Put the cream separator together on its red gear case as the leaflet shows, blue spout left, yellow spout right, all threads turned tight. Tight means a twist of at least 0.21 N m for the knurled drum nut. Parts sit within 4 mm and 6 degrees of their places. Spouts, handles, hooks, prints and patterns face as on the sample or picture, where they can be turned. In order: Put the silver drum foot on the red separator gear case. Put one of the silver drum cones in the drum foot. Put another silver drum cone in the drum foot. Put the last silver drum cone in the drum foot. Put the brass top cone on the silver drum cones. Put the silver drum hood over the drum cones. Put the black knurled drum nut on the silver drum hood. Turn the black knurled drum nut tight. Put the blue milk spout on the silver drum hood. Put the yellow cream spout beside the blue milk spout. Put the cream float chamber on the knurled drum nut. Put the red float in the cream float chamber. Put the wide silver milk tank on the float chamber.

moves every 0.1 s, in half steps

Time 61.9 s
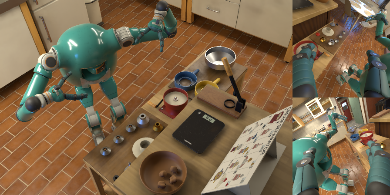C546 R396750519576513564555540426126t500425646i512574647m488574647e311797515 L488743586465554423407471522126t500575645i512426647m488426647e522777667

hold
B501502504
B503507516
B505514532
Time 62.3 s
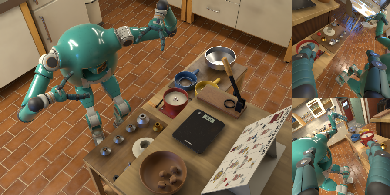C546 R401750519574513566557539428126t500425646i512574647m488574647e314797513 L491743590468554422406472519126t500575645i512426647m488426647e523777669

B507520547
B509525558
B511529566
B511531569
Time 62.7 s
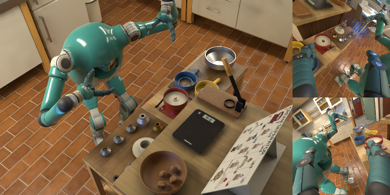C546 R432750524561513578569540440126t500425646i512574647m488574647e345797504 L508743610482554418404471502126t500575645i512426647m488426647e525777692

B511531569
B510529566
B509525558
B507519546
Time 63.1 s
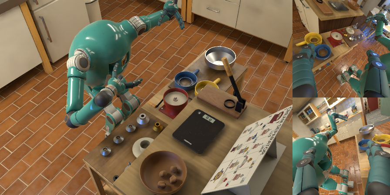C546 R463750536545513588579540454126t500425646i512574647m488574647e383797500 L522744635498554416406471484126t500575645i512426647m488426647e522777720

B505513533
B503507517
hold
hold
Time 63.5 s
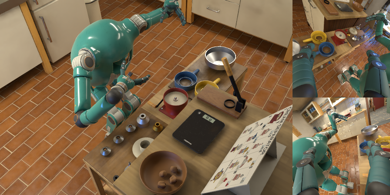C546 R470750540541513590581540457126t500425646i512574647m488574647e396797500 L525744641502554416406471480126t500575645i512426647m488426647e520777728

hold
hold
hold
hold
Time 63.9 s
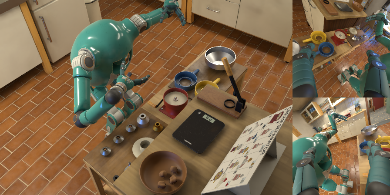C546 R470750540541513590581540457126t500425646i512574647m488574647e395797500 L524743641502554416406471480126t500575645i512426647m488426647e520777728

L501500498
L502502495
L504502491501500503500
L508504486e511498490
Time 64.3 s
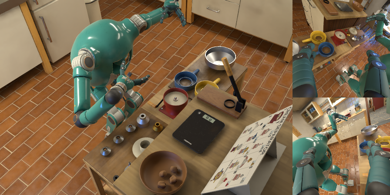C546 R470750540541513590581540457126t500425646i512574647m488574647e395797500 L525744640501554416407470480126t500575645i512426647m488426647e520777728

L511506481501500503500e515500487
L512508477502500505500e518500484
L515510471504500506500e521496483
L514512467504500506500e518492484
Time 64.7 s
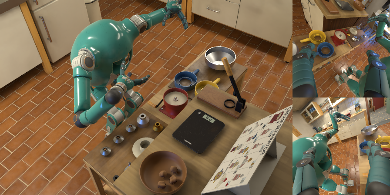C546 R470750540541513590581540457126t500425646i512574647m488574647e395797500 L528746634499556417408468479126t500575645i512426647m488426647e524776724

L516514463504500506500e519492482
L518514460505498504500e522490479
L519518456507498505500e526490474
L519520452507498505500e527490473
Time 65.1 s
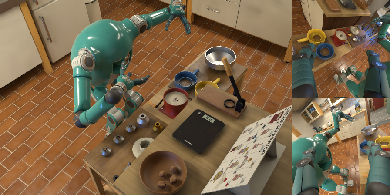C546 R470750540541513590581540457126t500425646i512574647m488574647e395797500 L532749625497559420409465477126t500575645i512426647m488426647e529774720

L522524451507496505500e523484473
L522526451509496504500e522480475
L521528452510494502500e523480473
L523532451513492501500e525482474
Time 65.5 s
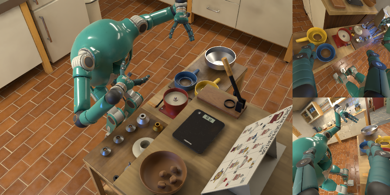C546 R470750540541513590581540457126t500425646i512574647m488574647e395797500 L537755615498565424411464471126t500575645i512426647m488426647e534770714

L525534452513492501500e522480475
L526536455513492501500e519476476
L527538459512490499500e515476480
L529540465512490497500e512474481
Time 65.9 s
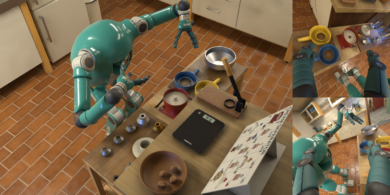C546 R470750540541513590581540457126t500425646i512574647m488574647e395797500 L543763605503572430414467462126t500575645i512426647m488426647e539764709

L531538470513490495500e512474483
L534542473513488495500e510474482
L536542478513486495500e509472484
L540538485514486493500e506468485
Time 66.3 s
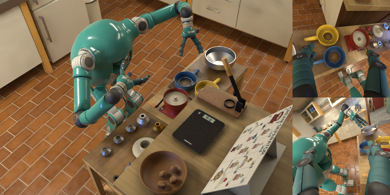C546 R470750540541513590581539457126t500425646i512574647m488574647e395797500 L551772600512578439417475451126t500575645i512426647m488426647e541758705

L541540492512486492500e504476491
L540538498510484491500e500474496
L540536502512484492500e500470496
L542534508512486492500e499474497
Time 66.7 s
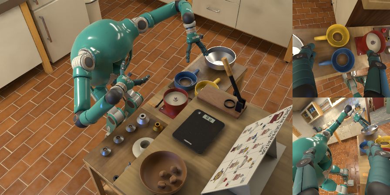C546 R470750540541513590581540457126t500425646i512574647m488574647e395797500 L560780600523582448422484440126t500575645i512426647m488426647e542752703

L543530512510486491500e498480499
L539528515508486492500e496478500
L538524517508488492500e496478500
L536522518508488492500e496480500
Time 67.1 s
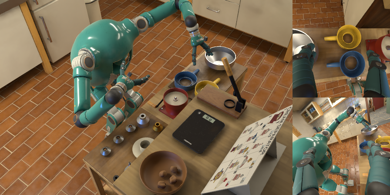C546 R470750540541513590581539457126t500425646i512574647m488574647e395797500 L569786604532584456427492432126t500575645i512426647m488426647e541748703

L533520519507490494500e497488503
L529518519505490493500e495490507
L526516520504492495500e494486504
L521512516504494495500e496492505
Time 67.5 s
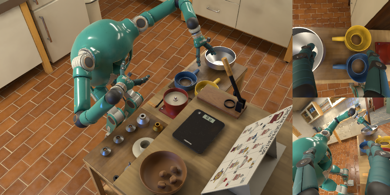C546 R470750540541513590581540457126t500425646i512574647m488574647e395797500 L576790608538584461432497427126t500575645i512426647m488426647e540745704

L518508514504494495500e497492501
L513508510503494497500
L509506508
hold
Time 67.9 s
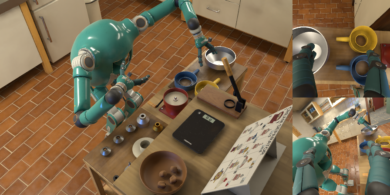C546 R470750540541513590581540457126t500425646i512574647m488574647e395797500 L578791610541584464434500425126t500575645i512426647m488426647e539744704

hold
hold
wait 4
R495508482494508499500t500508500i500492500m500492500
R491518461487516501500t500512500i500488500m500488500
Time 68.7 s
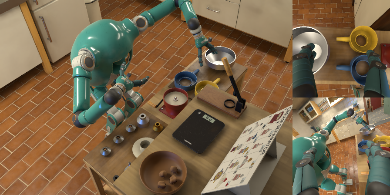C546 R469751537545516588580538453122t500430646i512569647m488569647e394797500 L578791610541584464434500425126t500575645i512426647m488426647e539744704

R486526446481524503500t500511500i500489500m500489500
R485530439479528504500t500509499i500490499m500490499
R484532436479528504500t500507500i500489500m500489500
R485532434478528506500t500506500i500489500m500489500
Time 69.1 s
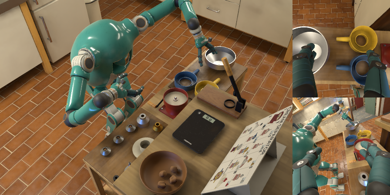C546 R466758524560529574567531433096t500442646i512555647m488555647e382794500 L578791610541584464434500425126t500575645i512426647m488426647e539744704

R485532434477528507500t500506500i500488500m500488500 L501500498
R484530436477528507500t500507500i500489500m500489500
R484530436479528508500t500507500i500489500m500489500
R485532434480528511500t500508500i500488500m500488500
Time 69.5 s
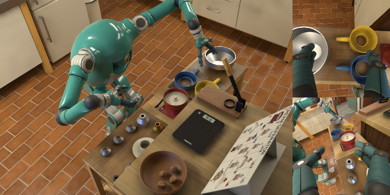C546 R463765509572544554550522416075t500449646i512541647m488541647e372791501 L578791610541584464434500425126t500575645i512426647m488426647e539744704

R487532435480530511500t500509500i500488500m500488500
R486530437480528511500t500509500i500488500m500488500
R485530439481528514500t500509500i500488500m500488500
R486532437482528516500t500510500i500494500m500494500
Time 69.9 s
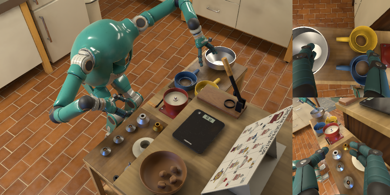C546 R460772494576557531529513405050t500460646i512527647m488527647e364788502 L578791610541584464434500425126t500575645i512426647m488426647e539744704

R487532435482530516500t500512500i500494500m500494500
R487532435485530515500t500512500
R488532438484528517500t500502499i500497499m500497499
R488532438486528518500t500506498i500494498m500494498
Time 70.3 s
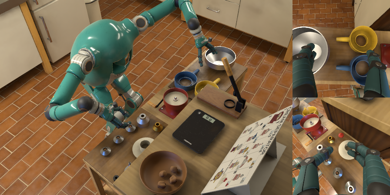C546 R458780480572569507507503400036t500470645i512523646m488523646e359783502 L578791610541584464434500425126t500575645i512426647m488426647e539744704

R489530436486528518500t500503499i500499499m500499499
R489532436488528519500t500509498i500495499m500495499
R489532436489530519500t500513497i500492498m500492498
R489534436489530521500t500514496i500490497m500490497
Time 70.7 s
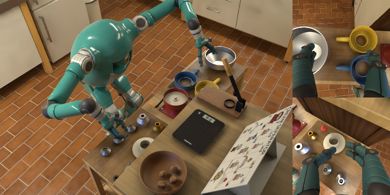C546 R455787465561578486485494401018t500481643i512516645m488516645e358777502 L578791610541584464434500425126t500575645i512426647m488426647e539744704

R489532436489528521500t500497502i500505501m500505501
R490532437491528520500
R490532437493528521500i500509503m500509503
R490530437495528522500t500496501
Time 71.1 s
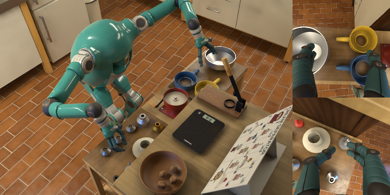C546 R452794451543585469466484407029t500477645i512522646m488522646e361769499 L578791610541584464434500425126t500575645i512426647m488426647e539744704

R493526447496524518500
R496520459496518514500
R496512479
R499504493
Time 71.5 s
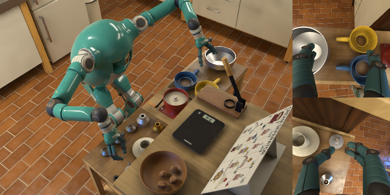C546 R450798443532587464458479412031t500475645i512523647m488523647e367768497 L578791610541584464434500425126t500575645i512426647m488426647e539744704

hold
hold
R510518498
R518538493
R525554489
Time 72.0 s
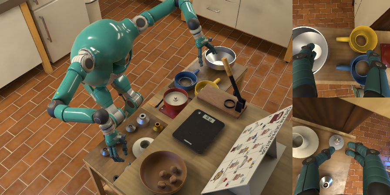C546 R452802442532587464458479412031t500475645i512523647m488523647e369771496 L578791610541584464434500425126t500575645i512426647m488426647e539744704

R527558488e527544499
R526560490e529540498
R526556492e524532500
R518540493
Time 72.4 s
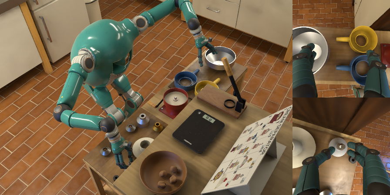C546 R458814440532587464458479412031t500475645i512523647m488523647e375779496 L578791610541584464434500425126t500575645i512426647m488426647e539744704

R513528495
R506512496
hold
R500500500
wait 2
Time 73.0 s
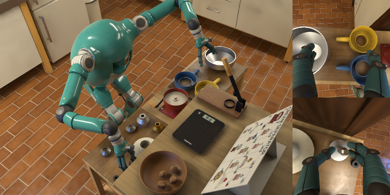C546 R460818439532587464458479412031t500475645i512523647m488523647e376781496 L578791610541584464434500425126t500575645i512426647m488426647e539744704

hold
R498498499
hold
R498500499
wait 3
Rt500508500i500491500m500491500
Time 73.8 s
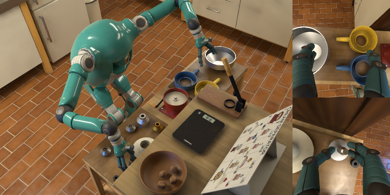C546 R459818439532587464458479412031t500475645i512523647m488523647e376781496 L578791610541584464434500425126t500575645i512426647m488426647e539744704

Rt500512500i500488500m500488500
Rt500512500i500488500m500488500
Rt500504499i500496499m500496499
Rt500508496i500494497m500493497
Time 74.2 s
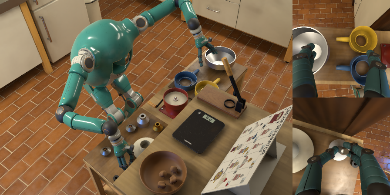C546 R459818439532587464458479412011t500485646i512512647m488514648e376781496 L578791610541584464434500425126t500575645i512426647m488426647e539744704

Rt500513493i500491495m500488494
R500488500t500514494i500491496
R500466500t500514494i500492497m500487495
R509446515i500494498
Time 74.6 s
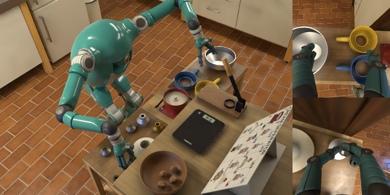C546 R459815439532587464458479412007t500487644i512507644m488514646e376779496 L578791610541584464434500425126t500575645i512426647m488426647e539744704

R524436541m500486494
R537440564m500485494
R546452579
R550466585e537506495
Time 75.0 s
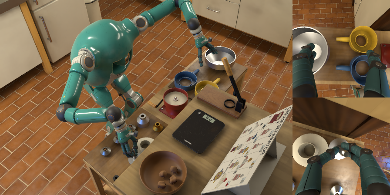C546 R466803451532587463458479412006t500487644i512507644m488514647e380776494 L578791610541584464434500425126t500575645i512426647m488426647e539744704

R551472588502500501500
R552476590
R554476591
R552478590
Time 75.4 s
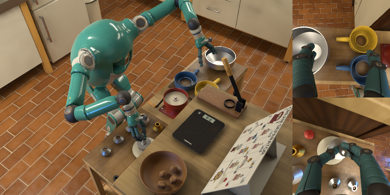C546 R478798470532588464458479412006t500487644i512507644m488514647e391777493 L578791610541584464434500425126t500575645i512426647m488426647e539744704

R552478590
R552478590i500496499m500484494e568484499
R554478591e564460498
R552478590e564446499
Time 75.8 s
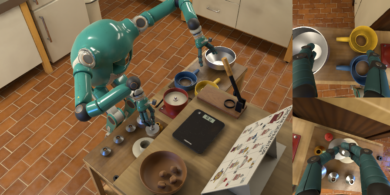C546 R489794490532587463458478412006t500487644i512507645m488514647e405774493 L578791610541584464434500425126t500575645i512426647m488426647e539744704

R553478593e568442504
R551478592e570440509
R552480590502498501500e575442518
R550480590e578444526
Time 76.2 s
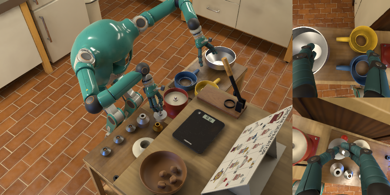C546 R501790510532587463458478412006t500487644i512507645m488514647e421761496 L578791610541584464434500425126t500575645i512426647m488426647e539744704

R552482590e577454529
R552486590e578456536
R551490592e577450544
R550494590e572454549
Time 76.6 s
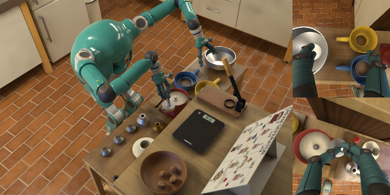C546 R512786529532587463458478412001t500492642i512509646m488512646e438750504 L578791610541584464434500425126t500575645i512426647m488426647e539744704

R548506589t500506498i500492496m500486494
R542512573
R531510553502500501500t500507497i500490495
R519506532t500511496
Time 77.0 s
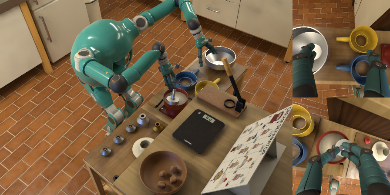C546 R521787545531588463458478412000t500490643i512509646m488502642e451747514 L578791610541584464434500425126t500575645i512426647m488426647e539744704

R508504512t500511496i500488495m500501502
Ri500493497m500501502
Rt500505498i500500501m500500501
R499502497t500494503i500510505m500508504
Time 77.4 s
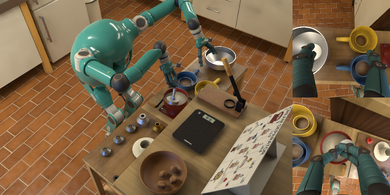C546 R522787547532588464458479412000t500495643i512500642m488502643e452748516 L578791610541584464434500425126t500575645i512426647m488426647e539744704

hold
Ri500510504m500507503
Ri500511504
Ri500512504m500504501
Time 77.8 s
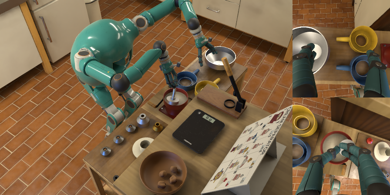C546 R523787547532588464458479412000t500489645i512503644m488508646e452747516 L578791610541584464434500425126t500575645i512426647m488426647e539744704

R501498498494498504500i500513505m500504501e507484510
R502490501486496511500i500514505m500504501e515464522
R503490499490498509500i500513505m500503501e511472516 L500500500
hold
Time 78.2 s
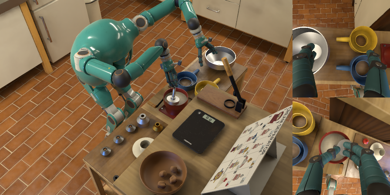C546 R523785547529587459461471413006t500489645i512514648m488511647e454743519 L578791610541584464434500425126t500575645i512426647m488426647e539743704

Rm500501501
Ri500503501
R500500500i500501500
Rm500499500
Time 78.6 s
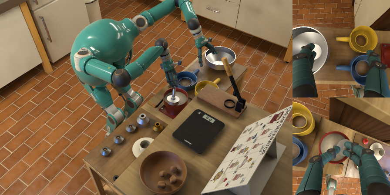C546 R523785547529587459461471413007t500489646i512515648m488511647e454742519 L578791610541584464434500425126t500575645i512426647m488426647e539743704

Ri500499500
Ri500498500
Ri500498499
Ri500498499
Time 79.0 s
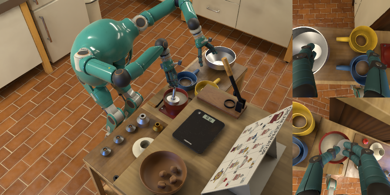C546 R523785547529587459461471413005t500489646i512513648m488510647e454742519 L578791610541584464434500425126t500575645i512426647m488426647e539743704

Ri500498499m500501500
Ri500498499
hold
Rt500492500i500506500m500507500
Rt500484500i500514500m500515500
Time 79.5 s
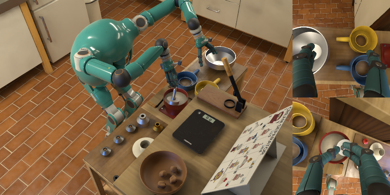C546 R523785547529587459461471413007t500487646i512512647m488512647e454742519 L578791610541584464434500425126t500575645i512426647m488426647e539743704

Rt500486500
hold
hold
hold
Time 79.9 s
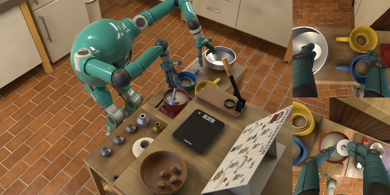C546 R523785547529587459461472413034t500474646i512525647m488525647e454742519 L578791610541584464434500425126t500575645i512426647m488426647e539743704

R502504496494500504500
R506512492484498511500e513478521
R509518489476496516500e520462535
R506524487470494518500e523458543
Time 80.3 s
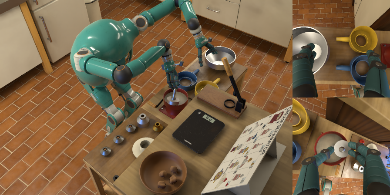C546 R524787546523584450464460416035t500473646i512525647m488525647e457738523 L578791610541584464434500425126t500575645i512426647m488426647e539743704

R499530488471496516500e518464538
R495536487480498511500e516482529
R492536488489498506500
R493532490
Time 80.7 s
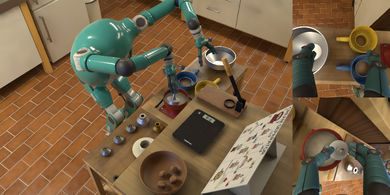C546 R523793543518576438470444423035t500473646i512525647m488525647e460734529 L578791610541584464434500425126t500575645i512426647m488426647e539743704

R494522493499500502500
hold
hold
hold
hold
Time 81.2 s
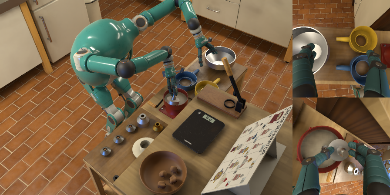C546 R522796542517576438471444423035t500473646i512525647m488525647e460736528 L578791610541584464434500425126t500575645i512426647m488426647e539743704

hold
R503500499
hold
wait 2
R498500504t500508500i500492500m500492500
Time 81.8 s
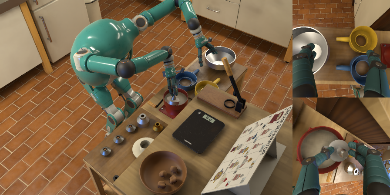C546 R523796541517576438471444423035t500473646i512525647m488525647e460736528 L578791610541584464434500425126t500575645i512426647m488426647e539743704

R498500505t500512500i500488500m500487500
Rt500512500i500488500m500487500
Rt500503499i500497499m500497499
Rt500508496i500493497m500493497
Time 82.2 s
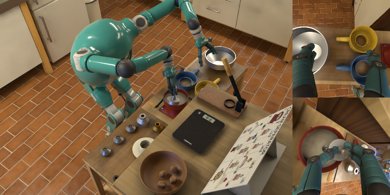C546 R522796542517576438471444423013t500484646i512514647m488515647e460736528 L578791610541584464434500425126t500575645i512426647m488426647e539743704

Rt500515494i500489496m500488495
Rt500518492i500487495m500485494
Rm500485494
Rt500513494i500494498
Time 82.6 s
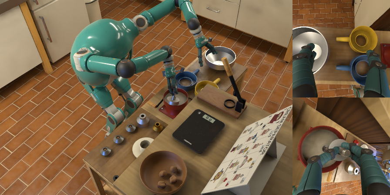C546 R522796542517576438471444423006t500488644i512508644m488515646e460736528 L578791610541584464434500425126t500575645i512426647m488426647e539743704

Rt500510496i500497499m500487496
hold
hold
R500486500506500496500
R500472500512500492500
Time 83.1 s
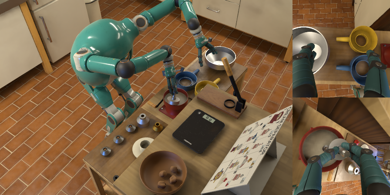C546 R522795542518578440470446421007t500487644i512508645m488514647e460735528 L578791610541584464434500425126t500575645i512426647m488426647e539743704

R498466499520500489500t500512495i500496498m500486494
R499470502526500485500
R504476506529500484500t500514494i500494498m500485494
R508484512529500484500t500516493i500493497m500483493
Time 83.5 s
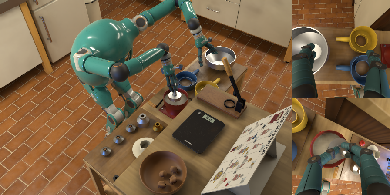C546 R523789543527586456465466413006t500488644i512507644m488514647e453734520 L578791610541584464434500425126t500575645i512426647m488426647e539743704

R508492517526500485500i500493497m500482492
R508498517523500486500
R505500509514500493500i500495498m500481492
R501500503505500498500
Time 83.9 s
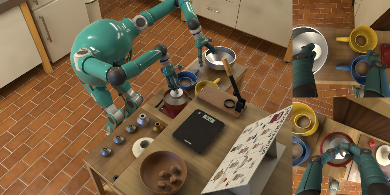C546 R525789546534588468463481409005t500488644i512505644m488515647e449736516 L578791610541584464434500425126t500575645i512426647m488426647e539743704

hold
hold
R500504500501500507500
R502512501501500512500t500515493i500497498m500482492
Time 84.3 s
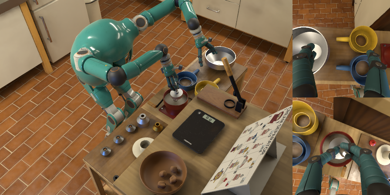C546 R525790546531590469464481409005t500488644i512505644m488515647e450736516 L578791610541584464434500425126t500575645i512426647m488426647e539743704

R502516501503500514500
R500514500503500514500t500514494i500498499
R500518500502500510500
R500522500
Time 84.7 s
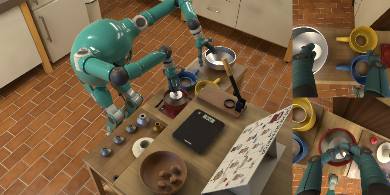C546 R525795546523593470465480408005t500488645i512506644m488515647e452738518 L578791610541584464434500425126t500575645i512426647m488426647e539743704

R499520502t500513494m500483492
R499512502
R500508500
hold
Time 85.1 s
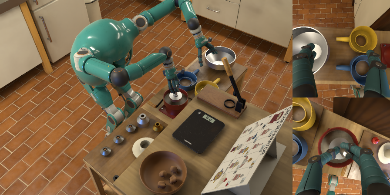C546 R525796546524592470465480408005t500489644i512506644m488516647e453740518 L578791610541584464434500425126t500575645i512426647m488426647e539743704

hold
R500508500500512500500
R500508500500522500500
R501508498499526502500t500511495m500481492
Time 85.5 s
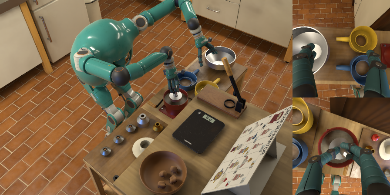C546 R525796546521592468456480413004t500489644i512506644m488516647e454740519 L578791610541584464434500425126t500575645i512426647m488426647e539743704

R501506498499522502500
R500506500500500500500
R498506499500478500500
R496506498500468500500
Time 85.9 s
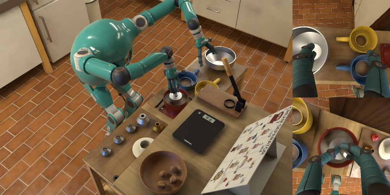C546 R525797546522592468460479411004t500489644i512505644m488516647e454740519 L578791610541584464434500425126t500575645i512426647m488426647e539743704

R497504501500466500500
R497504501502464501500i500499500
R498504499502466501500
R498502499501480498500
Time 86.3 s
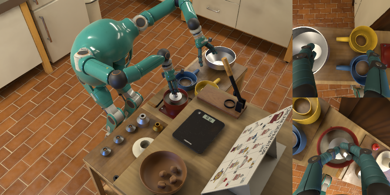C546 R525798546528593475483479404004t500489644i512505644m488516647e450741515 L578791610541584464434500425126t500575645i512426647m488426647e539743704

hold
R500496500
R500498500500500500500
hold
R500504500
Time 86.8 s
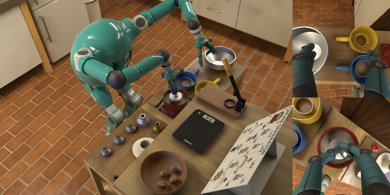C546 R525798546529592475484479403004t500489644i512505644m488516647e449741514 L578791610541584464434500425126t500575645i512426647m488426647e539743704

R500508500
R500506500
hold
hold
R500500500t500505498i500499500m500490497
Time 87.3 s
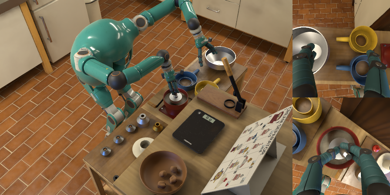C546 R525799546529592475484479403004t500489644i512505644m488516647e450742514 L578791610541584464434500425126t500575645i512426647m488426647e539743704

R500498500t500501500i500499500m500499500
Rt500499500i500502500m500501500
R500496500t500498500i500503500m500503500
Rt500496499i500505500m500503499
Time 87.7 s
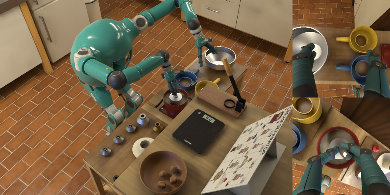C546 R525798546530592475484479403008t500487645i512506644m488518647e450742514 L578791610541584464434500425126t500575645i512426647m488426647e539743704

R496496500t500491500i500513501m500508499
R480490500t500481501i500521502m500515500
R460480502t500476501i500532501m500521500e476480485
R435476493502500505500t500479501i500527501m500518500e456472472
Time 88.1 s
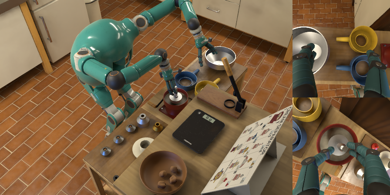C546 R521796547530592475484479403042t500470645i512527646m488531647e447739512 L578791610541584464434500425126t500575645i512426647m488426647e539743704

R416476483505500509500t500487500i500516500
R410486467509498510500i500506500
R409502454510498511500
R413510444510500513500
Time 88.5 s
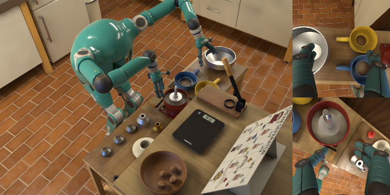C546 R502793540524595481486484402068t500457645i512542646m488542647e431737503 L578791610541584464434500425126t500575645i512426647m488426647e539743704

R416514442510500513500
R417518440510498513500
R418522438510498513500
R420530439508500512500e408508481
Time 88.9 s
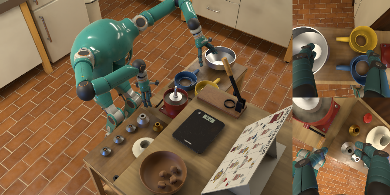C546 R483797527515598488488490401068t500457645i512542646m488543647e411740495 L578791610541584464434500425126t500575645i512426647m488426647e539743704

R424536440508500512500e412508488
R426544444510500513500e418512493
R428552449510500513500e425516496
R433560453509498510500e436516501
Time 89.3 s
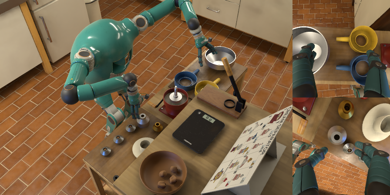C546 R466807515506600495489496401068t500457645i512542646m488543647e393742493 L578791610541584464434500425126t500575645i512426647m488426647e539743704

R443562462507498510500e449512502
R457554473505500509500
R472540484504500506500
R488522493
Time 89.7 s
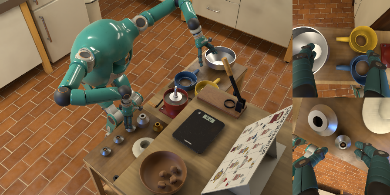C546 R456818509501600500490500401068t500457645i512542646m488543647e385745493 L578791610541584464434500425126t500575645i512426647m488426647e539743704

hold
hold
hold
R501516498
R502532496
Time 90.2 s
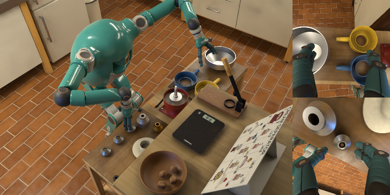C546 R456820508500600500490500401068t500457645i512542646m488543647e385746493 L578791610541584464434500425126t500575645i512426647m488426647e539743704

R503540497
R503540499
R500534500
R500524500
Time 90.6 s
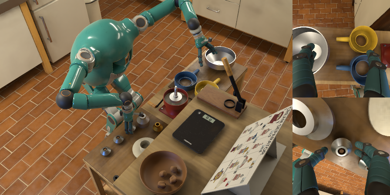C546 R456829508500600500490500400068t500457645i512542646m488543647e387749493 L578791610541584464434500425126t500575645i512426647m488426647e539743704

R500514500
R500504500
hold
R500498500502500501500
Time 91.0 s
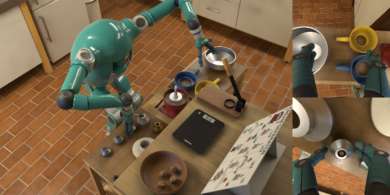C546 R456830508500600500490500400068t500457645i512542646m488543647e387750493 L578791610541584464434500425126t500575645i512426647m488426647e539743704

hold
R500500500
Rt500504500i500496500m500496500
Rt500505500i500495500m500495500
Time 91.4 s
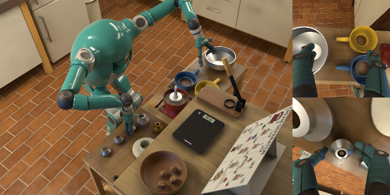C546 R456830508500600500490500400065t500458645i512541646m488541647e387750493 L578791610541584464434500425126t500575645i512426647m488426647e539743704

Rt500505500i500495500m500495500
Rt500505500i500495500m500495500
Rt500505500i500495500m500495500
Rt500505500i500495500m500495500
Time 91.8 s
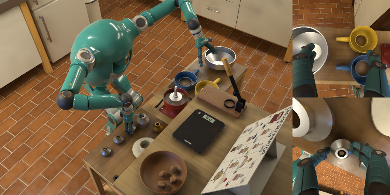C546 R456830508500600500490500400053t500464646i512535646m488535647e387750493 L578791610541584464434500425126t500575645i512426647m488426647e539743704

Rt500505500i500495500m500495500
Rt500501500i500500501m500499500
Rt500504500i500498500m500498500
Rt500507498i500495499m500495499
R500496500t500510498i500493499m500493499
R500478500t500509498i500493499
R501452498i500492499m500492499
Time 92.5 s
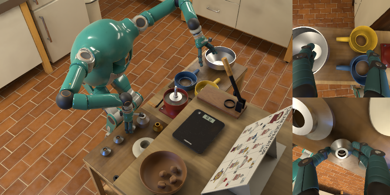C546 R456827508500600500490500400051t500466645i512534647m488534647e387749493 L578791610541584464434500425126t500575645i512426647m488426647e539743704

R501424498500502500500
R501404498499506502500
R502392501497506501500e490456509
R505392502500506500500
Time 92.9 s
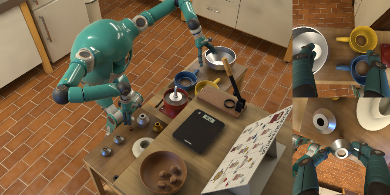C546 R457806508500600500487500401051t500466645i512534647m488534647e384742494 L578791610541584464434500425126t500575645i512426647m488426647e539743704

R516394507500506500500
R529398513499508502500
R550412526499508502500
R567428536500506500500
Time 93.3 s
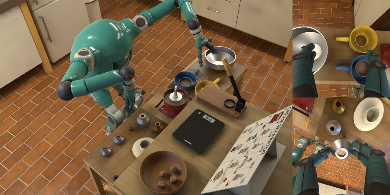C546 R465785513500600500481500402051t500466645i512534647m488534647e391736495 L578791610541584464434500425126t500575645i512426647m488426647e539743704

R581450544500506500500e595478507
R591470551502506501500e604482513
R597490553500506500500e608490519
R595502552500506500500e605498524
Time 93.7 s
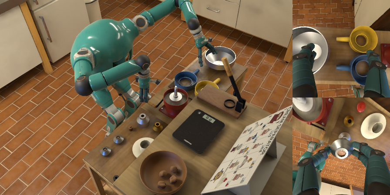C546 R484779524500600500477500403051t500466645i512534647m488534647e413733497 L578791610541584464434500425126t500575645i512426647m488426647e539743704

R596506555500506500500e600500531 L500500500
R596508555501508498500e599500539
R597508553501508498500e596502546
R597510553499506497500e592502553
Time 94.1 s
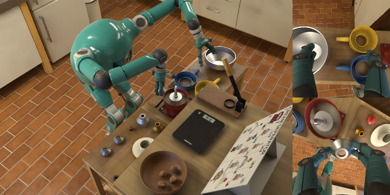C546 R505781535499600501472500404051t500466645i512534647m488534647e435733506 L578791610541584464434500425126t500575645i512426647m488426647e539743704

R593512552498506499500
R586512548500506500500
R566510538501504498500
R548508525
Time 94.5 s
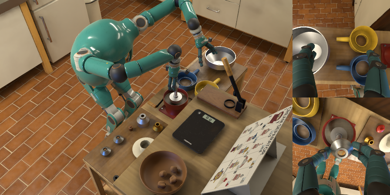C546 R522783545499600500468500405051t500466645i512534647m488534647e452734519 L578791610541584464434500425126t500575645i512426647m488426647e539744704

R525504513499502497500
hold
hold
hold
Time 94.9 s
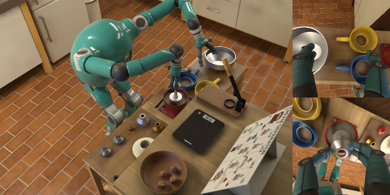C546 R524784546500600500467500405051t500466645i512534647m488534647e454735521 L578791610541584464434500425126t500575645i512426647m488426647e539744704

R497522501
R497544501
R499560502
R499564502
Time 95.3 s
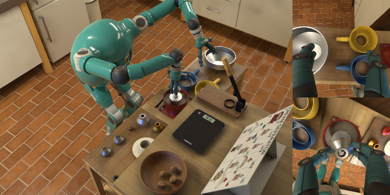C546 R524794546500600500467500405051t500466645i512534647m488534647e454739520 L578791610541584464434500425126t500575645i512426647m488426647e539743704

R499564502
R500558500
R500544500
R500528500
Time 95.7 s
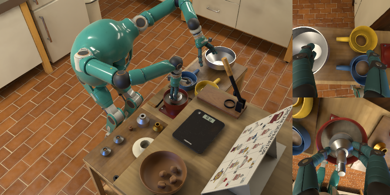C546 R524805546500600500468500405051t500466645i512534647m488534647e455745519 L578791610541584464434500425126t500575645i512426647m488426647e539744704

R500512500
R500504500
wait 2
Rt500505499i500496499m500496499
R500498500t500501500i500499500m500499500
R500496500t500499500i500502500m500502500
R497492501t500497500i500503500m500503500
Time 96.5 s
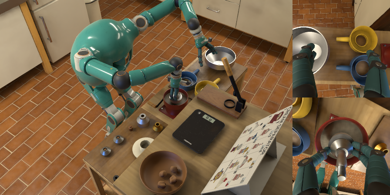C546 R524805546500600500468500405053t500465646i512535647m488535647e455746519 L578791610541584464434500425126t500575645i512426647m488426647e539744704

R485482504t500496500i500504500m500504500
R469470506t500492500i500507500m500507500
R446462503
R427462492e444470458
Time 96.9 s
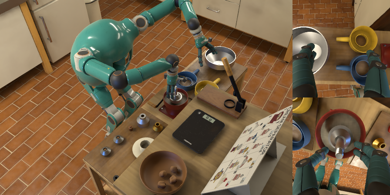C546 R517800547501600499468500405066t500458645i512541647m488541647e450742515 L578791610541584464434500425126t500575645i512426647m488426647e539743704

R415478474e428476449
R413496455502502501500e417492444
R414512443e412502446
R418520438
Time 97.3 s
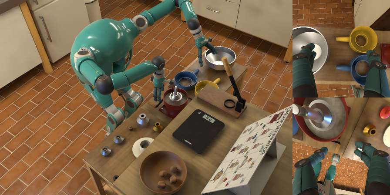C546 R499798538501600500467500406069t500456645i512542647m488542647e433739503 L578791610541584464434500425126t500575645i512426647m488426647e539743704

R421524437
R423526436
R421526435499502502500
R423526436
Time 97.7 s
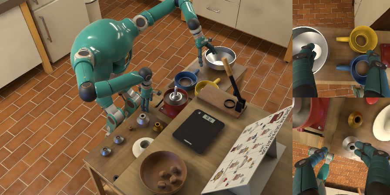C546 R482803524500600500466500406069t500456645i512542647m488542647e413742495 L578791610541584464434500425126t500575645i512426647m488426647e539743704

R425528437e410502487
R425528437e411498494
R425528437
R424528434500502500500
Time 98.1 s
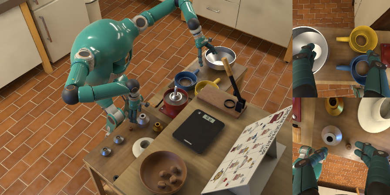C546 R465810510500600500466500406069t500456645i512542647m488542647e393742493 L578791610541584464434500425126t500575645i512426647m488426647e539743704

R424528434
R425528437
R429528438
R433526443
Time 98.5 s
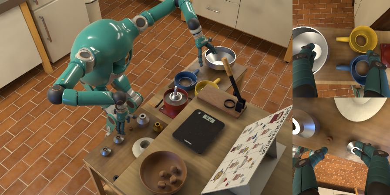C546 R449816496500600500465500406069t500456645i512542647m488542647e376743496 L578791610541584464434500425126t500575645i512426647m488426647e539743704

R446520454
R463514469500502500500
R483508484
hold
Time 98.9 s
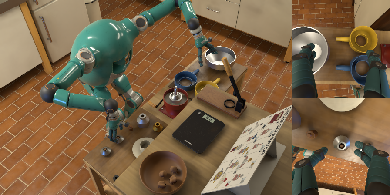C546 R440819489501600500464501407069t500456645i512542647m488542647e368742498 L578791610541584464434500425126t500575645i512426647m488426647e539743704

hold
hold
R499516502
R498532504
R497542503
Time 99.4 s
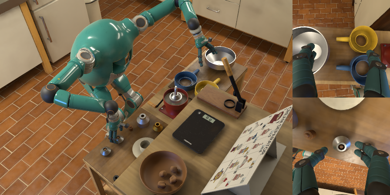C546 R440823489500600500464500407069t500456645i512542647m488542647e369743498 L578791610541584464434500425126t500575645i512426647m488426647e539743704

R497542501
R497534501e511506496
R499524502e508502497
R502512501e505502498
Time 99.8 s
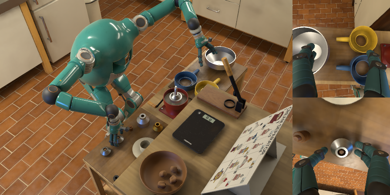C546 R439830489500600500464500407069t500456645i512542647m488542647e370745497 L578791610541584464434500425126t500575645i512426647m488426647e539743704

Re503502499
hold
hold
Rt500504500i500496500m500496500
Rt500505500i500495500m500495500
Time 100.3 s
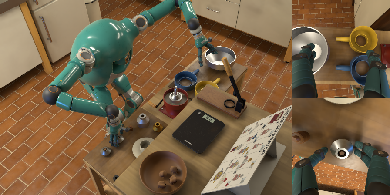C546 R439831489500600500464500407066t500458645i512541647m488541647e371745497 L578791610541584464434500425126t500575645i512426647m488426647e539743704

Rt500505500i500495500m500495500
Rt500505500i500495500m500495500
Rt500505500i500495500m500495500
Rt500505500i500495500m500495500
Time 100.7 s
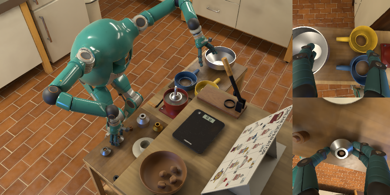C546 R439831489500600500464500407054t500464646i512535647m488535647e371745497 L578791610541584464434500425126t500575645i512426647m488426647e539743704

Rt500505500i500495500m500495500
Rt500499500i500495500m500499500
Rt500502500i500499500m500498500
Rt500506499i500497499m500496499
Rt500511498i500495499m500494499
Ri500494499m500493499
R500496500t500510498i500493499m500492499
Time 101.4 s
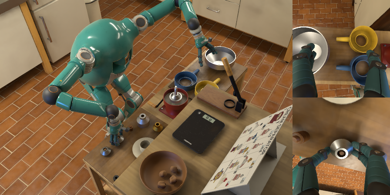C546 R439831489500600500464500407050t500466645i512533647m488534647e371745497 L578791610541584464434500425126t500575645i512426647m488426647e539743704

R500476500
R500452500499500502500
R498424499
R501404498
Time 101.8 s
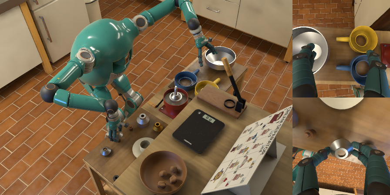C546 R439818489500600500464500407050t500466645i512533647m488534647e369742498 L578791610541584464434500425126t500575645i512426647m488426647e539743704

R503394499500498500500
R505390502
R514392508
R528398516
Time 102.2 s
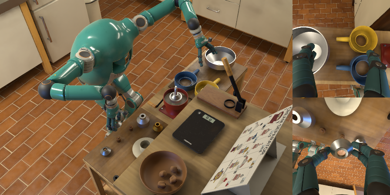C546 R441794491500600500465500406050t500466645i512533647m488534647e367738500 L578791610541584464434500425126t500575645i512426647m488426647e539743704

R546410529499500502500e549480489
R563426541
R578448552
R586470557500498500500
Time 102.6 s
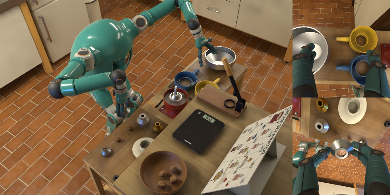C546 R456780501500600500465499406050t500466645i512533647m488534647e381734497 L578791610541584464434500425126t500575645i512426647m488426647e539743704

R590486559
R591496562
R593504562e603494504
R592504560e602492512
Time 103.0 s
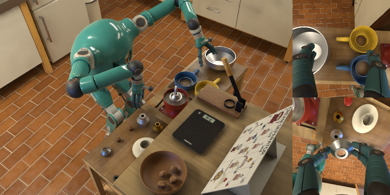C546 R476779514499600499466499406050t500466645i512533647m488533647e402733496 L578791610541584464434500425126t500575645i512426647m488426647e539743704

R593504562501498498500e599496517
R593504562e599500524
R591506562e599498533
R593506562
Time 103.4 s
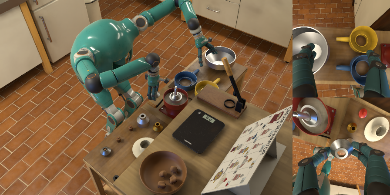C546 R496780527499600499467499406050t500466645i512533647m488533647e425733501 L578791610541584464434500425126t500575645i512426647m488426647e539743704

R593506562
R591508562501498498500
R588512558
R583512556
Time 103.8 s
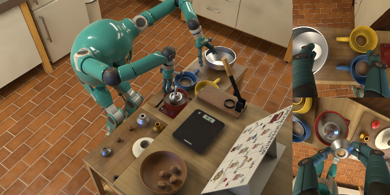C546 R516782540500600500467500405050t500466645i512533647m488533647e445734513 L578791610541584464434500425126t500575645i512426647m488426647e539744704

R566510544500500500500
R544508530
R522506514
hold
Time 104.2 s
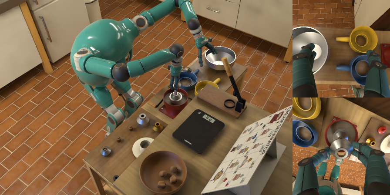C546 R524784546499600500467500405050t500466645i512533647m488533647e455735522 L578791610541584464434500425126t500575645i512426647m488426647e539744704

hold
hold
R500522500
R497546501
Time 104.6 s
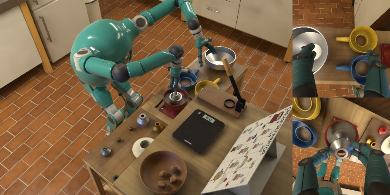C546 R524787546499600500467500405050t500466645i512533647m488533647e455736521 L578791610541584464434500425126t500575645i512426647m488426647e539743704

R497560501
R500560500
R499560502e501524494
R500558500e502520496
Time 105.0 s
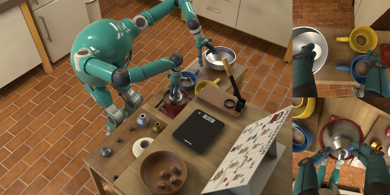C546 R524800546499600500467499405050t500466645i512533647m488533647e455742519 L578791610541584464434500425126t500575645i512426647m488426647e539743704

R500542500
R498528499
R500512500
hold
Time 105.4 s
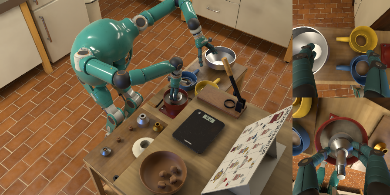C546 R524805546499600500467499405050t500466645i512533647m488533647e455745519 L578791610541584464434500425126t500575645i512426647m488426647e539743704

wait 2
R500498500t500505499i500496499m500496499
Rt500501500i500499500m500499500
R500496500t500498500i500502500m500502500
R497492501t500497500i500503500m500503500
R485482504t500496500i500504500m500504500
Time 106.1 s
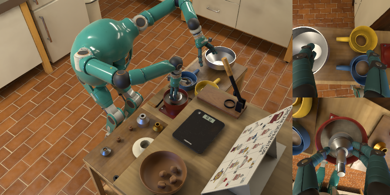C546 R523804546500600500467499405055t500463645i512535647m488536647e455745519 L578791610541584464434500425126t500575645i512426647m488426647e539743704

R468470508t500493500i500508500m500507500
R446460503
R428460490
R415474469
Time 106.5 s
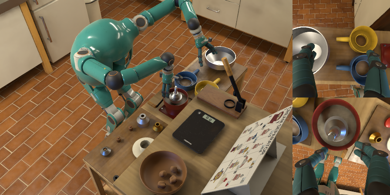C546 R511796545500600499467499405067t500457645i512542647m488542647e447740512 L578791610541584464434500425126t500575645i512426647m488426647e539743704

R412492453
R415508441
R419516436
R421520435
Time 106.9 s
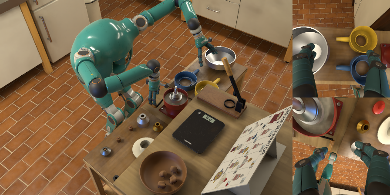C546 R492798532500600500467500405068t500457645i512542647m488542647e428740500 L578791610541584464434500425126t500575645i512426647m488426647e539743704

R424520434500502500500e405500467
R423522431
R423522431
R425522432
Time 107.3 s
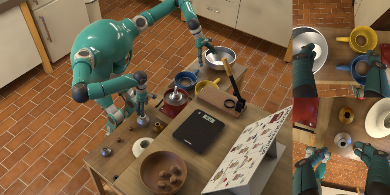C546 R475803517500600500467500406068t500457645i512542647m488542647e407741494 L578791610541584464434500425126t500575645i512426647m488426647e539743704

R423522431
R422524433500502500500
R424524434
R425522432e421494511
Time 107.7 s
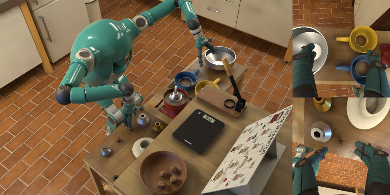C546 R458808503501600500466500406068t500457645i512542647m488542647e387742494 L578791610541584464434500425126t500575645i512426647m488426647e539743704

R425522432e426492515
R425524432e431496518
R424524434499502502500e435496519
R423524431
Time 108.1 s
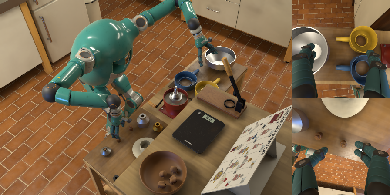C546 R442813488500600500465500406068t500457645i512542647m488542647e371741497 L578791610541584464434500425126t500575645i512426647m488426647e539743704

R425524432
R429524434
R432522440
R447518453
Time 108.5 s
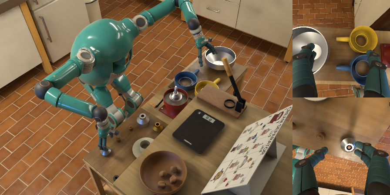C546 R426818474500600500465500406068t500457645i512542647m488542647e361740502 L578791610541584464434500425126t500575645i512426647m488426647e539743704

R464512467
R481506483500502500500
hold
hold
hold
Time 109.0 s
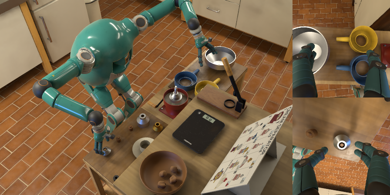C546 R423819471500600500464500407068t500457645i512542647m488542647e359739503 L578791610541584464434500425126t500575645i512426647m488426647e539743704

hold
R500516500
R500532500
R501542498
R501542498
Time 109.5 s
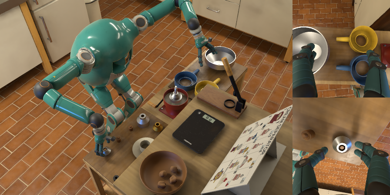C546 R423825471500600500464500407068t500457645i512542647m488542647e360741502 L578791610541584464434500425126t500575645i512426647m488426647e539743704

R500534500
R500522500
R500512500
R500504500
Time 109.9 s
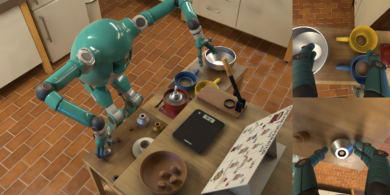C546 R423830471500600500464500407068t500457645i512542647m488542647e362742501 L578791610541584464434500425126t500575645i512426647m488426647e539743704

hold
hold
Rt500505500i500495500m500495500
hold
Rt500505500i500495500m500495500
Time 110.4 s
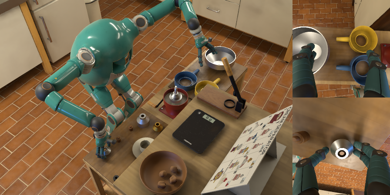C546 R423830471500600500464500407060t500461645i512538647m488538647e362742501 L578791610541584464434500425126t500575645i512426647m488426647e539743704

Rt500505500i500495500m500495500
Rt500505500i500495500m500495500
Rt500505500i500495500m500495500
Rt500505500i500495500m500495500
Rt500499500i500495500m500500499
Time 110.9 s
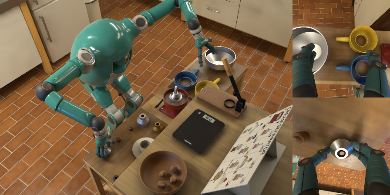C546 R423830471500600500464500407052t500465646i512533647m488534647e362742501 L578791610541584464434500425126t500575645i512426647m488426647e539743704

Rt500503499i500498499m500497499
Rt500507499i500496499m500495499
Rt500511498i500495499m500493499
Ri500494499
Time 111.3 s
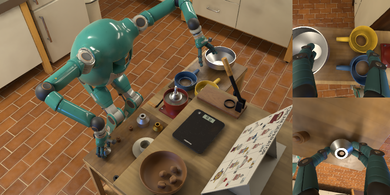C546 R423830471500600500464500407051t500465645i512533647m488534646e362742501 L578791610541584464434500425126t500575645i512426647m488426647e539743704

R500488500t500510498i500493499m500492499
R500466500
R501436498
R501412498500498500500
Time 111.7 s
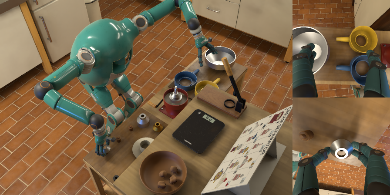C546 R423823471500600500464500407050t500466645i512532647m488534646e360740502 L578791610541584464434500425126t500575645i512426647m488426647e539743704

R500396500
R502390501
R508392506
R520394513499500502500
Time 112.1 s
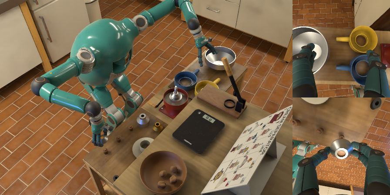C546 R423800472500600500465500406050t500466645i512532647m488534646e357737505 L578791610541584464434500425126t500575645i512426647m488426647e539743704

R535402524
R554418537
R570438550500498500500e551492479
R579458559e561492476
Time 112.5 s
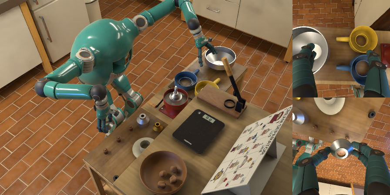C546 R434782479500600500465500406050t500466645i512532647m488534646e364736501 L578791610541584464434500425126t500575645i512426647m488426647e539743704

R587474564
R590492568
R590500568
R589502567
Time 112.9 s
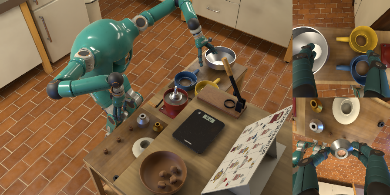C546 R453779494500600499466499406050t500466645i512532647m488534646e381736496 L578791610541584464434500425126t500575645i512426647m488426647e539743704

R589504565e587494490
R589504565503498499500
R590502568
R589502567
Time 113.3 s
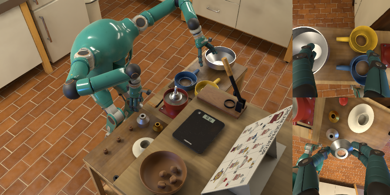C546 R473779508500600500467500406050t500466645i512532647m488534646e401735495 L578791610541584464434500425126t500575645i512426647m488426647e539743704

R587504564
R587504564
R587504564e592492529
R589504567
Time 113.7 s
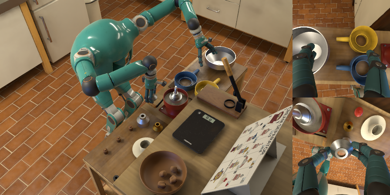C546 R492780522499600500467500406050t500466645i512532647m488534646e423735500 L578791610541584464434500425126t500575645i512426647m488426647e539743704

R589506567
R589508565501498498500
R587508564
R584510563
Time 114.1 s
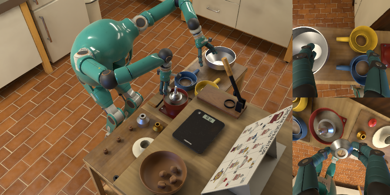C546 R512781537500600500467500405050t500466645i512532647m488534646e443735511 L578791610541584464434500425126t500575645i512426647m488426647e539744704

R571512553
R553510538
R532506523
R513502510
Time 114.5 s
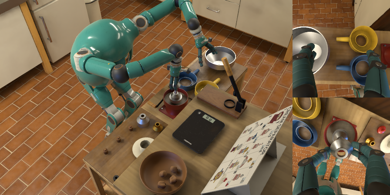C546 R524783546500600500467500405050t500466645i512532647m488534646e455736521 L578791610541584464434500425126t500575645i512426647m488426647e539744704

hold
hold
R500522500
R500546500
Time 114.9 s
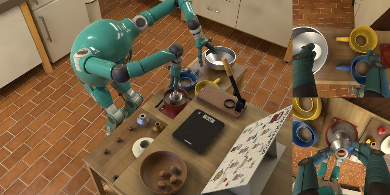C546 R524785546500600500467500405050t500466645i512532647m488534646e455737521 L578791610541584464434500425126t500575645i512426647m488426647e539743704

R498558499
R498556499
R499552502
R499546502
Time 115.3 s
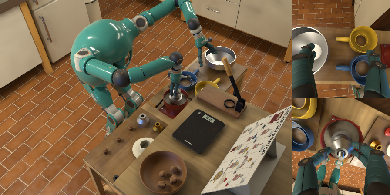C546 R524797546500600500467500405050t500466645i512532647m488534646e455743519 L578791610541584464434500425126t500575645i512426647m488426647e539743704

R500534500
R500522500
hold
hold
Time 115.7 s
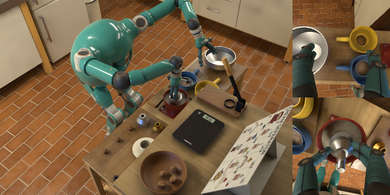C546 R524803546500600500467500405050t500466645i512532647m488534646e455746518 L578791610541584464434500425126t500575645i512426647m488426647e539743704

hold
Rt500505499i500497499m500496499
R500498500t500499500i500499500m500499500
R500496500t500498500i500502500m500502500
R497494501t500497500i500503500m500503500
R485482504t500497500i500504500m500504500e490480493
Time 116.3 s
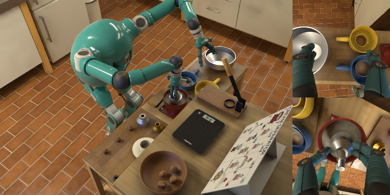C546 R524802546500600500467500405054t500463645i512534647m488535646e455746518 L578791610541584464434500425126t500575645i512426647m488426647e539743704

R471470507t500493500i500508500m500508500
R450456500494502493500m500506500
R435452485489504486500
R436468452485506480500
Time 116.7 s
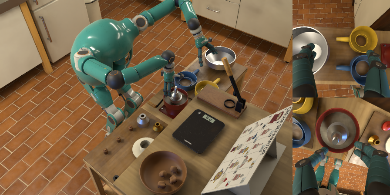C546 R514793545506600495466497406067t500457645i512541647m488542646e446739512 L578791610541584464434500425126t500575645i512426647m488426647e539743704

R443492425483508479500
R453514412483508479500i500501500
R461526409481508479500
R462542413481508479500
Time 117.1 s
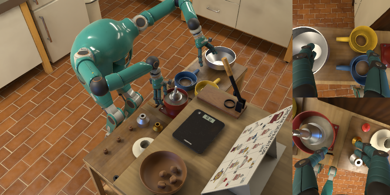C546 R504795527521596481459491409068t500457645i512542647m488542646e427739500 L578791610541584464434500425126t500575645i512426647m488426647e539743704

R459554423481508479500
R459564434480508480500
R462568446482508481500e446524483
R472558464487506485500e462522488
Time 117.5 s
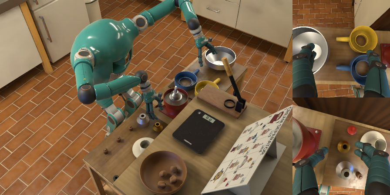C546 R495808511534588466452485414068t500457645i512542647m488542646e412744495 L578791610541584464434500425126t500575645i512426647m488426647e539743704

R482540477489504491500
R490520489
R497508497498500499500
hold
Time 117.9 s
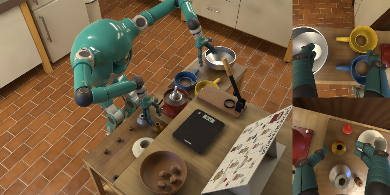C546 R493813508537584461450483415068t500457645i512542647m488542646e409747494 L578791610541584464434500425126t500575645i512426647m488426647e539743704

R500500500
R501502498t500504500i500496500m500496500
R506512496t500512500i500488500m500488500
R511526494t500503500i500498500m500498500
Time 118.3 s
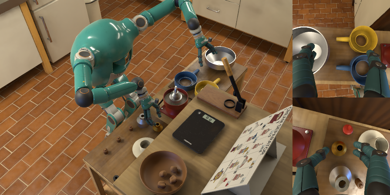C546 R494815508537584461450483415056t500463646i512536647m488536647e410748494 L578791610541584464434500425126t500575645i512426647m488426647e539743704

R512536492t500502500i500498500m500498500
R510538493t500505500i500495500m500495500
R506530496t500505500i500495500m500495500
R505520498501500498500t500505500i500495500m500495500
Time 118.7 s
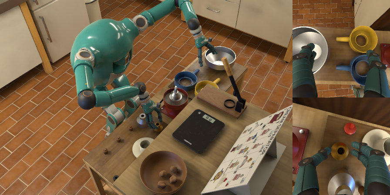C546 R496822506537584461450483415048t500467646i512533647m488532647e412752494 L578791610541584464434500425126t500575645i512426647m488426647e539743704

R503512499
Rt500506499i500495499m500495499
Rt500502500i500498500m500498500
Rt500499500
Rt500503500i500497500m500497500
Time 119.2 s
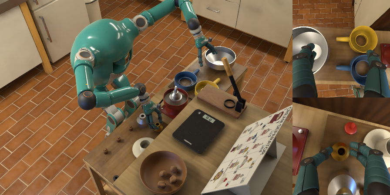C546 R496823506537584461450483415042t500470645i512529647m488529646e412753494 L578791610541584464434500425126t500575645i512426647m488426647e539743704

Rt500512500i500488500m500488500
hold
Rt500502500i500498500m500498500
Rt500504499i500496499m500496499
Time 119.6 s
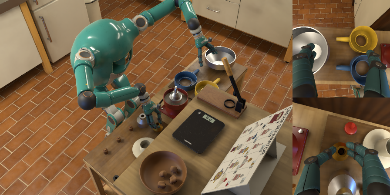C546 R496823506537584461450483415026t500478646i512521647m488522647e412753493 L578791610541584464434500425126t500575645i512426647m488426647e539743704

Rt500507497i500495498m500494498
R500496500t500509497i500493498m500492498
R500478500
R500452500m500492498
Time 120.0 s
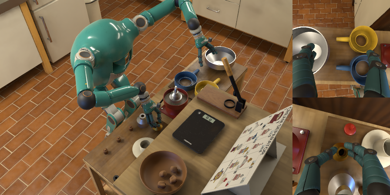C546 R496820506537584461450483415019t500482644i512515645m488521646e412752493 L578791610541584464434500425126t500575645i512426647m488426647e539743704

R500424500500498500500m500491498e488456501
R501404498500496500500i500499500e483446504 Le499500502
R501394498499494502500e482448505
R502392501499492502500i500499500e483448508
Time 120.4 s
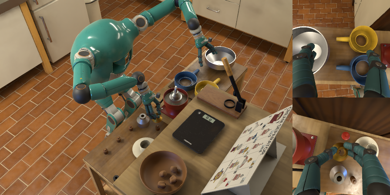C546 R496799506538584463453483413018t500482644i512514645m488521647e408742494 L578791610541584464434500425126t500575645i512426647m488426647e539743704

R506392507500492500500
R511394514500492500500
R522402529498492499500
R535416546498492499500
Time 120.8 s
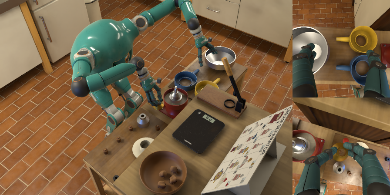C546 R499777511541584465459483411018t500482644i512513645m488521647e409733497 L578791610541584464434500425126t500575645i512426647m488426647e539743704

R550450566499492502500
R559482580500494500500e581478529
R562504588500494500500
R562512588500492500500
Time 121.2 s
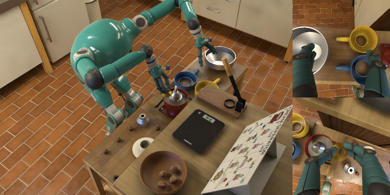C546 R512774529542584467463483409018t500482644i512513645m488521647e425728503 L578791610541584464434500425126t500575645i512426647m488426647e539743704

R561516586500492500500
R557514579501492498500
R544512563501494498500
R531508544501496498500t500505499m500490497
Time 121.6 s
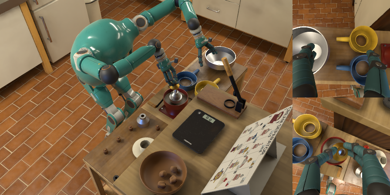C546 R523776544544584469468483407018t500482644i512513644m488521647e441729512 L578791610541584464434500425126t500575645i512426647m488426647e539743704

R515504522
hold
hold
R503524499498500504500t500507498i500499500
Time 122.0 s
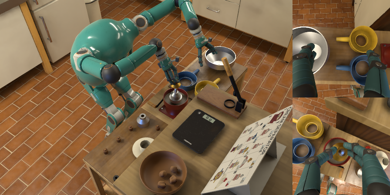C546 R524777546545584469468483407018t500481645i512513644m488520647e444730513 L578791610541584464434500425126t500575645i512426647m488426647e539743704

R504546500497500507500
R504554502499500508500e514518504
R502550501e508514501
R500544500500500500500e505518498
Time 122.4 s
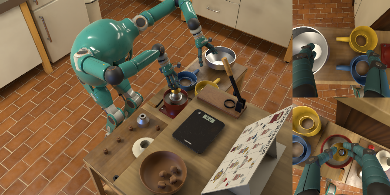C546 R525788546541586468469480407017t500482645i512512644m488520647e447733514 L578791610541584464434500425126t500575645i512426647m488426647e539743704

R497536501
R498526499
R500518500
hold
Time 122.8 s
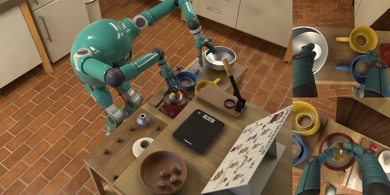C546 R525794546541585468469480407017t500482645i512512644m488520647e447737514 L578791610541584464434500425126t500575645i512426647m488426647e539743704

hold
R500500500
hold
Rt500505499m500492498
Rt500502499m500497499
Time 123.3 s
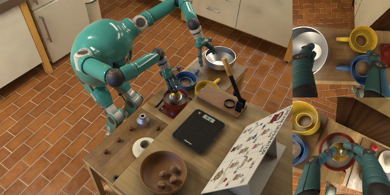C546 R525794546541585468469480407018t500481645i512512644m488520647e447737514 L578791610541584464434500425126t500575645i512426647m488426647e539743704

R500498500t500499500i500501500m500501500
R500496500t500498500i500502500m500502500
R497494501t500497500i500504500m500503500
R486484503t500496500i500505500m500504500
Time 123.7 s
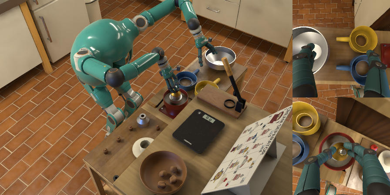C546 R525793546541585468469480407023t500479645i512515644m488523647e447737514 L578791610541584464434500425126t500575645i512426647m488426647e539743704

R470472504500498500500t500488500i500515502m500511500
R445464500503492499500t500481500i500523502m500518500
R426468489503486497500t500475500i500529502m500524500
R414490473506480496500t500479500i500524500m500519499
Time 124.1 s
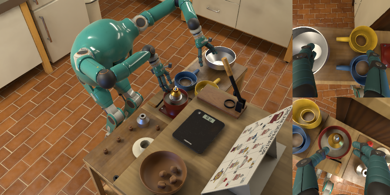C546 R512786545545585473476483405068t500457646i512540647m488543647e438733508 L578791610541584464434500425126t500575645i512426647m488426647e539743704

R412516462508476497500
R415534454508474497500
R419542451509474495500i500503500m500502500e364526456
R424546449511476496500e362520472
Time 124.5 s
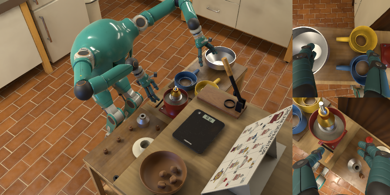C546 R494794535552585488494489401085t500448646i512550646m488551646e411738496 L578791610541584464434500425126t500575645i512426647m488426647e539743704

R427550448510476498500
R428552449509476500500
R428550449510474498500
R430548450510476498500
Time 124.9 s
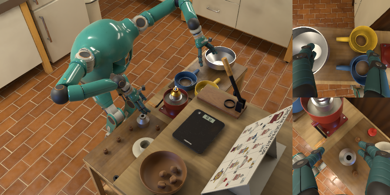C546 R478805524553584504513496401086t500448646i512551647m488551647e382742494 L578791610541584464434500425126t500575645i512426647m488426647e539743704

R438544453507478499500
R453536462504482500500
R468526473503488499500
R482514486
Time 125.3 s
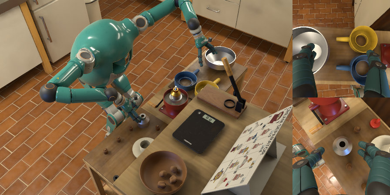C546 R469812517553584513524500403086t500448646i512551647m488551647e368742498 L578791610541584464434500425126t500575645i512426647m488426647e539743704

R493504495500498500500
hold
hold
R507524503
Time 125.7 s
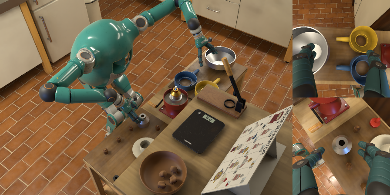C546 R468813517553584513524499403086t500448646i512551647m488551647e367742499 L578791610541584464434500425126t500575645i512426647m488426647e539744704

R515546505502500501500
R520560504
R518562504e538522484
R514550504
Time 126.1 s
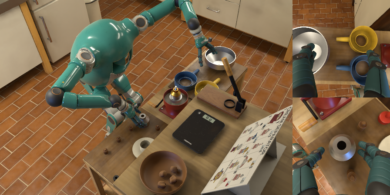C546 R472825518553584514524500403086t500448646i512551647m488551647e374747495 L578791610541584464434500425126t500575645i512426647m488426647e539743704

R512532503
R505518502
hold
hold
hold
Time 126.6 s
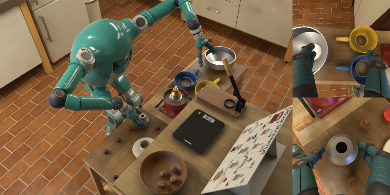C546 R473829518553584513524500403086t500448646i512551647m488551647e377749494 L578791610541584464434500425126t500575645i512426647m488426647e539743704

R500500500t500507500i500495500m500495500
hold
Ri500495500m500495500
Rt500501500i500495500m500495500
Ri500495500m500495500
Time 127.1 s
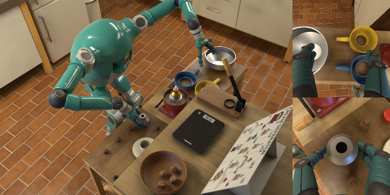C546 R473829518553584513524500403074t500454646i512545647m488546647e377749494 L578791610541584464434500425126t500575645i512426647m488426647e539743704

Rt500501500i500495500m500495500
Rt500503500i500495500m500495500
Ri500495500m500495500
Rt500501500i500499500m500499500
Rt500505500i500497500m500497500
Rt500509499i500494499m500494499
Rt500512499i500492499m500491499
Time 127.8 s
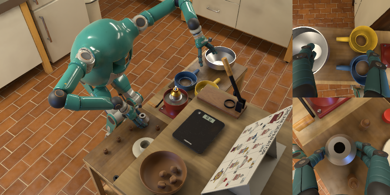C546 R473829518553584513524500403068t500456646i512540646m488541646e377749494 L578791610541584464434500425126t500575645i512426647m488426647e539743704

R500488500
R498468499t500512499i500490499m500490499
R498442499500502500500
R500418500500508500500
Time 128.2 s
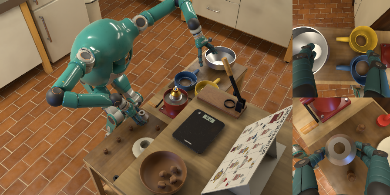C546 R473820518553584513523500403067t500456645i512540646m488541646e375746495 L578791610541584464434500425126t500575645i512426647m488426647e539743704

R503402499500514500500
R502396501499516502500
R504396502499518502500
R510396507500518500500
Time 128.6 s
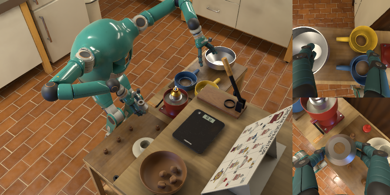C546 R474797519554584506510500401067t500456645i512540646m488541646e371740498 L578791610541584464434500425126t500575645i512426647m488426647e539743704

R523402512500518500500
R537408521500518500500e549476493
R556424531500520500500e577474488
R574446541500520500500e606478487
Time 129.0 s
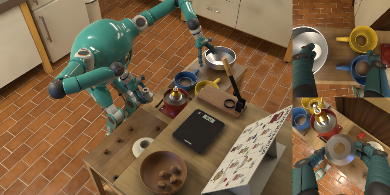C546 R483779524554584498496500400067t500456645i512540646m488541646e380735497 L578791610541584464434500425126t500575645i512426647m488426647e539743704

R586468548500518500500e623480493
R589488550500518500500e628486501
R591500551500518500500e630488513
R593506552500518500500e627488525
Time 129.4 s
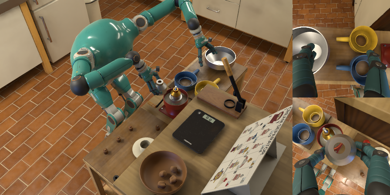C546 R503776535553584491482500402067t500456645i512540646m488541646e408731497 L578791610541584464434500425126t500575645i512426647m488426647e539743704

R590508553500518500500
R587510551501518498500
R573508543501516498500
R554508530500512500500
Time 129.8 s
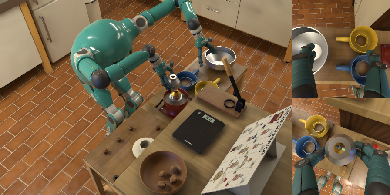C546 R520778545551584484470500405067t500456645i512540646m488541646e432730505 L578791610541584464434500425126t500575645i512426647m488426647e539743704

R533506519
R514502508499502497500
hold
hold
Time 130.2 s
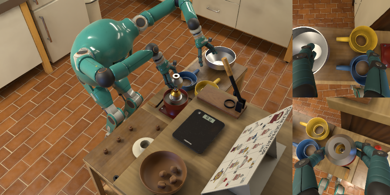C546 R523779546552584482468500405067t500456645i512540646m488541646e437731508 L578791610541584464434500425126t500575645i512426647m488426647e539743704

hold
R498516499
R498532499
R496538498
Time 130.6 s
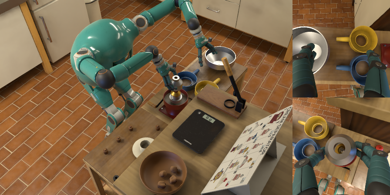C546 R523783546552584482468500405067t500456645i512540646m488541646e437732507 L578791610541584464434500425126t500575645i512426647m488426647e539743704

R499540497
R498548499
R497558501502500501500e504524495
R499558502
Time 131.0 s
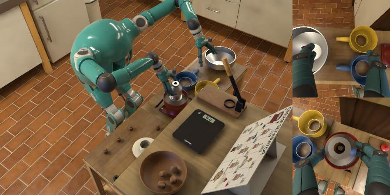C546 R523795546551584483468500405067t500456645i512540646m488541646e438737506 L578791610541584464434500425126t500575645i512426647m488426647e539743704

R500552500
R500540500
R500526500
R499512502
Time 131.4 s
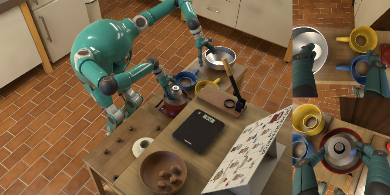C546 R523802546551584483468500405067t500456645i512540646m488541646e439742506 L578791610541584464434500425126t500575645i512426647m488426647e539743704

hold
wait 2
Rt500506500i500495500m500495500
R500498500t500499500i500499500m500500501
R500496500t500498500i500502500m500502500
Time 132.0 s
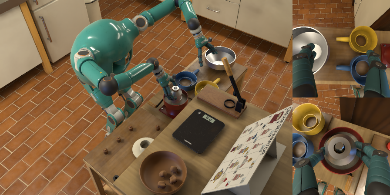C546 R523802546551584483468500405069t500455646i512540647m488541647e439743506 L578791610541584464434500425126t500575645i512426647m488426647e539743704

R498492499t500497500i500503500m500503500
R485480504t500497500i500504500m500504500
R466470507t500493500i500509500m500508500
R445462496499504502500t500495500
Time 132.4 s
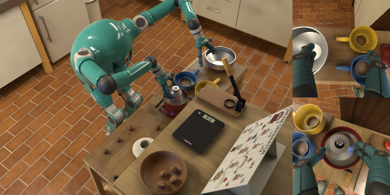C546 R519799547552584483468500405078t500451646i512545647m488546647e437740505 L578791610541584464434500425126t500575645i512426647m488426647e539743704

R430460476497510501500
R423476451497512503500e429476473
R428498429497514503500e419486471
R436512417497514503500e414498471
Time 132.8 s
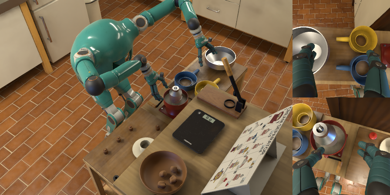C546 R504793537549584477460498408085t500448646i512550647m488550647e422735499 L578791610541584464434500425126t500575645i512426647m488426647e539743704

R439518414497514503500e415504476
R442520413497514503500
R443524412497514503500
R445524411497514503500
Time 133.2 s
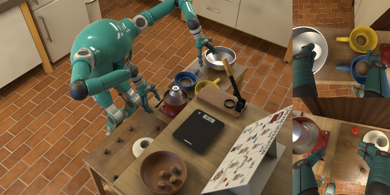C546 R491798518545584470451495413085t500448646i512550647m488550647e403738495 L578791610541584464434500425126t500575645i512426647m488426647e539743704

R447524411497514503500
R444524412498514504500
R443524410498516504500e432504505
R445524411497516503500e438500508
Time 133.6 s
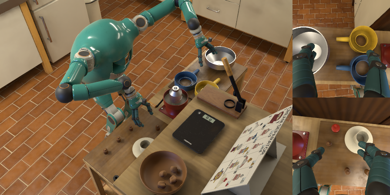C546 R478803498539585464442493419085t500448646i512550647m488550647e387740494 L578791610541584464434500425126t500575645i512426647m488426647e539743704

R445522411497514503500e443504510
R444524412497514503500e445504511
R445524411497514503500e451500511
R445524411497514503500
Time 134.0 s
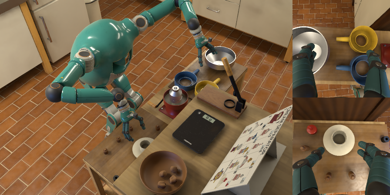C546 R466808478533585458434490426085t500448646i512550647m488550647e375740497 L578791610541584464434500425126t500575645i512426647m488426647e539743704

R445524411498514504500
R444524412498514504500
R446524413497514503500
R445524411497514503500
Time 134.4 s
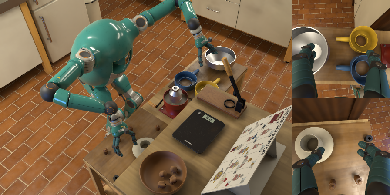C546 R453814459527585454426487434085t500448646i512550647m488550647e368741498 L578791610541584464434500425126t500575645i512426647m488426647e539743704

R445526411498514504500
R445526411498514504500
R450524419497514503500
R462518437497510503500
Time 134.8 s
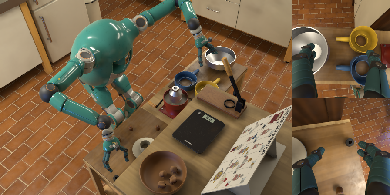C546 R441819440520585451420484442085t500448646i512550647m488550647e367743498 L578791610541584464434500425126t500575645i512426647m488426647e539743704

R473512458499506502500
R486506477499504502500
hold
hold
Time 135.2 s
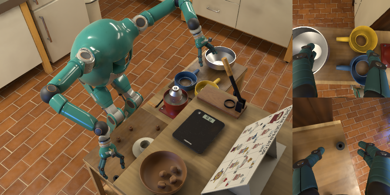C546 R438821434517585450419483444085t500448646i512550647m488550647e368744498 L578791610541584464434500425126t500575645i512426647m488426647e539743704

hold
hold
R502516495t500507500i500496500m500496500
R503530488t500515500i500488500m500488500e518504493
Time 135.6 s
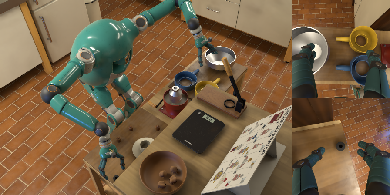C546 R438823433517585450419483444080t500451646i512549647m488549647e369744498 L578791610541584464434500425126t500575645i512426647m488426647e539743704

R505538485t500513500i500488500
R509534484i500488500m500488500
R507530490i500488500m500488500
R506522492t500509500i500494500m500494500
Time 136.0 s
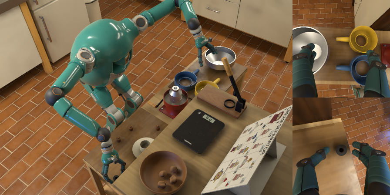C546 R440829430517585449419483444055t500462646i512534647m488534647e373746496 L578791610541584464434500425126t500575645i512426647m488426647e539743704

Rt500505500i500495500m500495500
R499508497t500505500i500496500m500496500
Rt500501500i500499500m500499500
Rt500505499i500497499m500497499
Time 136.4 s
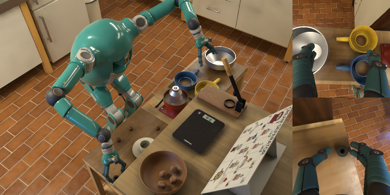C546 R440830430518584450419484444048t500466645i512530647m488531647e374747495 L578791610541584464434500425126t500575645i512426647m488426647e539743704

Rt500509499i500494499m500494499
R497504497t500513497i500492498m500492498
R496500498t500512498i500493499m500492499
R500498500500500500500t500497501i500503501m500503501
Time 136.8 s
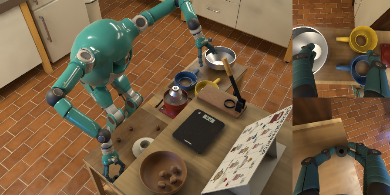C546 R440830430517585449419483444028t500478643i512523645m488523645e374747495 L578791610541584464434500425126t500575645i512426647m488426647e539743704

R502496501
hold
hold
Rt500504500i500496500m500495500
Rt500512500i500489500m500489500
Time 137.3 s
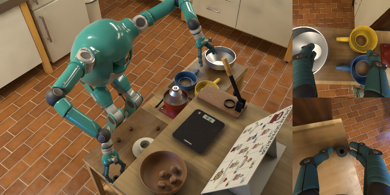C546 R440830430517585450419483444040t500471645i512528646m488528647e374747495 L578791610541584464434500425126t500575645i512426647m488426647e539743704

Rt500506500i500496500m500496500
Rt500504499i500497499m500496499
Rt500507498i500494498m500493498
Rt500511496i500490497m500490497
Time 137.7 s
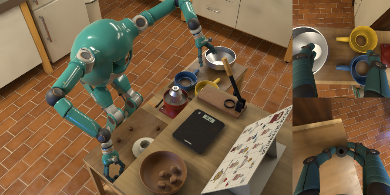C546 R440830430517585450419483444025t500479645i512521646m488521646e374747495 L578791610541584464434500425126t500575645i512426647m488426647e539743704

R500496500t500510497i500492498
R500476500m500490497
R505452504i500498500
R521436527500496500500m500489497
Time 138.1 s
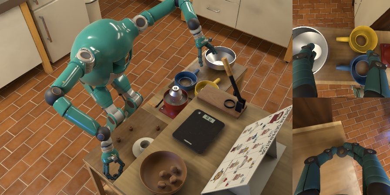C546 R440825430517585450419483444018t500482644i512513644m488521646e373745496 L578791610541584464434500425126t500575645i512426647m488426647e539743704

R538432552500490500500i500499500
R550440570500488500500
R556452581500486500500
R561460586500486500500
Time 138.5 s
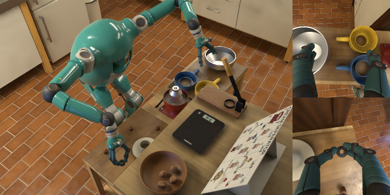C546 R450812444522585451424483437018t500482644i512512644m488521647e371742497 L578791610541584464434500425126t500575645i512426647m488426647e539743704

R564462587500486500500
R563466586500486500500e531488494
R563466586500486500500
R563468586500486500500
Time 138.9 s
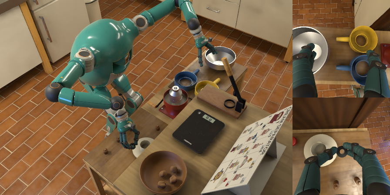C546 R465804463527584453431483430018t500482644i512512644m488521647e376740496 L578791610541584464434500425126t500575645i512426647m488426647e539743704

R561470586502486501500
R563466586502486501500
R563466586500486500500t500507498i500499500m500488496e559484495
R563466586500486500500
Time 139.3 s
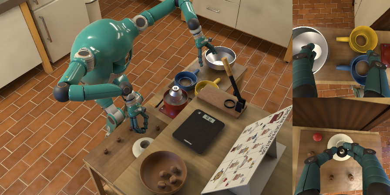C546 R478797482531584456438483423017t500482644i512512644m488521647e387738495 L578791610541584464434500425126t500575645i512426647m488426647e539743704

R563466586500486500500
R563468586502486501500
R563468586502484501500e575482509
R563468586500486500500e577478514
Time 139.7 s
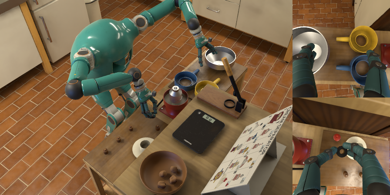C546 R492790501536585460447483417017t500482644i512511644m488521647e403734495 L578791610541584464434500425126t500575645i512426647m488426647e539743704

R563468586500486500500e580482517
R564470587501486498500e582484523
R564472587501486498500e581482529
R564478587500486500500
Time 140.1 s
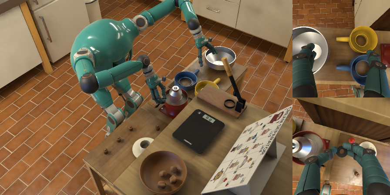C546 R506783520540584464456483412017t500482644i512511644m488521647e421730501 L578791610541584464434500425126t500575645i512426647m488426647e539743704

R564482587500486500500
R564488587500486500500
R560496583501486498500
R545502566501490498500
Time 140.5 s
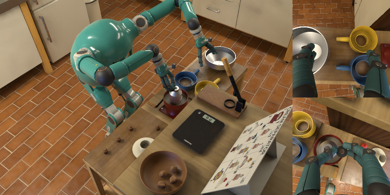C546 R520780539543584468466483408017t500482644i512511644m488521647e438729510 L578791610541584464434500425126t500575645i512426647m488426647e539743704

R533504545500494500500e538498528
R516504522500496500500e519494517
R506502507
hold
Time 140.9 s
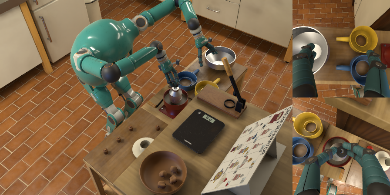C546 R525781546544584470468483407017t500482644i512511644m488521647e444729514 L578792610541584464434500425126t500575645i512426647m488426647e539743704

hold
hold
R499504502t500507498m500487496
R498510504
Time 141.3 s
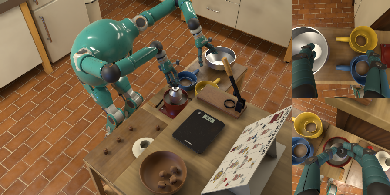C546 R525782546544584470468483407017t500482644i512511644m488521647e444729514 L578791610541584464434500425126t500575645i512426647m488426647e539743704

R498512504
R499512502
R500510500
R500510500
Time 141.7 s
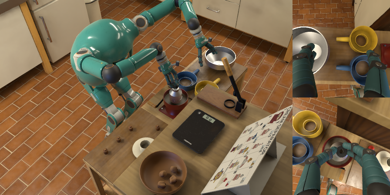C546 R525784546544584470468483407017t500482645i512511644m488521647e444730514 L578791610541584464434500425126t500575645i512426647m488426647e539743704

R499512502
R499512502
R500510500
R500506500
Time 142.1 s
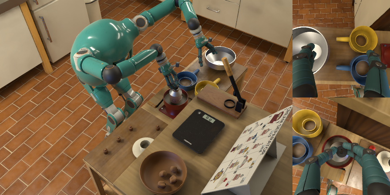C546 R525786546544584470468483407017t500481645i512511644m488520646e444731513 L578791610541584464434500425126t500575645i512426647m488426647e539743704

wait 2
R500504500t500506498m500490497
R500502500502498501500t500502499m500497499
R500502500504482506500t500499500i500501500m500501500
R499502497504464511500t500498500i500502500m500502500
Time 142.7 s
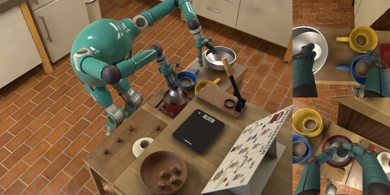C546 R525786546544585473474483405019t500481645i512511644m488522647e444732513 L578791610541584464434500425126t500575645i512426647m488426647e539743704

R498502495506446516500t500496500i500504500m500503500
R499500493506432520500t500496500i500505500m500504500
R501498494505422524500t500491500i500515502m500507500
R502498495502418525500t500491500m500505500
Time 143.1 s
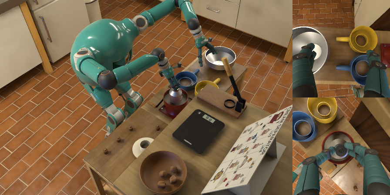C546 R524786546538593497523487403030t500475645i512518644m488526647e439735508 L578791610541584464434500425126t500575645i512426647m488426647e539743704

R502500496496418524500t500495500
R503502499492418523500i500505501
R503502499489418521500
R503502499487420520500
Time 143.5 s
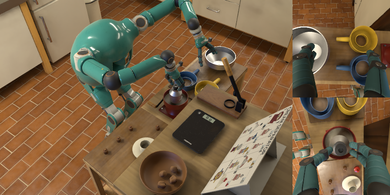C546 R524787546517598510575493435042t500470645i512528646m488529647e446739512 L578791610541584464434500425126t500575645i512426647m488426647e539743704

R500502500483420519500
R500502500480424515500
R500502500483440510500
R500500500489458506500e515486520
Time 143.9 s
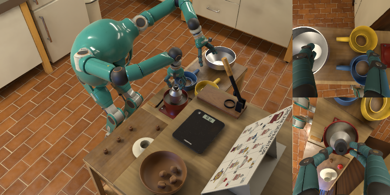C546 R524787546501600503599499483042t500470645i512528646m488529647e453739519 L578791610541584464434500425126t500575645i512426647m488426647e539743704

R500500500492478503500
hold
R500502500500500500500
hold
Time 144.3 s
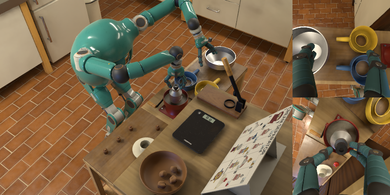C546 R524787546500600500600500493042t500470645i512528646m488529647e454737520 L578791610541584464434500425126t500575645i512426647m488426647e539743704

Rt500503500i500497500m500496500
R499500502t500504500i500496500m500495500
Ri500496500m500495500
Rt500504500i500496500m500495500
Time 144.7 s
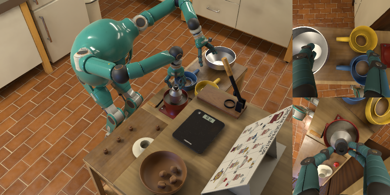C546 R523787546500600500600500492035t500473645i512525646m488525647e454737520 L578791610541584464434500425126t500575645i512426647m488426647e539743704

Rt500504501i500496501m500495500
Rt500504501i500496501m500495500
Rt500504500i500495500m500495500
Rt500505500i500494500m500495500
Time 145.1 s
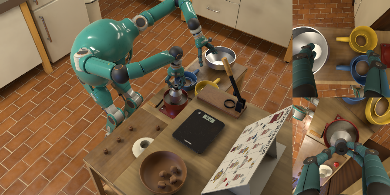C546 R523787546500600500600500492025t500478646i512521647m488520647e454737520 L578791610541584464434500425126t500575645i512426647m488426647e539743704

Rt500506500i500494500m500495500
Rt500501500i500499500m500495500
Rt500503498i500496498m500498499
Rt500508497i500493497m500495498
R500500500500504500500t500510496i500492497m500494497
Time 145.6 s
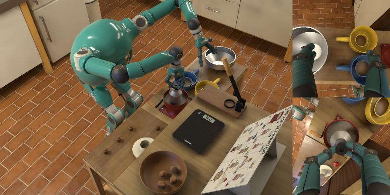C546 R523787546500600500600500492021t500480645i512519647m488517647e454737520 L578791610541584464434500425126t500575645i512426647m488426647e539743704

R499500502500522500500t500509497
R499500502500546500500t500509497
R500498500500576500500
R500498500500598500500
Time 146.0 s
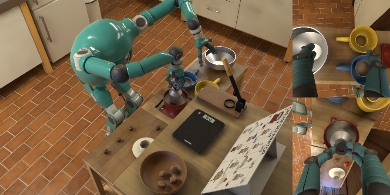C546 R523787546500600500587500451020t500480645i512519647m488517646e454736520 L578791610541584464434500425126t500575645i512426647m488426647e539743704

R502500501500608500500
R501500503500612500500
R502500501500612500500
R502500501502612501500e501482507
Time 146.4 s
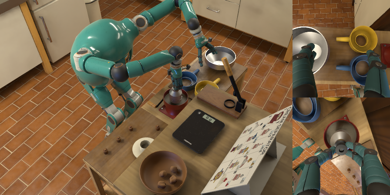C546 R524787546500600500523500403020t500480645i512519647m488517646e454735521 L578791610541584464434500425126t500575645i512426647m488426647e539743704

R502500501502612501500
R502500501499612502500
R503500499499612502500i500492498m500494498
R503500499500614500500i500493498
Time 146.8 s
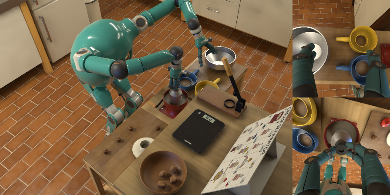C546 R524787546500600500444500417020t500480645i512519647m488517646e454731522 L578791610541584464434500425126t500575645i512426647m488426647e539743704

R501500498500614500500i500492498
R501500498500614500500t500511496i500491497m500493498
R501500498499612502500t500509497i500493498m500494499
R501500498499612502500e500480511
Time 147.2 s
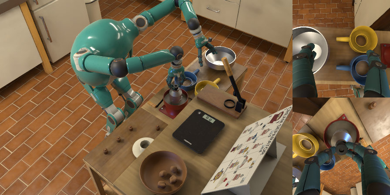C546 R524787546500600500401500487020t500480645i512519647m488517647e454729523 L578791610541584464434500425126t500575645i512426647m488426647e539743704

R501502498500612500500m500494498
R499502497500612500500
R499502497500612500500
R499502497499614502500i500492497
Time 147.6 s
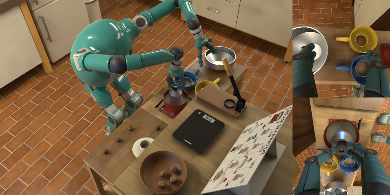C546 R524787546500600500424500565020t500480645i512519647m488517646e453725525 L578791610541584464434500425126t500575645i512426647m488426647e539743704

R499502497499612502500t500510496i500491497m500493497
R499502497500612500500t500512496i500490497m500492497e497476512
R498502499500612500500
R498502499499612502500
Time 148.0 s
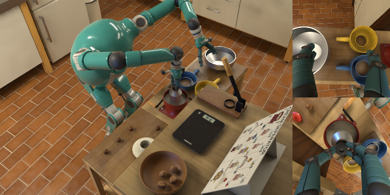C546 R524787546500600500497500600020t500481645i512519647m488516646e453721527 L578791610541584464434500425126t500575645i512426647m488426647e539743704

R498502499499612502500t500510497i500491497m500493498
R498502499499612502500t500511496i500490497m500492498
R497502501500612500500t500512496
R497502501498604499500m500491497
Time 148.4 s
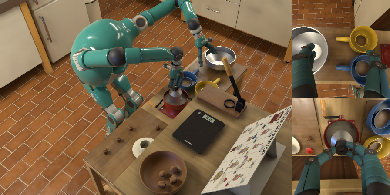C546 R524787546500600500571500570020t500481645i512519647m488517646e452717530 L578791610541584464434500425126t500575645i512426647m488426647e539743704

R498502499499566502500
R498502499499524502500
R498502499500504500500
hold
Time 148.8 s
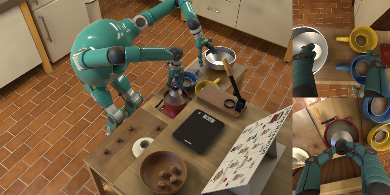C546 R524787546500600500584500554020t500481645i512519647m488516646e452716531 L578791610541584464434500425126t500575645i512426647m488426647e539743704

Rt500509497i500492498m500494498
R500502500500492500500t500503499i500497499m500498499
R500502500500482500500t500499500i500501500m500501500
R500502500500462500500t500498500i500502500m500502500
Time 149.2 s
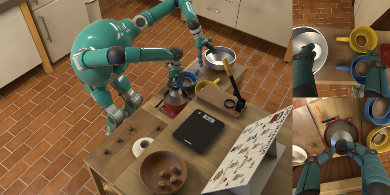C546 R524787546500600500578500562022t500480645i512521647m488518646e452716530 L578791610541584464434500425126t500575645i512426647m488426647e539743704

R500502500500442500500t500497500i500503500m500503500
R500500500500420500500t500496500i500504500m500504500
R500498500500402500500t500496500m500507500
R500498500500396500500t500497500m500507500
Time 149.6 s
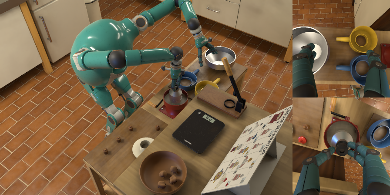C546 R523787546500600500527500596031t500475645i512524647m488523647e452719528 L578791610541584464434500425126t500575645i512426647m488426647e539743704

R503500499500396500500m500504500e501514492
R503500499501394498500m500501500
R502500501501394498500m500499500
R502500501500396500500
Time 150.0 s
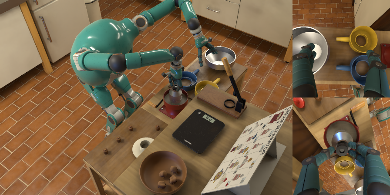C546 R524788546500600500451500587034t500474645i512525647m488526647e453723526 L578791610541584464434500425126t500575645i512426647m488426647e539743704

R501500503500396500500
R501500503500394500500
R502500501500394500500
R502498501500394500500e503512497
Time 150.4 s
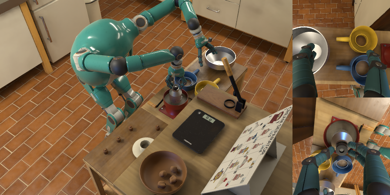C546 R524787546500600499404500527034t500474645i512525647m488525647e453727524 L578791610541584464434500425126t500575645i512426647m488426647e539743704

R499500502500394500500
R499500502501394498500
R499500502501394498500
R499500502500394500500e500510496
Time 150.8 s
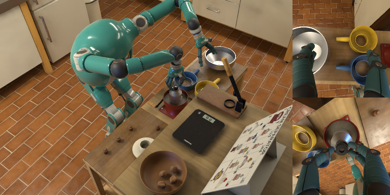C546 R524788546500600500413500450034t500474645i512525647m488525647e453730522 L578791610541584464434500425126t500575645i512426647m488426647e539743704

R499500502500396500500
R499500502500396500500
R500500500500394500500
R500500500500394500500
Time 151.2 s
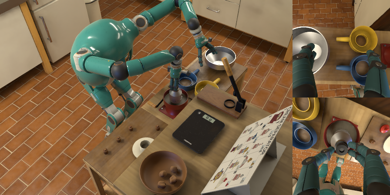C546 R524787546500600500474500404034t500474645i512525647m488525647e454733522 L578791610541584464434500425126t500575645i512426647m488426647e539743704

R499500502500394500500e499506497
R497500501501394498500
R498498499501394498500
R499500497500396500500
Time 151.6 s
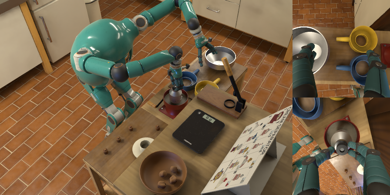C546 R523787546500600500550500413034t500474645i512525647m488525647e454735521 L578791610541584464434500425126t500575645i512426647m488426647e539743704

R500500500500396500500
R500500500500396500500
R500500500500394500500
R501500498500394500500e500504500
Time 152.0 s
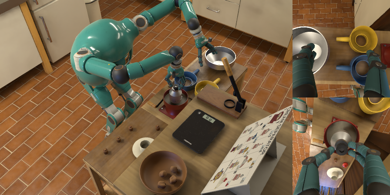C546 R523787546500600500597500474034t500474645i512525647m488525647e454738520 L578791610541584464434500425126t500575645i512426647m488426647e539743704

R501502498500402500500
R498500499500438500500
R500500500500478500500
hold
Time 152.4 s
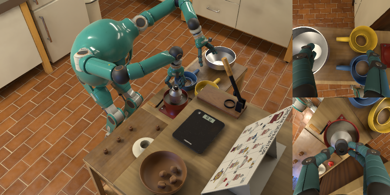C546 R523788546500600500599500511034t500474645i512525647m488525647e454738520 L578791610541584464434500425126t500575645i512426647m488426647e539743704

R500500500
Rt500504500i500494499m500496500
Rt500505500m500495500
Rt500505500i500494500m500495500
Rt500505500i500495500m500495500
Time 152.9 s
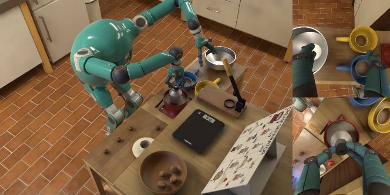C546 R523788546500600500599500511023t500479646i512519647m488520647e454738520 L578791610541584464434500425126t500575645i512426647m488426647e539743704

Rt500505500i500495500m500495500
Rt500501500i500499500m500499500
Rt500505498i500496499m500497499
Rt500509496i500493497m500493497
R499500502500502500500t500512495i500491496m500491496
R499500502500522500500m500491497
R500500500500546500500t500512496i500491497
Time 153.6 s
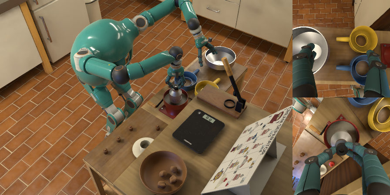C546 R523788546500600500600500504020t500481645i512517646m488519646e454738520 L578791610541584464434500425126t500575645i512426647m488426647e539743704

R500498500500574500500
R501498503500596500500
R501500503500606500500
R502500501500608500500e498484504
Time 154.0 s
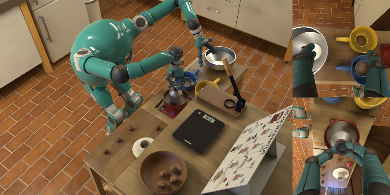C546 R523788546500600500582500443020t500481645i512517646m488519646e454737520 L578791610541584464434500425126t500575645i512426647m488426647e539743704

R500500500500608500500
R500500500499606502500
R502500501499606502500
R502500501500608500500
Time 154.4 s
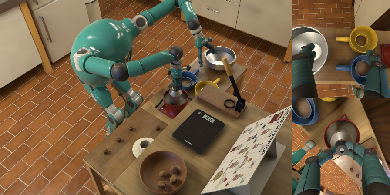C546 R524788547500600500516500401019t500481645i512517646m488519646e454734521 L578791610541584464434500425126t500575645i512426647m488426647e539743704

R500500500500608500500
R500500500500608500500e498482505
R500500500499608502500
R500500500499608502500
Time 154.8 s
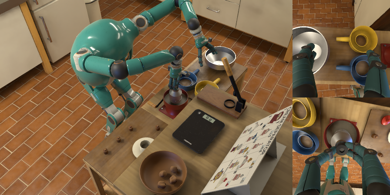C546 R524788546500600499440499420019t500481645i512517646m488519646e454731522 L578791610541584464434500425126t500575645i512426647m488426647e539743704

R500500500500608500500
R500500500500608500500
R498500499500608500500
R498502499500608500500
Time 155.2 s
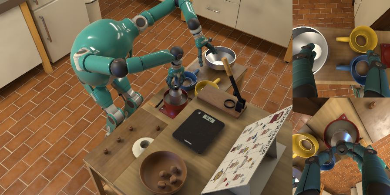C546 R524788546500600500401500487019t500481645i512517646m488519646e453729523 L578791610541584464434500425126t500575645i512426647m488426647e539743704

R498502499499608502500e499482508
R498500499499608502500
R500502500500608500500
R498502499500608500500
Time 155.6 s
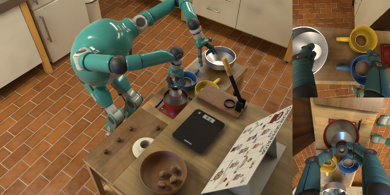C546 R524788546500600500422500563019t500481645i512517646m488519646e453725524 L578791610541584464434500425126t500575645i512426647m488426647e539743704

R498502499499608502500
R498502499499608502500e499480513
R498502499500608500500
R498502499500608500500
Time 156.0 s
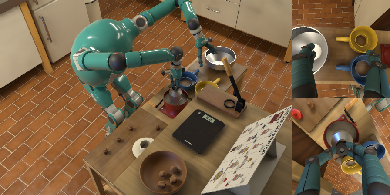C546 R524788546500600500491500600019t500481645i512517646m488519646e453721527 L578791610541584464434500425126t500575645i512426647m488426647e539743704

R498502499500608500500
R499502502499606502500
R497502501499608502500
R498502499500600500500e499478517
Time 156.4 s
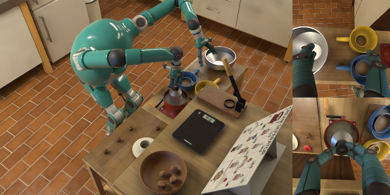C546 R523788546500600500565500576019t500482645i512517646m488519646e452718529 L578791610541584464434500425126t500575645i512426647m488426647e539743704

R498502499500562500500
R500502500500524500500
hold
hold
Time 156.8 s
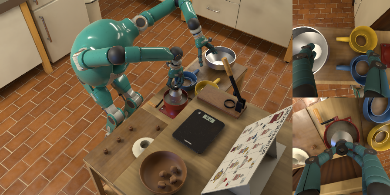C546 R523788546500600500584500554019t500482645i512517646m488519646e452716531 L578791610541584464434500425126t500575645i512426647m488426647e539743704

R500502500500492500500t500508497i500493498m500493498
R500502500500482500500t500503499i500498499m500498499
R498502499500462500500t500499500i500501500m500501500
R498502499500440500500t500498500i500502500m500502500
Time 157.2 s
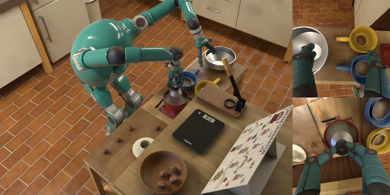C546 R523788546500600500576500565021t500481645i512519646m488520646e452716530 L578791610541584464434500425126t500575645i512426647m488426647e539743704

R500502500500418500500t500497500i500503500m500503500
R503500499500400500500t500496500i500504500m500504500
R503498499500394500500t500495500i500505500m500504500
R503498499501396498500m500502500
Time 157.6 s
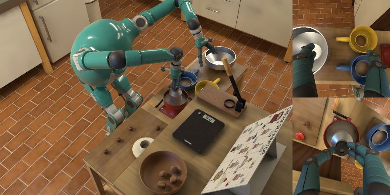C546 R523788546499600500517500599030t500476645i512523647m488524646e452721527 L578791610541584464434500425126t500575645i512426647m488426647e539743704

R502500501501396498500m500501500
R502500501500394500500
R502500501500394500500e502512495
R502500501500394500500
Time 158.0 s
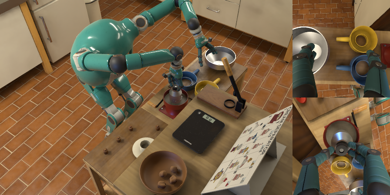C546 R524788546500600500442500582033t500474645i512525647m488525646e453724525 L578791610541584464434500425126t500575645i512426647m488426647e539743704

R501498503500394500500
R500502500500396500500
R500500500501396498500
R499500502503394499500
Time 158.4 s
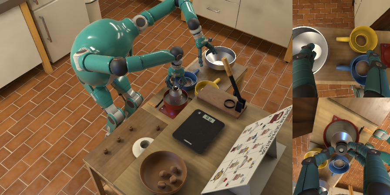C546 R524788546500600500401500517033t500474645i512525647m488525646e453728523 L578791610541584464434500425126t500575645i512426647m488426647e539743704

R501500503500394500500
R502500501500394500500e504510500
R499500502500394500500
R499498502501396498500
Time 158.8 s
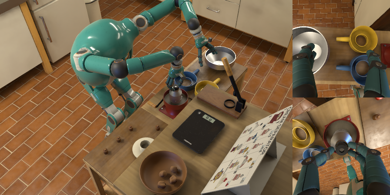C546 R524788546499600500419499441033t500474645i512525647m488525646e454731523 L578791610541584464434500425126t500575645i512426647m488426647e539743704

R500500500501396498500
R500500500500394500500
R497500501500394500500
R497500501500394500500e499504497
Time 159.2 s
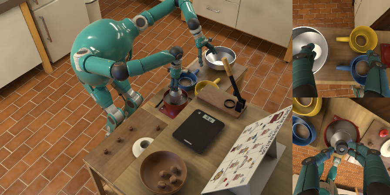C546 R524788547500600500484500401033t500474645i512525647m488525646e454734521 L578791610541584464434500425126t500575645i512426647m488426647e539743704

R498500499501394498500
R500498500501396498500
R500500500500396500500
R500500500500394500500
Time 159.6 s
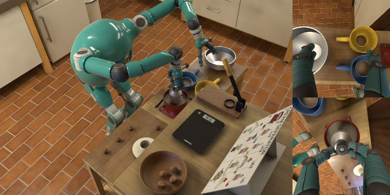C546 R523788546500600500558500419033t500474645i512525647m488525646e454736521 L578791610541584464434500425126t500575645i512426647m488426647e539743704

R500502500500394500500
R499500497500394500500
R499500497501394498500
R500500500501402498500e499504497
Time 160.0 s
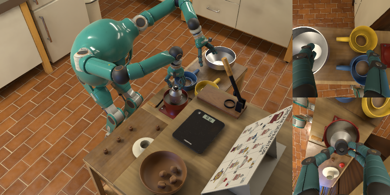C546 R523788546500600500599500485033t500474645i512525647m488525646e454739520 L578791610541584464434500425126t500575645i512426647m488426647e539743704

R500500500500438500500
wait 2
R500500500500500500500
hold
Rt500504500i500496500m500496500
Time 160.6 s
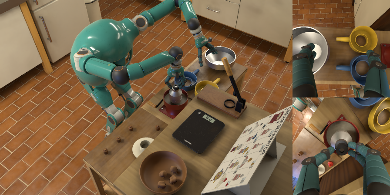C546 R523788546500600500599500512033t500474645i512525647m488525646e454739520 L578791610541584464434500425126t500575645i512426647m488426647e539743704

Rt500505500i500495500
Ri500495500m500496500
Rt500505500i500495500m500496500
Rt500505500i500495500m500496500
Rt500499500i500495500m500500501
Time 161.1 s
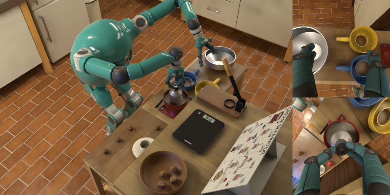C546 R523788546500600500599500512023t500479646i512518647m488520647e454739520 L578791610541584464434500425126t500575645i512426647m488426647e539743704

Rt500502499i500499499m500499499
Rt500507497i500496498m500495498
Rt500512496i500493497m500492497
Rt500509497i500494498m500494498
R500498500500504500500m500494498
R500498500500522500500m500493498
R502500501500546500500
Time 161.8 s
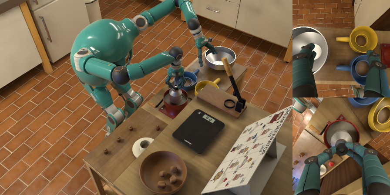C546 R523788546500600500600500505021t500481645i512518646m488520646e454739520 L578791610541584464434500425126t500575645i512426647m488426647e539743704

R502500501500574500500i500494498
R500500500500596500500t500509497
R500500500499604502500
R500500500499608502500m500492498e499482506
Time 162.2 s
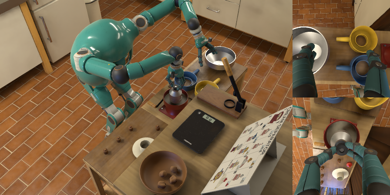C546 R523788546500600500583500444021t500481645i512517646m488520646e454737520 L578791610541584464434500425126t500575645i512426647m488426647e539743704

R502500501500608500500i500493498
R500500500500608500500t500510497
R500500500499608502500
R500500500499608502500
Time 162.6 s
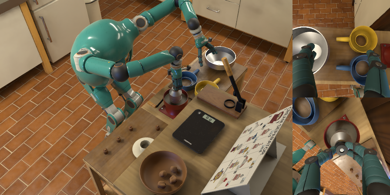C546 R524788546500600500517500401020t500481645i512517646m488520646e454734521 L578791610541584464434500425126t500575645i512426647m488426647e539744704

R500500500500608500500
R500500500500608500500t500510496m500491497
R500500500500608500500t500511496i500492497
R500500500500608500500e498480505
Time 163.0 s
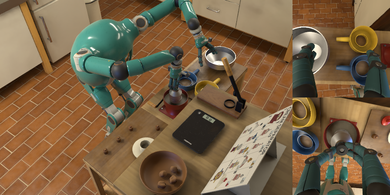C546 R524788546500600500441500419020t500481645i512517646m488520646e454733522 L578791610541584464434500425126t500575645i512426647m488426647e539744704

R500500500502608501500
R500502500502608501500
R500500500499608502500
R500500500499608502500
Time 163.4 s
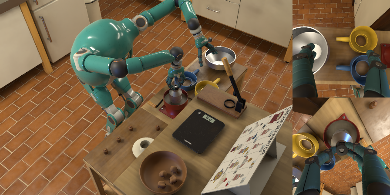C546 R524788546500600500401500487020t500481645i512517646m488519646e453729523 L578791610541584464434500425126t500575645i512426647m488426647e539743704

R500502500499608502500
R498502499500608500500
R498502499500608500500e497480507
R498502499499608502500
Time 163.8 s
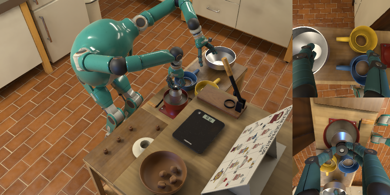C546 R524788546500600500422500562020t500481645i512517646m488519646e453726524 L578791610541584464434500425126t500575645i512426647m488426647e539743704

R500502500499608502500
R498502499499608502500
R498502499500606500500
R500502500500608500500
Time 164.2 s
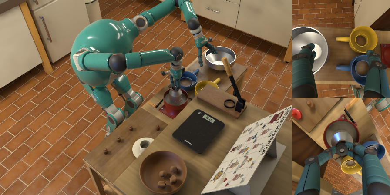C546 R524788546500600500490500600020t500481645i512517646m488519646e452722526 L578791610541584464434500425126t500575645i512426647m488426647e539743704

R497502501499608502500
R497502501499608502500e499476517
R498502499500608500500
R498502499500600500500
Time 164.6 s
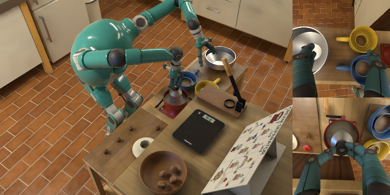C546 R523788546500600500565500576020t500481645i512517646m488519646e452718529 L578791610541584464434500425126t500575645i512426647m488426647e539743704

R498502499500564500500
hold
hold
hold
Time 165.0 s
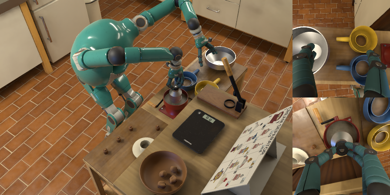C546 R523788546500600500584499555020t500481645i512517646m488520646e452716530 L578791610541584464434500425126t500575645i512426647m488426647e539743704

R501502498499492502500t500505498i500496499m500495499
R501502498499482502500t500501500i500499500m500499500
R500502500500462500500t500499500i500501500m500502500
R501502498501440498500t500497500i500503500m500503500
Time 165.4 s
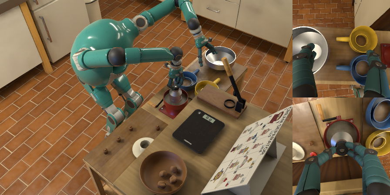C546 R523788546500600500571500570023t500480645i512519646m488521646e452717530 L578791610541584464434500425126t500575645i512426647m488426647e539743704

R501502498500416500500t500496500i500504500m500504500
R501500498500400500500t500496500i500504500
R502500501502392501500i500503500m500502500
R502500501503392499500t500498500i500502500
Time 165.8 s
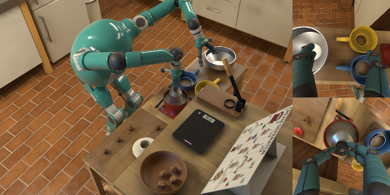C546 R524788546499600500505500600031t500475645i512523646m488524646e453722527 L578791610541584464434500425126t500575645i512426647m488426647e539743704

R502500501501392498500i500502500
R502498501501392498500t500499500m500501500e501510494
R502500501500392500500
R502500501501392498500
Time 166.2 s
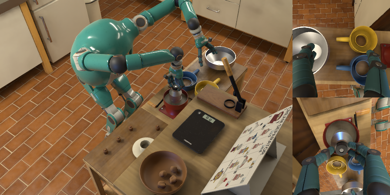C546 R524788546499600500431499573033t500474645i512524646m488525647e453725525 L578791610541584464434500425126t500575645i512426647m488426647e539743704

R502500501501392498500
R502498501501392498500
R499500502500392500500
R499500502500392500500
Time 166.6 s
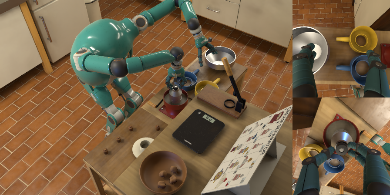C546 R524788546499600500400499501033t500474645i512524646m488525647e454729523 L578791610541584464434500425126t500575645i512426647m488426647e539743704

R499500502501392498500
R500500500501392498500e500510496
R500500500501392498500
R499500502500390500500
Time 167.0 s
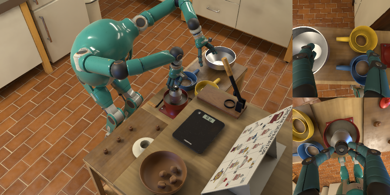C546 R524788546500600500430500428033t500474645i512524646m488525647e454732522 L578791610541584464434500425126t500575645i512426647m488426647e539743704

R499500502500392500500
R499500502501392498500
R500500500501392498500e496508494
R498500499501392498500
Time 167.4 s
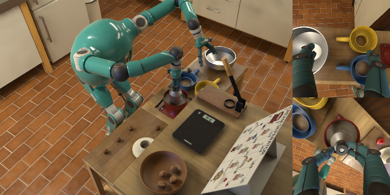C546 R524788546500600500504500400033t500474645i512524646m488525647e454735521 L578791610541584464434500425126t500575645i512426647m488426647e539743704

R498500499501390498500
R498502499500398500500
R500500500498436499500
hold
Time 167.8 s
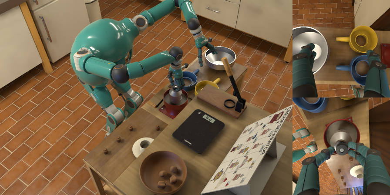C546 R523788546500600500559500419033t500474645i512524646m488525647e454737520 L578791610541584464434500425126t500575645i512426647m488426647e539743704

R500500500500496500500
hold
R500500500
Rt500504500i500496500m500496500
Rt500505500m500495500
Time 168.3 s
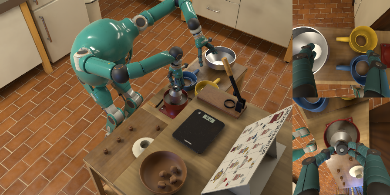C546 R523788546500600500559500419032t500475645i512524646m488525647e454737520 L578791610541584464434500425126t500575645i512426647m488426647e539743704

Rt500505500i500496500
Rt500505500i500496500m500495500
Rt500505500i500496500m500495500
Rt500500499i500496500m500500499
Rt500501499i500499500m500499499
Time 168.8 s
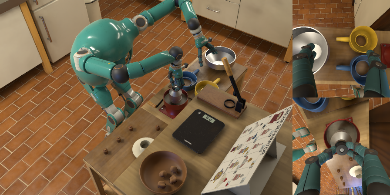C546 R523788546500600500559500419023t500480646i512519647m488521647e454737520 L578791610541584464434500425126t500575645i512426647m488426647e539743704

Rt500510496i500494498m500492497
Rt500519493i500488496m500486496
Rm500486496
R500500500500504500500i500488496
R502500501500522500500m500486495
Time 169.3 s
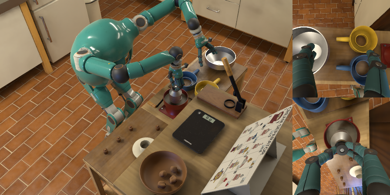C546 R523788546500600500558500419019t500482645i512518646m488519646e454737520 L578791610541584464434500425126t500575645i512426647m488426647e539743704

R502500501500546500500i500488495
R500500500500576500500t500517493m500485495e497484503
R500500500500598500500i500487495
R501500498500608500500t500518492
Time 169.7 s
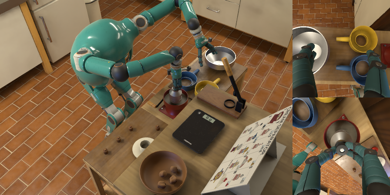C546 R524788547500600500510500400019t500482645i512518646m488519646e454734521 L578791610541584464434500425126t500575645i512426647m488426647e539743704

R503500499502612501500m500485495
R501500498502614501500t500519492i500486495
R500500500499612502500
R500500500499610502500t500520491m500484494
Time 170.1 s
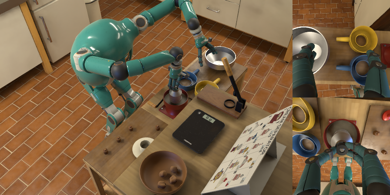C546 R524788546500600500433500426019t500482645i512517646m488519646e454732522 L578791610541584464434500425126t500575645i512426647m488426647e539743704

R500500500499606502500i500485494e500482509
R501500498500582500500
R500500500500556500500t500521491m500483494
R498500499500542500500i500484494
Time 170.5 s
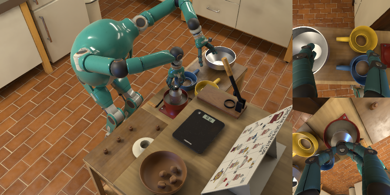C546 R524788546500600500402500478019t500482645i512517646m488519646e454730523 L578791610541584464434500425126t500575645i512426647m488426647e539743704

R498500499500538500500t500521490
R500500500500538500500m500482493
R500500500500538500500
R500500500499538502500
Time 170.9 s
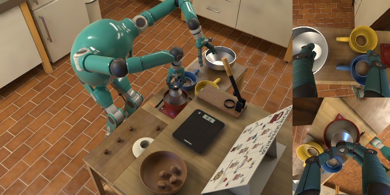C546 R524788546500600500400500507018t500483645i512517646m488519646e453729523 L578791610541584464434500425126t500575645i512426647m488426647e539743704

R498500499499538502500
R500500500500538500500
R500500500500536500500
R497500501500528500500
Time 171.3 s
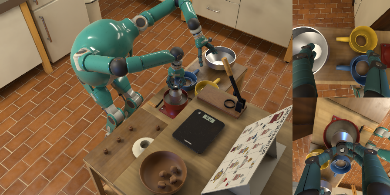C546 R524788546500600500406500534018t500483645i512517646m488518646e453728524 L578791610541584464434500425126t500575645i512426647m488426647e539743704

R499500502500520500500
R500500500500516500500
R499500502500514500500
R499500502500514500500
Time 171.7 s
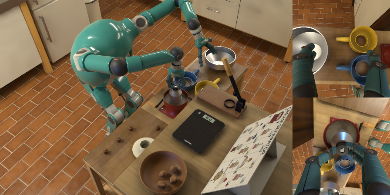C546 R524788546500600500411500545018t500483645i512517646m488518646e453728524 L578791610541584464434500425126t500575645i512426647m488426647e539743704

R500500500500498500500
hold
hold
hold
hold
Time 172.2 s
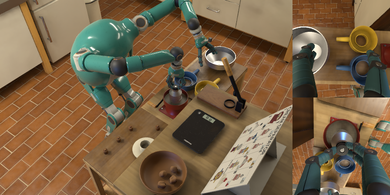C546 R524788546500600500410500544018t500483645i512517646m488518646e453728524 L578791610541584464434500425126t500575645i512426647m488426647e539743704

R500500500500516500500
R500500500500528500500
R500500500500522500500
hold
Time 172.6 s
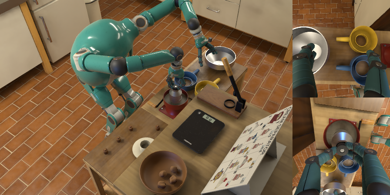C546 R524788546500600500416500555018t500483645i512517646m488518646e453727524 L578791610541584464434500425126t500575645i512426647m488426647e539743704

hold
R499500502500478500500
R499500502500458500500
R499500502500468500500
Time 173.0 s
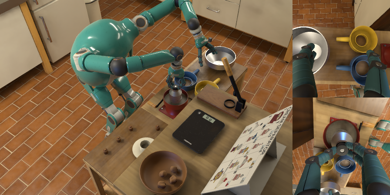C546 R524788546500600500409500541018t500483645i512517646m488518646e453728524 L578791610541584464434500425126t500575645i512426647m488426647e539743704

R500500500
R500500500500498500500
hold
Ri500484493m500483494
hold
Lt500505498i500495498m500495498
Lt500514492i500486493m500486493
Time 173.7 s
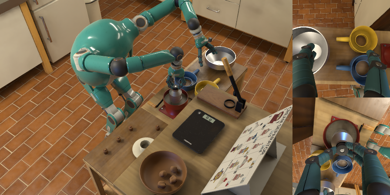C546 R524788546500600500407500536018t500483645i512517646m488518646e453728523 L578791610541584464434500425126t500576645i512425646m488425646e539743704

Lt500522484i500477486m500477486
Lt500521482i500477484m500477484
Lt500515487i500484488m500484488
hold
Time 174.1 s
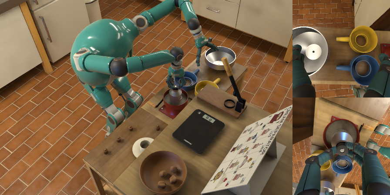C546 R524788546500600500407500536018t500483645i512517646m488518646e453728523 L578791610541584464434500425126t500599628i512401631m488401631e539743704

hold
hold
R500498500t500516494i500487495m500487496 L483510495500512500500t500496504i500504503m500504503
Rt500506498i500496499m500495499 L463522490502524501500t500488510i500513508m500513508
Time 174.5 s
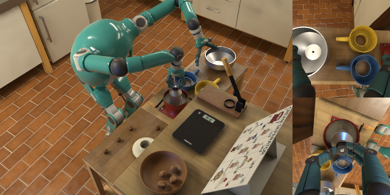C546 R524788546500600500407500536018t500483645i512517646m488518646e453728523 L577792610540584463432500427126t500601626i512399629m488399629e539743704

R500496500t500499500i500501500m500501500 L449530486501532503500t500498501i500501501m500501501
R500492500t500498500i500502500m500502500 L444534484501536503500t500496503i500501500m500501500
R497476497t500497500i500503500m500503500 L440536482502538501500t500495504i500503501m500503501
R490460487498498499500t500497500i500504500m500504500 L440536482502540501500t500496504i500504502m500504502
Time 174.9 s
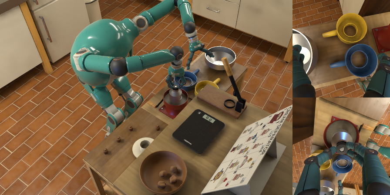C546 R524786546500600500407500536024t500479645i512520646m488521647e453727524 L565799606528585455415500447126t500594632i512405633m488405633e538743705

R476468465495488502500t500495500i500505500m500505500 L443534481501538503500t500496504i500505503m500505503
R461484444489476504500m500503500 L443536481501538503500t500499501i500501500m500501500
R453496433486470503500 L443536481502538501500t500494503i500504502m500504502
R452502435486466503500 L443534481502538501500t500499500i500502501m500502501
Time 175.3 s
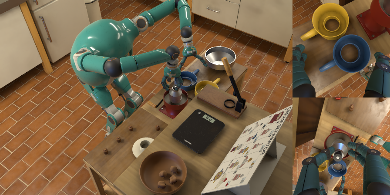C546 R516781535499600493402501522033t500475645i512524646m488525647e446724518 L552807602514586450404500474126t500590636i512409635m488409635e540747704

R452506435483466504500e451488468 L450528485502532501500i500502502m500502502
R452510435484466502500 L460524487502526501500
R451510437485466500500 L477514492502516501500t500501500
R452512435485466500500
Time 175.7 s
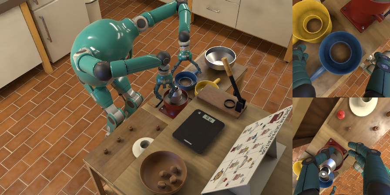C546 R506783521501598481400500496033t500474645i512524646m488525647e434723510 L543812599504587450400500493126t500590636i512411637m488411637e542751702

R452510435483466499500
R451510437484466497500
R451512437485466495500
R450512434485466495500e418504473
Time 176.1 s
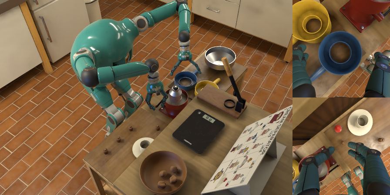C546 R495786507509595471404500471033t500474645i512524646m488525647e419724502 L543812599503587450400500493126t500590636i512411637m488411637e542751702

R450512434485466494500
R450512434486466492500
R450514434486466492500
R452512435486466492500
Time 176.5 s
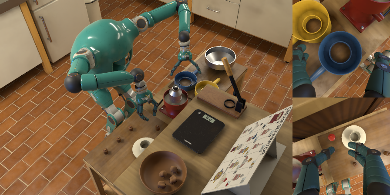C546 R485788492523591464415501447033t500474645i512524646m488525647e399728497 L543812599503587450400500493126t500590636i512411637m488411637e542751702

R452512435487466490500
R453510438487466490500
R458510447489472491500
R468508458492478492500
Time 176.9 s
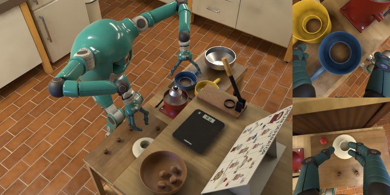C546 R475791479538585463430500429033t500474645i512525646m488525647e379733497 L543812599503587450400500493126t500590636i512411637m488411637e542751702

R484504478
hold
R500500500500500500500 L500500500
hold
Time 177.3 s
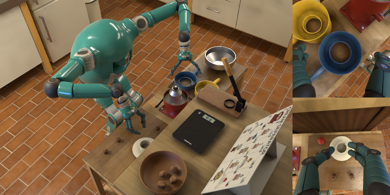C546 R473791476541584464434500425033t500474645i512525646m488525647e375734498 L543812599504587450400500493126t500590636i512411637m488411637e542751702

L498502499
L499518502
L499536502
R502500501 L501548503
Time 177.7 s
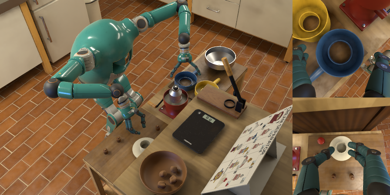C546 R473791476541584464434500425033t500474645i512525646m488525647e375734498 L543817599503587450400500493126t500590636i512411637m488411637e543753701

L501550503
L499540502
L500528500
hold
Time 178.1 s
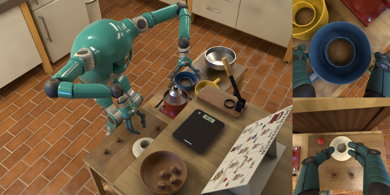C546 R473791476541584464434500425033t500474645i512525646m488525647e375734498 L543825599503587450400500493126t500590636i512411637m488411637e543757701

L500504500
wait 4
L502500501
hold
hold
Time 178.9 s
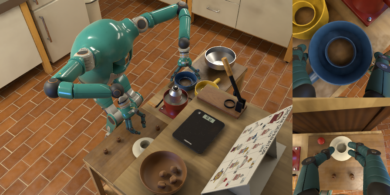C546 R473791476541584464434500425033t500474645i512525646m488525647e375734498 L544825599503587450400500493126t500590636i512411637m488411637e543757701

hold
Lt500493504i500506504m500506504
hold
Lt500494504i500506504m500506504
Li500505503m500505503
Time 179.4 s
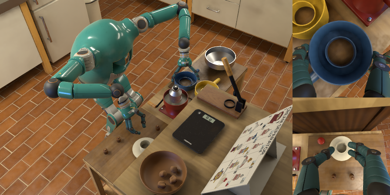C546 R473791476541584464434500425033t500474645i512525646m488525647e375734498 L544825599503587450400500493126t500584640i512417641m488417641e543757701

Lt500498502i500505503m500505503
Lt500496502i500505503m500505503
Lt500501500i500504503m500499500
L500500500t500497501i500501500m500501500
Lt500492504i500505502m500506503
Lt500486506i500508503m500511504
L497488501i500510504
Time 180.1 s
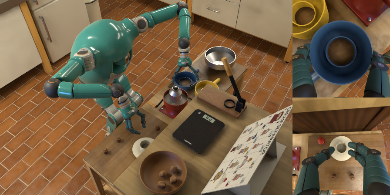C546 R473791476541584464434500425033t500474645i512525646m488525647e375734498 L544825599504587450400500493126t500581642i512420643m488420643e543757701

L493468506t500487505i500511504m500510504
L488438508
L483410510
L484396502
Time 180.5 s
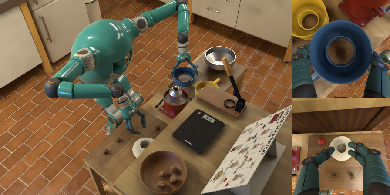C546 R473791476541584464434500425033t500474645i512525646m488525647e375734498 L541813601504587450400500493126t500580642i512421643m488421643e541750704

L489390486e497464492
L493392471
L496396459
L494408445
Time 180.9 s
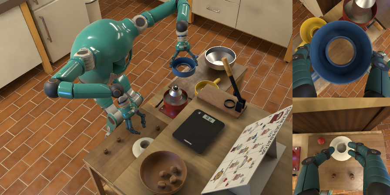C546 R473791476541584464434500425033t500474645i512525646m488525647e375734498 L539790596504587450400500493126t500580642i512421643m488421643e543746699

L488418427
L482438411
L473458401
L466476398501500498500e519506371
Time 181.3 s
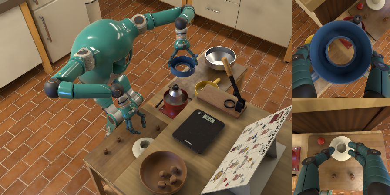C546 R473791476541584464434500425033t500474645i512525646m488525647e375734498 L535775578503587450400500493126t500580642i512421643m488421643e552751675

L463488394e507498374
L462498396
L462504398
L466506413
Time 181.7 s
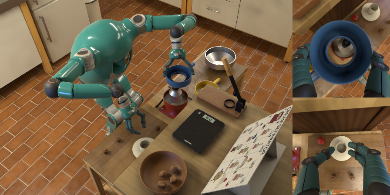C546 R473791476541584464434500425033t500474645i512525646m488525647e375734498 L528774555503587451400500493126t500580642i512421643m488421643e552751648

L475506437
R500500500 L486502461
hold
hold
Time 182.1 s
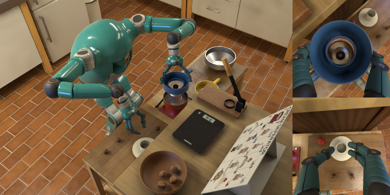C546 R473791476541584464434500425033t500474645i512525646m488525647e375734498 L524775546503587450400500492126t500580642i512421643m488421643e549751638

L499500502
hold
L500506504
L500516511
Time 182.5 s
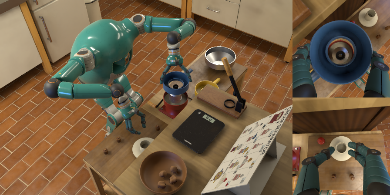C546 R473791476541584464434500425033t500474645i512525646m488525647e375734498 L524776546503587450400500493126t500580642i512421643m488421643e549752639

L500522515
L501526518
L500532515
L499546508
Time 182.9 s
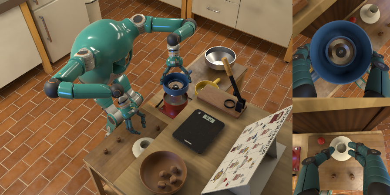C546 R473791476541584464434500425033t500474645i512525646m488525647e375734498 L524781549504587450400500493126t500580642i512421643m488421643e551755643

L499556502t500489504i500511504m500510504
L500560500
L500558500
L499554502
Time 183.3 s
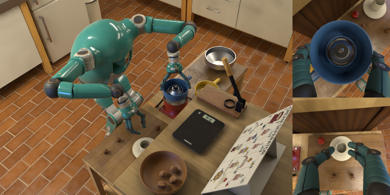C546 R473791476541584464434500425033t500474645i512525646m488525647e375734498 L524794550504587450400500492126t500580642i512421643m488422643e551762644

L500542500
L500530500
L500516500
hold
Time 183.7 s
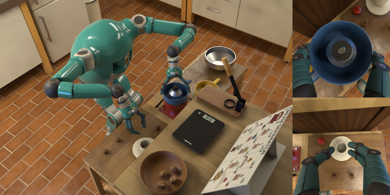C546 R473791476541584464434500425033t500474645i512525646m488525647e375734498 L524800549504586450400500492126t500580642i512421643m488422643e551765645

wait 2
Lt500494503i500505502m500504502
Lt500501500i500500501m500500501
L499500502t500502499i500499499m500499499
L499496502t500502498i500498498m500498498
L497478501t500503497i500497497m500497497
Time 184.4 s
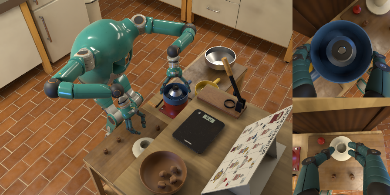C546 R473792476541584464434500425033t500474645i512525646m488525647e375734498 L524800550503587450400500492126t500583640i512419642m488419642e551765645

L503458503t500506496i500493496m500494496
L522444514506504501500i500493496m500494496
L545440526513506501500t500505498m500495497
L565454541517508501500
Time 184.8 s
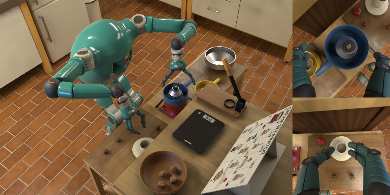C546 R473791476541584464434500425033t500474645i512525646m488525647e375734498 L530788554502589455400500495126t500589636i512412638m488413638e552759647

L578474552520510500500m500498499
L584488557520510500500i500499499
L584496557520510500500
L586502557520510500500
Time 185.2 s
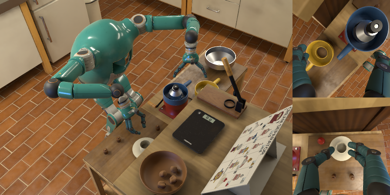C546 R473791476541584464434500425033t500474645i512525646m488525647e375734498 L548786567499595469400500503126t500590636i512412637m488412637e553755654

L585504555520510498500
L586516553519510497500m500499500e501486513
L583528545519510497500
L575550533519510495500
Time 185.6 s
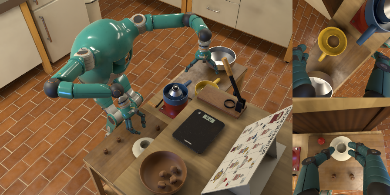C546 R473791476541584464434500425033t500474645i512525646m488525647e375734498 L566791578498598483401500511126t500590636i512411637m488411637e553753658

L563572515521510496500
L544584495519510495500
L521584481517508496500
L506568476512506497500
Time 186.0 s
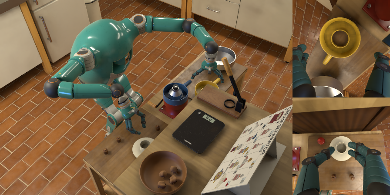C546 R473792476541584464434500425033t500474645i512525646m488525647e375734498 L574808577499600497401499517126t500590636i512411637m488411637e552758650

L500546480509504495500
L498524490505502498500
hold
L500500500
hold
L500502500
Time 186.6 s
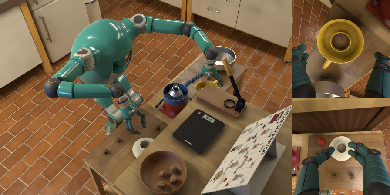C546 R473791476541584464434500425033t500474645i512525646m488525647e375734498 L574813575500600500402500519126t500590636i512411637m488411637e551761645

L501516498
L501532498
L503544499
L503546499
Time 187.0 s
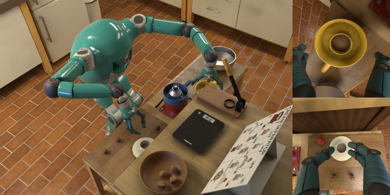C546 R473791476541584464434500425033t500474645i512525646m488525647e375734498 L575819574500600500402500519126t500590636i512411637m488411637e551764645

L500538500
L500526500499502497500
L500514500
L500504500500500500500
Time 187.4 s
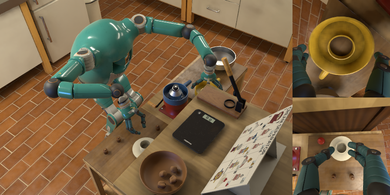C546 R473791476541584464434500425033t500474645i512525646m488525647e375734498 L575825574501600500402501519126t500590636i512411637m488411637e551767645

hold
hold
L501498498t500493505i500503503m500506504
Li500504503m500507504
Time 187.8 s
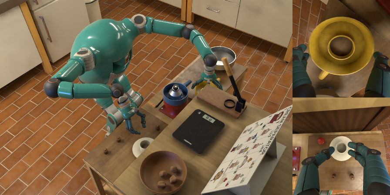C546 R473791476541584464434500425033t500474645i512525646m488525647e375734498 L575825574500600500402500519126t500587638i512412638m488413639e551767645

Lt500493504i500505503m500506504
Lt500493504i500506504m500505504
Lm500504503
Lt500501499m500506503
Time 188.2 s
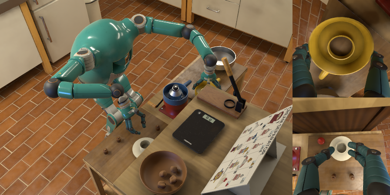C546 R473791476541584464434500425033t500474645i512525646m488525647e375734498 L575825574500600500402500519126t500582641i512418642m488419643e551767644

Li500505503m500502501
Lt500498501i500502501m500504502
Lt500491504i500505502m500506503
Lt500485507i500507503m500510504
L500498500t500485506i500509503m500511504
L500478500t500486506
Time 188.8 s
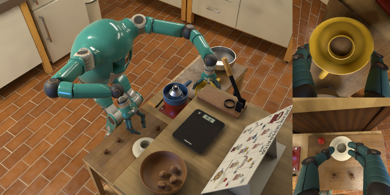C546 R473791476541584464434500425033t500474645i512525646m488525647e375734498 L575824574500600500402500519126t500580642i512421643m488421644e551766644

L500454500500496500500
L500434500500472500500i500509504
L500426500501444498500
L499422497501428498500
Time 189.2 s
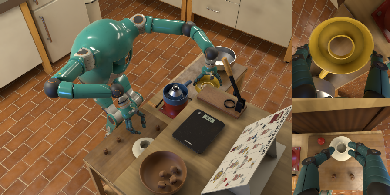C546 R473791476541584464434500425033t500474645i512525646m488525647e375734498 L575810574501600500400501491126t500580642i512421643m488421644e551761644

L495422496501420498500
L489426495500418500500
L482430492500420500500
L473432486501420498500e494462484
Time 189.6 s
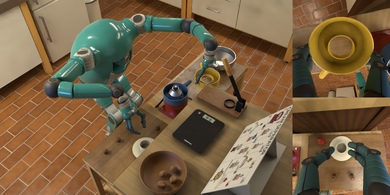C546 R473791476541584464434500425033t500474645i512525646m488525647e375734498 L572794573500600500423500436126t500580642i512421643m488421644e551754642

L465436480501420498500e492452479
Re502498501 L458442477500420500500e489452480
Re502500501 L452452475502420501500e487454479
L445462471502418501500e485462478
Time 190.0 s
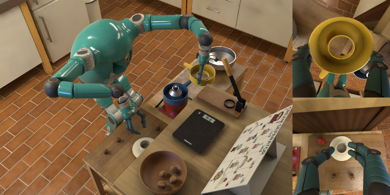C546 R473791476541584464434500425033t500474645i512525646m488525647e375734498 L562782568500600500473500404126t500580642i512421643m488421644e548744638

L440464467501418498500e484464478
L439472469501420498500e483466473
L437476468500420500500e483470475
L436480467500418500500e482480470
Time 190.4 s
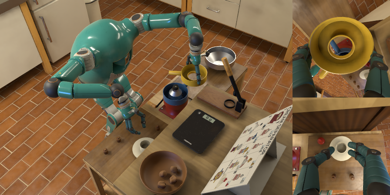C546 R473791476541584464434500425033t500474645i512525646m488525647e375734498 L549776561500600500532500405126t500580642i512421643m488421644e545736633

L436484467500418500500
L435488465500418500500
L435492465500420500500
L434496467500420500500
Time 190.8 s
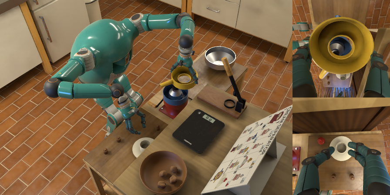C546 R473791476541584464434500425033t500474645i512525646m488525647e375734498 L534774553500600500580501440126t500580642i512421643m488421644e541734626

L439502469501424498500
L450504474500438500500
L464504482500456500500
L482502492500476500500
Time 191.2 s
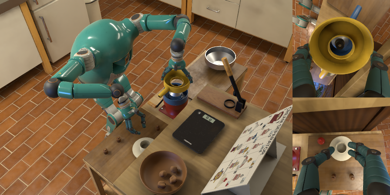C546 R473791476541584464434500425033t500474645i512525646m488525647e375734498 L525775548500600501597500477126t500580642i512421643m488421644e537732620

L495500498
hold
hold
L498518499
L495540496
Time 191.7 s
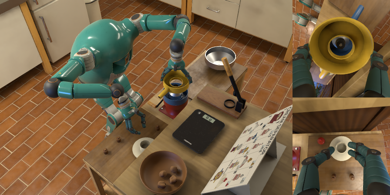C546 R473791476541584464434500425033t500474645i512525646m488525647e375734498 L524776548500600500598500479126t500580642i512421643m488421644e537733619

L497556497
L498560499
L499546502t500486506m500509504
L499530502
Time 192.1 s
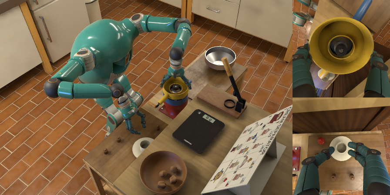C546 R473792476541584464434500425033t500474645i512525646m488525647e375734498 L524788547500600501598500479126t500580643i512421643m488421644e538738619

L500514500
hold
L500502500
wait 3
L501502503
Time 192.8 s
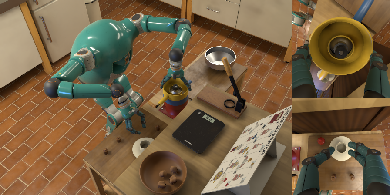C546 R473791476541584464434500425033t500474645i512525646m488525647e375734498 L524790547500600500598500479126t500580643i512420643m488420643e539739619

hold
L501502503
hold
hold
R500524500t500495500i500505500m500504500 Lt500490504i500508503m500507503
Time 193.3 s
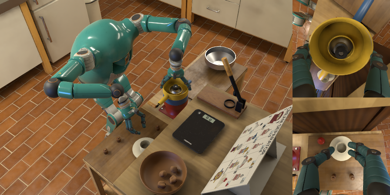C546 R473791476541584464434500425033t500474645i512525646m488525647e375734498 L524790548500600500598500479126t500580643i512420643m488420643e539739620

R499550502t500487500i500513500m500513500 L502500501t500497501i500503501m500502501
R499576502t500483500i500518500m500517500 L502498501t500501500i500499500m500499500
R501586503i500514500m500514500e515514491 L500492500t500502499i500498499m500498499
R498578504 L500474500t500503498i500496498m500497498
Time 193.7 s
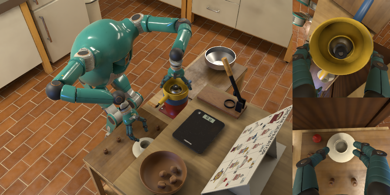C546 R473806476541584464434500425064t500459645i512540647m488540647e378737497 L524789548500600500598500479126t500582642i512419642m488418643e539739620

R498556504t500497500 L504458502t500504497i500496497m500496497
R499530502 L518454519504510500500t500508495i500493495m500493495
L537462536507522499500
L550478546510530498500t500504497m500496497
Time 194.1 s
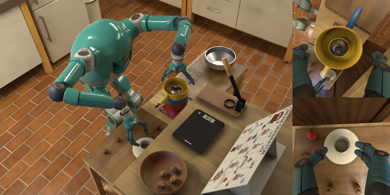C546 R473814476541584464434500425069t500456645i512543646m488543647e380739496 L528780552500600503596500471126t500589637i512413638m488413639e539735622

L554492552511534496500
L555502555511536496500
L557504555511536496500e516486544
L557508555510534493500e512476547
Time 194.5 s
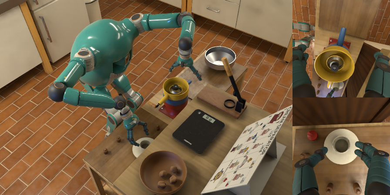C546 R473814476541584464434500425069t500456645i512543646m488543647e380739496 L540780564505599510585501447126t500590636i512411637m488411637e543734631

L555508555508534492500e514486548
L553508554510534493500
L555510555510536493500
L555510555508536492500
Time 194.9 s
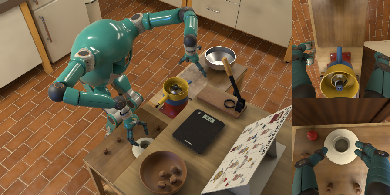C546 R473814476541584464434500425069t500456645i512543646m488543647e379739496 L552782576514598514568501427126t500590636i512411637m488411637e546732642

L553510554506534492500
L555510555507534490500
L555512555507536490500
L555512555506536492500
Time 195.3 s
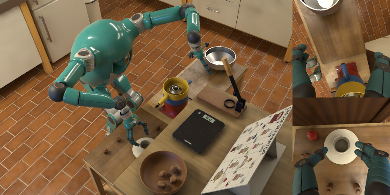C546 R473814476541584464434500425069t500456645i512543646m488543647e379739496 L564784588525596513547500412126t500590636i512411637m488411637e549734654

L556510557504536491500
L556510557502536490500e500500574
L554510556502534490500
L553510554502534490500
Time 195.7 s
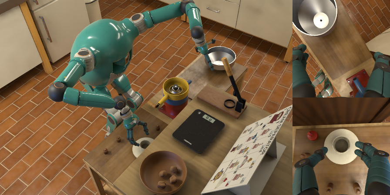C546 R473813476541584464434500425069t500456645i512543646m488543647e380739496 L576786600535594508522500402126t500590636i512411637m488411637e549735669

L554514556502534490500
L554512556500536489500
L554512556499536488500
L554512556499534488500
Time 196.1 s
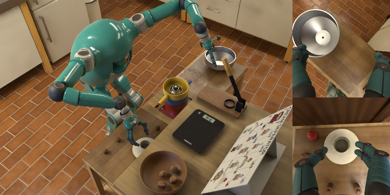C546 R473814476541584464434500425069t500456645i512543646m488543647e380739496 L588789612543590498495500400126t500590636i512411637m488411637e546737686

L553512554499534488500
L545510546498528490500
L533508534498522495500
L520504520499512497500
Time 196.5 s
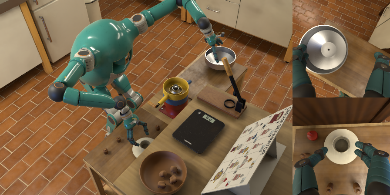C546 R473814476541584464434500425069t500456645i512543646m488543647e380739496 L598791622548587487474500403126t500590636i512411637m488411637e542738698

hold
L500500500
hold
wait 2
R506516496503498499500
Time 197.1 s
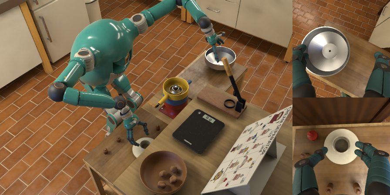C546 R473814476541584464434500425069t500456645i512543646m488543647e380739496 L599791623548587487473500404126t500590636i512411637m488411637e541738699

R512532492
R515542491
R513542490
R510534493
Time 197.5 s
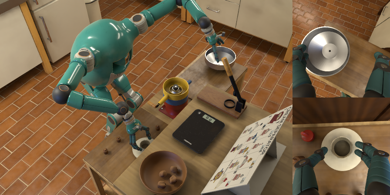C546 R476823474541584465434501424069t500456645i512543646m488543647e384742494 L599791623548587487473500404126t500590636i512411637m488411637e541738699

R506524496
R503512497
hold
R500500500
hold
Rt500504500i500496500m500496500
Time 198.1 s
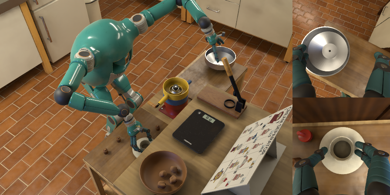C546 R477825473541584465435501424069t500456645i512543646m488543647e386743494 L599791623548587487473500404126t500590636i512411637m488411637e541738699

Rt500505500i500495500m500495500
Rt500505500i500495500
Rt500505500i500495500m500495500
Rt500505500i500495500m500495500
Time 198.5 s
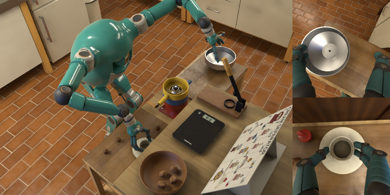C546 R477825473541584465434501424058t500462646i512537647m488537647e386743494 L599791623548587487473500404126t500590636i512411637m488411637e541738699

Rt500505500i500499500m500495500
Rt500501500i500501500m500495500
Rt500504499i500497499m500497499
Rt500508499i500493500m500494499
Rt500512498i500490499m500492499
R500496500i500492499
R500478500t500512498i500491499m500490499
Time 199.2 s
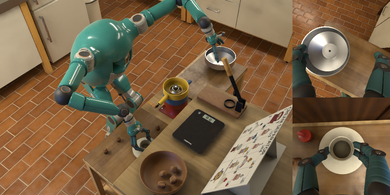C546 R477824473541584465435501424053t500465646i512536647m488535647e386743494 L599791623548587487473500404126t500590636i512411637m488411637e541738699

R502454501
R504430511500496500500m500490498e485470509
R509412524500490500500
R514406537499488502500
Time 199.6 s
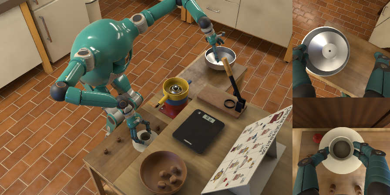C546 R478808477543584467438501422053t500465646i512535647m488534647e382738495 L599791623548587487473500404126t500590636i512411637m488411637e541738699

R519410547499486502500
R523414556500486500500
R526418561500486500500
R528422567500486500500e519470506
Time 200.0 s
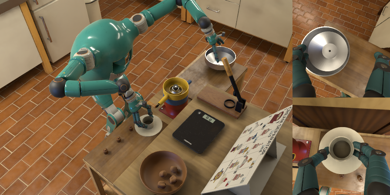C546 R483790490546584472447501415053t500465646i512535647m488534647e383733497 L599791623548587487473500404126t500590636i512411637m488411637e541738699

R530428572500486500500e527466508
R531438579500486500500
R532448586500484500500
R535462590500486500500
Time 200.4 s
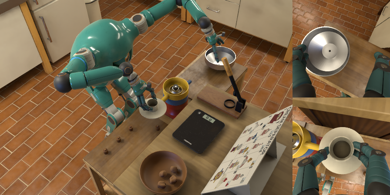C546 R490777508549584477456501410053t500465646i512535647m488534647e390726498 L599791623548587487473500404126t500590636i512411637m488411637e541738699

R538474593500486500500
R537486595500486500500e562472512
R536494588500486500500e561472516
R527500568500490500500
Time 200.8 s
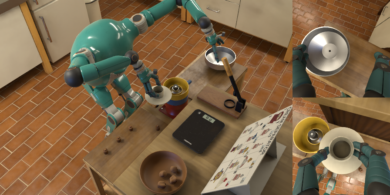C546 R498774527551584481465500406053t500465646i512535647m488534647e403720501 L599791623548587487473500404126t500590636i512411637m488411637e541738698

R519504547502494501500
R509502524
R501500507501498498500
hold
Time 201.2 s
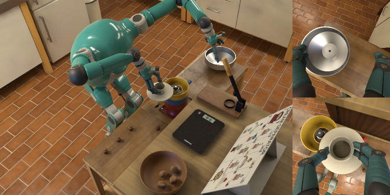C546 R500774532552584483467500405053t500465646i512535647m488534647e408719502 L599791623548587487473500404126t500590636i512411637m488411637e541738699

R500500500
R504500502t500511498m500492499
R518500510t500509498i500493499m500493499
R534500522t500508499i500494499m500494499
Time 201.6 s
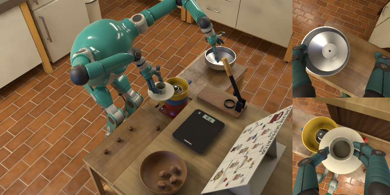C546 R502774534552584483468501405053t500465646i512535647m488535647e409719502 L599791623548587487473500404126t500590636i512411637m488411637e541738699

R553500534t500507499i500495499m500495499
R566500540t500506499
R568500543i500496499m500496499e577490534
R563500541500500500500t500505499e568490534
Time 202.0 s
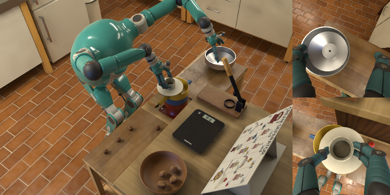C546 R516774542551584483467500405054t500464646i512536646m488535647e425718508 L599791623548587487473500404126t500590636i512411637m488411637e541738699

R548500530
R531504520i500496500
R519512512m500496500
R510518507
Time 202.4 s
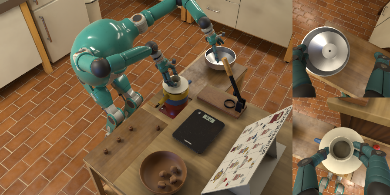C546 R523776546551584483467500405054t500464645i512536647m488535647e433718512 L599791623548587487473500404126t500590636i512411637m488411637e541738699

R504522502
R501522503
R499514502
hold
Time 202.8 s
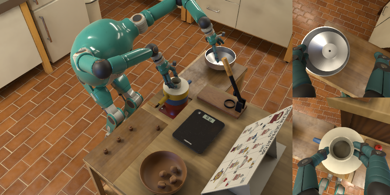C546 R523780546552584482467500405054t500464645i512536647m488535647e435720512 L599791623548587487473500404126t500590636i512411637m488411637e541738699

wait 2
Rt500502500i500498500m500498500
R500500500t500501500i500500501m500500501
R501498498t500498500i500502500m500502500
R501494498t500497500i500503500m500503500
R500476500t500496500i500504500m500504500
R500456496t500492500i500507500m500508500
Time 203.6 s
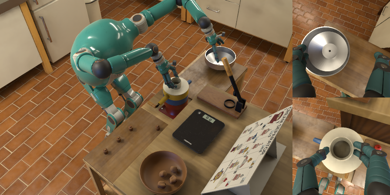C546 R523777546551584483467500405060t500461646i512539647m488538647e434719512 L599791623548587487473500404126t500590636i512411637m488411637e541738699

R490446472499500502500t500490500i500509500m500510500
R478448445497500503500m500508499e454482486
R467468420496498505500t500495500e442492477
R462488407495498507500
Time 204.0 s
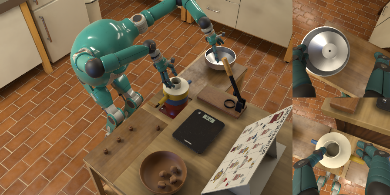C546 R519768536550585482468498405078t500452646i512547647m488547647e425716509 L599791623548587487473500404126t500590636i512411637m488411637e541738699

R460504402496498505500
R460512402496498505500
R461520404495500507500
R464530408493500506500e452520479
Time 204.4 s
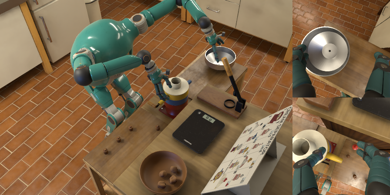C546 R510770515546586480470494405080t500451646i512548647m488548646e413721502 L599791623548587487473500404126t500590636i512411637m488411637e541738699

R469544412494498504500e458524482
R474558419496498505500e466528483
R480574430495498507500e482530486
R489586445495498507500
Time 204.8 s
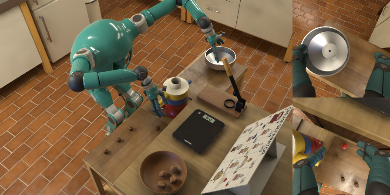C546 R504782497543587477471489405080t500451646i512548647m488548646e405727498 L599791623548587487473500404126t500590636i512411637m488411637e541738699

R496596459496500505500
R501602472496500505500
R507602484494498504500
R510594491495498502500e532532497
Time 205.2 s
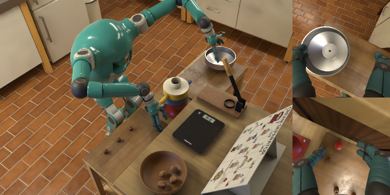C546 R504804490540588474473484405080t500451646i512548647m488548646e409736496 L599791623548587487473500404126t500590636i512411637m488411637e541738699

R507576494497498503500
R506550496
R503526497499500502500
hold
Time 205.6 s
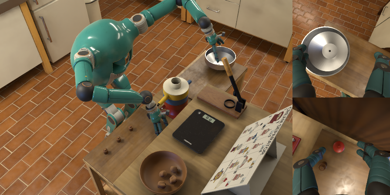C546 R505816488538588473474482405080t500451646i512548647m488548646e413740496 L599791623548587487473500404126t500590636i512411637m488411637e541738699

R500500500
hold
R500502500t500505500i500497500m500495500
R503514499t500513500i500489500m500488500
R507528499m500488500
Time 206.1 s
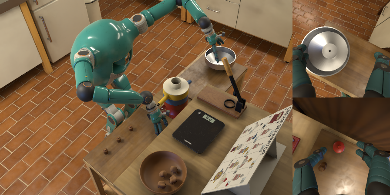C546 R505817488538588473474482405071t500456646i512544647m488544646e414741496 L599791623548587487473500404126t500590636i512411637m488411637e541738699

R510536498t500510500i500489500m500488500
R512536499t500511500i500488500m500488500
R510530498t500512500i500488500m500488500
R505522498t500512499i500487499m500488500
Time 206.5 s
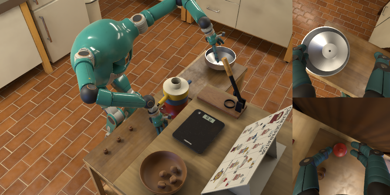C546 R508825488538588473474482405042t500470646i512530647m488529647e417745496 L599791623548587487473500404126t500590636i512411637m488411637e541738699

Rt500502499i500498499m500499500
R502502501t500505499i500495499m500496500
Rt500504500i500495500m500495500
Rt500504500i500496500m500495500
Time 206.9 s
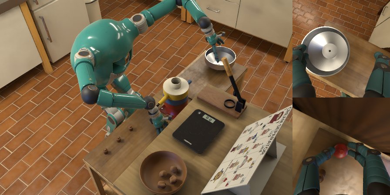C546 R508826488538588473474482405029t500477645i512523646m488523647e418746496 L599791623548587487473500404126t500590636i512411637m488411637e541738699

Rt500503500i500496500m500496500
Rt500502500
Rt500504500i500496500m500495500
Ri500496500m500495500
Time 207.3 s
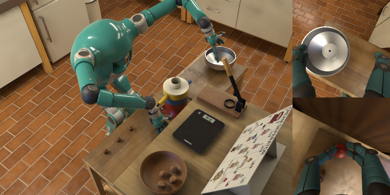C546 R508826488538588473474482405019t500482645i512519646m488518647e418746496 L599791623548587487473500404126t500590636i512411637m488411637e541738699

Rt500504500i500496500m500495500
Rt500504500i500496500m500495500
Ri500496500m500495500
Rt500504500i500496500m500495500
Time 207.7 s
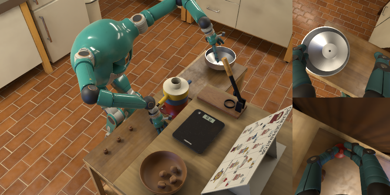C546 R508826488538588473474482405010t500486645i512514646m488512647e418746496 L599791623548587487473500404126t500590636i512411637m488411637e541738699

Rt500504501i500496500m500495500
Rt500499500i500495500m500500499
Rm500500499
Ri500495500
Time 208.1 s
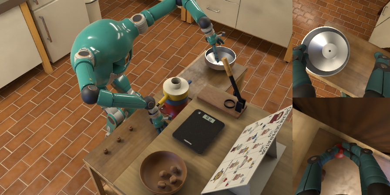C546 R508826488538588473474482405008t500485645i512509646m488512647e418746496 L599791623548587487473500404126t500590636i512411637m488411637e541738699

Ri500495500
Ri500498500
Rt500503499i500499499m500497499
R498496499t500506498i500498498m500496498
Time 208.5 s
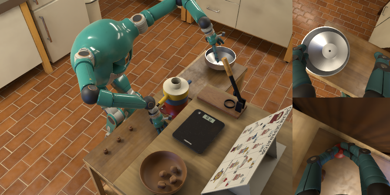C546 R508826488538588473474482405005t500486645i512506646m488511646e418746496 L599791623548587487473500404126t500590636i512411637m488411637e541738699

R494480504m500496499
R489456510t500504499
R486430516m500496499e475458502
R489410519500502500500m500495498
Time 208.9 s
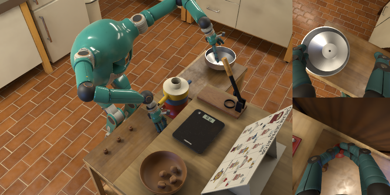C546 R506815490539588472474482405003t500488645i512504645m488511647e414741496 L599791623548587487473500404126t500590636i512411637m488411637e541738699

R497398523
R503396523500502500500
R509396524
R516394524499502502500e510454517
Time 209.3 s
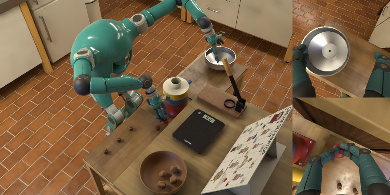C546 R506792496538588472472482406003t500488645i512504645m488511646e412732498 L599791623548587487473500404126t500590636i512411637m488411637e541738699

R520398529e519452521
R526402535500502500500e525456524
R529416550500502500500e530460526
R529426567
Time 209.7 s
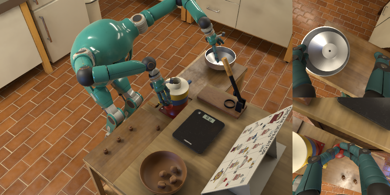C546 R512772505538588472471482406003t500488645i512504645m488511646e417722503 L599791623548587487473500404126t500590636i512411637m488411637e541738699

R532444582500502500500
R533462593
R533480600500502500500
R530492601
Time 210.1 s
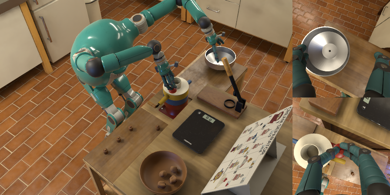C546 R519764526538588471470482406003t500488645i512504645m488511646e428716511 L599791623548587487473500404126t500590636i512411637m488411637e541738699

R528502600500502500500e558480547
R527506593500502500500e555480550
R523506573
R515504550
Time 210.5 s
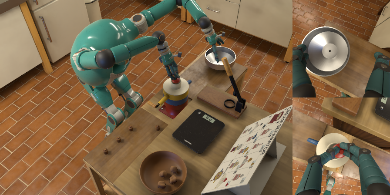C546 R524765544537588470469482407003t500488645i512504645m488511646e439712520 L599791623548587487473500404126t500590636i512411637m488411637e541738699

R507502525
hold
R500500500
hold
R500502500t500502500m500496499
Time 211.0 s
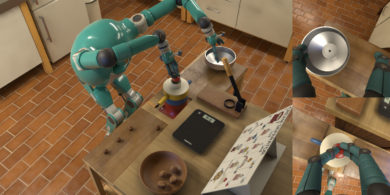C546 R525765546537588471469482407003t500488645i512504645m488511646e441712522 L599791623548587487473500404126t500590636i512411637m488411637e541738699

R498506499t500501500i500501501m500497499
R498514499t500501500
R498530499t500500499i500502501m500498499
R499542502
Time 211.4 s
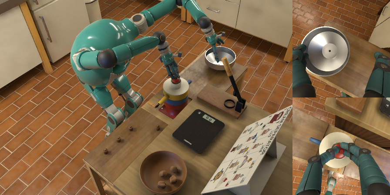C546 R525769546537588471469482407004t500487645i512505646m488511646e441713521 L599791623548587487473500404126t500590636i512411637m488411637e541738699

R499538502t500500499
R500526500t500500501
R500512500m500499500
Rt500501500
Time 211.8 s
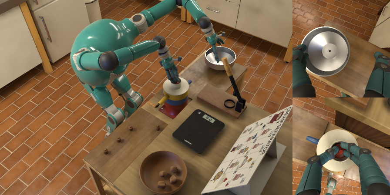C546 R525775546537588470469482407006t500485646i512506646m488511646e442716520 L599791623548587487473500404126t500590636i512411637m488411637e541738699

hold
R500500500
hold
Rm500499500
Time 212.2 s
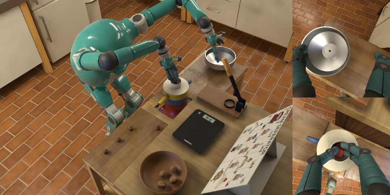C546 R525775546537588470469482407006t500486645i512506646m488511647e442716520 L599791623548587487473500404126t500590636i512411637m488411637e541738699

R500498500t500499500i500501500m500501500
R500488500t500498500
R500478500i500501500m500501500
R500474500i500501500
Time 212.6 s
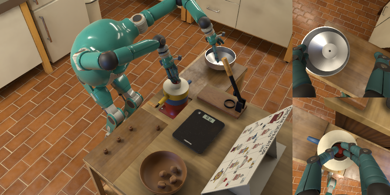C546 R525772546537588470469482407008t500484645i512507646m488512647e442715521 L599791623548587487473500404126t500590636i512411637m488411637e541738699

R500476500t500502500i500505500
Ri500505501
hold
hold
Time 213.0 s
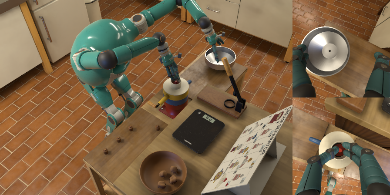C546 R525769546537588471469482407009t500486645i512512647m488512647e442714521 L599791623548587487473500404126t500590636i512411637m488411637e541738699

R500500500
R500496500t500496500i500505500m500505500 L501502503500502500500t500494504i500504503m500506504
R500476500t500488500i500513500m500513500 L507510518500508500500t500493504i500505503
R496458494500502500500t500480500i500521500m500520500 L514520537500516500500t500493504i500505503m500506504
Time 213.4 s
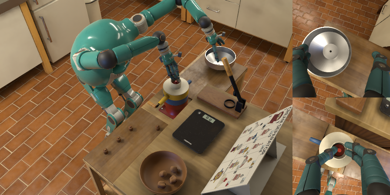C546 R524766546537588471469482407023t500479645i512519647m488519647e441713521 L600793625547587485469500405126t500585639i512415639m488415640e540738700

R468464473501506498500t500475500i500526500m500525500e459480484 L522530555500524500500t500496503i500505503m500504503
R437484449504510495500t500473500i500528500m500527500 L525536563500530500500m500503502
R420508432505514493500t500478500i500522500m500523500 L522532555500526500500t500501500i500500501
R418526429505514493500 L515522540498520499500t500495502i500504502m500506503
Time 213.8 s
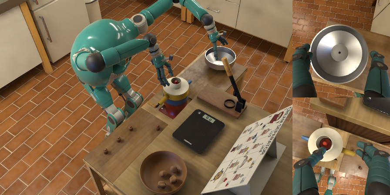C546 R511764534539587470461486409082t500449646i512549647m488549647e428711514 L604799637544587476451500413126t500583641i512417642m488419643e535738709

R419538432504514495500 L510512522t500499500i500501501m500501500
R420540434504514495500e410522456
R420542432504514495500e405524463 Lm500498499
R420542432502514495500e403530468
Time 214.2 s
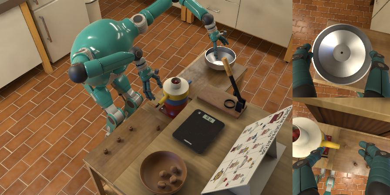C546 R493773519539586469451491413089t500446646i512552647m488553647e408717503 L605800639543586474449500414126t500582641i512419642m488420643e533738710

R419542432502514495500e400538474
R421540435503514493500e397540481
R421542435503514493500e397540490
R421540435503514493500
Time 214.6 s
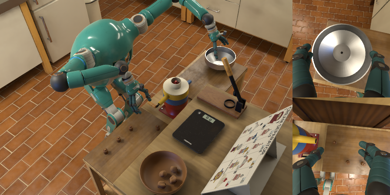C546 R476783505541585466442496419090t500446646i512552647m488553647e386725499 L605800639543586474449500414126t500582641i512419642m488419643e533738710

R423540436502514495500
R428538440502512495500
R443530451502510495500
R461520465502508496500
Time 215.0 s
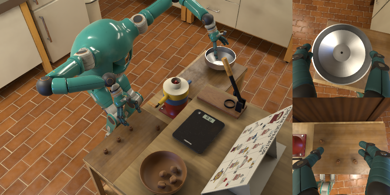C546 R462790493541584465435500424090t500446646i512552647m488553647e366733501 L605800639543586474449500414126t500582641i512419642m488419643e534738710

R481510483
R493504495
hold
hold
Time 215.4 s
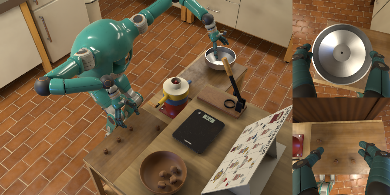C546 R460791492541584464434500425090t500446646i512552647m488553647e363735502 L605800639543586474449500414126t500582641i512419642m488419643e534738710

L496520498
L495540496
L496554498502502501500
L496554498
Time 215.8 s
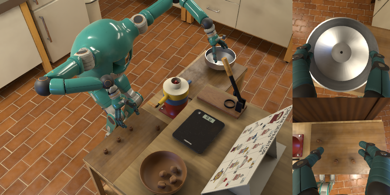C546 R460791492541584464434500425090t500446646i512552647m488553647e363735502 L604809638543587475448501414126t500582641i512419642m488419643e535739709

L498544499
L500530500
L500514500
hold
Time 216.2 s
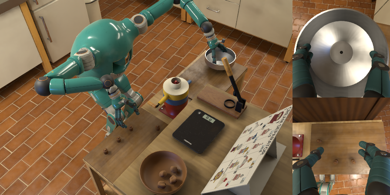C546 R460791492541584464434500425090t500446646i512552647m488553647e363735502 L604814638543587475448500414126t500582641i512419642m488419643e536740708

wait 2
Lt500510494i500493496m500493496
Lt500512493m500492496
Li500493497
Lt500506496i500496498m500496498
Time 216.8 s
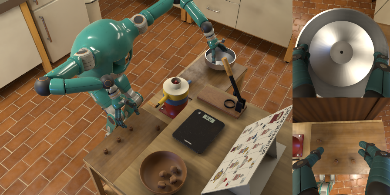C546 R460791492541584464434500425090t500446646i512552647m488553647e363735502 L604814638543587475448501414126t500590637i512414640m488414640e536740708

Lt500507495i500495498m500494497
Lt500509493i500491494m500492495
Lm500491494
hold
Lt500510492i500491494
Lt500511492m500491494
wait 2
L500476500
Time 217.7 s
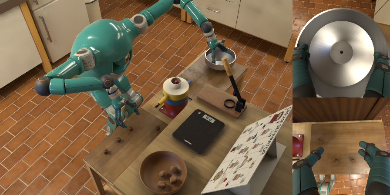C546 R460791492541584464434500425090t500446646i512552647m488553647e363735502 L604814638543587475448501414126t500590636i512413640m488413640e536740708

L497450497
L486424483498504499500
L471410466500510500500
L458410451499512502500
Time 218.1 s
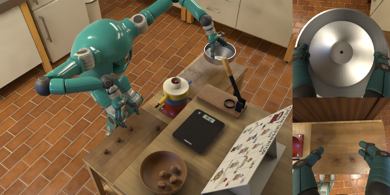C546 R460791492541584464434500425090t500446646i512552647m488553647e363735502 L600797633542587473445501417126t500590636i512413640m488413640e534738710

L448420440499512502500
L442428433500514500500
L439432430500514500500
L439434430500514500500
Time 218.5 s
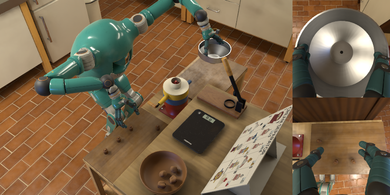C546 R460791492541584464434500425090t500446646i512552647m488553647e363735502 L587782619539587469437501423126t500590636i512413640m488413640e536737706

L438438432500512500500e519486462
L438438432500512500500
L437436429500514500500
L435438428499514502500
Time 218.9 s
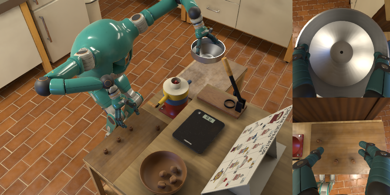C546 R460791492541584464434500425090t500446646i512552647m488553647e363735502 L574769603536587465429501429126t500590636i512413640m488413640e541734697

L436438426497514501500
L434444425500514500500
L434450425500512500500
L432458422500512500500e511474424
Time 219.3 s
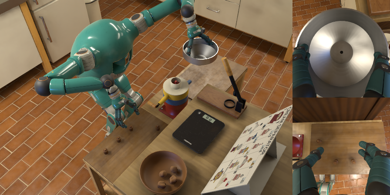C546 R460791492541584464434500425090t500446646i512552647m488553647e363735502 L559758587532587462423500436126t500590636i512413640m488413640e545730682

L428464420500514500500e506472422
R500500500 L428472420500514500500e503476418
L427480418498514499500e499478419
L427488418498514499500
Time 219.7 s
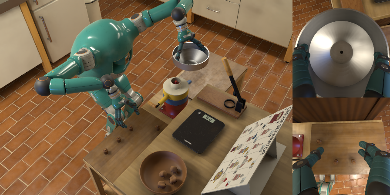C546 R460791492541584464434500425090t500446646i512552647m488553647e363734502 L544753569528587459417501445126t500590636i512413640m488413640e546724664

L425496417500514500500
L426500420500512500500
L430504426500512500500
L445504441500510500500
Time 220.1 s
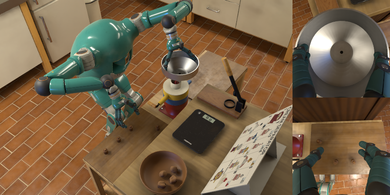C546 R460791491541584464434500425090t500446646i512552647m488553647e363734502 L528753552524587457412501453126t500590636i512413640m488413640e543722645

L463502460497506501500e486492463
L482500481
hold
hold
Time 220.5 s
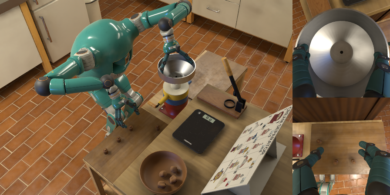C546 R460791492541584464434500425090t500446646i512552647m488553647e363735502 L525753548523587456411500454126t500590636i512413640m488413640e541721639

hold
L500500500
L499504502
L498508504
L498508504
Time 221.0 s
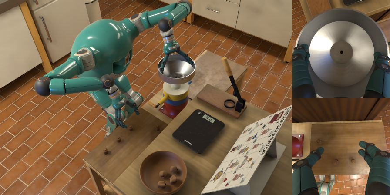C546 R460791492541584464434500425090t500446646i512552647m488553647e363735502 L525754549523587455411500454126t500590636i512413640m488413640e541721640

L498508504
L498510504
L499512502
L500510500
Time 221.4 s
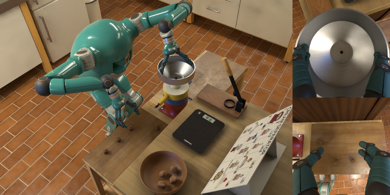C546 R460791492541584464434500425090t500446646i512552647m488553647e363735502 L524757549523587455411500454126t500590636i512413640m488413640e542722640

L500510500
L500510500
L499510502
L499510502
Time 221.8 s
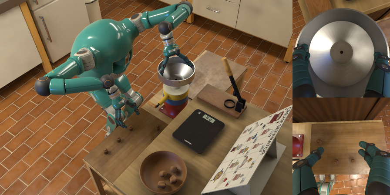C546 R460791492541584464434500425090t500446646i512552647m488553647e363735502 L524759549523587455411500454126t500590636i512413640m488413640e543723640

L500510500
L500506500
hold
hold
Lt500494504i500506503m500506503
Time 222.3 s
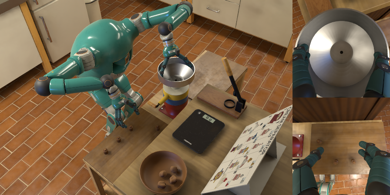C546 R460791492541584464434500425090t500446646i512552647m488553647e363735502 L524760549523586455411500454126t500590636i512413640m488413640e543724640

L500498500i500508504m500508504
L500480500t500489506i500512505m500511505
L502456501t500486506i500513505m500513505
L507430510500496500500t500498501i500499499m500499499
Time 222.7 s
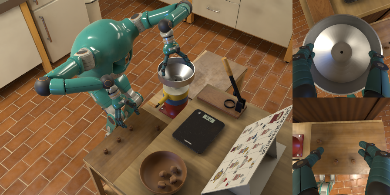C546 R460791492541584464434500425090t500446646i512552647m488553647e363735502 L525754549523587456411500454126t500577643i512426645m488425645e542722640

L516416524500492500500t500499501i500498499m500498499
L532432551498490499500t500505498i500493497m500494497
L548460575498490499500t500503499e511490575
L556486588498492499500i500497499e515502590
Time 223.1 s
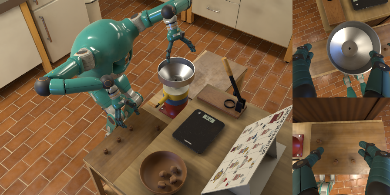C546 R460791492541584464434500425090t500446646i512552647m488553647e363735502 L533742562527586456415500448126t500582642i512420643m488420642e542718650

L558500591500492500500e516514594
L558510591500490500500m500499500e511520594
L558516591500490500500
L557516590501490498500
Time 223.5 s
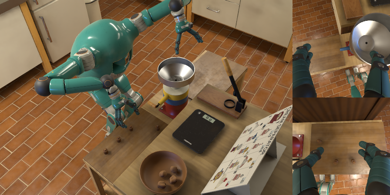C546 R460791492541584464434500425090t500446646i512552647m488553647e363735502 L545744582530586458419500442126t500582641i512419642m488419642e544722671

L557518590501490498500
L557520590500490500500
L557524590500490500500
L555534585498490499500
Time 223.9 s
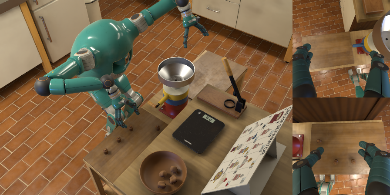C546 R460791492541584464434500425090t500446646i512552647m488553647e363735502 L557749602534585460423500436126t500582641i512419642m488419642e542728691

L550548581498490499500
L544566569500490500500
L538582558500490500500
L527594542501490498500
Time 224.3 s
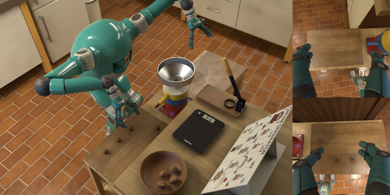C546 R460791492541584464434500425090t500446646i512552647m488553647e363735502 L566765616537585462428500430126t500582641i512419642m488419642e534734708

L516600529499490497500
L506604516498490499500
L503598508498490499500
L501578503500492500500
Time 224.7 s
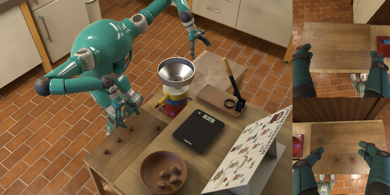C546 R460791492541584464434500425090t500446646i512552647m488553647e363735502 L568786619541584464433500425126t500582641i512419643m488419642e530735713

L500554500500496500500
L498528499
hold
hold
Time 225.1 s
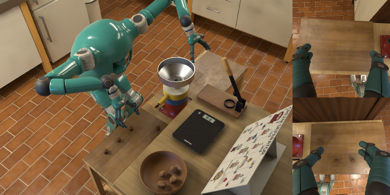C546 R460791492541584464434500425090t500446646i512552647m488553647e363735502 L568791619541584464434500425126t500582641i512419643m488419642e531736713

hold
hold
hold
hold
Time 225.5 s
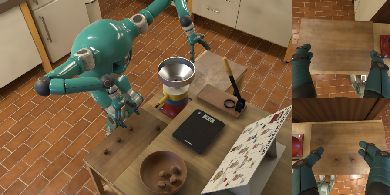C546 R460791492541584464434500425090t500446646i512552647m488553647e363735502 L568791619541584464434500425126t500582641i512419643m488419642e531736713

hold
hold
hold
hold
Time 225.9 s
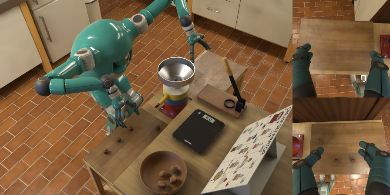C546 R460791492541584464434500425090t500446646i512552647m488553647e363735502 L568791619541584464434500425126t500582641i512419643m488419642e531736713

done
